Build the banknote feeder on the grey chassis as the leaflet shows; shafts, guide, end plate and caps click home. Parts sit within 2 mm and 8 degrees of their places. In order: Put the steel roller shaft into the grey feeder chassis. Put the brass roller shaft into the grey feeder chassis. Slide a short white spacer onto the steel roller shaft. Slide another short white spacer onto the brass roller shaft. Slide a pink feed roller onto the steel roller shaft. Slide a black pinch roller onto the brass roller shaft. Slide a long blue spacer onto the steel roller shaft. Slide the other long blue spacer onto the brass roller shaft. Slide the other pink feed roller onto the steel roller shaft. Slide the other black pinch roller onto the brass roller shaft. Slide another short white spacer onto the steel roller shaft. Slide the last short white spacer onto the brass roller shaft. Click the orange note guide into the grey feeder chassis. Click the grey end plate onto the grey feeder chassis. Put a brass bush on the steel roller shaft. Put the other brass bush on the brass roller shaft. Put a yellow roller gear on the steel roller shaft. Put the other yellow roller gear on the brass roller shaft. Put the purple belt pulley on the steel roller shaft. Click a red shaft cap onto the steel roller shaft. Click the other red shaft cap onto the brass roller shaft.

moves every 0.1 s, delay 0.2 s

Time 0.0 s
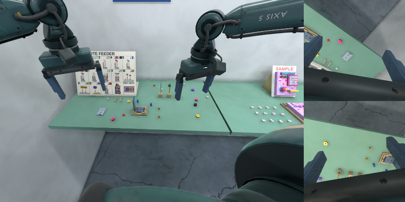C540 R535564335500600501407500464110e598495296 L444556327500600500407500463110e397516270 E478541

hold
B501498500
B504494500
B507489500
B511483499
B514478499
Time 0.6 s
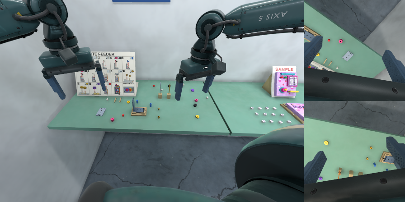C540 R535564335500600501407501464110e597495296 L444556327500600500407500463110e397516270 E478541

B517474499
B520471499
B521468499
B522466499
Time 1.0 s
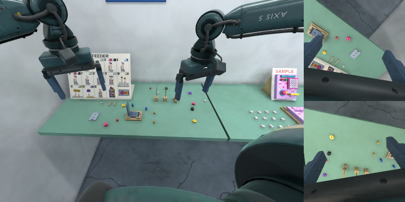C540 R535564335500600501407501464110e597495295 L444556327500600500407500463110e396516269 E478541

B523465499
B523465499
B522466499
B521468499
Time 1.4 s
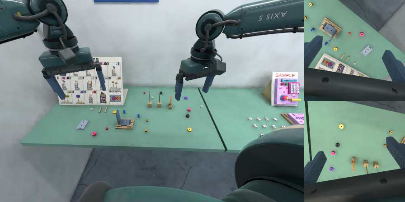C540 R535564335500600501407500464110e596495294 L444556327500600500407500463110e396516268 E478541

B520470499
B517474499
B514478499
B511483499
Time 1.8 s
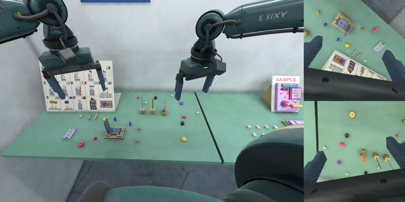C540 R535564335500600501407500464110e597495295 L444556327500600499407500463110e396516269 E478541

B508488499
B504493500
hold
hold
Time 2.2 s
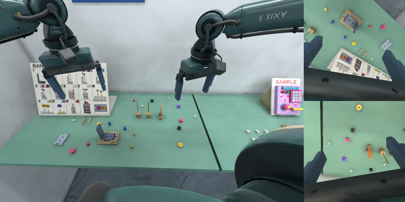C540 R535564335500600500407500464110e597495296 L444556327500600499407500463110e397516270 E478541

hold
hold
hold
E507501
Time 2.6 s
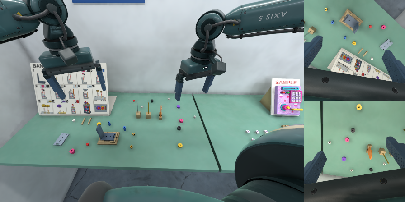C540 R535564335500600501407500464110e598495296 L444556327500600500407500463110e397516270 E478541

E529502
E557504
E577506
E576506
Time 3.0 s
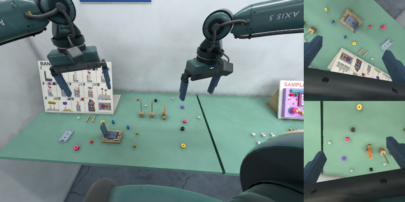C540 R542564333500600501405500470110e602495290 L451556331500600500405500469110e400515277 E482541

E555504
hold
hold
hold
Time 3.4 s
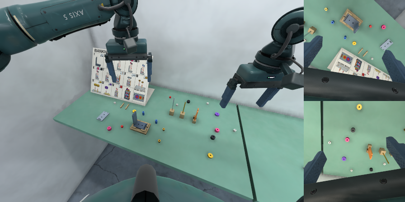C542 R571564315500600501400500499110e616494257 L483556340500600500400500498110e419515304 E499542

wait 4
R501500500500501500500
R503500500501503500500
R506499501501505501500
R509499501502509501500
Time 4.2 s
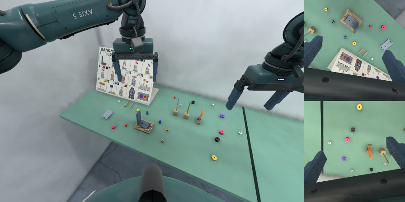C542 R573564314500600500400500502110e616494254 L485556341500600500400500500110e421515306 E500542

R513499502503513502500
R515499502504515502500e507504485
R518499501504518503500e507505483
R519500501504521504500e510509482
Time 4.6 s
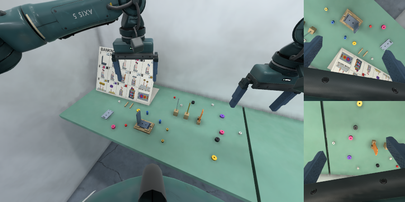C542 R577563314499600504401498516110e619497250 L485556341500600499400500500110e421515306 E500542

R520502501504523505500e511513482
R520504501504525507500e511516481
R519505501504526508500
R517507502504527509500
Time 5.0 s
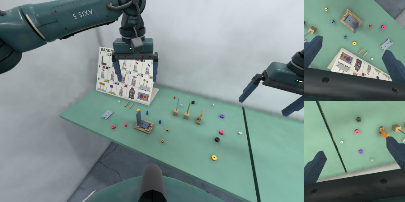C542 R586563315495599511411490545110e623501242 L485556341500600500400500501110e421515306 E500542

R513510503503528511500
R509512504502528513500
R504514505501527514500e509530491
R499515507500526515500e509535495
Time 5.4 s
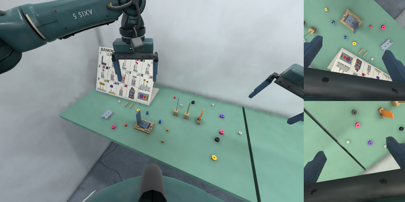C542 R593567315486597521440475576110e628511234 L485556341500600499400500500110e421515306 E500542

R493516510499525515500e507534500
R486516513498524516500e505534506
R480515515497522516500e504533510
R474513517497520516500
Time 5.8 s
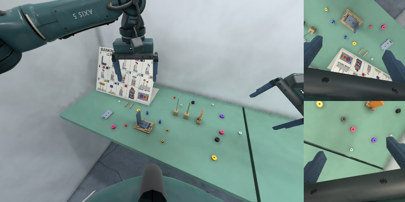C542 R593573319475592530482465592110e632525232 L485556341500600500400500500110e421515306 E500542

R469511517496518515500e500529520
R465509518495516514500e498524524
R461505518495515513500e495518528
R459503517494513512500e494514529
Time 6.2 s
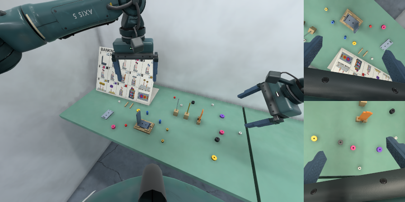C542 R582579326463586535519470594110e632540238 L485556341500600500400500501110e421515306 E500542

R458501515494511511500e493509529
R459498514495510509500e492505529
R460497512495508507500e491502529
R462496510495507505500e490497529
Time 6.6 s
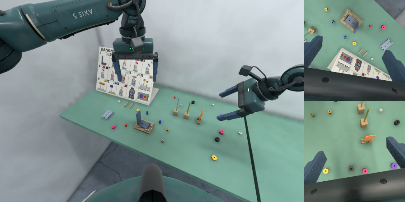C542 R564581334454581536542484589110e630546251 L485556341500600500400500500110e421515306 E500542

R465496508496507504500e489495527
R469496506497506503500e489493524
R473496505497506502500e489491522
R476495504497505501500e490488520
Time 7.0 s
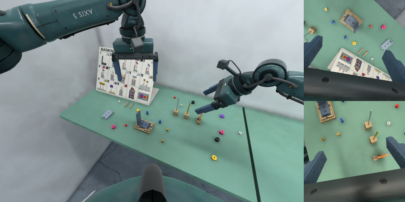C542 R547579339452580536553494584110e625545265 L485556341500600500400500501110e421515306 E500542

R480496503498504501500e490489517
R484497502498504500500e493488513
R487498502499504500500e492489512
R490498502500503500500e495492508
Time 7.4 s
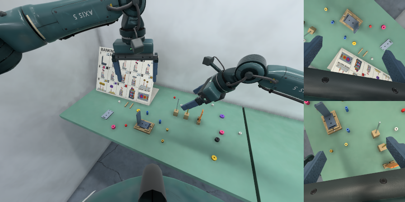C542 R536578341453580536560499580110e621541274 L485556341500600499400500500110e421515306 E500542

R493498501500502500500e496494506
R495499500e497498504
R498500500e497498501
hold
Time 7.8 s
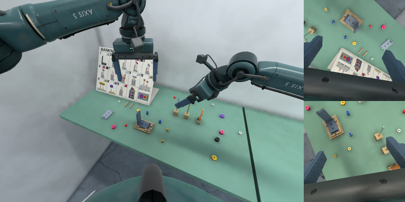C542 R531577341455581538564500577110e618537278 L485556341500600500400500500110e421515306 E500542

hold
hold
R503506507499498500460 L500500500500489500500
R507512515499495500460 L500500500500476500500
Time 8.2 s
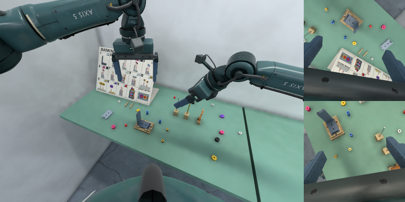C542 R531577341455581538564500577110e618536278 L485556341500600500400500501110e421515306 E500542

R511519523500492500460 L500500500500464500500
R513524530500490500460 L500500500500455500500
R514526532500489500460 L500500501500452500500
R515525531501490500460 L500500501500452500500
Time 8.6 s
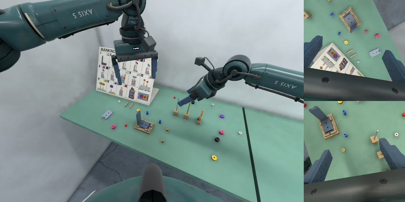C542 R534583349452581533556500583082e617539279 L485556340500600499409500459110e421514305 E500542

R513521525501492500460 L500500500500452500500
R508514518500494500461 L500500499500452500500e500491497
R504507509500496500500 L500500499500451500500
L500499500500451500500
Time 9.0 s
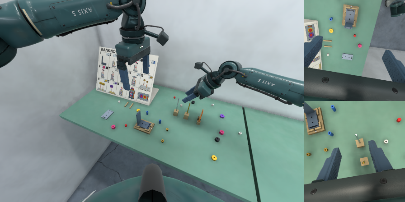C542 R540593361447581525544501590046e612545284 L485556341500600499460499408110e421512305 E500542

L500499500500452500500
R500500500 L500500500500453500500
L500501500500461500500
L499501501501471500460
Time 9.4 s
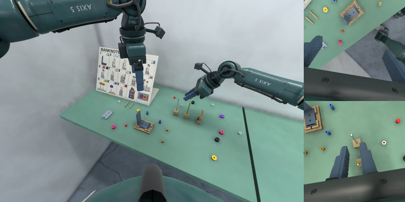C542 R541594363446581524542501591021e610546286 L485556341500600499533499406110e421509303 E500542

L495506506502481498460e494498497
L488512513504487496460
L482518520506488495460
L478523525507487494460
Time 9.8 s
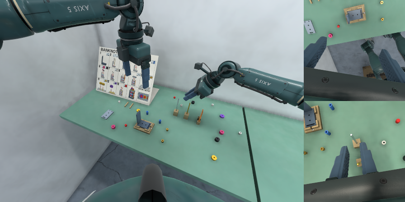C542 R541594363446581524542501591021e610546286 L484558343502600502568500426091e420507303 E500542

L477524527507486493460
L476524527508485494460
L476523527509485495466
L476523527509485495500
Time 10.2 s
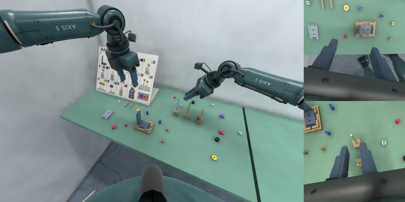C542 R541594363446581524542501591021e610546286 L474567354509599513582500442055e411513301 E500542

L475523527509485496500
L475523527510485496500
L475523527510485496500
L475523526510485497500
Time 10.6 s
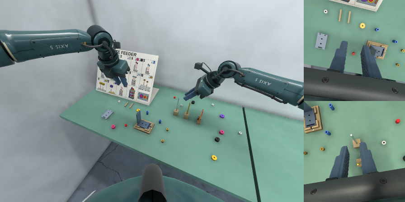C542 R541594363446581524542501591021e610546286 L463578366511595529593501463026e403519299 E500542

L474524526510485498500
L474523527510485499500e499508501
L473523527510485499500e501508502
L475521526510485499500e502512503
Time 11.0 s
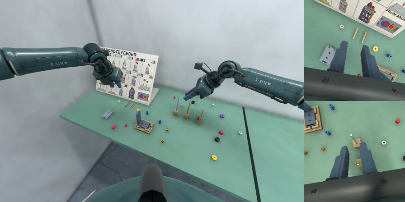C542 R541594363447581524542501591021e610546286 L452589378506589545599500486026e399525298 E500542

L479519521509487500500
L484514516507491500500
L491507509504495500500
L497502503
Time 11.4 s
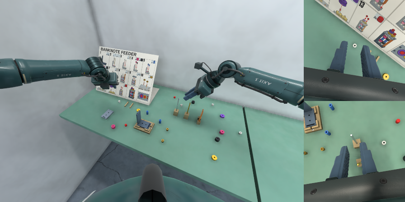C542 R541594363447581524542501591021e610546286 L442597388496582557600500506026e400529299 E500542

hold
hold
R495511502
R489523504
R486530505
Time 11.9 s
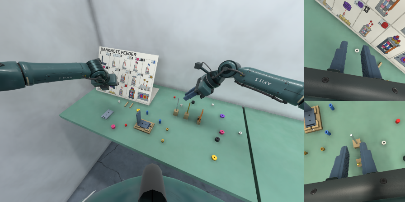C542 R541594363446581524542501591021e610546286 L440599389495581559600500509026e400531300 E500542

R486531505
R488525504
R492517503
R496508502
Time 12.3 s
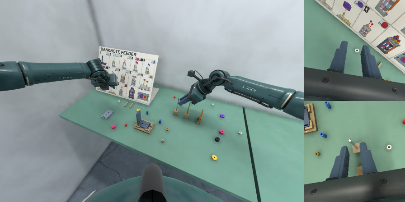C542 R535605365446581524542501591021e606551289 L440599389495581559600500509026e400531300 E500542

hold
R500500500
R500500500500500499479
hold
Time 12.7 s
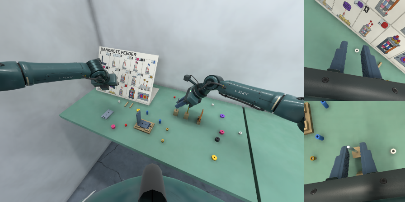C542 R533610366446581524542501591021e603554291 L440598389495581559600500509026e400531300 E500542

hold
hold
hold
hold
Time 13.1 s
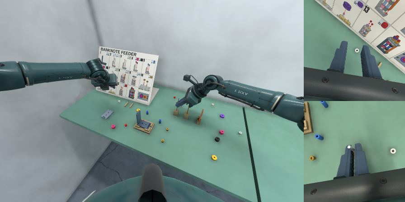C542 R533610366447581524542500591004e603553291 L440598389495581559600500509026e400531300 E500542

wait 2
R500489500e502492500
R499478499e504488499
R495472496e504485500
R489473492500500501500
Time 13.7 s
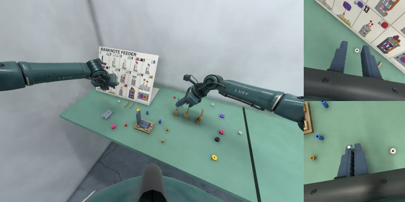C542 R533608366447581524542501591003e603552291 L440599389495581559600500509026e400531300 E500542

R475480480
R464487473
R458494469
R457499468
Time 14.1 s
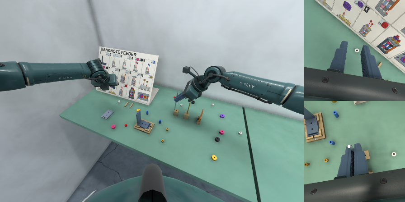C542 R527598362447581525542500591004e605547291 L440599389495581559600500509026e400531300 E500542

R457506469
R460510470
R468511476
R478510483
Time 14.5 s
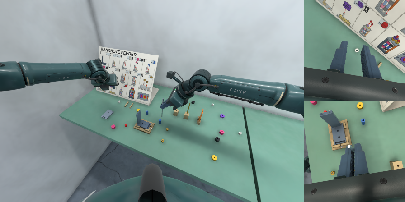C542 R508597348447581525542500591004e601546294 L440599389495581559600500509026e400531300 E500542

R489506491
hold
hold
hold
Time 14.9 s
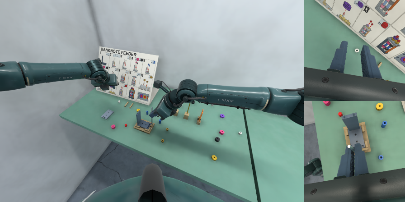C542 R498601340447581525542500591004e596548297 L440599389495581559600500509026e400531300 E500542

R489503506
R478505512
R473506514
R476507513e475503511
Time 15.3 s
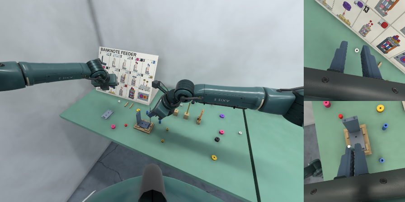C542 R494602342447581524542501591004e594548298 L440599389495581559600500509026e400531300 E500542

R485508508e483501507
R494509503
R499509501
R500509500
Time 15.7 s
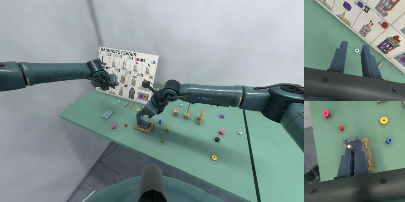C542 R486606347447581524542500591004e584550303 L440599389495581559600500509026e400531300 E500542

R500509500
hold
hold
hold
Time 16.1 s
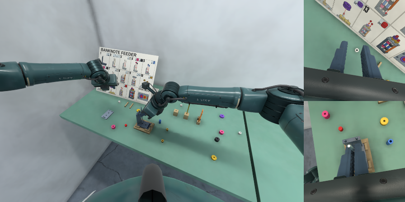C542 R486607347446580525542500591004e583551303 L440599390495581559600500509026e400531300 E500542

R502506500
R503503500
R502503501
R500503501
R499503500
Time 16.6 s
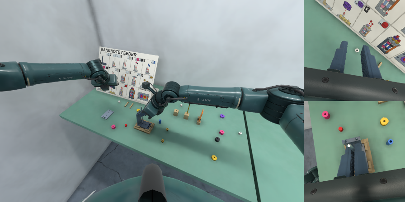C542 R486606347446580525542501591004e584551303 L440599389495581559600500509026e400531300 E500542

R500503498
hold
R502503498
R503503499
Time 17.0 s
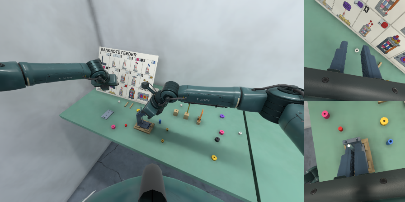C542 R486607347447581525542500591004e583551303 L440599389495581559600500509026e400531300 E500542

R503503500
R502506500
R501508500
R500509499
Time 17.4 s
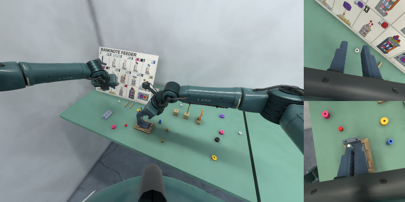C542 R486607347446580525542500591004e584551303 L440599389495581559600500509026e400531300 E500542

hold
hold
hold
R503506500
R503503501
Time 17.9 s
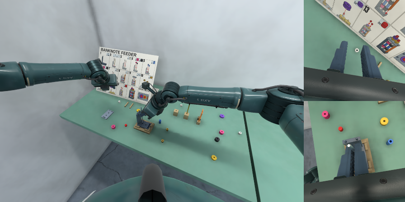C542 R486607347446580525542500591004e583551303 L440599390495581559600500509026e400531300 E500542

R502503502
R501503502
R499503501
R498503500
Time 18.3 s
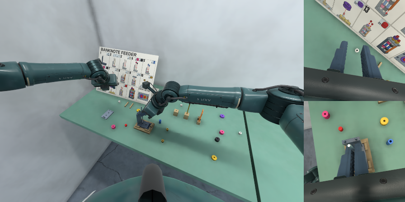C542 R486607347446580524542501591004e584551303 L440599389495581559600500509026e400531300 E500542

R498502499
R499502498
R501502497
R502502496
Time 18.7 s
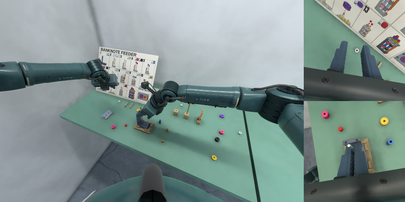C542 R485607347447581525542500591004e583551303 L440599389495581559600500509026e400531300 E500542

R503503498
R504503500
R504503501
R503503502
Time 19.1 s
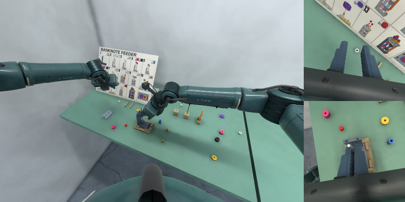C542 R486607346446580525542500591004e584551303 L440599389495581559600500509026e400531300 E500542

R501506502
R499508501
R499509500
hold
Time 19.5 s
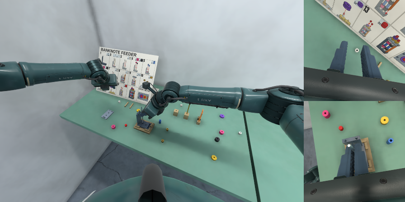C542 R486607347446581524542501591004e584551303 L440599390495581559600500509026e400531300 E500542

hold
hold
R503506501
R505503502
R503502503
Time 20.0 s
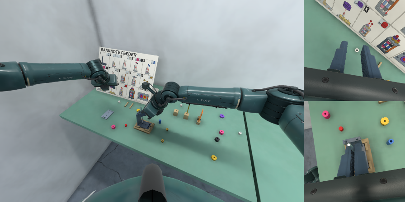C542 R486607347446580525542500591004e583551303 L440599390495581559600500509026e400531300 E500542

R500502503
R498502502
R497502501
R497502499
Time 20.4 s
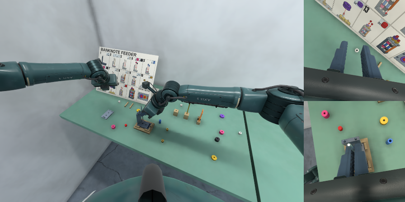C542 R486607347447581524542501591004e583551303 L440599389495581559600500509026e400531300 E500542

R498502497
R500502496
R501502495
R503502497
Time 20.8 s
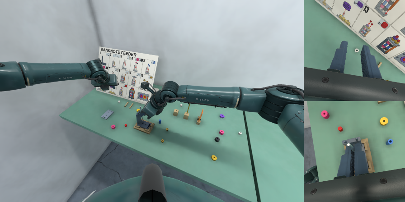C542 R485607347447581525542500591004e583551303 L440599389495581559600500509026e400531300 E500542

R505502499
R504502502
R503503503
R500505502
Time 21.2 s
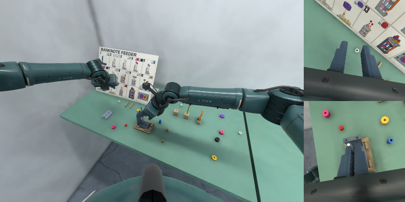C542 R486607346446580525542500591004e584551303 L440599389495581559600500509026e400531300 E500542

R498508501
hold
R500508500
hold
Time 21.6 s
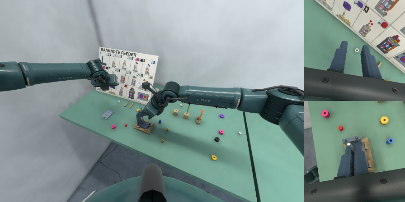C542 R486607347446581525542500591004e583552303 L440599390495581559600500509026e400531300 E500542

hold
R500504500500500501500
R500500501501500503500
R499498501502500504500
R498496500502500505500
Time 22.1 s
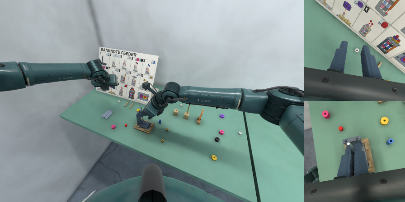C542 R486607347445580525542501591004e584552303 L440599389495581559600500509026e400531300 E500542

hold
R500499500501500501500
hold
hold
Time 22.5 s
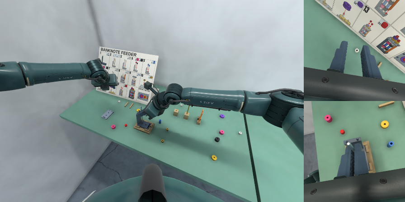C542 R485606347441576527542501591004e586553302 L440599389495581559600500509026e400531300 E500542

R500502500500500501500
R500504500
R500506500501500501500
R500508500
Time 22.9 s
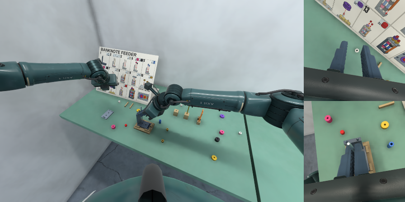C542 R485606347440576527542501591004e586553301 L440599389495581559600500509026e400531300 E500542

hold
R500502500
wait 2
R500507500
R500513500
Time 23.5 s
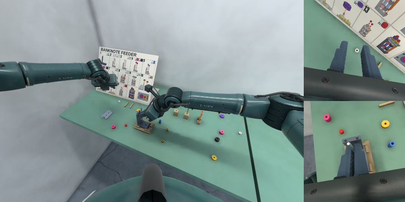C542 R485608347440575528542500591004e586555301 L440599389495581559600500509026e400531300 E500542

hold
R501513500
hold
hold
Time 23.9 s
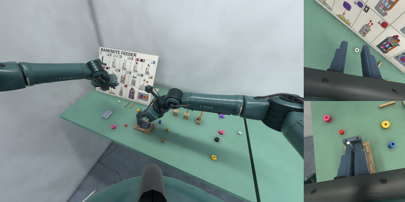C542 R485609347439574529542500591004e586556301 L440599390495581559600500509026e400531300 E500542

R501505500
R501498500e498493503
R501497500
hold
hold
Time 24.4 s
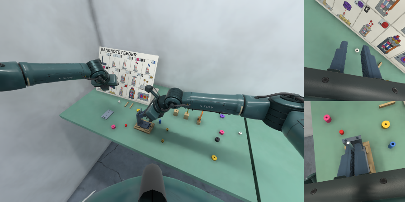C542 R485608347439574528542500591004e587555301 L440599389495581559600500509026e400531300 E500542

hold
hold
R501501500499500499511
hold
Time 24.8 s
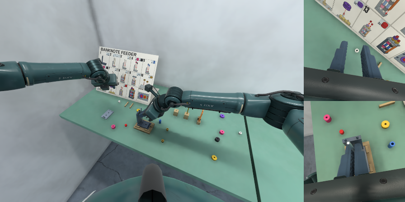C542 R485608347440575528542500591004e586554301 L440599389495581559600500509026e400531300 E500542

R500501500
hold
hold
hold
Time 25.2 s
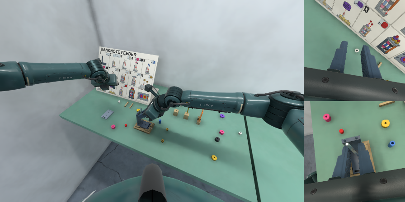C542 R485608347440575527542501591015e586554301 L440599389495581559600500509026e400531300 E500542

R507491496
R515481493
R524470490
R531467488500501500506
R541474495500505500500
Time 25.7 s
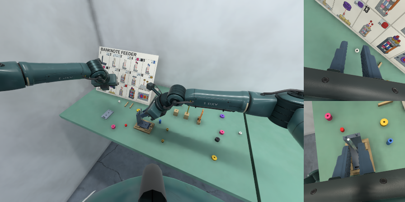C542 R489604345440575527542500591015e590552300 L440599389495581559600500509026e400531300 E500542

R549486504499510498500
R554495511498514498500e531489476
R555500514498515498500
R555503514498516497500
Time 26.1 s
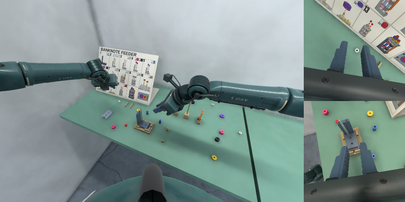C542 R506593343444576532550500587021e604546291 L440599389495581559600500509026e400531300 E500542

R556504514498516497500
R555503514498516498500
R552502514498515498500
R542502511498512498500
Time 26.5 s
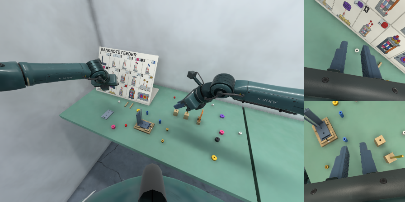C542 R531594349455579542569500572021e615543280 L440599389495581559600500509026e400531300 E500542

R530502508498508498500e507494491
R516501504499504499500
hold
R500500500
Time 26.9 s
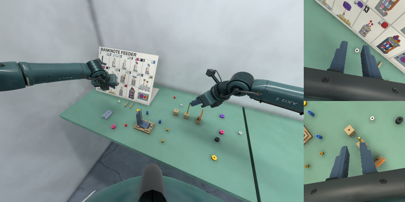C542 R550594354465581547581501559021e620542274 L440598389495581559600500509026e400531300 E500542

hold
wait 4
R499500500
hold
hold
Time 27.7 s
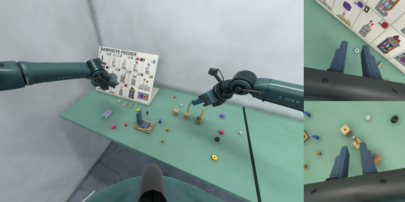C542 R551594354466581547582501558021e621541273 L440598389495581559600500509026e400530300 E500542

hold
R498512504
R495524508
R493531510
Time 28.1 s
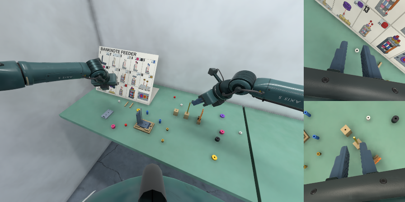C542 R551594354466581548582500558021e621541273 L440598389495581559600500509026e400530300 E500542

R493531511
R494525509
R495517507
R498509503
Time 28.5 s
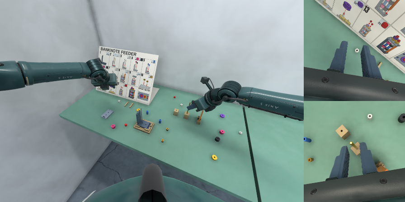C542 R548608359466581547582501558021e617546278 L440598389495581559600500509026e400530300 E500542

hold
hold
R500500500500501500479
hold
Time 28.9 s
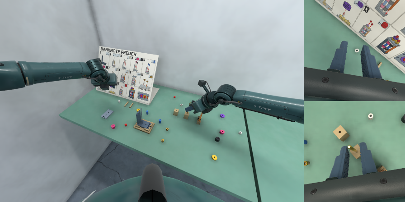C542 R547611360466581547582501558021e615548280 L440598389495581559600500509026e400530300 E500542

hold
hold
hold
hold
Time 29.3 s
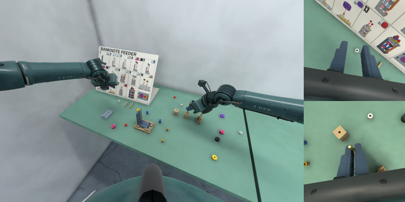C542 R547611360466581548582501557004e615548280 L440598389495581559600500509026e400530300 E500542

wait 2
R500490500
R499479500
R496474499500498500500
R490476496500497500500
R474485489500492501500
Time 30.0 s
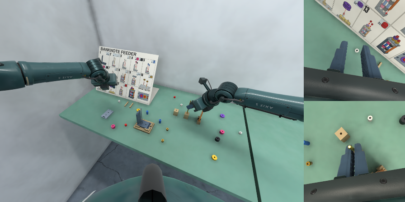C542 R547607360466581548582501557004e616547280 L440598389495581559600500509026e400530300 E500542

R461496485500488500500e490497512
R454502482500486500500e486498516
R453503481500485500500
R452503479500485500500
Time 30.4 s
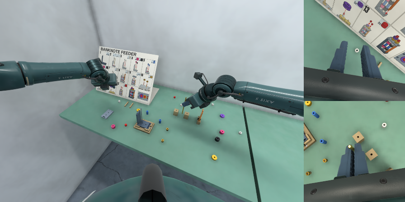C542 R536601356461581544575500566003e613545283 L440598389495581559600500509026e400531300 E500542

R452502480500485500500
R454503480500485500500
R457503481500486501500
R465501485500489501500
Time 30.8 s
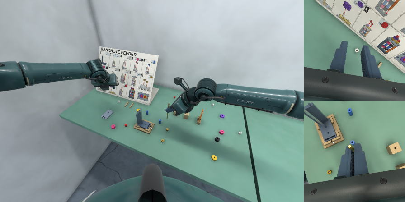C542 R515602347452581534558500582003e605546291 L440599389495581559600500509026e400531300 E500542

R476501490500493500500
R488501495500496500500
R496500498
hold
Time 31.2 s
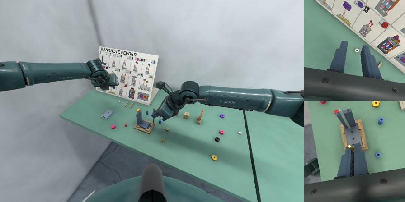C542 R500603341447581525543500590003e597549297 L440599389495581559600500509026e400531300 E500542

hold
hold
hold
R501500501
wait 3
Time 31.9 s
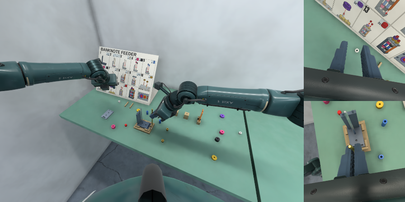C542 R499603340447581525542500591003e596549297 L440599389495581559600500509026e400531300 E500542

R491502504
R482505508e483499510
R481507508e479501511
R485507507
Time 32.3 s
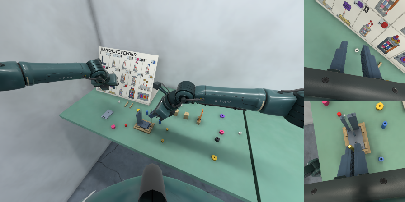C542 R496603342447581524542500591003e595549298 L440599389495581559600500509026e400531300 E500542

R491508504
R496508502
R499509500
R501509499
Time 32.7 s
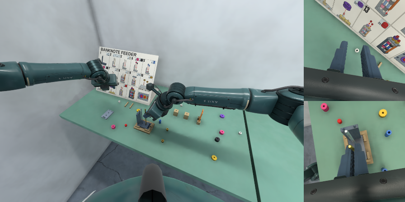C542 R490607344447581525542500591003e588550301 L440599389495581559600500509026e400531300 E500542

R501506500
hold
hold
R501508500
R501513500
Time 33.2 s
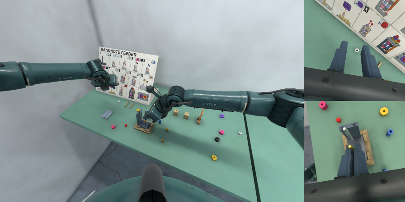C542 R490610344446581525542500591003e588552301 L440599389495581559600500509026e400531300 E500542

R501514500
hold
hold
R501505500
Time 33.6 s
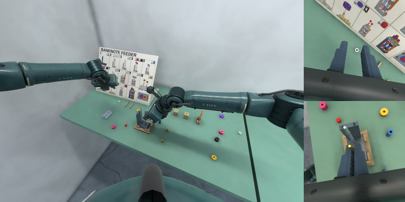C542 R490610345445580526542500591004e588553301 L440599390495581559600500509026e400531300 E500542

R501498500
R501497500
R500497500
hold
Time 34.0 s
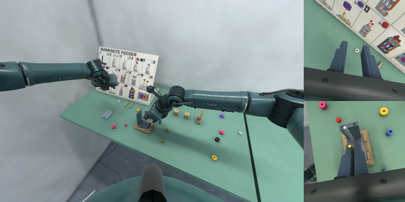C542 R490609344446581525542500591004e588552300 L440599389495581559600500509026e401531300 E500542

hold
R500501500
R500502500500500500512
hold
hold
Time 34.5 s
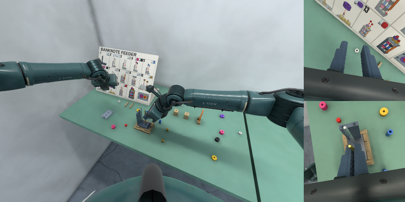C542 R490609344447581525542500591003e588552301 L440599389495581559600500509026e400531300 E500542

hold
hold
hold
R506492497
R512482495
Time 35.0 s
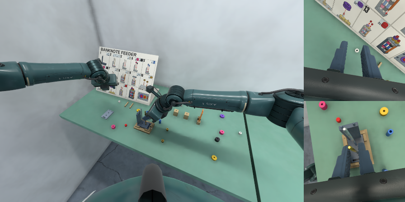C542 R490610344447581525542500591015e588552301 L440599389495581559600500509026e400531300 E500542

R518472492
R524467492500501500500
R531476500499504500500
R536490512499507500510e523489486
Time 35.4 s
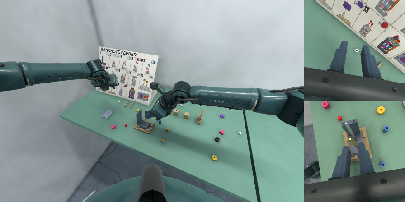C542 R495602342447581525542500591015e593549299 L440599389495581559600500509026e400531300 E500542

R538505523500509500500
R538516529500511500500
R538520531500512499500
R538520531500512499500
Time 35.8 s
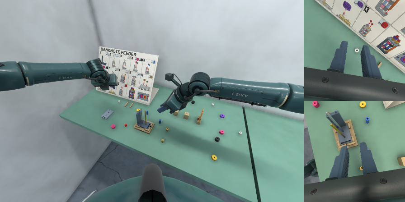C542 R510596346449581530551500586025e603544293 L440598389495581559600500509026e400531300 E500542

R538520531500512500500
R538520531500512500500
R539519531500512500500
R537519531501512500500
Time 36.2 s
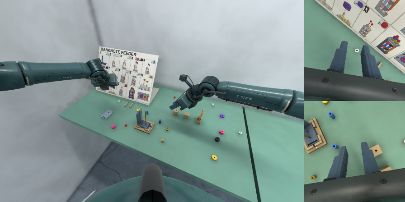C542 R527605360456581538566501575025e607548289 L440598389495581559600500509026e400531300 E500542

R534521530501512499500
R529521528500511499500
R516521522500507500500
R502519515
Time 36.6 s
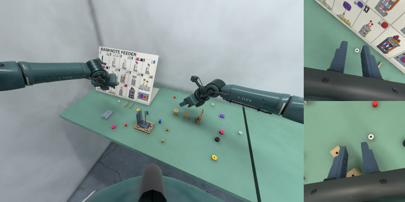C542 R544614374463581546578501562025e606552289 L440598389495581559600500509026e400531300 E500542

R497512507
hold
hold
hold
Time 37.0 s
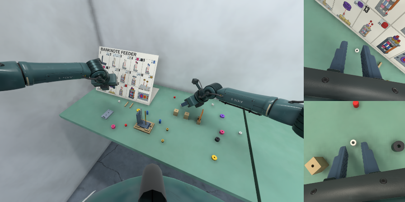C542 R547622381466581547582501557025e601556291 L440599389495581559600500509026e400531300 E500542

R496504504
R493508508
R493511507
R495510505
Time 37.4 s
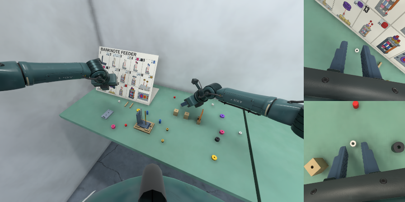C542 R547622381466581548582501557025e600556292 L440598389495581559600500509026e400531300 E500542

R498506503
hold
hold
R500500500500500500475
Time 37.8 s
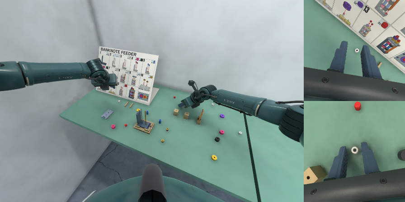C542 R544626384466581547582501557025e596559294 L440598389495581559600500509026e400531300 E500542

hold
hold
hold
hold
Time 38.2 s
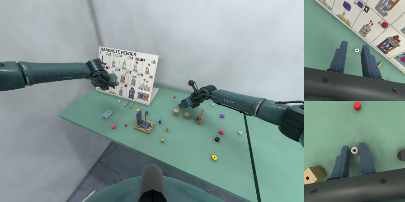C542 R545627384466581548582501557014e596559294 L440598389495581559600500509026e400531300 E500542

hold
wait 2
R499489499e503491501
R496476497500499500500
R487466491500495500500
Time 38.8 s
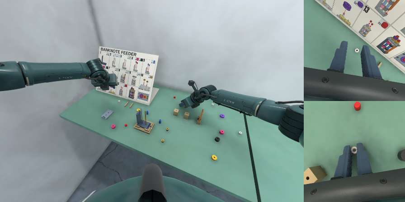C542 R544626384466581547582501557011e596559294 L440599389495581559600500509026e400531300 E500542

R478462485500491500500
R474459482500490500500
R471460479500489500500
R467466476499489500500
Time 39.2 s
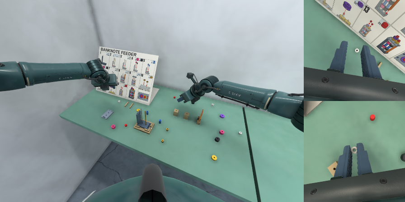C542 R538611379462581545576500564011e600552294 L440599389495581559600500509026e400531300 E500542

R462473473499489500500
R458483471500489500500
R457491469500489500500e491494507
R457495468499489501500e489494508
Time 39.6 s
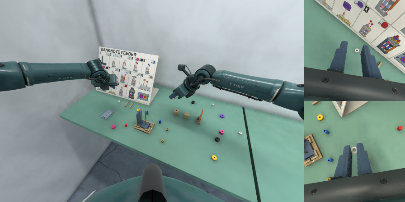C542 R522597368456581538565500576011e601546294 L440599389495581559600500509026e400531300 E500542

R456495468499490501500e486497509
R457492469500490500500
R460490471500490500500
R469491477500492500500
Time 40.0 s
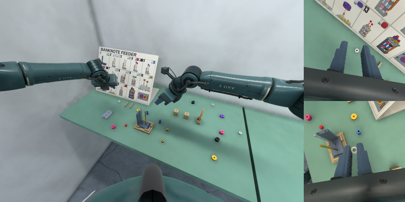C542 R503594354450581530552501586011e595544298 L440599389495581559600500509026e400531300 E500542

R478493483500495500500
R488496491500497501500
hold
hold
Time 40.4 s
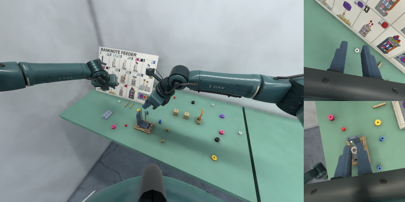C542 R490591345447581525543500590011e589542302 L440599389495581559600500509026e400531300 E500542

hold
R493501503
R486503506
R489505504
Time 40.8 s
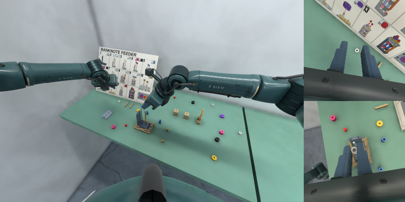C542 R490591345446581524542500591011e589543302 L440599389495581559600500509026e400531300 E500542

R496507502
R500509500
R500512500
R500520500
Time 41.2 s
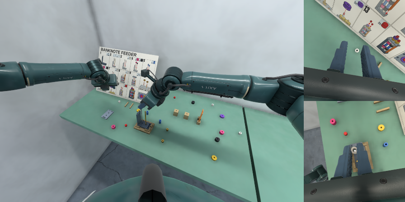C542 R486593346446581524542500591011e585544304 L440599389495581559600500509026e400531300 E500542

R500529500
R500534499
R500535500e496514499
R500535500
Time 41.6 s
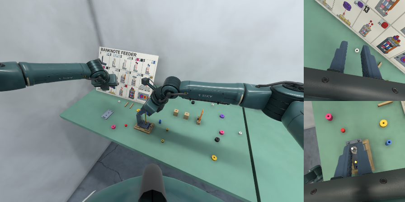C542 R486604346446581524542501591011e584549303 L440599389495581559600500509026e400531300 E500542

R501533500
R501527499
R500519500
R500510500
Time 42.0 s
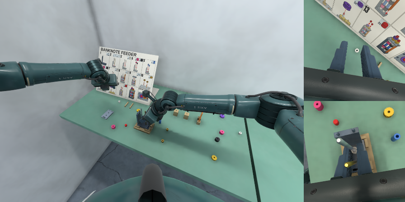C542 R486618346446581524542501591011e582556302 L440599389495581559600500509026e400531300 E500542

hold
hold
R500501500500500499512
hold
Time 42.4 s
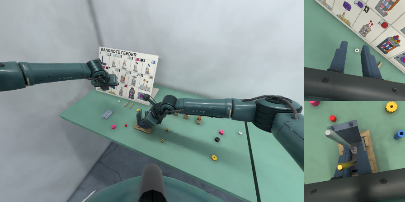C542 R486622346446581524542500591011e581558302 L440599389495581559600500509026e400531300 E500542

hold
R500499500
hold
hold
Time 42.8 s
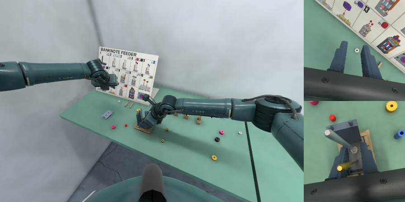C542 R486622346447581524542500591023e581558302 L440599389495581559600500509026e400531300 E500542

hold
R506491498
R513481495
R520470491
R526464490499501500500
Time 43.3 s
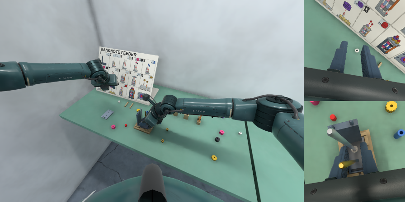C542 R487621346447581525542500591023e582557302 L440599389495581559600500509026e401531300 E500542

R535470497499505500500
R543479507500509500503e533485483
R548489514500513500500e531489481
R550496518500515500500e528493480
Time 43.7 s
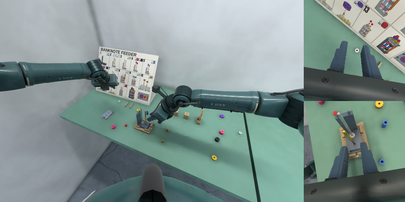C542 R499607343448581526545500589023e595550297 L440599389495581559600500509026e400531300 E500542

R551498520500515500500e525495480
R552498521499515500500e523495480
R552499520499515500500
R552500520500516499500
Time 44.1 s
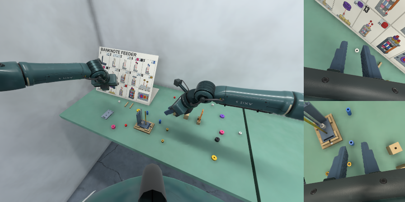C542 R521604350454581537563500577026e608546289 L440599389495581559600500509026e400531300 E500542

R552500520500516499500
R552501519500515500500
R552503519500515500500
R552505519500516499500e507497491
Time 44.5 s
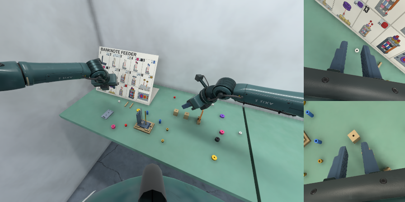C542 R544603359465581546580501560026e615545280 L440599389495581559600500509026e400531300 E500542

R551509519500516499500
R550512519501516500500
R550517518501516500500
R549519518500516500500
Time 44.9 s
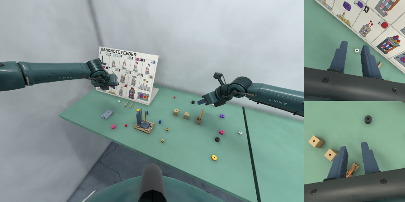C542 R567605367477581553592500540026e619545276 L440599389495581559600500509026e400531300 E500542

R545521518500515499500
R539523518500514499500
R525523516500509500500
R510520514
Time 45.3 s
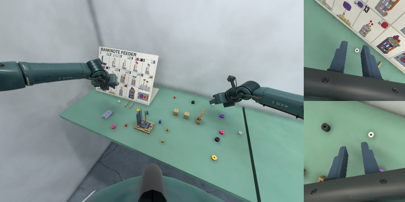C542 R589614375490581557599501516026e619548275 L440599389495581559600500509026e400531300 E500542

R501511509
R499503503501500499500
R500500500
hold
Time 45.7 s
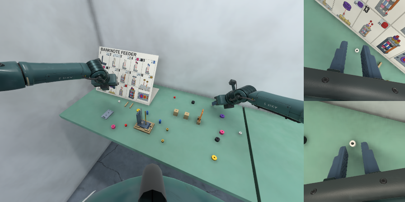C542 R595622381494581558600501509026e614552280 L440599389495581559600500509026e400531300 E500542

R500501501
R498504505e495499506
R497509508
R497510509
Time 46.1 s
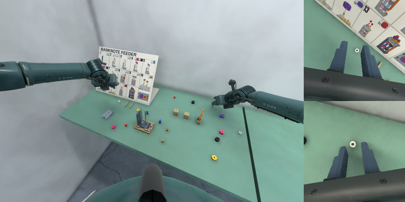C542 R595622381495581558600500508026e614552280 L440599389495581559600500509026e400531300 E500542

R499511506
R499506503
hold
hold
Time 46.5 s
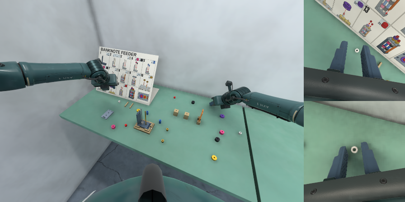C542 R594626384495581558600500509026e611554283 L440599389495581559600500509026e400531300 E500542

R500500500500500500474
hold
hold
hold
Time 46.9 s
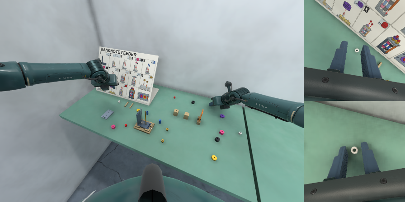C542 R594627385495581558600500509021e610555284 L440599389495581559600500509026e400531300 E500542

hold
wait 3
R498490500500499500500
R493479498500498500500
R480474492500493500500
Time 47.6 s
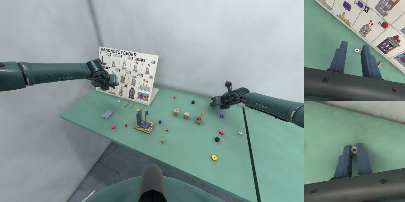C542 R594627385495581558600500509011e610555284 L440599389495581559600500509026e400531300 E500542

R467474486500489500500
R459475483499487500500
R456475483499486501500
R455477482500485501500
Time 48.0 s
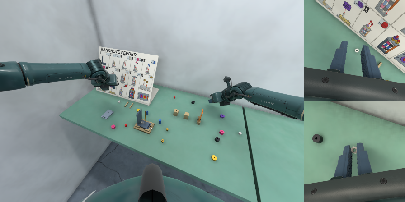C542 R586617381489581558598500518011e614550281 L440599389495581559600500509026e400531300 E500542

R455479481500485500500e501490501
R453482480500485500500
R452486480499485501500
R452489480499486501500
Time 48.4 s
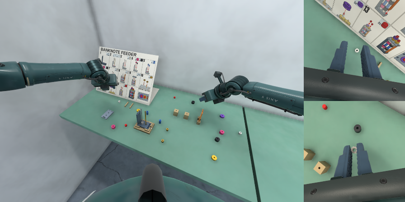C542 R566606373477581554592500539011e616546280 L440599389495581559600500509026e400531300 E500542

R451491479500486500500
R451493478500485500500
R451493479500485500500e488498513
R452493479500486500500e486495515
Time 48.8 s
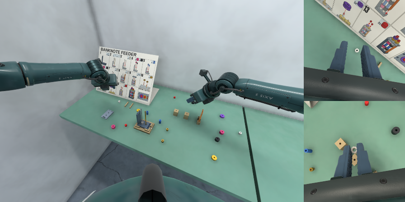C542 R545601364466581547581500559011e613545283 L440599389495581559600500509026e400531300 E500542

R452493479500486500500
R451493478499486501500
R452493479500486501500
R453493479500486500500
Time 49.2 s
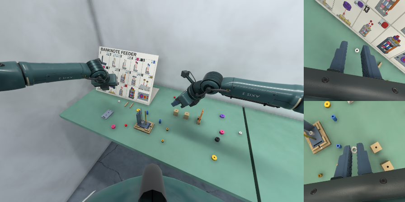C542 R523598355456581539566500575011e607543289 L440599389495581559600500509026e400531300 E500542

R456493480500487500500
R464493484500489500500
R475494488500492501500e485497509
R488497494e493497504
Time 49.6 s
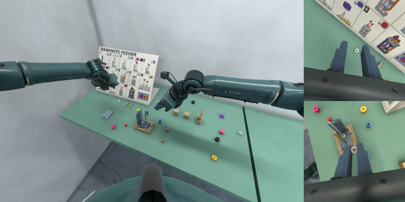C542 R502594346449581528549500587011e597543297 L440598389495581559600500509026e400531300 E500542

R497499498 L500500500
hold
hold
R492501503
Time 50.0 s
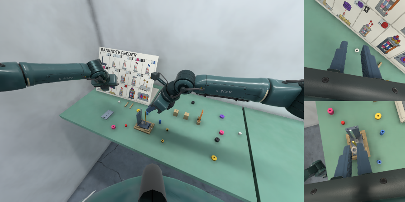C542 R495594342447581525542500591011e594543299 L440599389495581559600500509026e400531300 E500542

R485503506
R488505504
R495507502
R499508501500500500500
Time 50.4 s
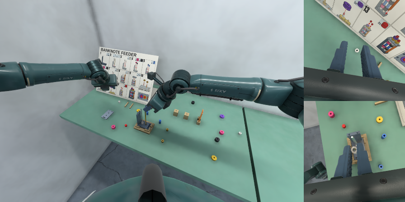C542 R491594344447581524542501591011e590544301 L440599389495581559600500509026e401531300 E500542

R500509500
R500517500
R500525500
R500531500
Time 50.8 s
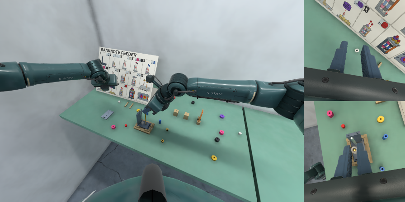C542 R491598344447581525542501591011e589546301 L440599389495581559600500509026e400531300 E500542

R500533500
R500534499
R501533499e496513499
R500526500
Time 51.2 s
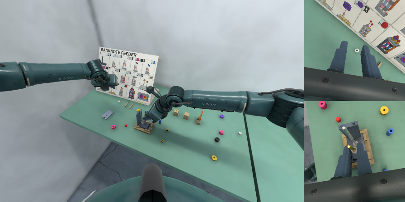C542 R490612344447581524542501591011e587552301 L440599389495581559600500509026e400531300 E500542

R500518500
R500509500
hold
R501501500
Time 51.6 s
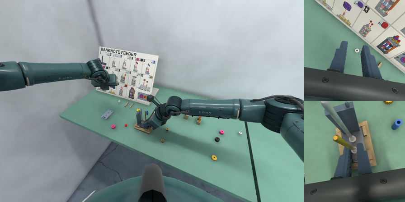C542 R490622344446581524542501591011e586557300 L440599389495581559600500509026e400531300 E500542

hold
R501501500500500499512
hold
R500501500
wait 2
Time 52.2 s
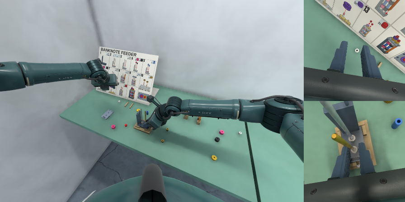C542 R491622344447581524542500591021e586557300 L440599389495581559600500509026e400531300 E500542

hold
R505492498
R512482495
R519471492
R520466488
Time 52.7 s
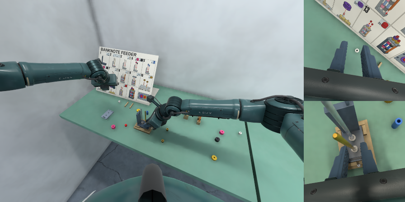C542 R491621344447581524542500591023e587557300 L440599389495581559600500509026e400531300 E500542

R505472482500502500500
R487483476499504500510
R471495473499504500500
R461504473500505500500
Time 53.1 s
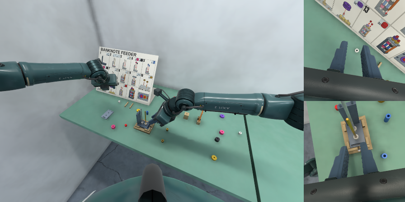C542 R497608338447581526544500590023e595550297 L440599389495581559600500509026e400531300 E500542

R456508476500506500500e462512515
R455508481500506500500
R454510490500506500500
R453511500500506500500
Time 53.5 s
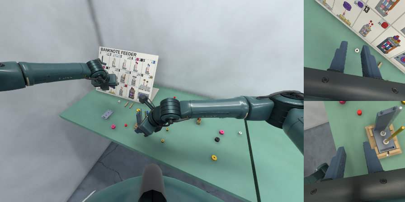C542 R482609327449581529551500586033e584554302 L440599389495581559600500509026e400531300 E500542

R457512515500506500500
R463512527500506500500
R471513534501506500500
R477514535501505500500
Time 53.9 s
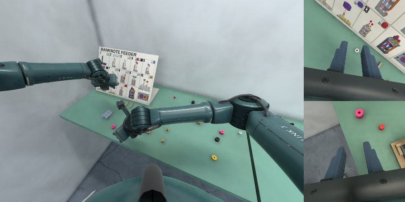C542 R462613327453581534559501581033e562560306 L440599389495581559600500509026e400531300 E500542

R483516527
R488516516500501501500e483504497
R494510508
R499503503
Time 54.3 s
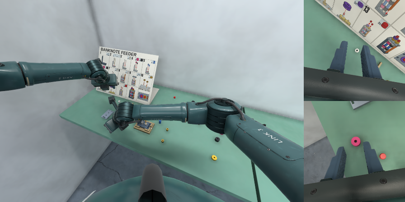C542 R451620341455581537564500577033e548563305 L440599389495581559600500509026e400531300 E500542

hold
hold
R500504501
R499508501
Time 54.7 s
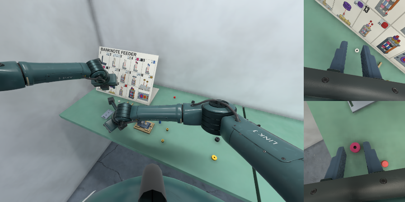C542 R449622343455581537564501576033e545564304 L440599389495581559600500509026e400531300 E500542

R497511503
R496511504
R497507502
hold
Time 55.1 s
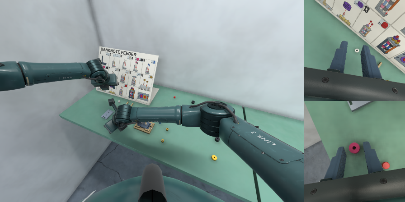C542 R448625343455581537564501576033e544565304 L440599389495581559600500509026e400531300 E500542

hold
R501500500500500500467
hold
R500500500
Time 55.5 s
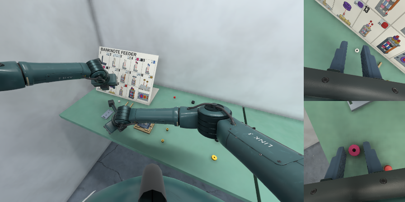C542 R447627344455581537564501577033e543566303 L440599389495581559600500509026e400531300 E500542

hold
hold
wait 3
R501489498
R503477493500499500500
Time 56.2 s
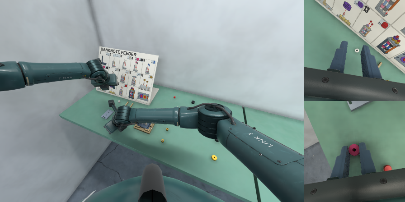C542 R448627344455581537564501576019e543566303 L440599389495581559600500509026e400531300 E500542

R508471479500497500500
R514470467500495500500
R524469468500494500500
R532467476499494499500
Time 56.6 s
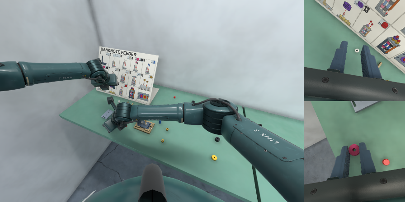C542 R449619339454581537563501578019e548562305 L440599389495581559600500509026e400531300 E500542

R539468488499494499500e543477503
R543470498500494500500e548477499
R545472507500493500500
R545475515499493500500
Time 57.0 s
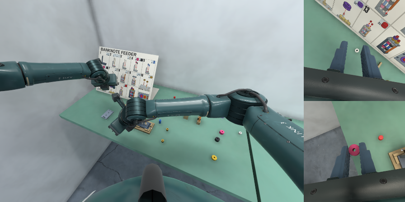C542 R463605329451581533556500583019e565555307 L440599389495581559600500509026e400531300 E500542

R541479525499494500500
R536485531500494500500
R526491530500495500500
R517495524500497500500
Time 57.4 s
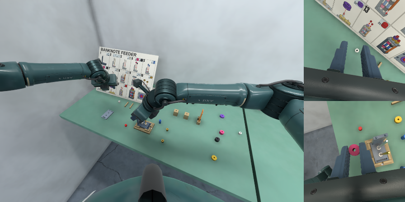C542 R482594335448581527547500588019e584547304 L440599389495581559600500509026e400531300 E500542

R509498514
hold
hold
hold
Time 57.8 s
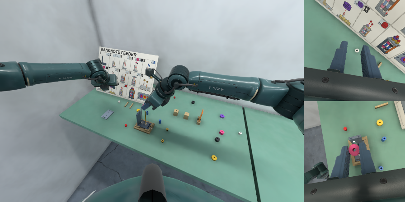C542 R490591344447581524542501591019e589546301 L440599389495581559600500509026e400531300 E500542

hold
hold
R499501500
hold
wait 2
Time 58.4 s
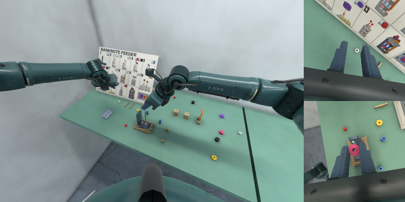C542 R490591345447581524542501591019e589546302 L440599389495581559600500509026e400531300 E500542

R493501502
R486502504
R488504504
R495506502
R499508501
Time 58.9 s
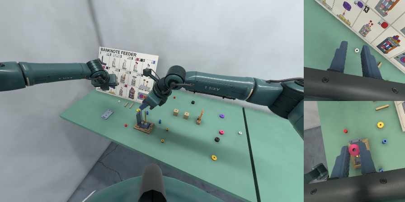C542 R487592345447581524542501591019e586546303 L440599389495581559600500509026e400531300 E500542

R500510500
R500517500
R500525500
R500530500e497512499
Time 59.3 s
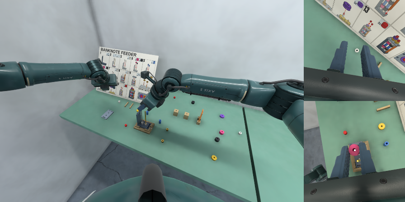C542 R486595346447581524542501591019e584548303 L440599389495581559600500509026e400531300 E500542

R500532499e498513498
R500532500e496515498
R500532500
R500525500
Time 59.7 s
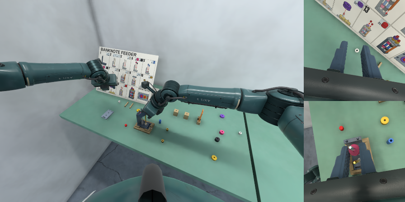C542 R486608346447581524542501591019e583553303 L440599389495581559600500509026e400531300 E500542

R500517499
R500508500
R500502500
hold
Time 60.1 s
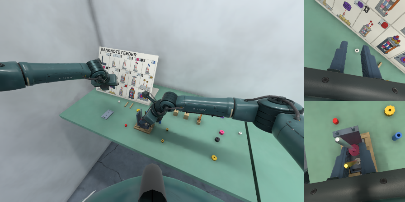C542 R486619346447581524542501591019e582559302 L440599389495581559600500509026e400531300 E500542

hold
R501500500500500500511
hold
hold
hold
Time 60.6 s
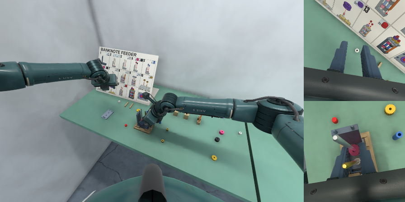C542 R486619346447581524542501591023e582559301 L440599389495581559600500509026e400531300 E500542

hold
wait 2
R505491497
R512481494
R519471492
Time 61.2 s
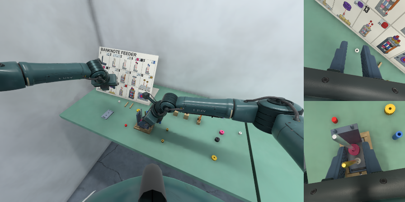C542 R486619346447581524542501591030e582559301 L440599389495581559600500509026e400531300 E500542

R522467490
R519471492
R515479495500500500503
R516491502500503500500
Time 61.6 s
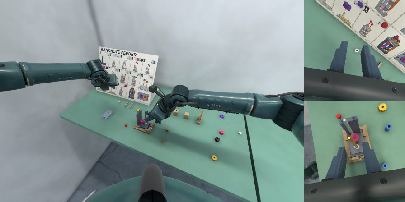C542 R494606342447581525543500590030e591554299 L440599389495581559600500509026e400531300 E500542

R520500511499507500500
R529504519499512500500e513497492
R538505524500516500500e517496489
R542506527500518500500
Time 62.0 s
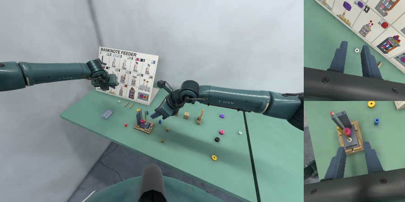C542 R503603344449581528549501587033e597551296 L440599389495581559600500509026e400531300 E500542

R543507528500519500500
R544506527500519499500
R544506527500518499500
R544506527500518500500
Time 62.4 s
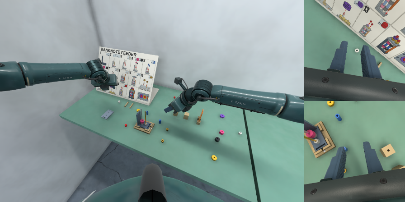C542 R522606356459581541572501570033e604550291 L440599389495581559600500509026e400531300 E500542

R545506527500518500500
R544506527500518500500e505500495
R544506526501519499500e503497498
R544506526501519499500
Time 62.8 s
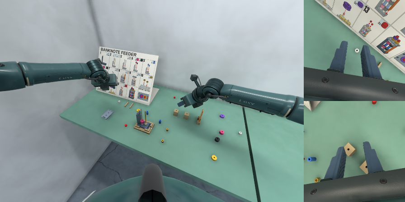C542 R542608368472581551588501548033e608551287 L440599389495581559600500509026e400531300 E500542

R544508526500518500500
R537517523500518500500
R528526519500516499500
R515526516500510499500
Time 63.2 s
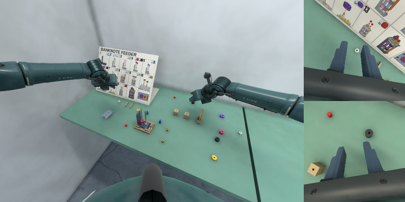C542 R561611380487581557598501521033e609551286 L440599389495581559600500509026e400531300 E500542

R504522514
R500512508
R499504502
hold
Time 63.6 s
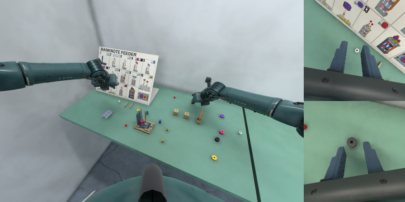C542 R567622386495581558600500508033e603556290 L440599389495581559600500509026e400531300 E500542

hold
R498504505
R496508511
R496511510
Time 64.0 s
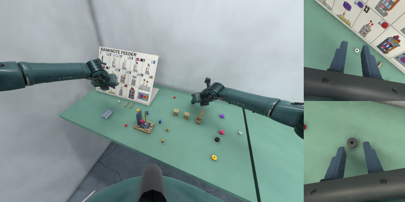C542 R566622387495581558600500509033e603557290 L440599389495581559600500509026e400531300 E500542

R498510507
R499506504
R500502501
hold
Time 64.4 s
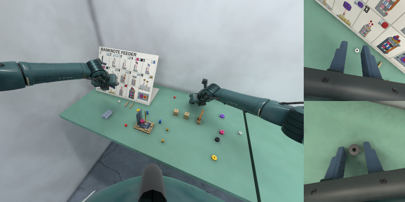C542 R565627391495581558600500509033e598559293 L440599389495581559600500509026e400531300 E500542

R500500500500500500467
hold
hold
hold
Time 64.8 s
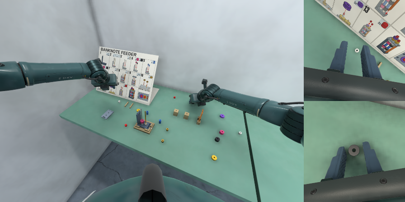C542 R565627391495581558600500509027e597559293 L440599389495581559600500509026e400531300 E500542

hold
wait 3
R497490498500499500500
R493480495500497500500
R480478487500491500500
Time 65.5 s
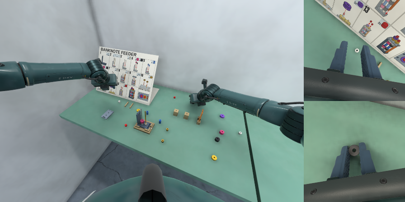C542 R565627391495581558600500509018e597559293 L440599389495581559600500509026e400531300 E500542

R466481478500485500500
R459483473500483500500e510490495
R458484471500482501500e507489498
R458483471499482501500e505492498
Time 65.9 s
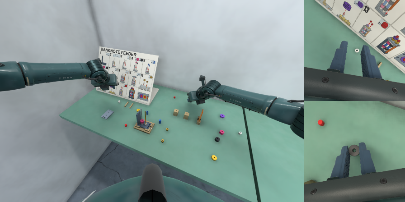C542 R556618385487581557598500522018e602556291 L440599389495581559600500509026e400531300 E500542

R458483471499482500500e502494500
R458483471500482500500e500493502
R457483471500482501500
R458483471499482501500
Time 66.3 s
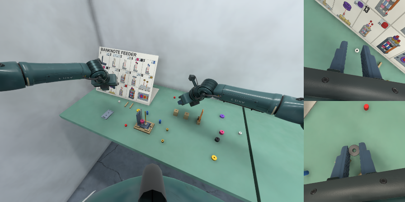C542 R537611372472581551588500547018e604552291 L440599389495581559600500509026e400531300 E500542

R458483471499482500500
R458483471500482500500
R459483470500482500500
R459483471500482501500
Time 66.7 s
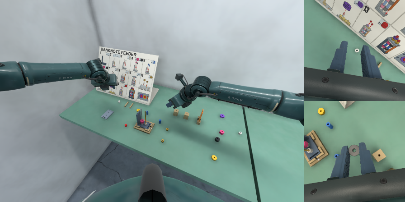C542 R519603359459581542572500570018e602549293 L440599389495581559600500509026e400531300 E500542

R462484473500483501500
R470487478500486500500e487493509
R478491484500490500500e490493507
R488495491
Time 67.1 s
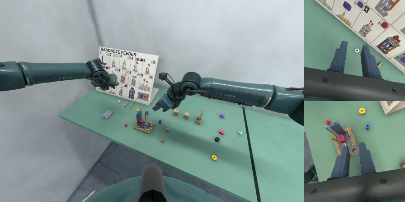C542 R501596347449581530551500586018e596548297 L440599389495581559600500509026e400531300 E500542

hold
hold
hold
hold
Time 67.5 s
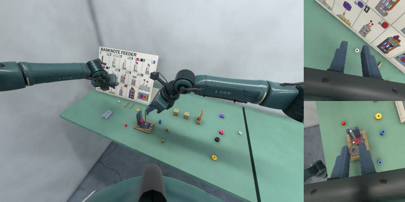C542 R495593342447581525543500590018e593546299 L440599389495581559600500509026e400531300 E500542

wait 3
R501500501
hold
R500500500
hold
R495501501500499500500
R488501503
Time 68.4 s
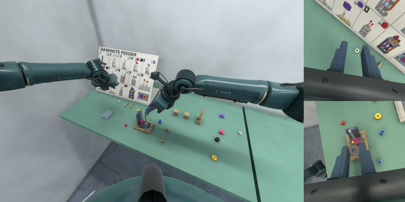C542 R495593343447581525543500590018e593546299 L440599389495581559600500509026e400531300 E500542

R486503504
R491505503
R497507501
R500507500
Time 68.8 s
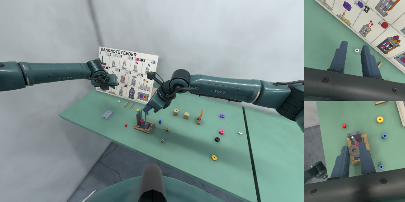C542 R491594344447581524542500591018e590546301 L440599389495581559600500509026e400531300 E500542

R500510500
R500516500
R500524499
R500529499
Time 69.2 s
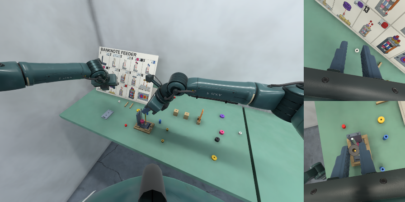C542 R490597344447581525542500591018e589548301 L440599389495581559600500509026e400531300 E500542

R500532500
R500533500
R500528500
R500520500
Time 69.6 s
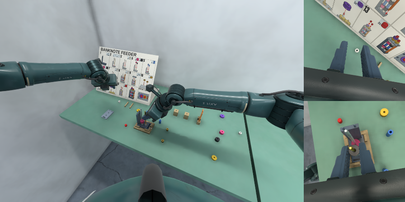C542 R490610344447581524542500591018e588555300 L440599389495581559600500509026e400531300 E500542

R500512499
R500505499
hold
hold
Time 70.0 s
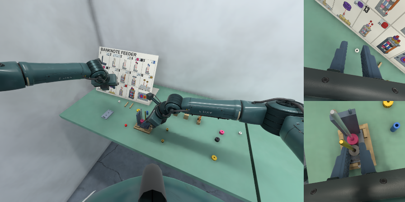C542 R490619344447581525542500591018e586559299 L440599389495581559600500509026e400531300 E500542

R500501499499500500512
hold
hold
R500499501
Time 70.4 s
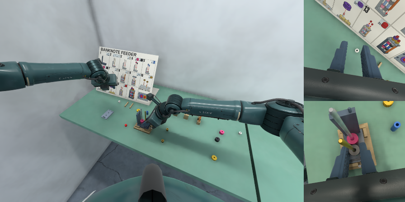C542 R490620344447581524542501591024e586560299 L440599389495581559600500509026e400531300 E500542

hold
hold
hold
R506491497
R512481494e515486497
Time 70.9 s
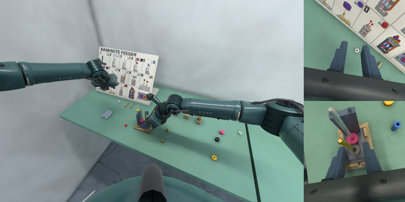C542 R490619344447581524542501591030e586560299 L440599389495581559600500509026e400531300 E500542

R519471492
R523466493
R518476506500496500500
R509492522500492500495
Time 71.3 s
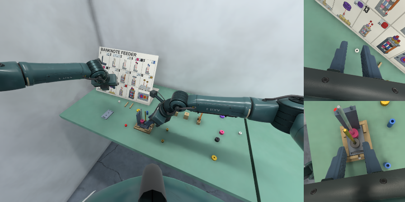C542 R495612341447581524542501591030e592555298 L440599389495581559600500509026e400531300 E500542

R501507536500490500500
R496517543500488500500
R493521544500488500500
R492523540501489500500
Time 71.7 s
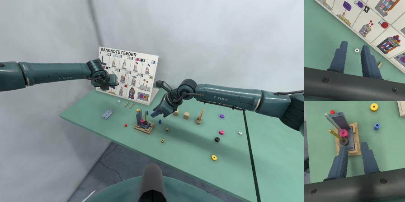C542 R500607350445581519533501594025e593553298 L440599389495581559600500509026e400531300 E500542

R489522526501493500500
R488520512
R492512504501500499500
hold
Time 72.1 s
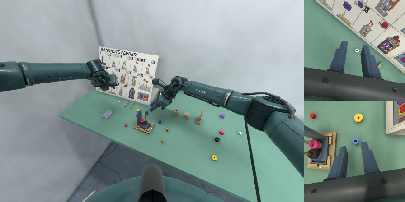C542 R496616366442581509518501598025e576560303 L440599389495581559600500509026e400531300 E500542

hold
hold
R497509500
R495516500
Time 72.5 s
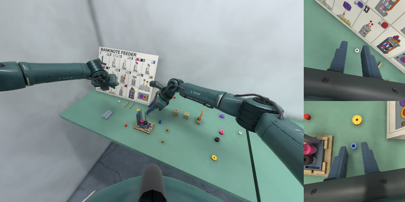C542 R494619367442581510517501598025e572561304 L440599389495581559600500509026e400531300 E500542

R493517499
R494514500
R496508500
hold
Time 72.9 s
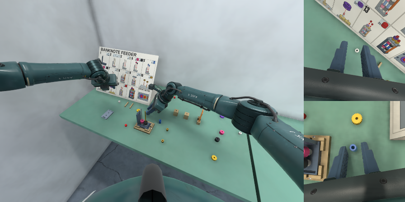C542 R492625367442581510518500598025e570564304 L440599389495581559600500509026e400531300 E500542

hold
R500500500500500500475
hold
hold
hold
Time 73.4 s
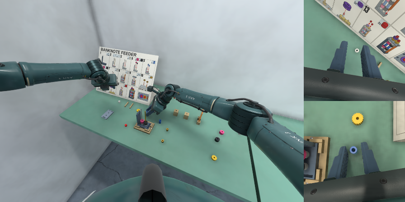C542 R491627367442581510517500598025e568565303 L440599389495581559600500509026e400531300 E500542

hold
hold
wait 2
R500490500
R500478499
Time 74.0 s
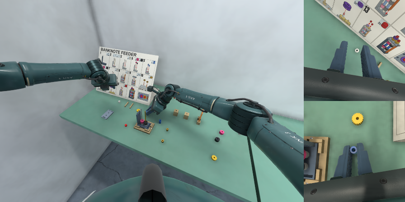C542 R491627367442581510517500598011e568565303 L440599389495581559600500509026e400531300 E500542

R500467496500503500500
R500459493500506500500
R500454491500507500500
R500453490499507500500
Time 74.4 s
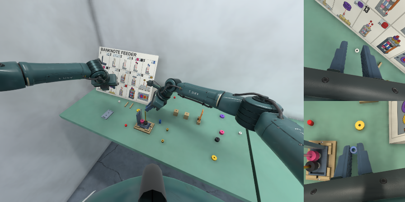C542 R491616366443581512521500598011e572560304 L440599389495581559600500509026e400531300 E500542

R499453488499507500500
R499457484499508500500
R498473473499508500500
R498490463500507500500e519484494
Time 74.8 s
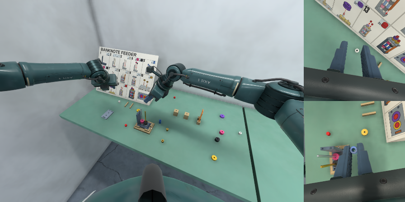C542 R491595361445581519532500595011e580548305 L440599389495581559600500509026e400531300 E500542

R498499465500505501500
R499501474499504501500
R499502487499502500500
hold
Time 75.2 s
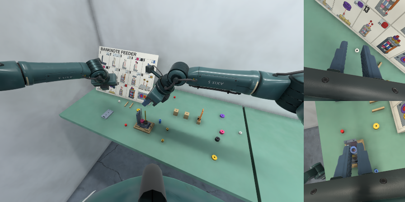C542 R490589346446581524541500591011e588541302 L440598389495581559600500509026e400531300 E500542

R500500500
hold
R499500500
R491501503
R485503505
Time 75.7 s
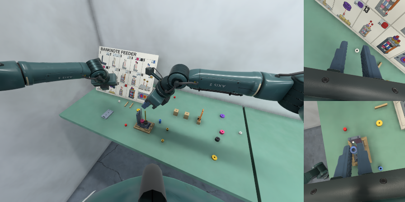C542 R490590344447581524542500591011e589540302 L440598389495581559600500509026e400530300 E500542

R488505504
R495507502
R499510500
R500514500
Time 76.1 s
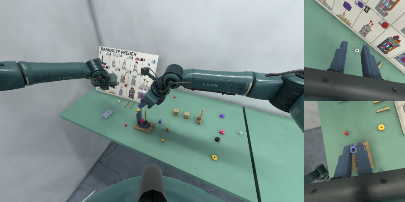C542 R486591346447581524542501591011e585541304 L440598389495581559600500509026e400530300 E500542

R500522500
R501531500
R501535500
R500535499
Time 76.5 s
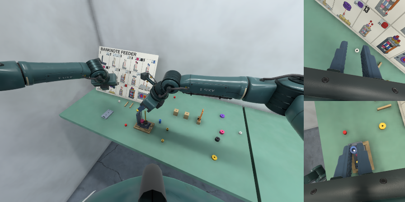C542 R485598346447581524542501591011e584545304 L440598389495581559600500509026e400530300 E500542

R500528499
R500519500
R500510500
hold
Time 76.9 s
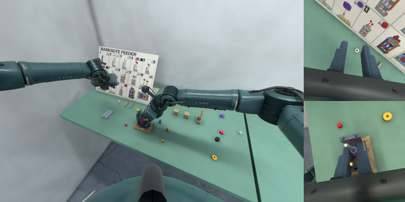C542 R485612346447581524542501591011e582553303 L440598389495581559600500509026e400530300 E500542

hold
hold
hold
R500500500500500500511
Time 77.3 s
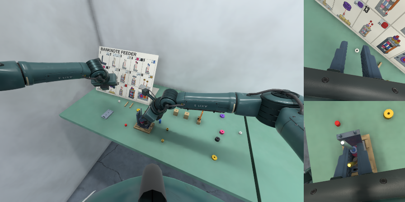C542 R485615346447581524542500591011e582554303 L440598389495581559600500509026e400530300 E500542

hold
hold
hold
R500500500
hold
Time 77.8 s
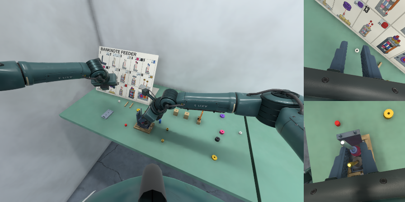C542 R485615346447581524542500591022e582554303 L440598389495581559600500509026e400530300 E500542

hold
R505492498
R511483495e514486497
R518473492
R523469491
R528477495500497500500
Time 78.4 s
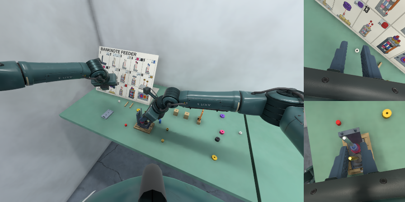C542 R488611345447581525542500591022e585552302 L440599389495581559600500509026e400531300 E500542

R531491501500493500503
R533508509500490500500
R534523514499488500500
R531530515499487500500
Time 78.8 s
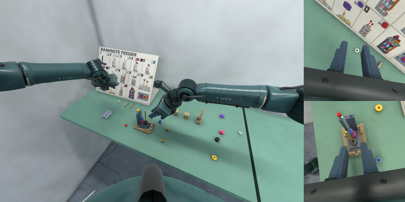C542 R500602343446581522538500593025e596546297 L440599389495581559600500509026e400531300 E500542

R525530514501487500500
R510527509501492500500
R497521505
R494511502
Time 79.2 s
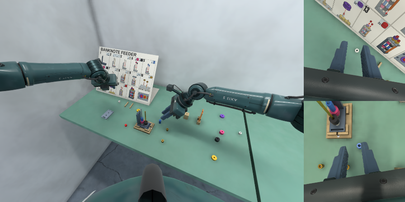C542 R513614349442581511520501598025e600554293 L440599389495581559600500509026e400531300 E500542

R498503501
hold
hold
hold
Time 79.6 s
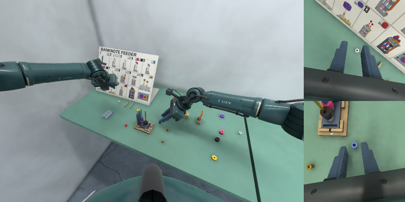C542 R512619350442581510517500598025e597557294 L440599389495581559600500509026e400531300 E500542

hold
R497508500
R493516501
R492518501
R493514501
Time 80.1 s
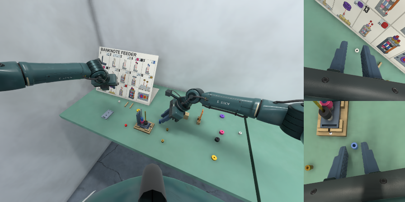C542 R511622350442581510517501598025e596557295 L440599389495581559600500509026e400531300 E500542

R497508500
hold
R500500501
R500500501500500500475
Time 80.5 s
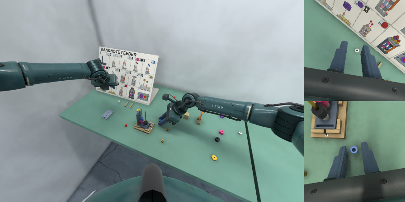C542 R509627350442581510518501598025e593561295 L440599389495581559600500509026e400531300 E500542

hold
hold
hold
hold
hold
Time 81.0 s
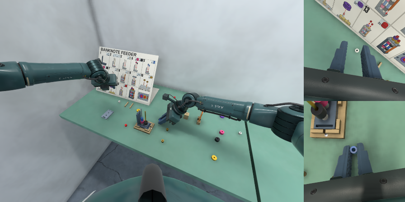C542 R509627351442581510518501598011e593561295 L440599389495581559600500509026e400531300 E500542

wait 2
R499490499
R498480499
R496469498500504500500
R493462496500508500500
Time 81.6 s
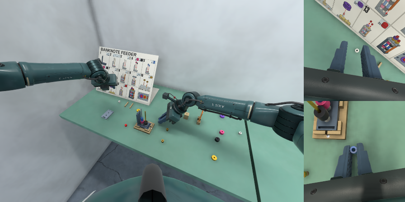C542 R509624351442581510518500598011e593560295 L440599389495581559600500509026e400531300 E500542

R488458493500509500500e505472504
R484459491499509500500
R481463488499510500500
R477469486500509500500
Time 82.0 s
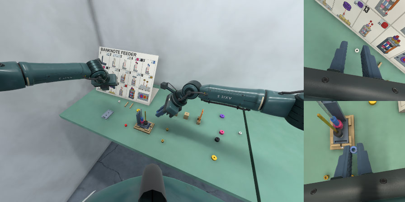C542 R505607348444581517529500596011e596550296 L440599389495581559600500509026e400531300 E500542

R480476487500507500500
R485483491499505500500
R493491496499503500500
R498498498500501500500
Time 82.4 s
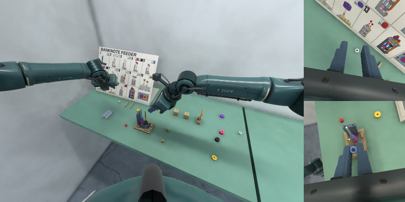C542 R496594343446581524541500591011e594542299 L440599389495581559600500509026e400531300 E500542

hold
R500500500
R499500501
R492501504
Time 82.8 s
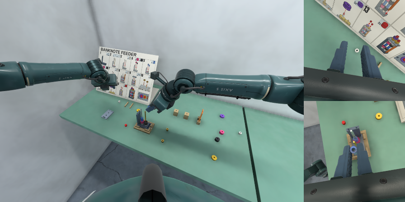C542 R495593342447581524542500591011e593540300 L440599389495581559600500509026e400531300 E500542

R486503506
R488505504
R495507502
R499508500
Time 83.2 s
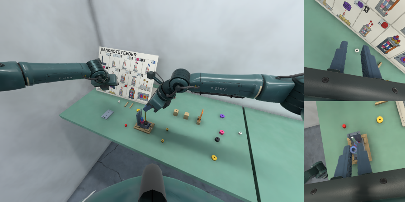C542 R491594344447581524542501591011e590541301 L440599389495581559600500509026e400531300 E500542

R500510500
R500518500
R500527500
R500532499
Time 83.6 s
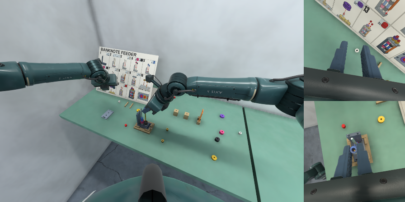C542 R490598344447581524542500591011e588543302 L440599389495581559600500509026e400531300 E500542

R500533500
R500527500e496511500
R500519500
R501510500
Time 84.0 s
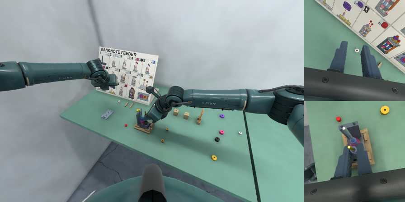C542 R490612344447581524542501591011e587550302 L440599389495581559600500509026e400531300 E500542

hold
hold
hold
R500501500500500500512
hold
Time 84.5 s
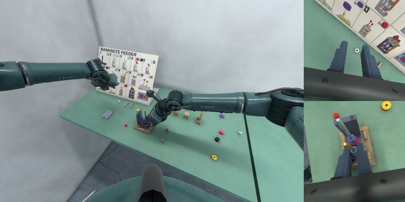C542 R490615344446581524542500591011e586552302 L440598389495581559600500509026e400531300 E500542

hold
hold
hold
hold
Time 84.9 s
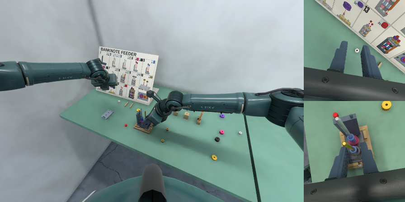C542 R490615344446581524542500591023e586552301 L440599389495581559600500509026e400531300 E500542

hold
hold
R500499499
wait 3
R505491497
R512480494
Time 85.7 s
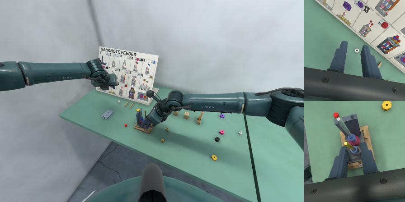C542 R490615344446581524542500591023e587552302 L440599389495581559600500509026e400531300 E500542

R520470492
R527465490
R536474490
R544488492499500500510
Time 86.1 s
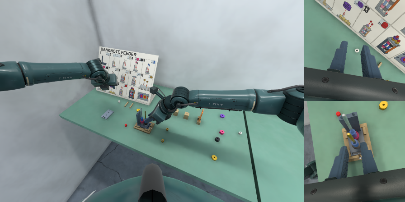C542 R495607341446581525542500591023e593547299 L440599389495581559600500509026e400531300 E500542

R550500494e536493471
R552508495
R552511495500500500500
R552512495
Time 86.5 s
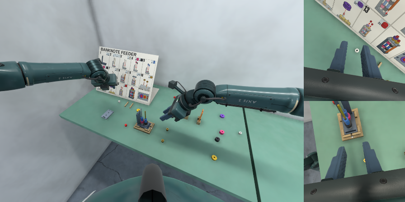C542 R514601338447581524542501591033e608543288 L440599389495581559600500509026e400531300 E500542

R552511496
R552511496
R552511496
R552511496
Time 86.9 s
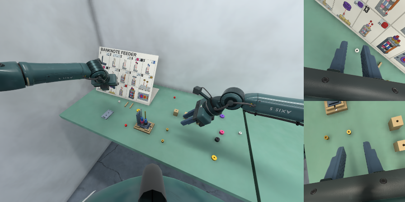C542 R537605335446581524542501591033e621544272 L440599389495581559600500509026e400531300 E500542

R552511495500500499500
R553511496
R553511496
R552511496
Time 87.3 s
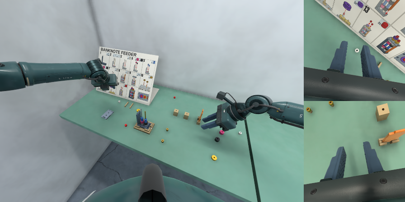C542 R560610333447581524542501591033e628544258 L440599389495581559600500509026e400531300 E500542

R550512496
R545514497
R526517500
R505520504e498502508
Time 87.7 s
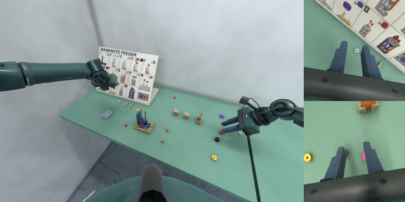C542 R584615331447581524542501591033e630544250 L440599389495581559600500509026e400531300 E500542

R497514503
hold
hold
R499500500
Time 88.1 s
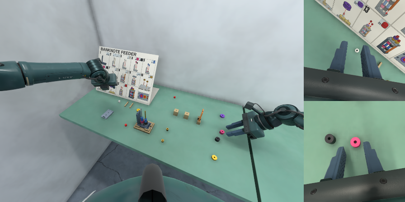C542 R590622332447581524542501591033e630544251 L440598389495581559600500509026e400530300 E500542

R498501501
R495505503
R491509505
R491512505
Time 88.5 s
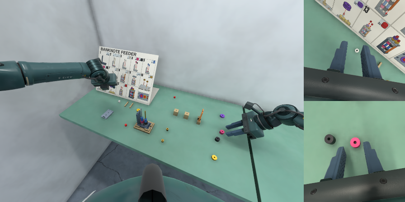C542 R589622332447581524542501591033e630544252 L440598389495581559600500509026e400530300 E500542

R493511504
R497506502
R499502500
hold
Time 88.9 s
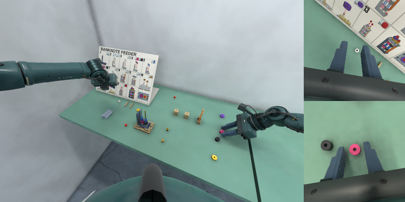C542 R586626334447581524542501591033e628546256 L440598389495581559600500509026e400530300 E500542

R500500500501500500467
hold
R500500500500500500500
hold
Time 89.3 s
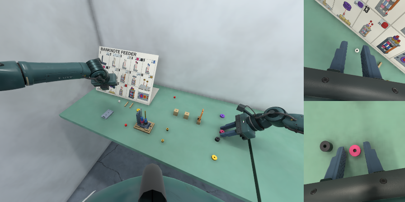C542 R586627334447581524542500591030e628547256 L440598389495581559600500509026e400530300 E500542

hold
hold
R497490501
R491480502
R475478503
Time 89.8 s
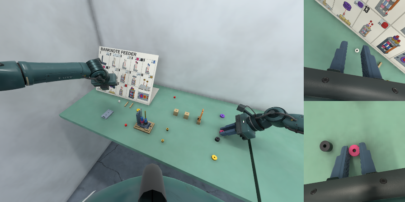C542 R586627334447581524542500591019e628547256 L440598389495581559600500509026e400530300 E500542

R459482504
R451484505
R450483505
R450483504
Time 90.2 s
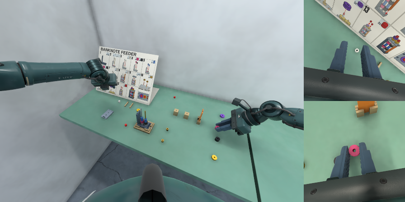C542 R575618335447581525542500591019e628545257 L440598389495581559600500509026e400530300 E500542

R449483505500500501500e489494525
R449484505e486494528
R450484505
R450483505
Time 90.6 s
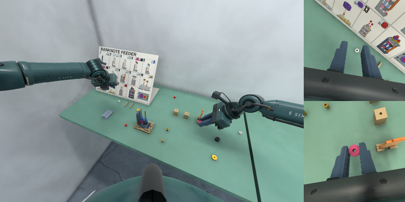C542 R553611338447581525542500591019e624544266 L440598389495581559600500509026e400531300 E500542

R450483505
R450484504
R450484505
R450483505e467491532
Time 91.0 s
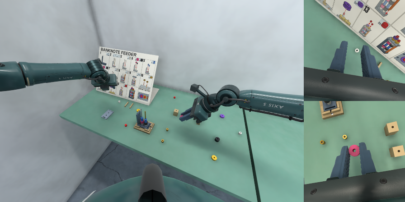C542 R530604340447581525542500591019e616542280 L440599389495581559600500509026e400531300 E500542

R450483505
R451484505500500500500
R454484504
R463487504
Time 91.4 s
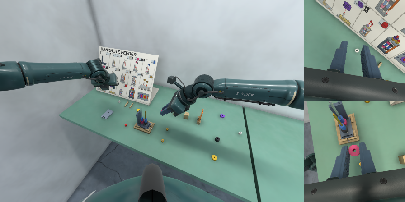C542 R508597342447581525542500591019e602539294 L440598389495581559600500509026e400531300 E500542

R473491503
R486495501
R496498500
hold
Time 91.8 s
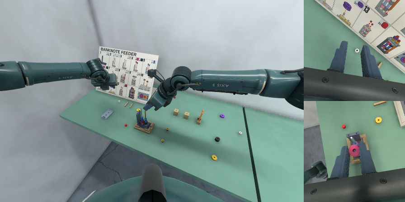C542 R491591344447581525542500591019e589537302 L440598389495581559600500509026e400531300 E500542

hold
R493501504
R486503506
R488505505
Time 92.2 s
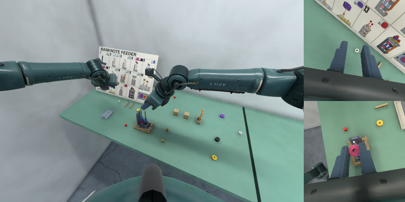C542 R490591344447581525542500591019e588536302 L440598389495581559600500509026e400531300 E500542

R494506503
R498507500
R500508500
R500514500e500502500
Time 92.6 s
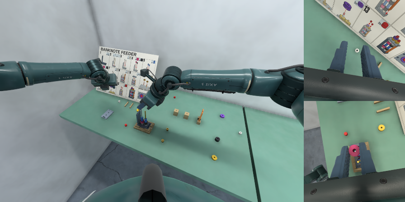C542 R485593346447581525542500591019e584538304 L440598389495581559600500509026e400531300 E500542

R500521500e499507500
R501526500
R501529500
R500525500
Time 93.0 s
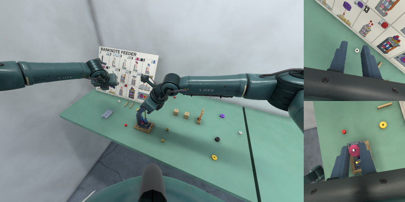C542 R485600346447581525542500591019e583540304 L440598389495581559600500509026e400531300 E500542

R500516500
R500508499
hold
hold
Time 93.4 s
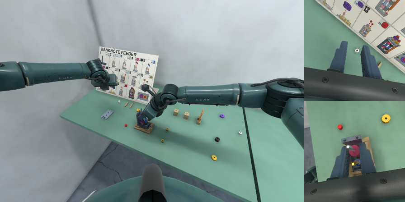C542 R485610346447581525542500591019e582546304 L440599389495581559600500509026e400531300 E500542

hold
hold
R500500500500500500511
hold
hold
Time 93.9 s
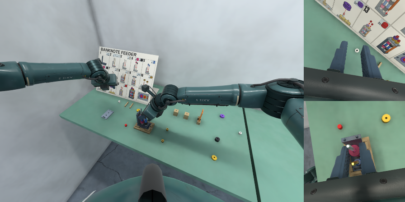C542 R485610346447581525542500591020e582546304 L440599389495581559600500509026e400531300 E500542

hold
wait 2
R506492498
R512481495
R519470492
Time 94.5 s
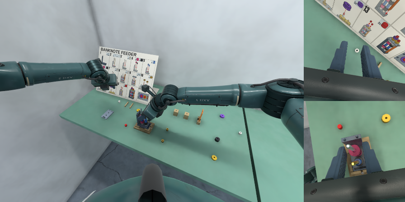C542 R486610346447581525542500591030e582546304 L440599389495581559600500509026e400531300 E500542

R525466489
R534475487499501500500e534482483
R542488487499502500503
R547501487500503500500
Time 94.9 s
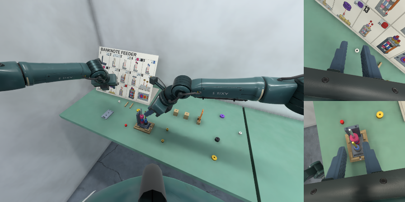C542 R495597342447581525543500590030e591540301 L440599389495581559600500509026e400531300 E500542

R549511487500504500500
R549515488499504500500
R549515488499504499500e531502466
R549515488500505499500e528501464
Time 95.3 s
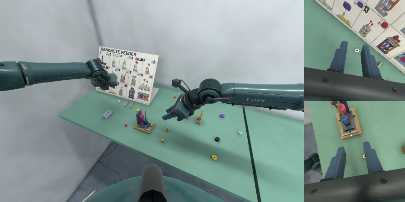C542 R516598336448581528548500588033e608538288 L440598389495581559600500509026e400531300 E500542

R549515488500505500500
R549515488500504500500
R549514488500504500500
R549514488500504500500
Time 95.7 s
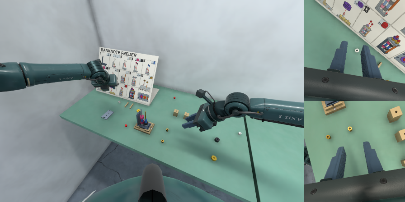C542 R538605330450581531554500584033e622541271 L440600389495581559600500509026e400531300 E500542

R549514488500504500500
R549514489500505500500
R549514489499505499500
R548515489499504499500
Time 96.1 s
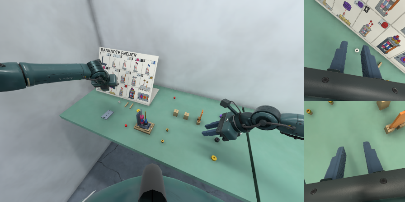C542 R560612325452581535559500581033e630541253 L440599389495581559600500509026e400531300 E500542

R543517491500504500500
R524520498
R505520504
R498513504
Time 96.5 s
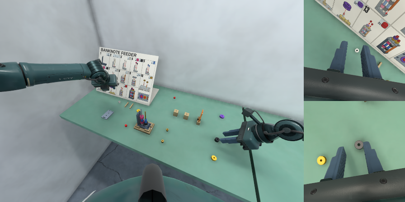C542 R579619321455581537564501577033e632540240 L440599389495581559600500509026e400531300 E500542

hold
R500500500
hold
R499500501
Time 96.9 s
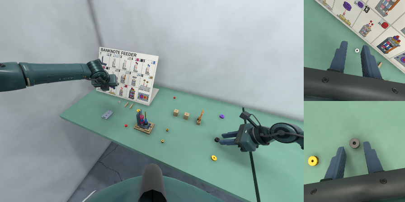C542 R579623322454581537564501577033e632541242 L440599389495581559600500509026e400531300 E500542

R496504504
R493508507
R493511506
R494511504
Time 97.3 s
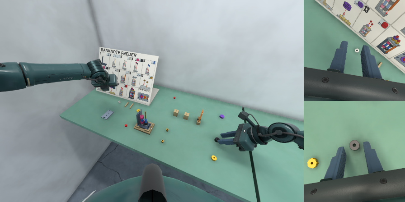C542 R578625323454581537564501577033e632542244 L440599389495581559600500509026e400531300 E500542

R497506502
hold
hold
R500500500500500500467
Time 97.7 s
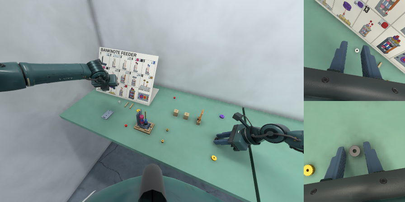C542 R576628325454581537564501577033e631544248 L440599389495581559600500509026e400531300 E500542

hold
hold
hold
hold
hold
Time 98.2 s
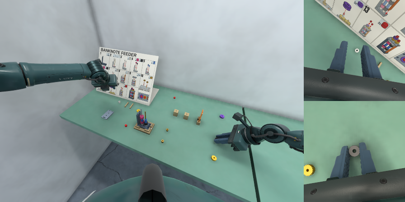C542 R576628325454581537564501577019e631544248 L440599389495581559600500509026e400531300 E500542

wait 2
R498490501
R492480502
R476478505500498500500
R460481508500496500500e495499522
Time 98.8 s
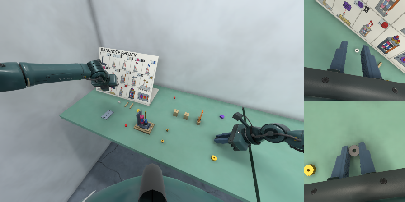C542 R576626325454581537564501577018e631543247 L440599389495581559600500509026e400531300 E500542

R452482510500495500500e492497531
R451483510500495500500
R451483510500496500500
R451483510500496500500
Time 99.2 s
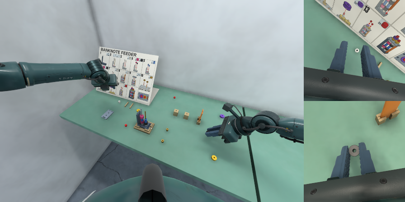C542 R560617328453581535560500580018e629541255 L440599389495581559600500509026e400531300 E500542

R451483510500495500500
R451482510500495501500e477495538
R451482511500496501500
R452483510500496500500
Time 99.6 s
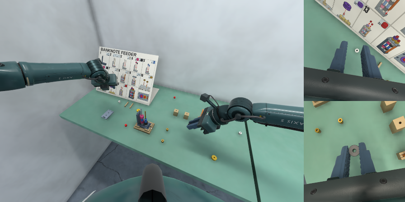C542 R539609333451581531554500584018e622541271 L440599389495581559600500509026e400531300 E500542

R451483510500495500500
R452482510500495500500
R453482510501496500500
R455484510501496500500e466494525
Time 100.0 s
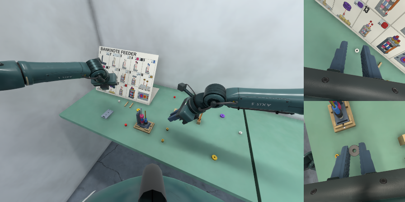C542 R517601337449581528548501587018e609538287 L440598389495581559600500509026e400530300 E500542

R464488507500497501500e472494519
R474491505500498501500
R487495503
hold
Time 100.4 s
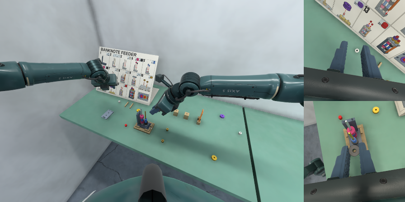C542 R498595341447581525543501590018e595537299 L440599389495581559600500509026e401531300 E500542

hold
hold
R500500500
hold
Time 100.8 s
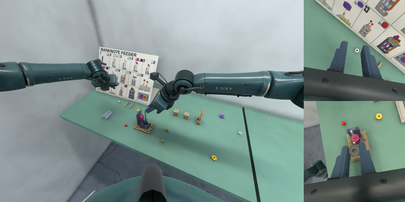C542 R494594342447581525542500591018e592536300 L440599389495581559600500509026e400531300 E500542

R496501502
R488502505
R487504505
R492507503
R498509501
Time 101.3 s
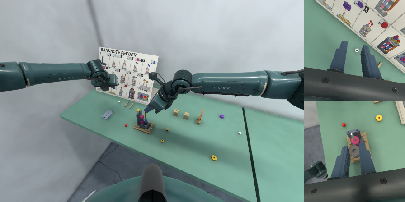C542 R492594343447581524542501591018e590537302 L440599389495581559600500509026e400531300 E500542

R500510500
R500516500
R500526500
R500529500
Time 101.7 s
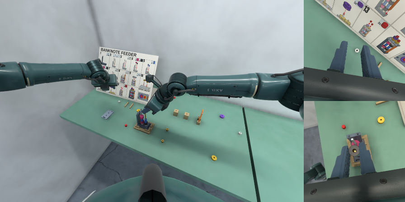C542 R490598344447581525542501591018e588539303 L440599389495581559600500509026e400531300 E500542

R500524500
R500515499
hold
R500501500
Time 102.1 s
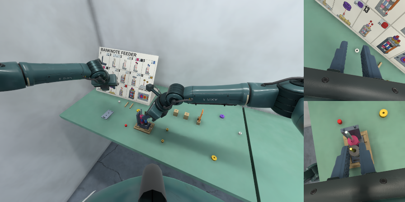C542 R490609344447581525542501591018e586545303 L440599389495581559600500509026e400531300 E500542

hold
hold
R500501500500500499512
hold
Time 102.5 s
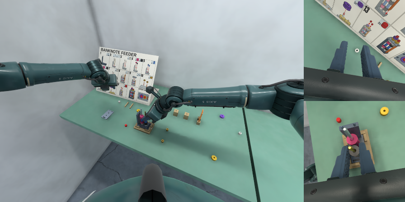C542 R490610344447581525542500591018e586546303 L440599389495581559600500509026e400531300 E500542

hold
hold
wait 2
R507490497e507491498
R514479494e517483494
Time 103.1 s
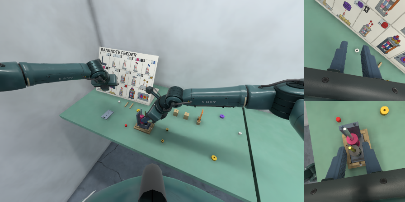C542 R490610344447581525542500591030e586546303 L440599389495581559600500509026e400531300 E500542

R521468491
R527464489499501500496
R538475489499505501500
R548492491500509500500
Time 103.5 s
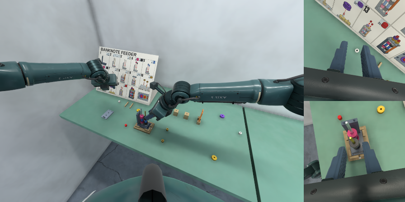C542 R496602342447581525543500590030e592540300 L440599389495581559600500509026e400531300 E500542

R553504493500513500500
R553510493499515500500e536501466
R554513493499515500500e531502464
R554513494500515500500e530503461
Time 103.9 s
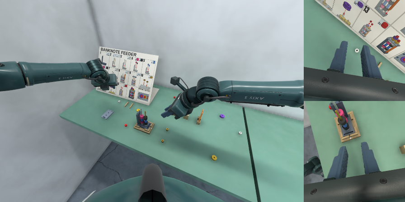C542 R516596337451581532554500584026e609537288 L440599389495581559600500509026e400531300 E500542

R554513494500515500500
R555513494500515499500
R555513494500515499500
R555512494500515500500
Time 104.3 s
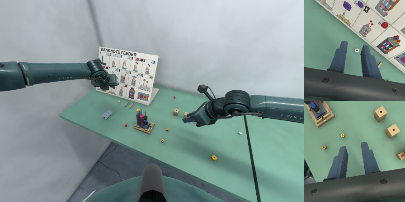C542 R540601334459581542572501569026e623538270 L440599389495581559600500509026e400531300 E500542

R555512494499515500500
R554513494499515499500
R555513494500515499500
R555513493500516500500
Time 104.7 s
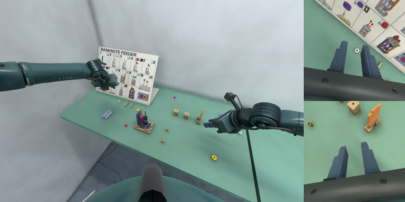C542 R564607331470581550586501550026e630540252 L440599389495581559600500509026e400531300 E500542

R555512493500516500500
R555512493500515499500
R554513494500515499500
R549515496500514500500
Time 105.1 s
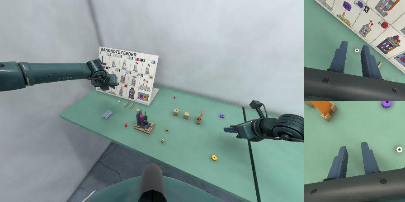C542 R589613328483581556596501528026e632539237 L440599389495581559600500509026e400531300 E500542

R532518503500509500500
R514519509
R504513508
hold
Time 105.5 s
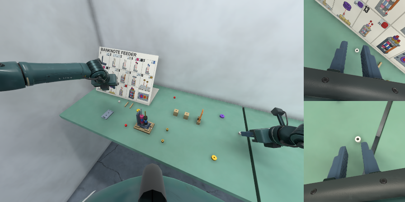C542 R609620327494581558600501510026e633539232 L440599389495581559600500509026e400531300 E500542

hold
hold
R498503506
R498507511500501500500
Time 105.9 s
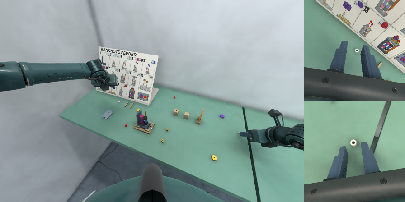C542 R610623329494581558600501509026e633540235 L440599389495581559600500509026e400531300 E500542

R498510511
R498510507500500500500
R499506503
hold
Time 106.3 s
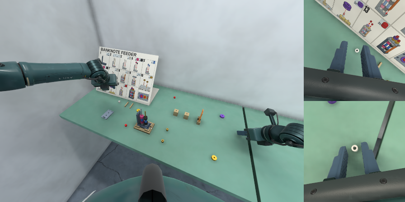C542 R609626333495581558600501508026e632541240 L440599389495581559600500509026e400531300 E500542

hold
R500500500500500500474
hold
hold
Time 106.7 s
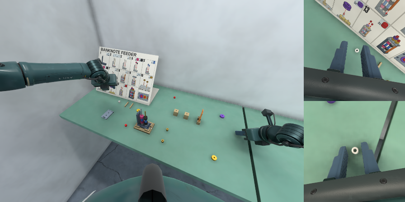C542 R609627333494581558600501509026e632542241 L440599389495581559600500509026e400531300 E500542

hold
hold
hold
R497490501500499500500
R491480501500498500500
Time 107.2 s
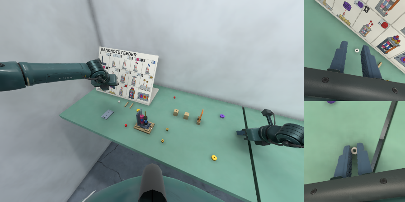C542 R609627333494581558600501509011e632541241 L440599389495581559600500509026e400531300 E500542

R476480503500494500500
R459485505500490500500
R451487505500488500500
R449486505500487500500
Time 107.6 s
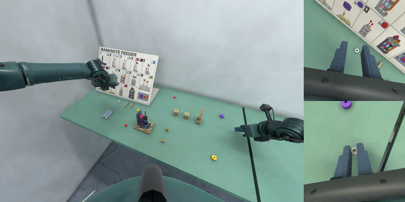C542 R601620334491581558599500515011e632541240 L440599389495581559600500509026e400531300 E500542

R448487505500486500500
R448487505500487500500
R449487505500487501500e493500527
R449486505500487501500e491499529
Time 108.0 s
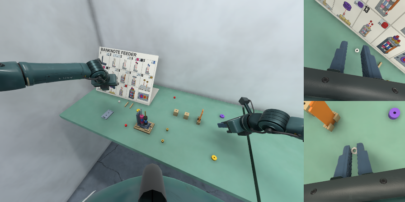C542 R578614337480581555594500535011e631542248 L440599389495581559600500509026e400531300 E500542

R449486504500487500500e489501530
R449487504500487500500e486499533
R449487504500487500500
R449487504500487500500
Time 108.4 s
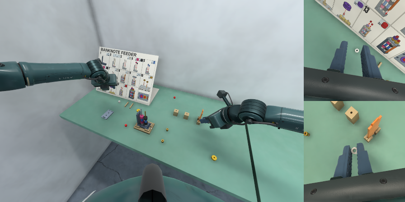C542 R556608339469581550585500553011e627542261 L440599389495581559600500509026e400531300 E500542

R449486504500487501500
R450486505500487501500
R450487505500487500500e474494533
R449487504500487500500e470493533
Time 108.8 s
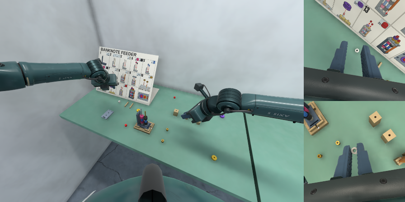C542 R533602341460581542573500569011e619542276 L440599389495581559600500509026e400531300 E500542

R449486504500487500500e468493531
R450486504500488501500
R451486504500488501500
R455487503501488500500
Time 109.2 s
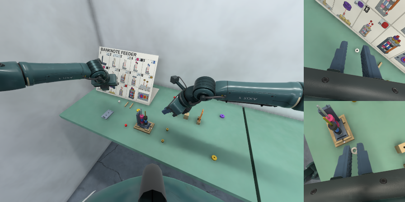C542 R510596343452581533558500582011e606539291 L440599389495581559600500509026e400531300 E500542

R464490502501491500500
R474493502500494501500
R486496501500496501500
hold
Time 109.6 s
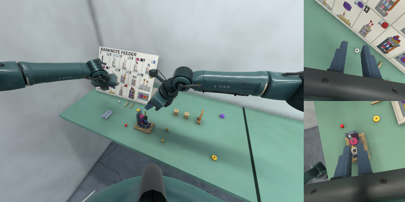C542 R492591344448581526544500590011e591538301 L440599389495581559600500509026e400531300 E500542

hold
hold
hold
R492502504
R485503506
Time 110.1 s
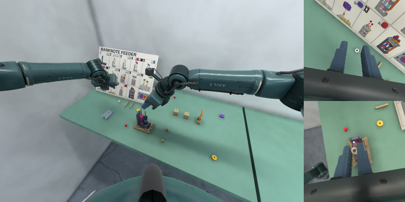C542 R490590344446581524542501591011e589538302 L440599389495581559600500509026e400531300 E500542

R488505504
R496507502
R500509501
R500511500
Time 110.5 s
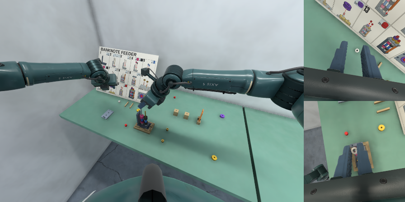C542 R486592346447581524542501591011e585539304 L440599389495581559600500509026e401531300 E500542

R500520500
R500527500e496508501
R500526500e497510500
R500518500e497510500
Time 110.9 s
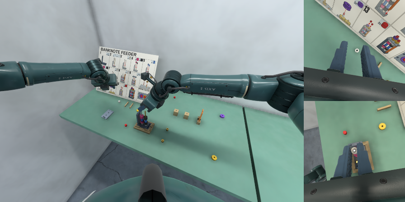C542 R486598346446581524542501591011e584543304 L440599389495581559600500509026e400531300 E500542

R501510500
hold
hold
R500501500500500499511
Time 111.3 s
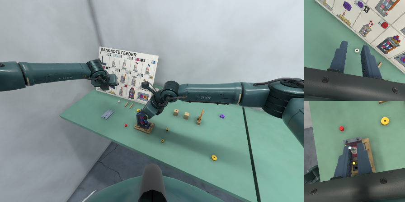C542 R486606346446581524542501591011e583546304 L440599389495581559600500509026e400531300 E500542

hold
hold
hold
hold
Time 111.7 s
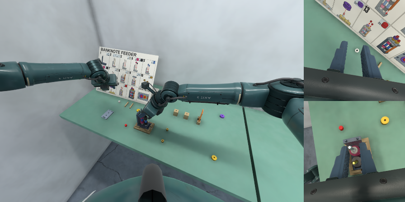C542 R486607346447581524542500591022e583546304 L440599389495581559600500509026e400531300 E500542

hold
R506491497 L503510498
R512481494 L507521496
R520471492 L511532495
R527467491499501500523 L513538494
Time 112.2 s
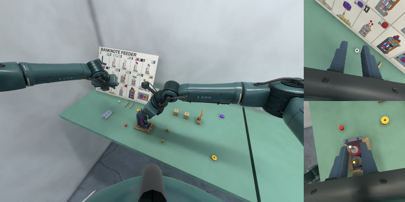C542 R487605346447581524542500591022e584545304 L441601389495581559600500509026e401532300 E500542

R538477495 L512535494
R547491501500500500500 L509525495
R551501505 L505513498
R552506506e531501475 L501504500
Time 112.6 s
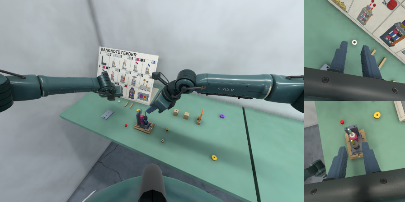C542 R499593342447581525543500590032e596539298 L446615387495581559600500509026e405539302 E500542

R552508507 Le501498501
R552507507
R552507507
R551507507
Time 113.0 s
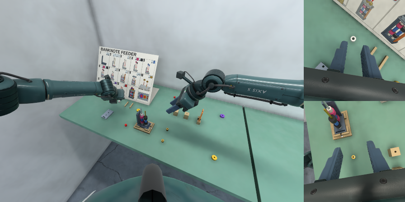C542 R522594345447581525542500591045e611539286 L447618386495581559600500509026e406540303 E500542

R551508506500501500500e517502476
R552507507e514499479
R551507507
R548508506 L500502499
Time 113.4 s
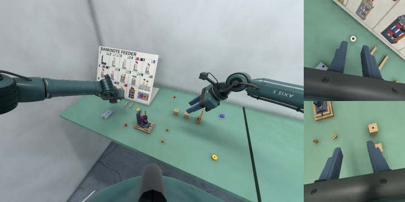C542 R545597347447581525543501590045e620542275 L447618386495581559600500509026e406540303 E500542

R538505505
R527503504
R514502502
hold
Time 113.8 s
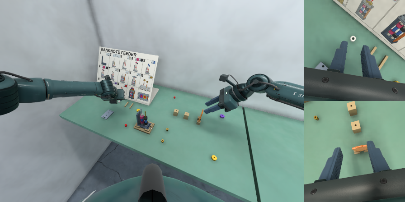C542 R565600350447581525543501590045e624543268 L447619386495581559600500509026e406540303 E500542

hold
R500500500
L500501501
L499507506
L498513511
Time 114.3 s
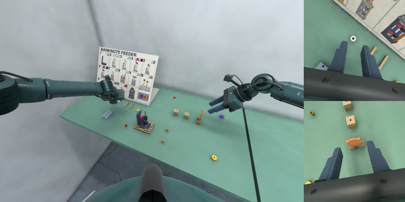C542 R569601350447581525543501590045e624543267 L447619386495581559600500509026e406540303 E500542

L497516512
L498516512
L499515510
L499512507
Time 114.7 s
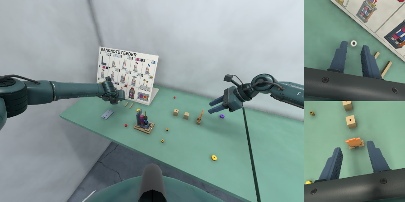C542 R569601350447581525543501590045e624543267 L446624390495581559600500509026e409544304 E500542

L499506503
hold
hold
L500500501500500500474
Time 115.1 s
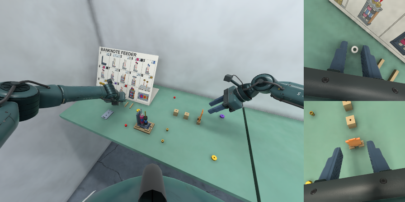C542 R569601350447581525543501590045e624543267 L445629393495581559600500509026e413548305 E500542

hold
hold
hold
hold
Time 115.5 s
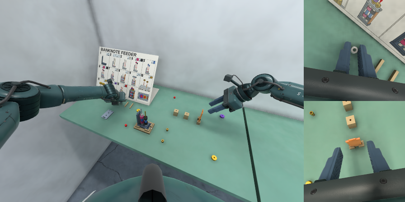C542 R569601350447581525543501590045e624543267 L445629393495581559600500509011e413548305 E500542

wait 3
L501488499500499500500
L503476496500497500500
R500500500 L509465490500492500500
L514459484499486500500
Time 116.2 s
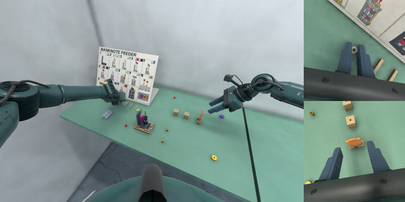C542 R569601350447581525543501590045e624543267 L446627393494581559600500509011e412547305 E500542

Re500501500 L517456480499483500500e505472503
L520456478500482500500e510473504
L522460476500482500500e513477504
L525465473499481500500e519479505
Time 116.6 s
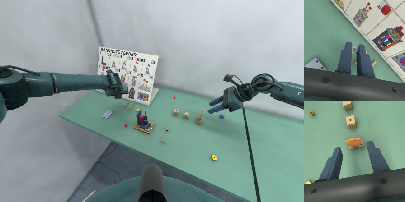C542 R569601350447581525543501590045e624543267 L451610387484581557596500527011e411537306 E500542

L528471469499481500500
L532478466499481501500
L534487464499481501500
L536494462500481500500
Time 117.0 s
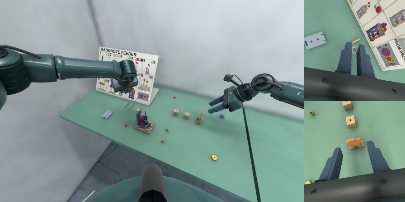C542 R569601350447581525543501590045e624544267 L462593375470581550585499553011e419527308 E500542

L537499461500482500500
L538500461499482500500
L537502461499482500500e541504502
L535504463500484500500e541495498
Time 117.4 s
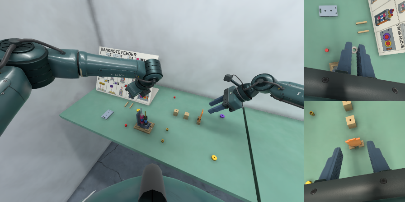C542 R569601350447581525543501590045e624544267 L478589358456581540567499574011e434526310 E500542

L527509472500487500500e535493496
L518512481499490500500e527499497
L509508491499494500500e514501498
L503503497e504500499
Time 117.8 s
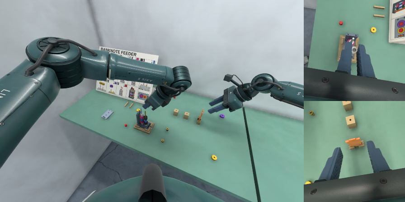C542 R569601350447581525543501590045e624543267 L492591343448581528547500588011e451525310 E500542

Le500500500
hold
L498500502
L491501507
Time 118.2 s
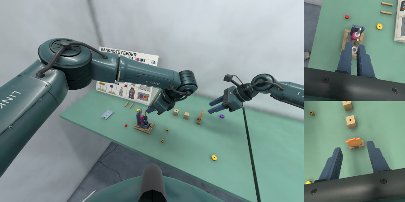C542 R569601350447581525543501590045e624544267 L495594340446581525542500591011e455526309 E500542

L486502512
L488505510
L494509505
L498509502
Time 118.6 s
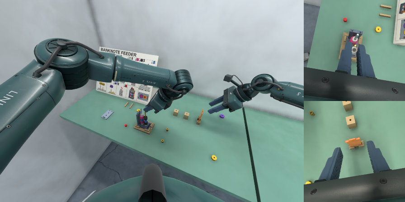C542 R569601350447581525543501590045e624544267 L491594343447581525542500591011e452526310 E500542

L500509501
L500515500
L500522500
L500522500
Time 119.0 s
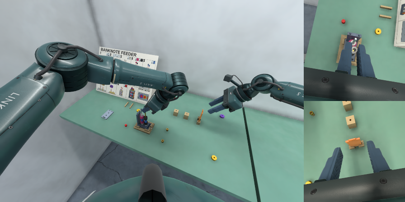C542 R569601350447581525543501590045e624544267 L490598344446581525542500591011e452528310 E500542

L500517500
L500510500
hold
hold
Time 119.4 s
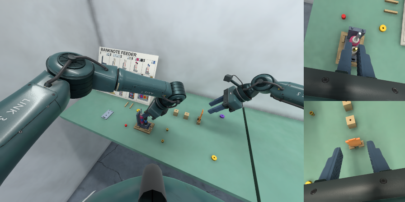C542 R569601350447581525543501590045e624544267 L490607344446581525542500591011e453533310 E500542

L500500500500500499512
hold
hold
L500500500
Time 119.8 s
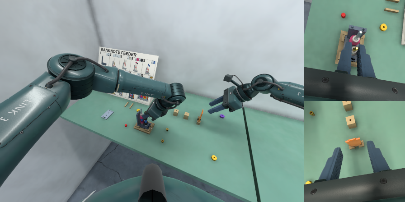C542 R569601350447581525543501590045e624544267 L490608344447581525542500591016e453534310 E500542

hold
hold
R495509501 L500489500
R490518503500499500500 L500478500
R487522503500498500500 L498471500
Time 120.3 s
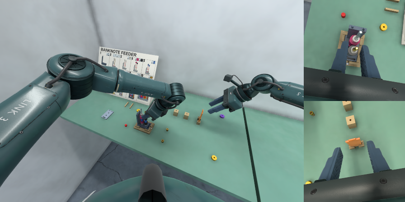C542 R569601351447581525543500590045e624544267 L490607344447581525542500591023e453534310 E500542

R488522504 L496470501500501500530
R490519503500499500500 L491480503500507500500
R493514503500500500460 L485492505499513499500
R496507501500500499460 L480501507498516499500
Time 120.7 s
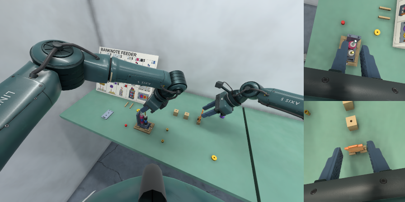C542 R563611352446581524541501591045e621547271 L488595345448581526544499590027e450527310 E500542

R499502500500500499460 L477505508499517499500
R500500500500500500466 L477506507499518498500
L477506507498518498500
L477506507498518499500
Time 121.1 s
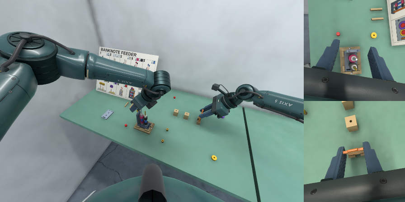C542 R562614353447581524541501591031e620549273 L479596348457583537565500576053e437523310 E500542

L477506507499518499500e468496492
L477506507499517499500e467495490
L478506506498517499500
L478506506498518499500
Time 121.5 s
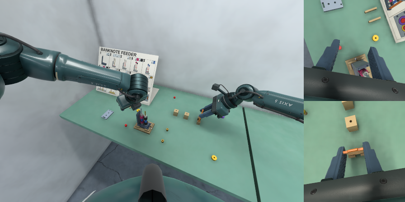C542 R562614353447581524541501591031e620549273 L469598351470584545584500555053e422521307 E500542

L477506506498518499500
L477506506498517499500
L477506506498517499500
L477506506498518500500
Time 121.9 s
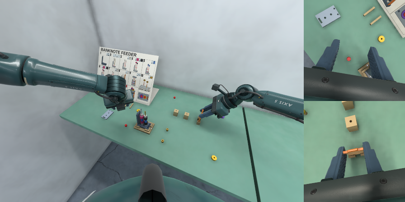C542 R562614353447581524541501591031e620549273 L459601354485586548595500530053e407521302 E500542

L478505505498518500500
L478506505498518500500
L477506506498518500500
L476506505498518500500e480509483
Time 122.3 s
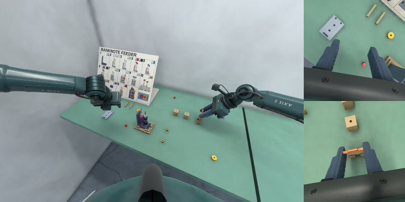C542 R562614353447581524541501591031e620549273 L449604356498588548600500503053e394523294 E500542

L477506505498518501500e482509484
L477506505498518501500
L477506505498518500500
L478505504498517500500
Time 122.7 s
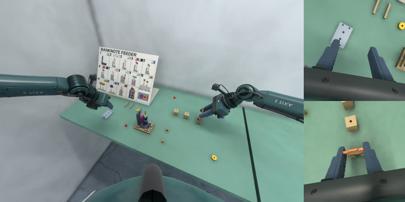C542 R562614353447581524541500591031e620549273 L439607359511589543597500476053e385526287 E500542

L481504503499514501500
L489503502500509501500
L497501501
hold
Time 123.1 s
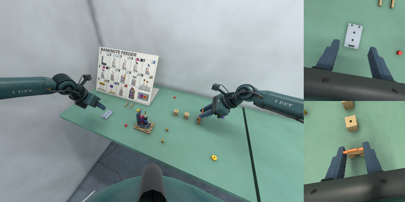C542 R562614353447581524541501591031e620549273 L430609360520590538589500454053e381529282 E500542

hold
R500490500e501494500
R498479500e503488498
R491474498
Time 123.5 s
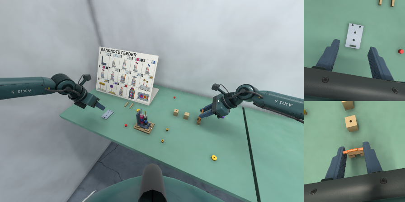C542 R562613353447581524541501591031e620549273 L429609360520590538588500453053e380529282 E500542

R481475496
R469477494
R458480491
R453485490
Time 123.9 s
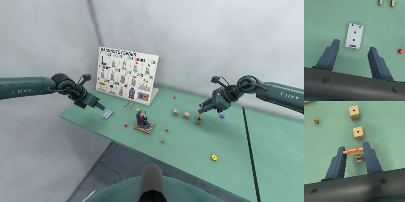C542 R556602351447581524541501591031e621544273 L430609360520590538588500453053e380529282 E500542

R451490490
R450494489500500501500
R450499489e483495521
R451504489 Le501498501
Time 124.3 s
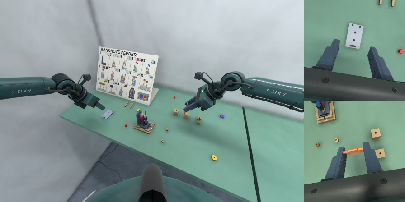C542 R535596347447581524541500591031e617542279 L430609360520590538588500453053e380529282 E500542

R451507490
R453512490500501500500
R457515490
R466512492
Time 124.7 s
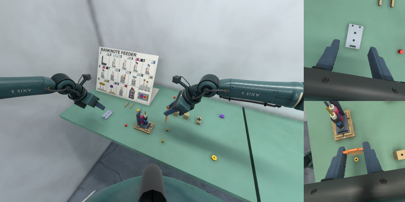C542 R513599343447581524541501591031e607540290 L430609360520590538588500453053e381529282 E500542

R476510494
R488505497
hold
hold
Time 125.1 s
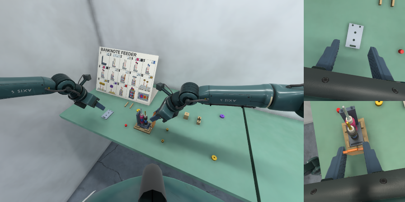C542 R499604339447581524542501591031e597543297 L430609360520590538588500453053e381529282 E500542

R500500500
hold
R496502502
R489505506
R486507507
R489507506
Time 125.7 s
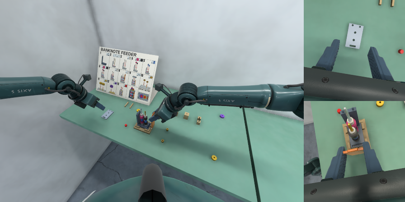C542 R499604340447581524542500591031e596543298 L430609360520590538588500453053e381529282 E500542

R493507504
R497508502
R499508501
R500508500
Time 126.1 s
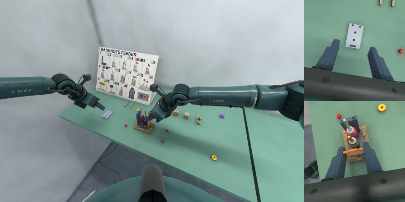C542 R494607343447581524542501591031e590546301 L430609360520590538588500453053e381529282 E500542

R500508499
R500504500
hold
hold
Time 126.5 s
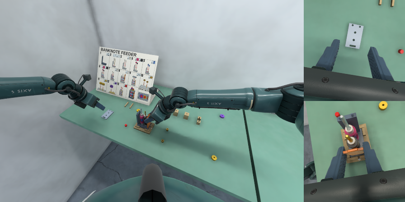C542 R493610343447581524542500591031e590547301 L430609360520590538588500453053e381529282 E500542

R500508500
R500513500
R500514500
hold
hold
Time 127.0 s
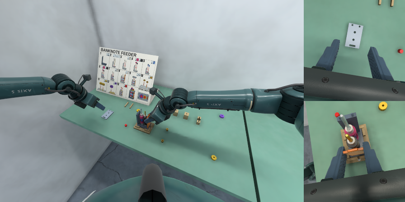C542 R493611343446580525542500591031e590548301 L429609361520590538588500453053e380529283 E500542

R500505500
R500498500
R500497500
hold
hold
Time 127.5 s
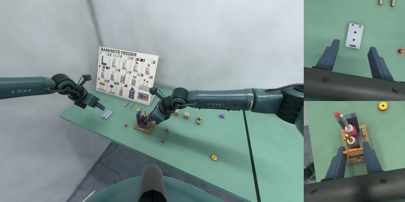C542 R493610343446581525542500591031e590548300 L430609360520590538588500453053e381529282 E500542

hold
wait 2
R501500500
R501501500500499500511
R500502500
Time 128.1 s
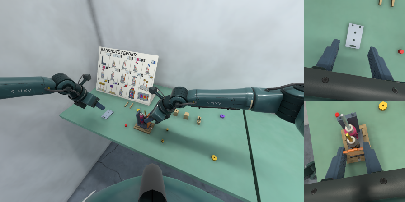C542 R493610343447581524542501591031e590547301 L430609360520590538588500453053e381529282 E500542

R500501500
hold
hold
hold
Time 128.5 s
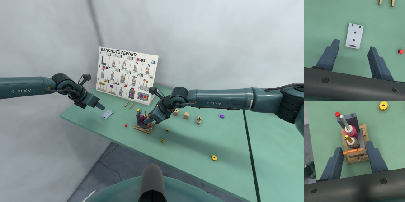C542 R493610343446581524541501591042e590548301 L430609360520590538588500453053e381529282 E500542

R506491497 L502509503
R514481494 L504520506499499500500
R525476491 L506529509
R534478487500500500484 L507534510500499500500
R542490486e537490474 L507531509501498500500
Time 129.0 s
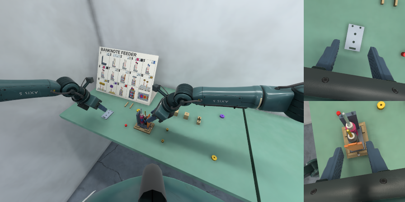C542 R498605341447581524541500591042e593545299 L431615362520591537589500454053e382530285 E500542

R548504485 L505524508
R551511485 L503518506
R551512485 L502513504500500500460
R549511486499501500500 L501507502500500500460
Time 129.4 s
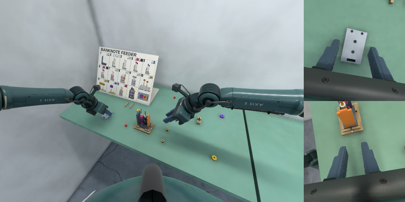C542 R517602334447581524542500591026e609542288 L433627366519591538589500455053e388537291 E500542

R546510486 L501502501500500500460
R538508489 L500500500500500500460
R527506492
R514503497
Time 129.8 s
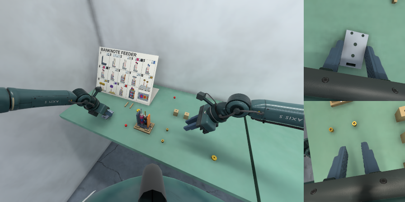C542 R538607328447581524543501591026e622543270 L434630367519591538589500455039e390539293 E500542

hold
R500501500
hold
hold
hold
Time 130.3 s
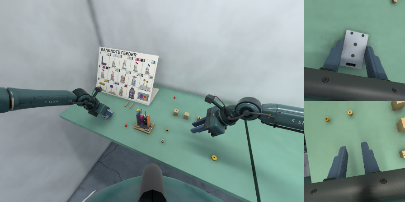C542 R544608327447581524542501591026e626543264 L434630367519591538589500455039e390539292 E500542

L501489500500499500500
L503477499500497500500
R500499500501500500500 L509470498500490500500
L514469497500484500500e500485499
Re500497501 L517468496500482500500e503487502
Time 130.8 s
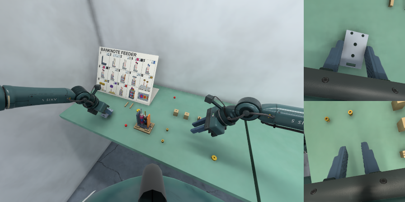C542 R544608327447581524542501591026e626543264 L434625367518591538590500457039e389537292 E500542

L517468496500481500500
L517469496500481500500
L518471495499481500500
L520473495499481500500
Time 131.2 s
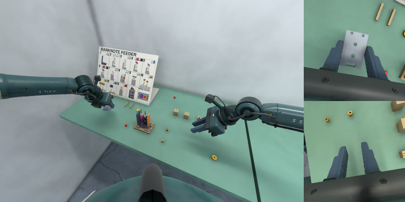C542 R544608327447581525542500591026e626542264 L441610365508590542598500482039e390530292 E500542

L521476494500481500500
L522480493500481500500
L524482494500481500500
L526486493500481500500e528488514
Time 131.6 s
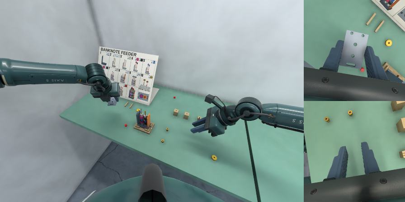C542 R544608327447581525542500591026e626542264 L450598362495591542599500512039e396523296 E500542

L528489492500481500500e532488514
L530492491500481500500
L532495491499481500500
R500500500 L533498491499481500500
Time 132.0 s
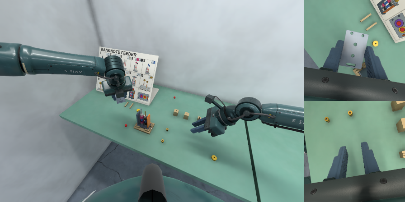C542 R544608327447581525542500591026e626542264 L461592359483590539592500540039e409518302 E500542

L534500490500481499500
L534501489501481500500
L535500490500481500500
L535501490500482500500
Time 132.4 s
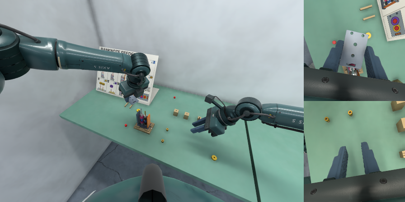C542 R544608327447581525542500591026e626542264 L476590355473591532576500565039e425518308 E500542

L534502490500482500500e542502501
L530504491500483499500e538502499
L524507493500486499500
L512506496500492500500
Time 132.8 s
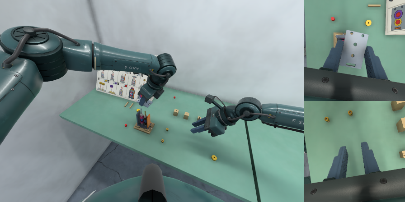C542 R544608327447581525542500591026e626542264 L491591350464591523554500584039e444520309 E500542

L504502498
hold
hold
L489500498500500500500
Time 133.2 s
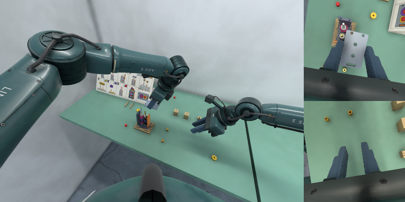C542 R544608327447581525542500591026e626542264 L498593348462591518542500591039e453522309 E500542

L478501495500499500500
L475502495
L479503495500499500500
L488505496
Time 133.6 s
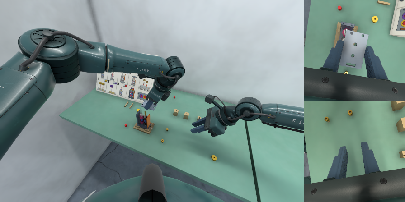C542 R544608327447581525542500591026e626542264 L493593347462591518542499591039e448521309 E500542

L496507499
L500509500
L500510500
L500510500
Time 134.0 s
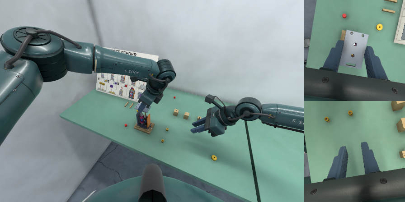C542 R544608327447581525542500591026e626542264 L487595346462591518541499591039e442521310 E500542

L500510500
L500511500
L500512500
L500511500
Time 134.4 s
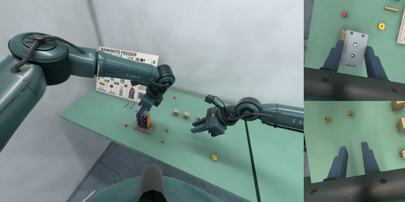C542 R544608327447581525542500591026e626542264 L487600346462591518541499591039e443524310 E500542

L500510500
L500506500
hold
hold
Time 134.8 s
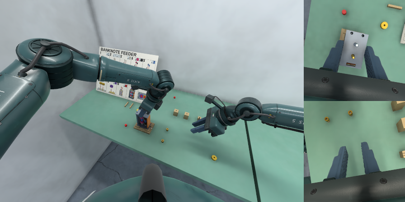C542 R544608327447581525542500591026e626542264 L487604346462591518541499591039e443526311 E500542

L500507501
L500512501
L500513501
hold
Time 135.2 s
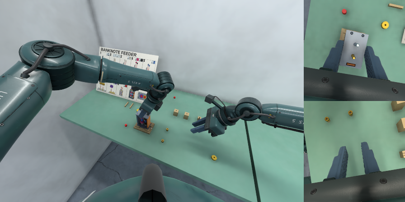C542 R544608327447581525542500591026e626542264 L487605346461590518541500591039e444527311 E500542

hold
L500505501
L500498501
L500497501
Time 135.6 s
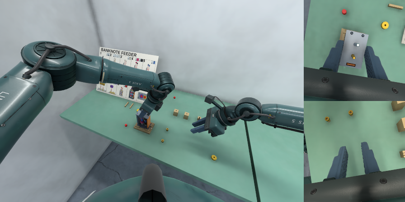C542 R544608327447581525542500591026e626542265 L487605346461590518541500591039e444527311 E500542

L500497500
hold
hold
L500501501
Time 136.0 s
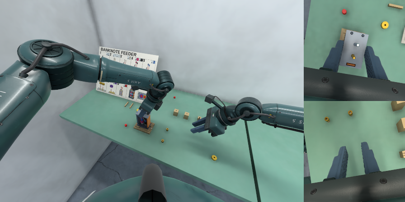C542 R544608327447581525542500591026e626542264 L487604346462591517541500591039e443527311 E500542

L500502500500500500511
L500502500
hold
hold
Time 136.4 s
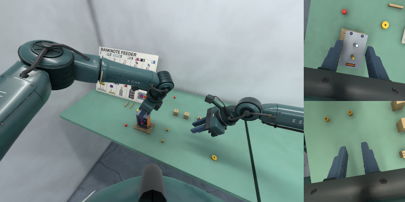C542 R544608327447581525542500591026e626542264 L487605346462591517541500591047e444527311 E500542

hold
hold
L500489500
R498501501 L500478500
R490504505 L498474500
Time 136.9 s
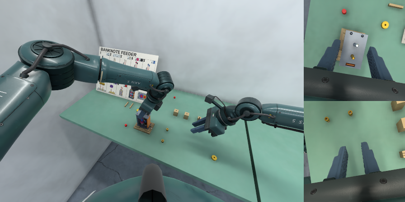C542 R544608327447581525542500591026e626542264 L487605346461591517541500591050e444527311 E500542

R479508509 L494476500500502500476
R468512514 L491484501500509501500
R461514518 L490491501501516501500
R465512516 L489494501501518501500
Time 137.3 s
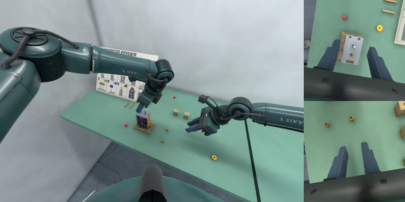C542 R537611330447581525542500591026e623543269 L485594346462591519544500590050e441521310 E500542

R474509512500500500500 L487495500501518502500
R486504506 L486496500501518502500
L486497501501518501500
R500500500 L487498501501518501500
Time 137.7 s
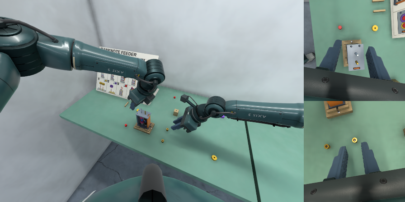C542 R523615336447581524542501591026e613547283 L480591346467589530567499575041e432517308 E500542

L487498501501518501500
L486499500501518501500e476493491
Re500496501 L486500500501518501500
L487499500501518500500
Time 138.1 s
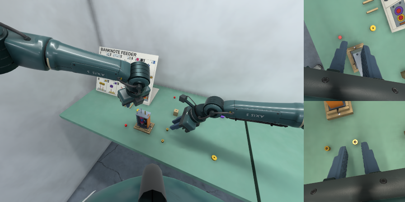C542 R523615336447581524542500591026e612548283 L474590346476588540585500553026e422514306 E500542

L487500500501517500500
L488502500502518501500
L489503500502518501500
L490505500501518500500
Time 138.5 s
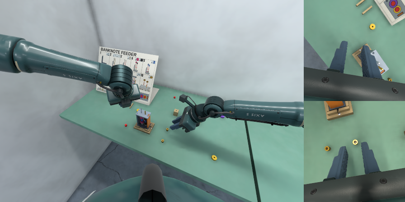C542 R523615336447581524542500591026e612547284 L468590346487587547596499528026e411513301 E500542

L491506500501518500500
L492508500501518500500e479504488
L494510499501518499500e482505489
L495511499502518499500e483507489
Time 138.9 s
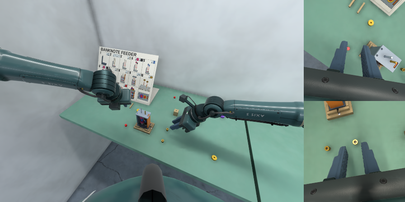C542 R523615336447581524542500591026e612547284 L464593346500586550600500500026e400515296 E500542

L496513499501518499500e484510490
L497513500501518499500e482517490
L497513500502518499500e483519490
L496514499502518499500
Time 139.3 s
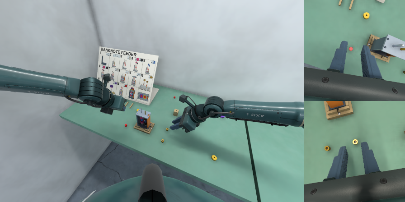C542 R523615336447581524542500591026e612547284 L462598346516585550596499472026e392518291 E500542

L497514499501518499500e488512491
L497514498501518499500e490514492
L496514499501518499500e490515492
L496514498501518499500e492515493
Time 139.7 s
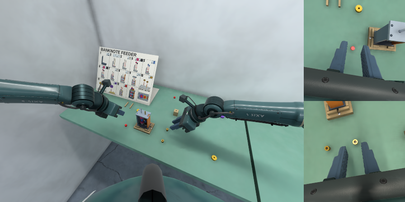C542 R523615336447581524542500591026e612547284 L461604346530584545584498446026e386525287 E500542

L497514498502518499500
L497514498502518499500
L496514498502518499500
L496515498502519500500
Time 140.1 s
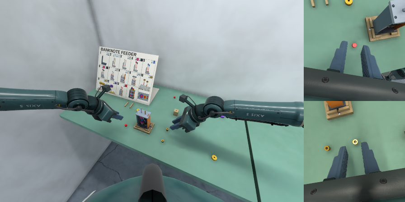C542 R523615336447581524542500591026e612547284 L459610345543583536567498425026e382531284 E500542

L497514498501519500500
L499514498501517499500
L502515499502514499500
L506517502501508500500
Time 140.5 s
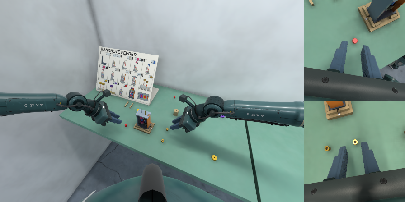C542 R523615336447581524542500591026e612547284 L458617344553581525544499410026e381535284 E500542

L508517503
L506511502
hold
R500500500
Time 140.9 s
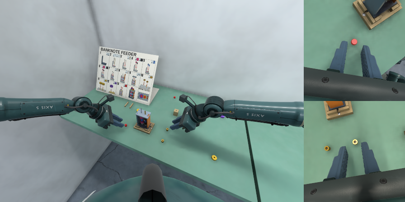C542 R523615336447581524542500591026e612546284 L460624344555581520534500406026e384542286 E500542

hold
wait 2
R495507502
R490515504
R489518505
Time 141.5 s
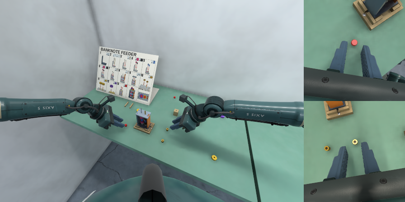C542 R523615336447581524542500591026e612547284 L460624345555581520535500406026e384542287 E500542

R490517504
R492514503
R494511502
R497506502
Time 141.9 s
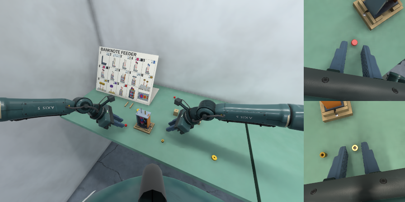C542 R519622338447581524542500591026e608551288 L460624345555581520535500406026e384542287 E500542

R499502501
hold
R500500500500500500474
hold
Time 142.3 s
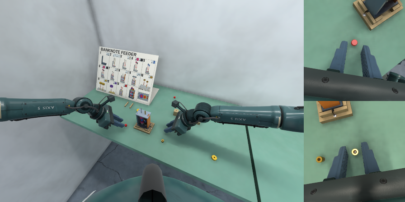C542 R517625339447581524542500591026e606553289 L460624345555581520535500406026e384542287 E500542

hold
hold
hold
hold
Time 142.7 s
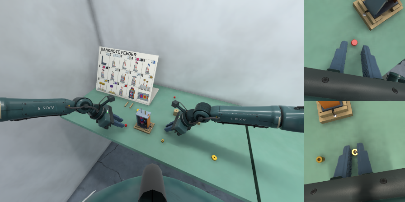C542 R517625339447581524542500591011e606553289 L460624345555581520535500406026e384542287 E500542

R500489500
R498477501
R494465502
R490457502e500479504
R487452502e497477506
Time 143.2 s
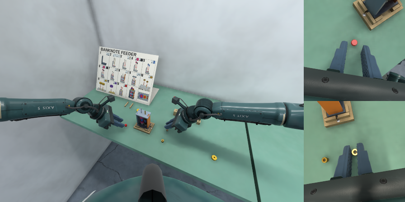C542 R516619339447581525542500591011e606550289 L460624345555581520535500406026e384542287 E500542

R485452503e493478508
R480456504e490480510
R474463505e482483515
R464479507
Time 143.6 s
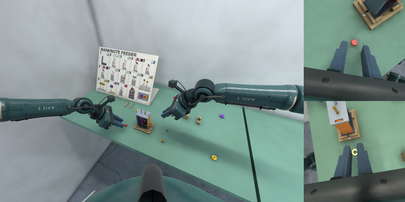C542 R511598340447581525542500591011e605541291 L460624345555581520535500406026e384542287 E500542

R458494509
R463502508
R474503505
R487502502
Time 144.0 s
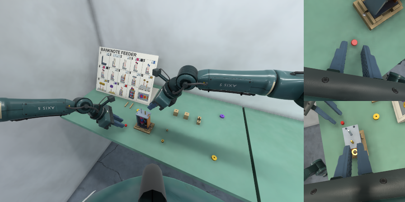C542 R495590343447581524542501591011e594537299 L460624345555581520535500406026e384542287 E500542

R496501501
hold
hold
hold
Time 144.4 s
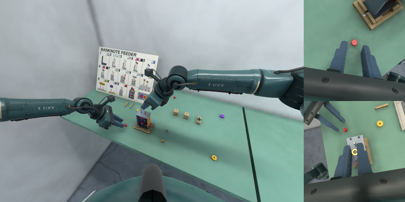C542 R489591345447581525542500591011e588538303 L460624345555581520535500406026e384542287 E500542

hold
R493501503
R487502506
R488504505
R494506502
R499507500
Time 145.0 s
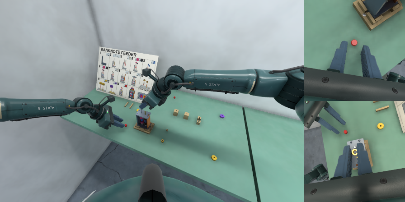C542 R487592346447581524542501591011e585538304 L460624345555581520535500406026e384542287 E500542

R500508500
R500512500
R500517500
R500516500
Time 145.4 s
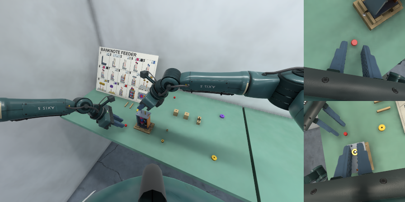C542 R485595346447581525542500591011e583540304 L460624345555581520535500406026e384542287 E500542

R500513500
R500508500
hold
hold
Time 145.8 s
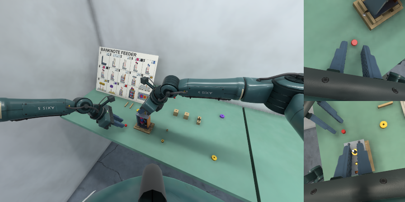C542 R485601346447581524542500591011e583543304 L460624345555581520535500406026e384542287 E500542

R501501500500500500511
hold
R500501500
hold
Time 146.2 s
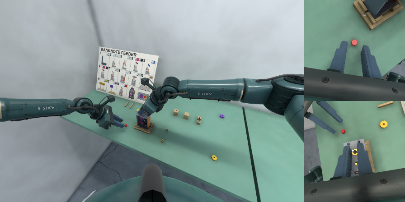C542 R485602346446581525542500591016e583544304 L460624345555581520535500406026e384542287 E500542

hold
hold
R505492498e505490499
R512484494e513485496
R520480489e522489491
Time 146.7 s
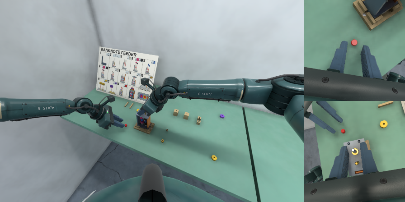C542 R485602346447581524542500591022e583544304 L460624345555581520535500406026e384542287 E500542

R526483483500500500503e528491487
R529501478
R530521474
R529529473
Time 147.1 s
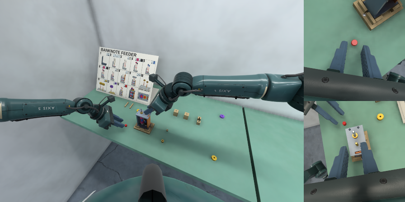C542 R495595340447581525542500591025e592538301 L460624345555581520535500406026e384542287 E500542

R529530472
R528528473
R526527475
R521522480
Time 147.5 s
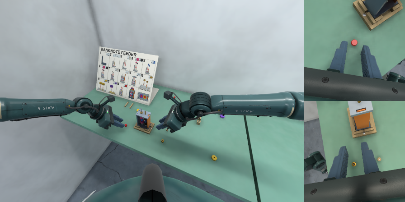C542 R508607328447581525542500591025e605543291 L460624345555581520535500406026e384542287 E500542

R515515485
R507508492
R502503498499500499500
hold
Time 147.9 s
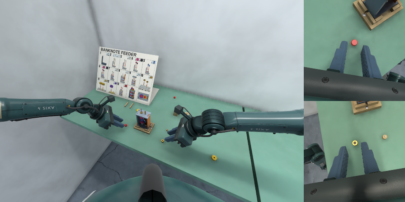C542 R516615320446581525542500591025e613548283 L460624345555581520535500406026e384542287 E500542

hold
R495507502
R490514505e490506510
R488517506
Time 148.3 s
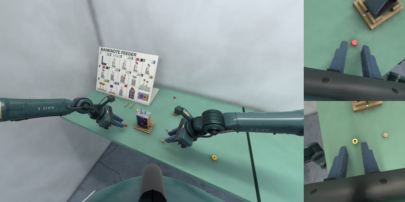C542 R516616320447581525542500591025e613548283 L460624345555581520535500406026e384542287 E500542

R489516505
R491514503
R494511503
R497507502
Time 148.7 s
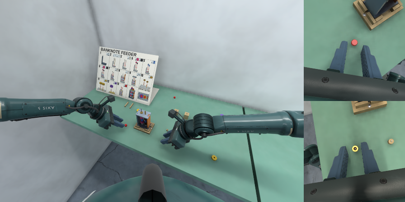C542 R511623322447581524542501591025e608552287 L460624345555581520535500406026e384542287 E500542

hold
hold
R500500500500500500475
hold
hold
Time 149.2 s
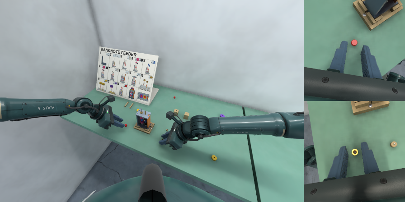C542 R510626323447581524542500591025e606554288 L460624345555581520535500406026e384542287 E500542

hold
hold
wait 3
R500489500
R499478502
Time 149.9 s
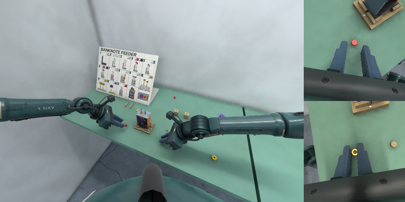C542 R510626323447581524542501591011e606554288 L460624345555581520535500406026e384542287 E500542

R494467507e499480506
R489461513e495476510
R485460518e489477513
R481462523
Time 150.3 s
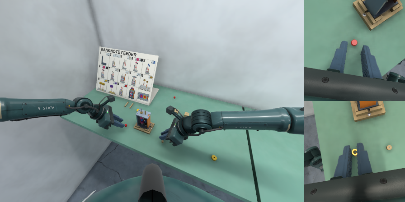C542 R509617325447581525543500590011e606549289 L460624345555581520535500406026e384542287 E500542

R477468528
R476474529
R480480524
R485485518 L500500500
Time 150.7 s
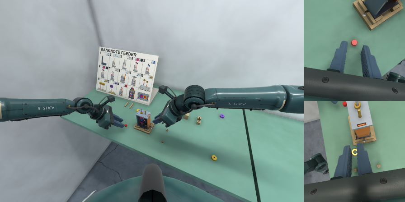C542 R501600334447581524542501591011e599541296 L460624345555581520535500406026e384542287 E500542

R492492510501500501500
hold
hold
hold
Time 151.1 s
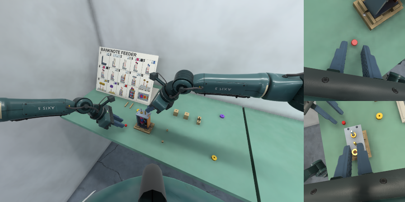C542 R494594342447581524542501591011e592538300 L460624345555581520535500406026e384542287 E500542

hold
hold
R492502503
R485503506
R488505505
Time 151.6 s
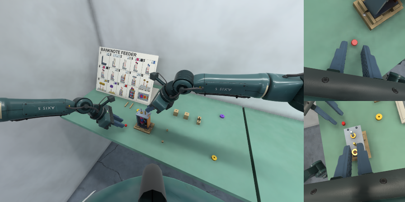C542 R494594342447581525542500591011e592539300 L460624345555581520535500406026e384542287 E500542

R495507502
R499509500
R500510500
R500513500
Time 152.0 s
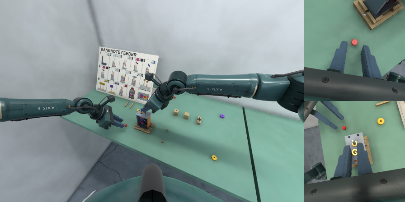C542 R490596344447581524542501591011e588540302 L460624345555581520535500406026e384542287 E500542

R500514500e497504501
R501509500
hold
R500501500
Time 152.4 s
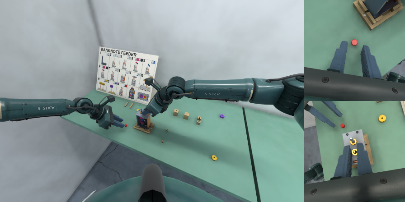C542 R489602344446581524542501591011e587542303 L460624345555581520535500406026e384542287 E500542

hold
R500501500500500499511
hold
R500501500
hold
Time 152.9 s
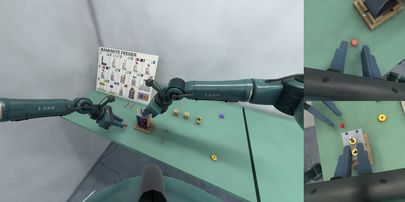C542 R490602344447581525542500591013e587542303 L460625345555581520535500406026e384543287 E500542

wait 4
R500501500
hold
hold
R506493498
R511484496
R513474501500499501500
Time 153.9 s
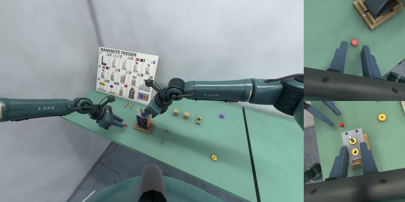C542 R490602344447581525542500591022e587542303 L460625345555581520535500406026e384543287 E500542

R510471509500497501513
R500480525500495500500
R488493540500494500500
R483505543500493500500
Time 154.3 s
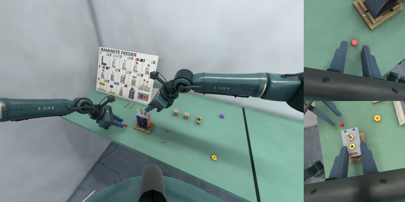C542 R495593345446581524540500591025e592538301 L460625345555581520535500406026e384543287 E500542

R485515540500493500500
R489528531500493500500
R492540522501493500500
R494545517501494500500
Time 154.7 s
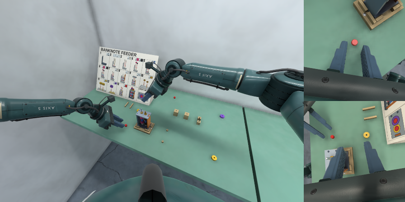C542 R489593363444581517531501595035e578543306 L460625345555581520535500406026e384542287 E500542

R494543514501494500500
R495535511501495499500
R497525508501497499500
R499513504
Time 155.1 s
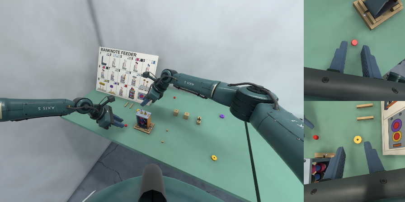C542 R486611371442581511520501598035e564555307 L460625345555581520535500406026e384542287 E500542

hold
hold
R494507500500500500500
R487514500
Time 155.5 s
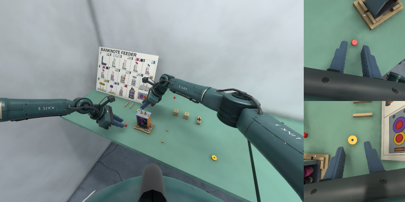C542 R485618373442581510517500598035e558558307 L460625345555581520535500406026e384542287 E500542

R485516500
R486515500
R489515500
R493512501
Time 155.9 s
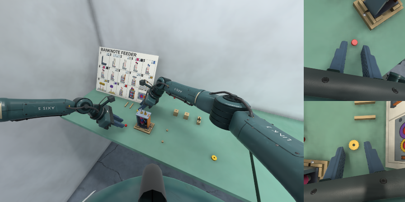C542 R481623373442581510517501599035e552561306 L460625345555581520535500406026e384543287 E500542

R497507501
hold
hold
R500500500500500500465
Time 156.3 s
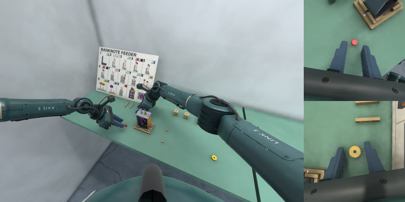C542 R477628373442581510517501598035e544563304 L460625345555581520535500406026e384542287 E500542

hold
hold
hold
hold
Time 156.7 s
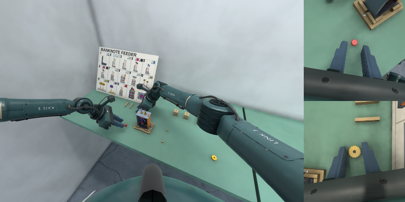C542 R477628373442581510517501598023e543563304 L460625345555581520535500406026e384542287 E500542

hold
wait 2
R502488501
R507476503500501500500
R519468507500504500500
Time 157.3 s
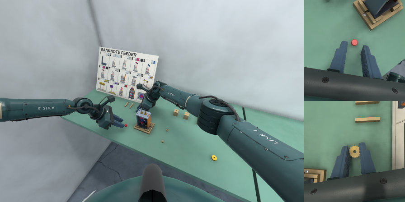C542 R477627373442581509517501598018e544563304 L460625345555581520535500406026e384543287 E500542

R529464508500506500500
R527464497500506500500
R520466482499506500500
R515466471499506500500
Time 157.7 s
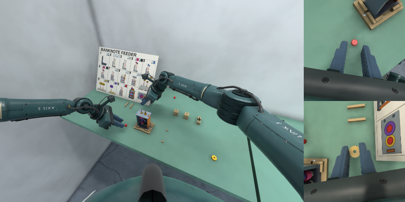C542 R486612376443581514524500597018e558557307 L460625345555581520535500406026e384543287 E500542

R511465463499507501500e544470494
R505470457499507501500
R499476453499506500500
R493484458499506500500
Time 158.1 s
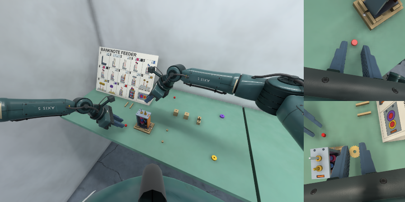C542 R492597362445581520535500594018e580545305 L460624345555581520534500406026e384542287 E500542

R491492468500505500500
R493497480
R497499492
hold
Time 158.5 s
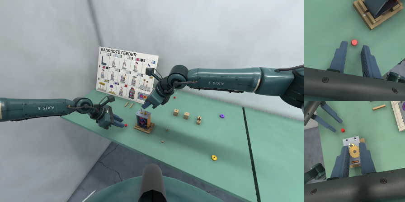C542 R490591346447581525542500591018e588536303 L460624345555581520535500406026e384542287 E500542

hold
hold
R498500500
R492502503
R486504506
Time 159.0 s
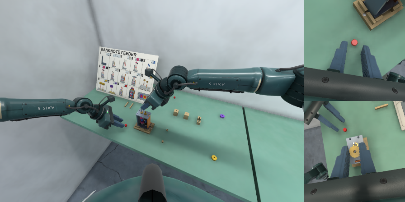C542 R490591345447581525542500591018e588536303 L460624345555581520535500406026e384542287 E500542

R488505504
R495507502
R500510500
R500512500
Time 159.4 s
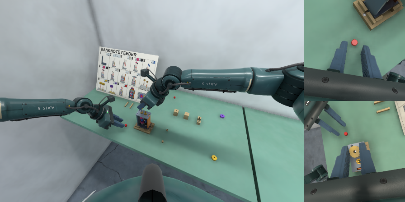C542 R485593346447581524542500591018e584537304 L460624345555581520535500406026e384542287 E500542

R500514500
R500515500
R500510499
hold
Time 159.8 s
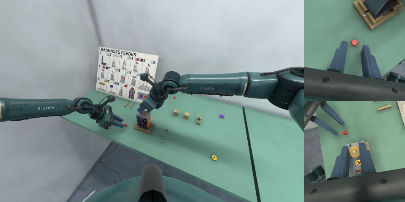C542 R485598346447581525542500591018e583540305 L460624345555581520535500406026e384542287 E500542

R500501500
hold
R500501500499500500511
hold
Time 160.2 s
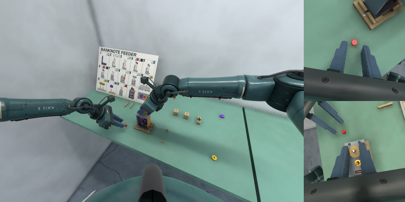C542 R485600346446581525542500591018e583541305 L460624345555581520535500406026e384542287 E500542

hold
hold
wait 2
R506490497
R514481493
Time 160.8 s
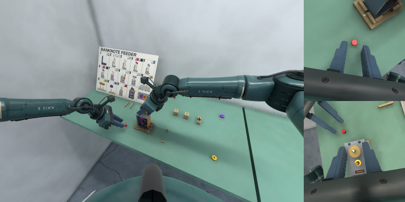C542 R485601346446581524542501591029e583541305 L460624345555581520535500406026e384542287 E500542

R527482487
R536489482500500500506e537489482
R542500478
R545511475
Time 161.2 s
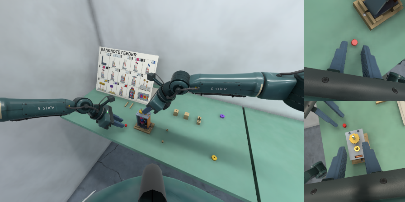C542 R494594342447581524542501591029e590538302 L460625345555581520535500406026e384543287 E500542

R546516474
R546516474
R546516475
R546516475
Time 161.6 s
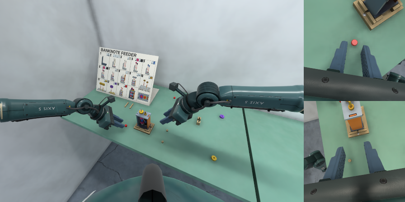C542 R514599331447581525542500591035e608539289 L460625345555581520535500406026e384543287 E500542

R546515475
R545515474
R545515475
R546516475
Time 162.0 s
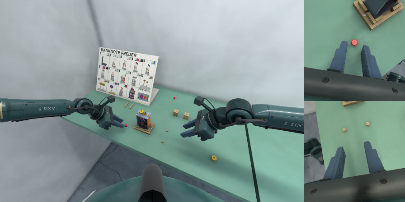C542 R534606320447581525542500591035e623541269 L460625345555581520535500406026e384543287 E500542

R546516475
R546515475
R545516476
R540518478e503497462
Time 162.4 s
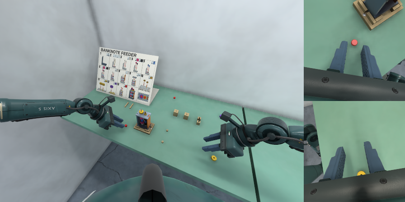C542 R554613308446581524542501591035e631541247 L460625345555581520535500406026e384543287 E500542

R522521487
R503521497500500499500
R497513501
hold
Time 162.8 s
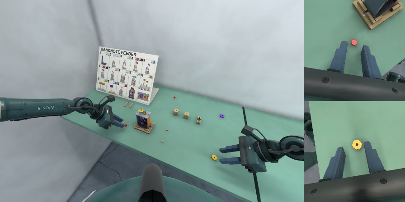C542 R567620301446581524542501591035e633539232 L460624345555581520534500406026e384542287 E500542

R500501500
hold
R500501501
R497504504
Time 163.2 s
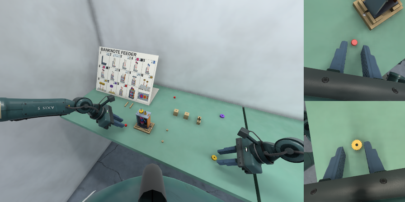C542 R567623301447581524542501591035e633540234 L460624345555581520535500406026e384542287 E500542

R493509506
R493512506
R494511504
R497506501
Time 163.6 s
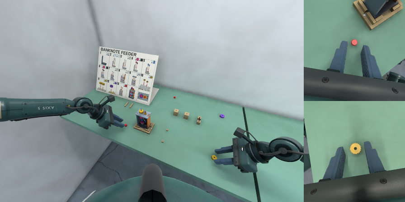C542 R565625303447581524542501591035e632541237 L460624345555581520535500406026e384542287 E500542

R499502500
hold
R500500500500500500465
hold
hold
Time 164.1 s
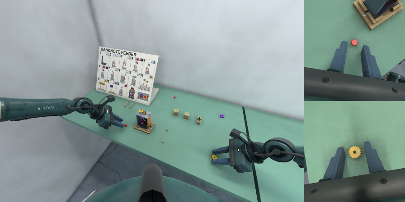C542 R564628303447581524542501591035e632542241 L460624345555581520535500406026e384542287 E500542

hold
hold
hold
hold
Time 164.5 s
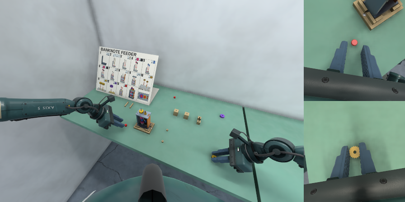C542 R564628303447581524542501591018e632542241 L460624345555581520535500406026e384542287 E500542

hold
R498490501
R493480504
R480479512
R467481519
R460482522
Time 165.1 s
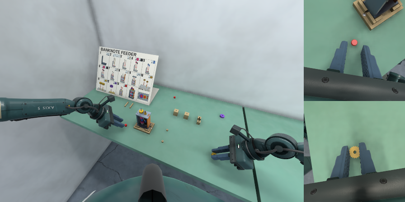C542 R561622305447581524542500591018e632541240 L460624345555581520535500406026e384542287 E500542

R458482523
R458483523
R458483524e483500544
R458483523
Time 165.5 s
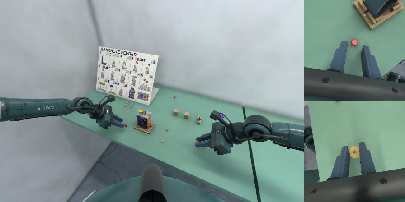C542 R544614315447581524542500591018e629544255 L460624345555581520535500406026e384542287 E500542

R458482523
R458482523
R458482523
R458482523
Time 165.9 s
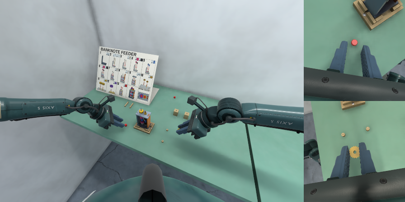C542 R525606325447581524542500591018e620544274 L460624345555581520535500406026e384542287 E500542

R458483523e467493533
R460483523e465492530
R462484521e467493525
R469487517
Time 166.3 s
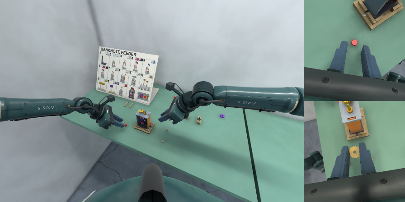C542 R506599336447581524542500591018e606542291 L460624345555581520535500406026e384542287 E500542

R479491512
R489495507
R497498502
hold
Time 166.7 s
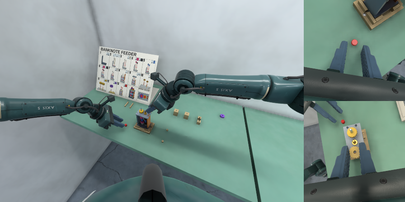C542 R495593342447581524542500591018e593540300 L460624345555581520535500406026e384542287 E500542

hold
R492501503500495501500
R485503505500491501500
R488505504500493500500
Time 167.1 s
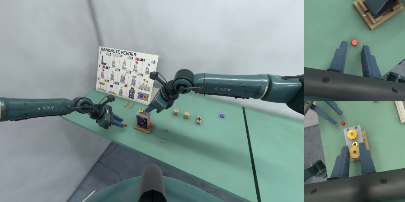C542 R494593343447581524542500591018e592540300 L460624345555581520535500406026e384542287 E500542

R495506502
R499507501
R500509500
R500510500
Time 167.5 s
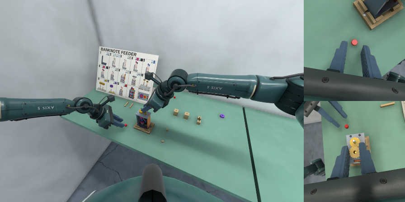C542 R490595344445581519534501594018e588542302 L460624345555581520535500406026e384542287 E500542

R500511500
R501507500
R501502500
hold
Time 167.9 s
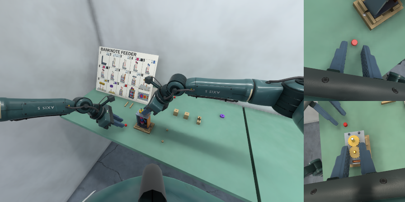C542 R490600344445581519534501594018e588545302 L460624345555581520535500406026e384542287 E500542

R500500500
R500500500500499500511
hold
hold
hold
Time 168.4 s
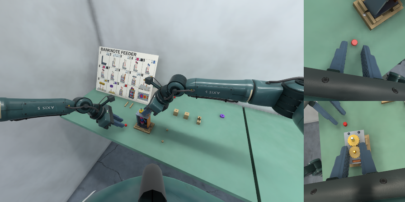C542 R490600344445581519533501594024e588545302 L460624345555581520535500406026e384542287 E500542

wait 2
R506491498
R515482496500501500500
R529482497500505500500
R540489500500509500508
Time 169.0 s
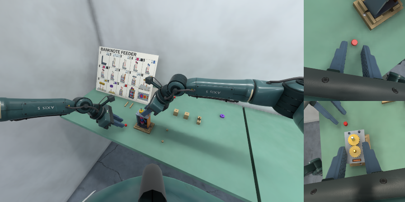C542 R491598344444581519533501594029e589544302 L460624345555581520535500406026e384542287 E500542

R548499504500513500500e535494477
R552509506500515500500e533497475
R554514507499516500500
R554515507499517499500
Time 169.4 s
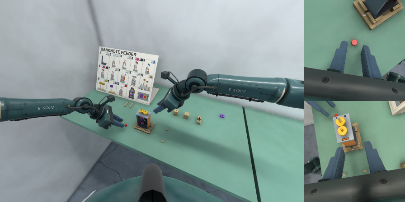C542 R507594344447581527545500589037e602541294 L460624345555581520535500406026e384542287 E500542

R554515507500517499500
R554514507500517500500
R554514507500517500500
R555514507500517500500e517500474
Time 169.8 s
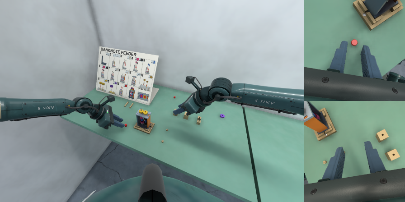C542 R531600347456581539567500575037e615542281 L460624345555581520535500406026e384542287 E500542

R555514507500517499500e515497476
R555513507500517499500
R555513507500517500500
R555514507500518500500
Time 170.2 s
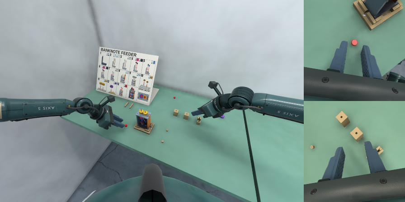C542 R556606350468581549584500555037e623543269 L460624345555581520535500406026e384542287 E500542

R555514506500517499500
R554513506500517499500
R553515507500517500500
R548517508500516500500
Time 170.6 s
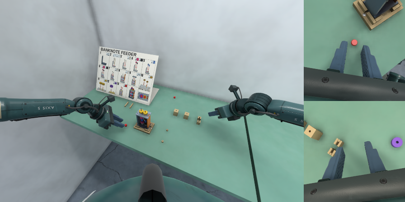C542 R580612353482581556595500531037e627544261 L460624345555581520535500406026e384542287 E500542

R531518511500510500500
R513518512e494505514
R503512508500501499500e495502512
hold
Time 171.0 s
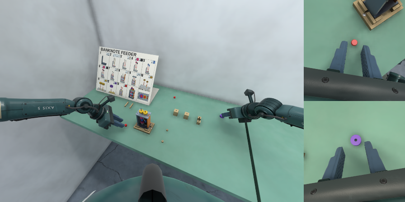C542 R600620356494581558600501509037e627546259 L460624345555581520535500406026e384542287 E500542

R500500500
hold
R499501501
R497504505
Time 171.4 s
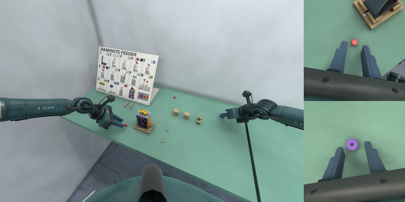C542 R601623358495581558600500509037e626546262 L460624345555581520535500406026e384542287 E500542

R496508509
R496510510
R498510507
R499506503
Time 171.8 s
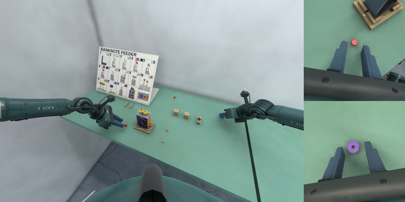C542 R600625360495581558600500509037e625547264 L460624345555581520535500406026e384542287 E500542

R500502501
hold
R500500500500500500463
hold
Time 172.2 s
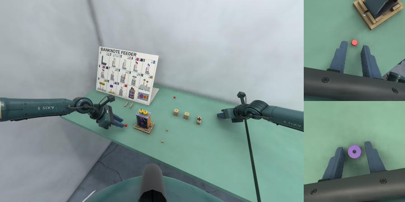C542 R599627362495581558600500509037e624549267 L460624345555581520535500406026e384542287 E500542

hold
hold
hold
hold
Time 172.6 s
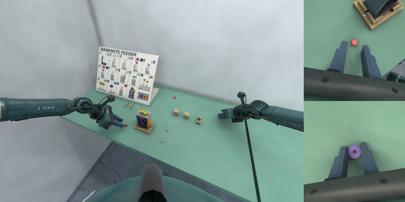C542 R599627362495581558600500509023e624549267 L460624345555581520535500406026e384542287 E500542

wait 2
R497490500500499500500
R490480499500497500500
R474479496500493500500
R458484493500489500500
R450486493500486500500
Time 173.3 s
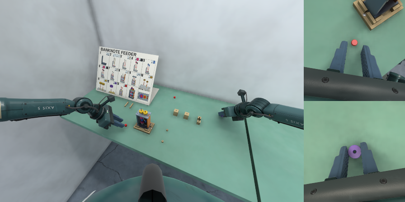C542 R597623362494581558599500511023e624547266 L460624345555581520535500406026e384542287 E500542

R448485493500485501500e496495509
R448485492500486501500e494495512
R447485491500486500500e492495515
R448486491499486500500e491496516
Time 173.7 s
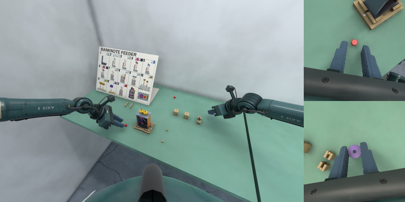C542 R577616359482581556595500530023e623545268 L460624345555581520535500406026e384542287 E500542

R448486492499486500500
R448485492500486501500
R448485491500485501500
R449485491500485500500
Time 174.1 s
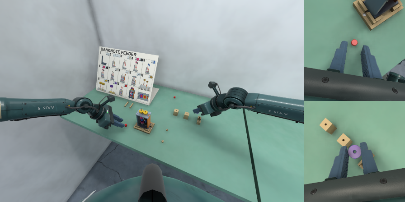C542 R554609356471581551587500549023e619544275 L460624345555581520535500406026e384542287 E500542

R448485491500486500500e481493523
R448485491500486501500
R449485491500486501500
R450485492500486500500
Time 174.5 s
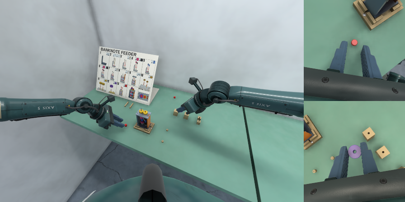C542 R530603352460581543574500567023e612543285 L460624345555581520535500406026e384542287 E500542

R449485492500486500500
R450486491500486500500
R454487491500487500500e470493519
R463488493500490501500
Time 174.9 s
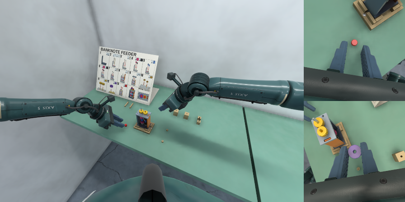C542 R508596348452581533557501582023e600541295 L460624345555581520535500406026e384542287 E500542

R473492495500492501500
R486496497
hold
hold
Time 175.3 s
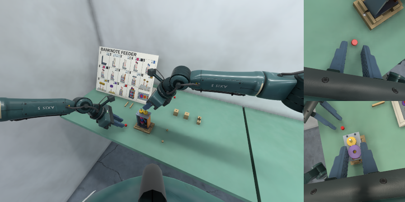C542 R491591345447581524543501590023e589539302 L460624345555581520535500406026e384542287 E500542

hold
R492501504
R485503506
R488505505
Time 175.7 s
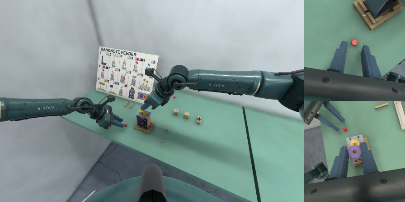C542 R490591345447581524542501591023e588539302 L460624345555581520535500406026e384542287 E500542

R495506502501500500500
R499507501
R500509500
R500511500
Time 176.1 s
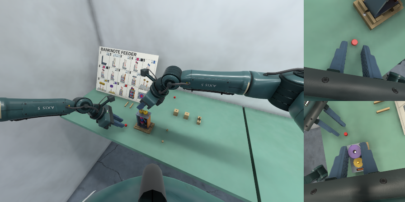C542 R485593347447581524542501591023e584540304 L460624345555581520535500406026e384542287 E500542

R500512500
R500508500
hold
hold
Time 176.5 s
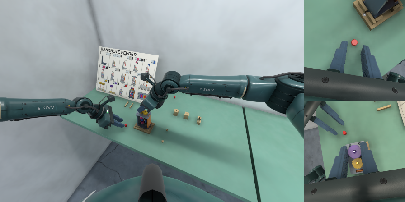C542 R485597347447581525542500591023e583543304 L460624345555581520535500406026e384542287 E500542

R500500500500500500511
hold
hold
hold
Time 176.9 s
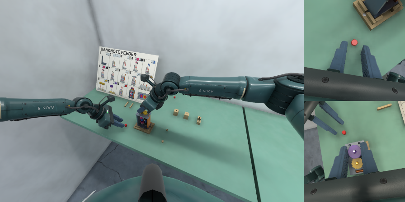C542 R485598347447581525542500591023e583543304 L460624345555581520535500406026e384542287 E500542

hold
hold
R506491498 L505504502
R514484498500501500492 L510509504
R524487509500505500500 L510511503
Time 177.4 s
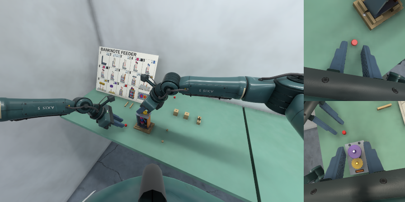C542 R485598346447581525542500591034e583543304 L460624345555581520535500406026e384542287 E500542

R532496523499510500500 L507510503500500500474
R536503533499513500500 L504507502
R536508538500514499500e508499496
R536507540500515499500
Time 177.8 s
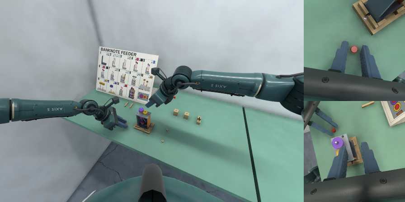C542 R497593353449581530552501586026e590541301 L464629346555581520534500406019e388545290 E500542

R537504540500515500500
R537504539501515500500
R537506539501516500500
R536513538500516500500
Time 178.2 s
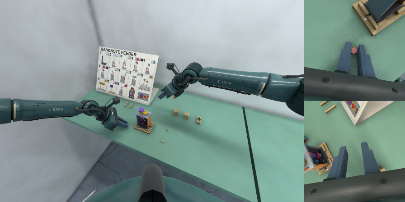C542 R514596370458581540570501572026e593541300 L464629346555581520534500406012e388545291 E500542

R533521536500516499500
R530528532501516499500
R528534529501515500500
R524536528500514500500
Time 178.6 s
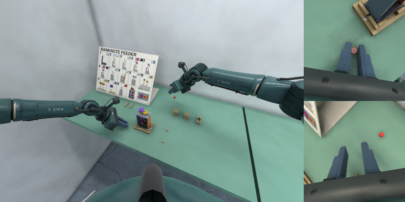C542 R529603386469581549585501553026e592544300 L464629346555581520534500406012e388545290 E500542

R520535526500513499500
R510529521501508499500
R501522515
R498512508
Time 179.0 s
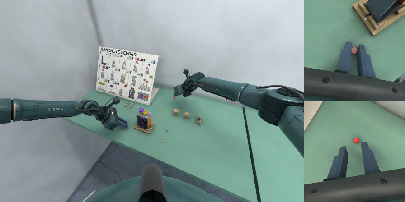C542 R539618398479582554594501535026e584552303 L464629346555581520535500406012e388545290 E500542

hold
hold
hold
hold
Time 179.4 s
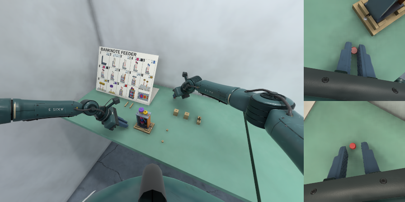C542 R539623401480581555594500534026e577557304 L464629346555581520534500406012e388545291 E500542

hold
L500489500500501500500
L500478499500502500500
L500471499500508500500
L501469498500515500500
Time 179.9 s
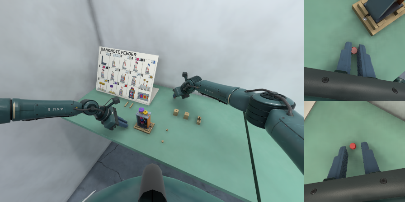C542 R539623401480581555594500534026e577557304 L464627346555581520534500406012e388544290 E500542

L501468497500518500500
L502469497500518500500
L506471499500518500500
L510473500500518500500
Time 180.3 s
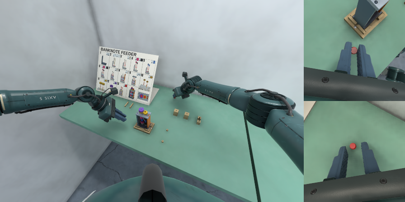C542 R539623401480581555594500534026e577557304 L465614345558581509516500401012e386541289 E500542

L514476501500518500500
L518478503500518500500e521491519
L522480505500517500500e526492521
L523482505500517500500
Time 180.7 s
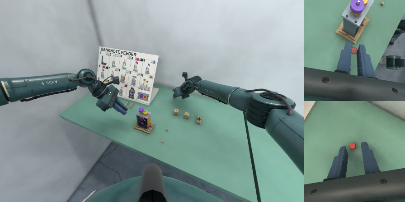C542 R539623401480581555594500534026e577557304 L469601345558581493488500401012e390539293 E500542

L521485504500515500500
L516487503500511500500
L509493502500506500500
L503498501500502500500
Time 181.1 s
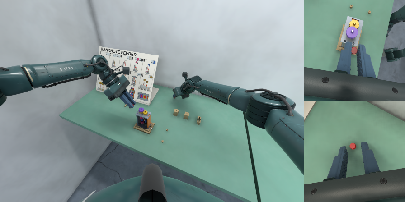C542 R539623401480581555594500534026e577557304 L478593347555581478463500407012e402536301 E500542

hold
hold
L508501497
L516502494
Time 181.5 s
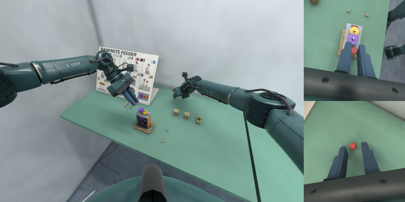C542 R539623401480581555594500534026e577557304 L481591348553581475458500409012e405536303 E500542

L516504495
L511507496
L505508498
L501508499
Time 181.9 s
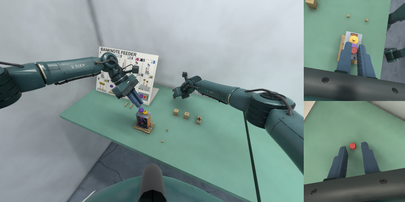C542 R539623401480581555594500534026e577557304 L486593346553581475458500409012e407536304 E500542

L500508500
L500507501
L500504500
hold
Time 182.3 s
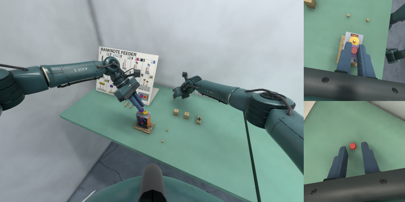C542 R539623401480581555594500534026e577557304 L487596345553581475458500409012e408538304 E500542

hold
L500508500
L500513500
L500513500
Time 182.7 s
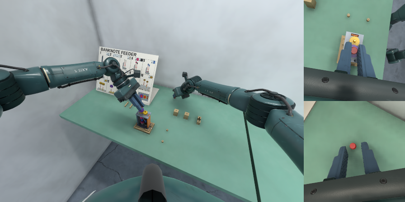C542 R539623401480581555594500534026e577557304 L487597346554581475458500409012e408538304 E500542

hold
hold
L499511499
L499510499
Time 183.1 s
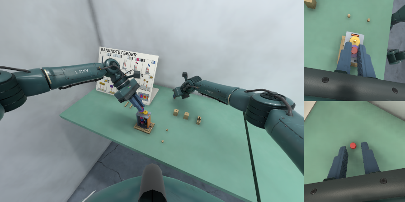C542 R539622401480581555594500534026e577557304 L487597346555580475458501409012e408540305 E500542

L499504500
L499497500
L500496499
hold
L500498500
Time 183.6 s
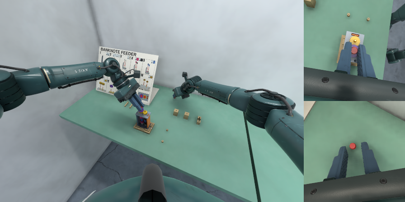C542 R539623401480581555594500534026e577557304 L487597345553581475458500409012e408539304 E500542

hold
hold
L500501500
L500502500500500500511
L500502500
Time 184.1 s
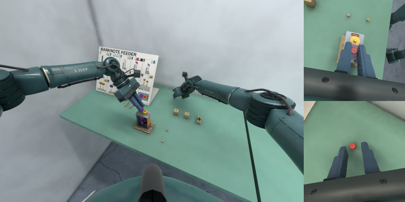C542 R539623401480581555594500534026e577557304 L487596345553581475458500409012e408538304 E500542

hold
hold
hold
hold
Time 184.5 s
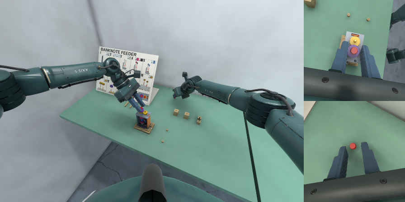C542 R539623401480581555594500534026e577557304 L487597345554581475458500409023e408539304 E500542

R496505503 L495493502
R494509506 L488487505
R495510506 L477489509
R497510505500500500474 L468494512e490495495
R498507503 L463498514
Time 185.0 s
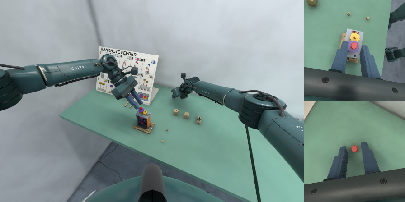C542 R537625403480581555594500534026e573558305 L483594347554581475458500409023e407538304 E500542

L463501513
L471502510
L479502507
L489501504
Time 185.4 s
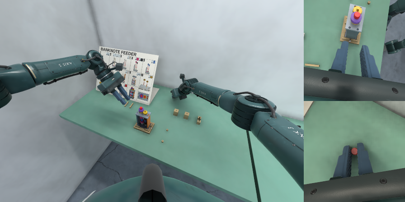C542 R537627404480581555594500534012e569560305 L468593353554581475458500409023e403537301 E500542

hold
hold
hold
R499489499500499500500
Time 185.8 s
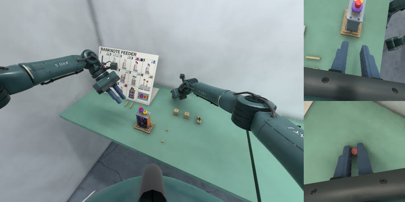C542 R537627404480581555594500534012e569560305 L463593354554581475458500409023e402538301 E500542

R496477495500497500500
R488469483500493500500 L500500500
R480467471500488500500
R476466465499485501500e532476494
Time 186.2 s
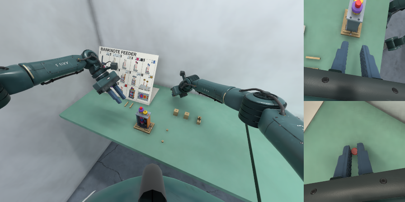C542 R535620402478581554593500537012e573557305 L464593354554581475458500409023e402537301 E500542

R474469462499484501500
R472473459499483500500
R471478457499483500500
R469483455499484501500
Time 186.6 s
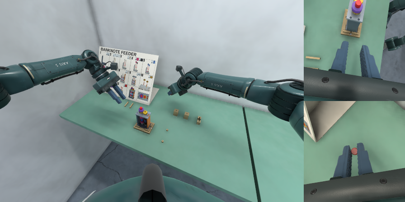C542 R525606386467581549582500557012e587547302 L464593354554581475458500409023e402538301 E500542

R468488454499484501500
R468490454499484500500
R468490454500484500500
R469490454500484500500
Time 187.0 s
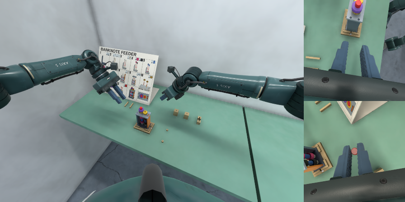C542 R511599367456581539566500575012e593543299 L464593354554581475458500409023e402538301 E500542

R471490456499485500500e497494502
R477491464499488500500e497494502
R483493474500491501500e497494502
R491496487500495501500e499496501
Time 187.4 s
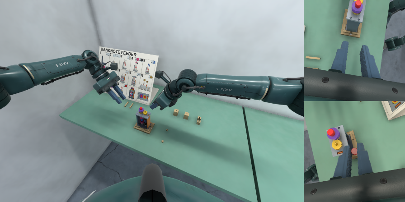C542 R498595347449581528548500588012e594542299 L464593354554581475458500409023e402538301 E500542

R497498496e498499501
Re500501500
hold
R499501501
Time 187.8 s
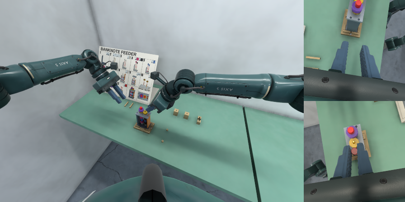C542 R495593342447581525542500591012e593540300 L464593354554581475458500409023e402538301 E500542

R493501504
R487502506
R488503505
R493504503
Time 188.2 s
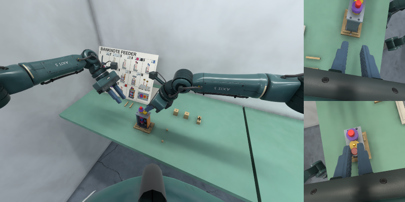C542 R493593343447581524542500591012e592540301 L464593354553581475458500409023e402537301 E500542

R497505501
R500506500
R500507500
R500507500
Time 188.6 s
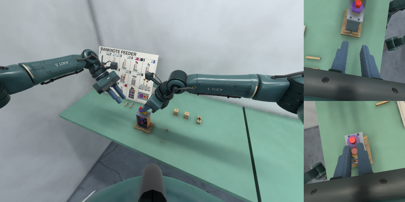C542 R490595344447581524542500591012e588541302 L464593354553581475458500409023e402537301 E500542

R500505500
hold
hold
R501509500
R501514500
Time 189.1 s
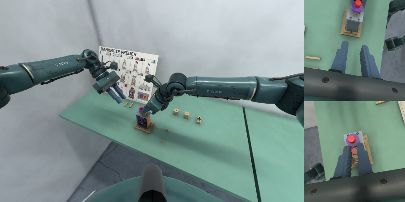C542 R490597344446581525542500591012e588542302 L464593354553581475458500409023e402537301 E500542

R501514500
R501514500
hold
hold
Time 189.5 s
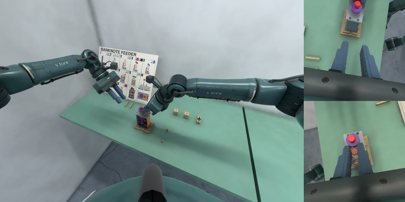C542 R490598345445580526542500591012e588543302 L463593354553581475458500409023e402537302 E500542

R501505500
R501498500
R500497500
hold
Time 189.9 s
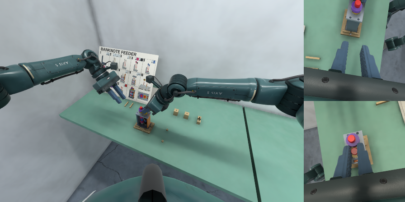C542 R490598344446580525542500591012e589543302 L464593354554581475458500409023e402537301 E500542

hold
hold
R500500500
R500502500500500500511
hold
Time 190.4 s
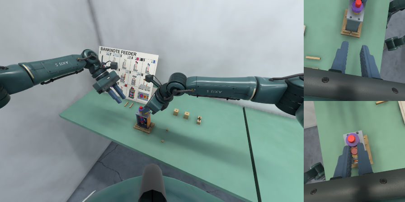C542 R490597344447581525542500591012e588542302 L464593354553581475458500409023e402537301 E500542

hold
hold
hold
hold
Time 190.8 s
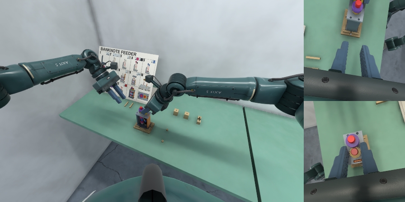C542 R490598344447581525542500591023e588542302 L464593354553581475458500409023e402537301 E500542

R506491497
R513480494
R518469492
R521461491
R522458490e520476487
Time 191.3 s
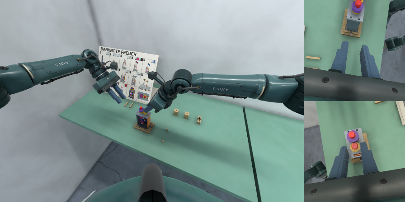C542 R494592342447581525542500591023e591540301 L464593354554581475458500409023e402537301 E500542

R520460491e518478487
R515470493
R510480496
R504491498
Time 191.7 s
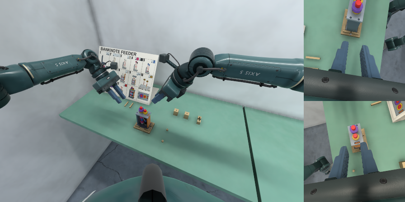C542 R503574338447581525542500591023e600531295 L464593354554581475458500409023e402537301 E500542

R501497500
R500500500
hold
hold
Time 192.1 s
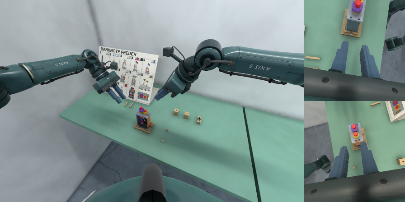C542 R505570337447581525542500591023e602529293 L464593354554581475458500409023e402537301 E500542

hold
hold
hold
hold
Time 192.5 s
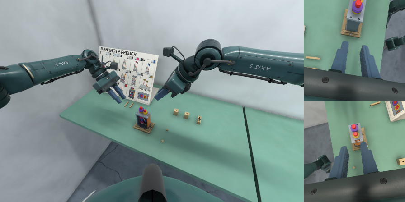C542 R505570337447581525542500591023e602529293 L464593354553581475458500409023e402537301 E500542

hold
hold
hold
hold
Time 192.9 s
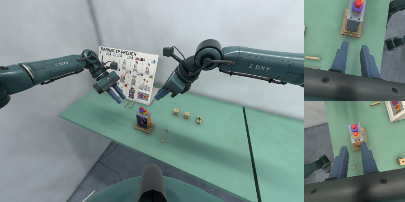C542 R505570338447581525542500591023e602529293 L464593354553581475458500409023e402537301 E500542

done
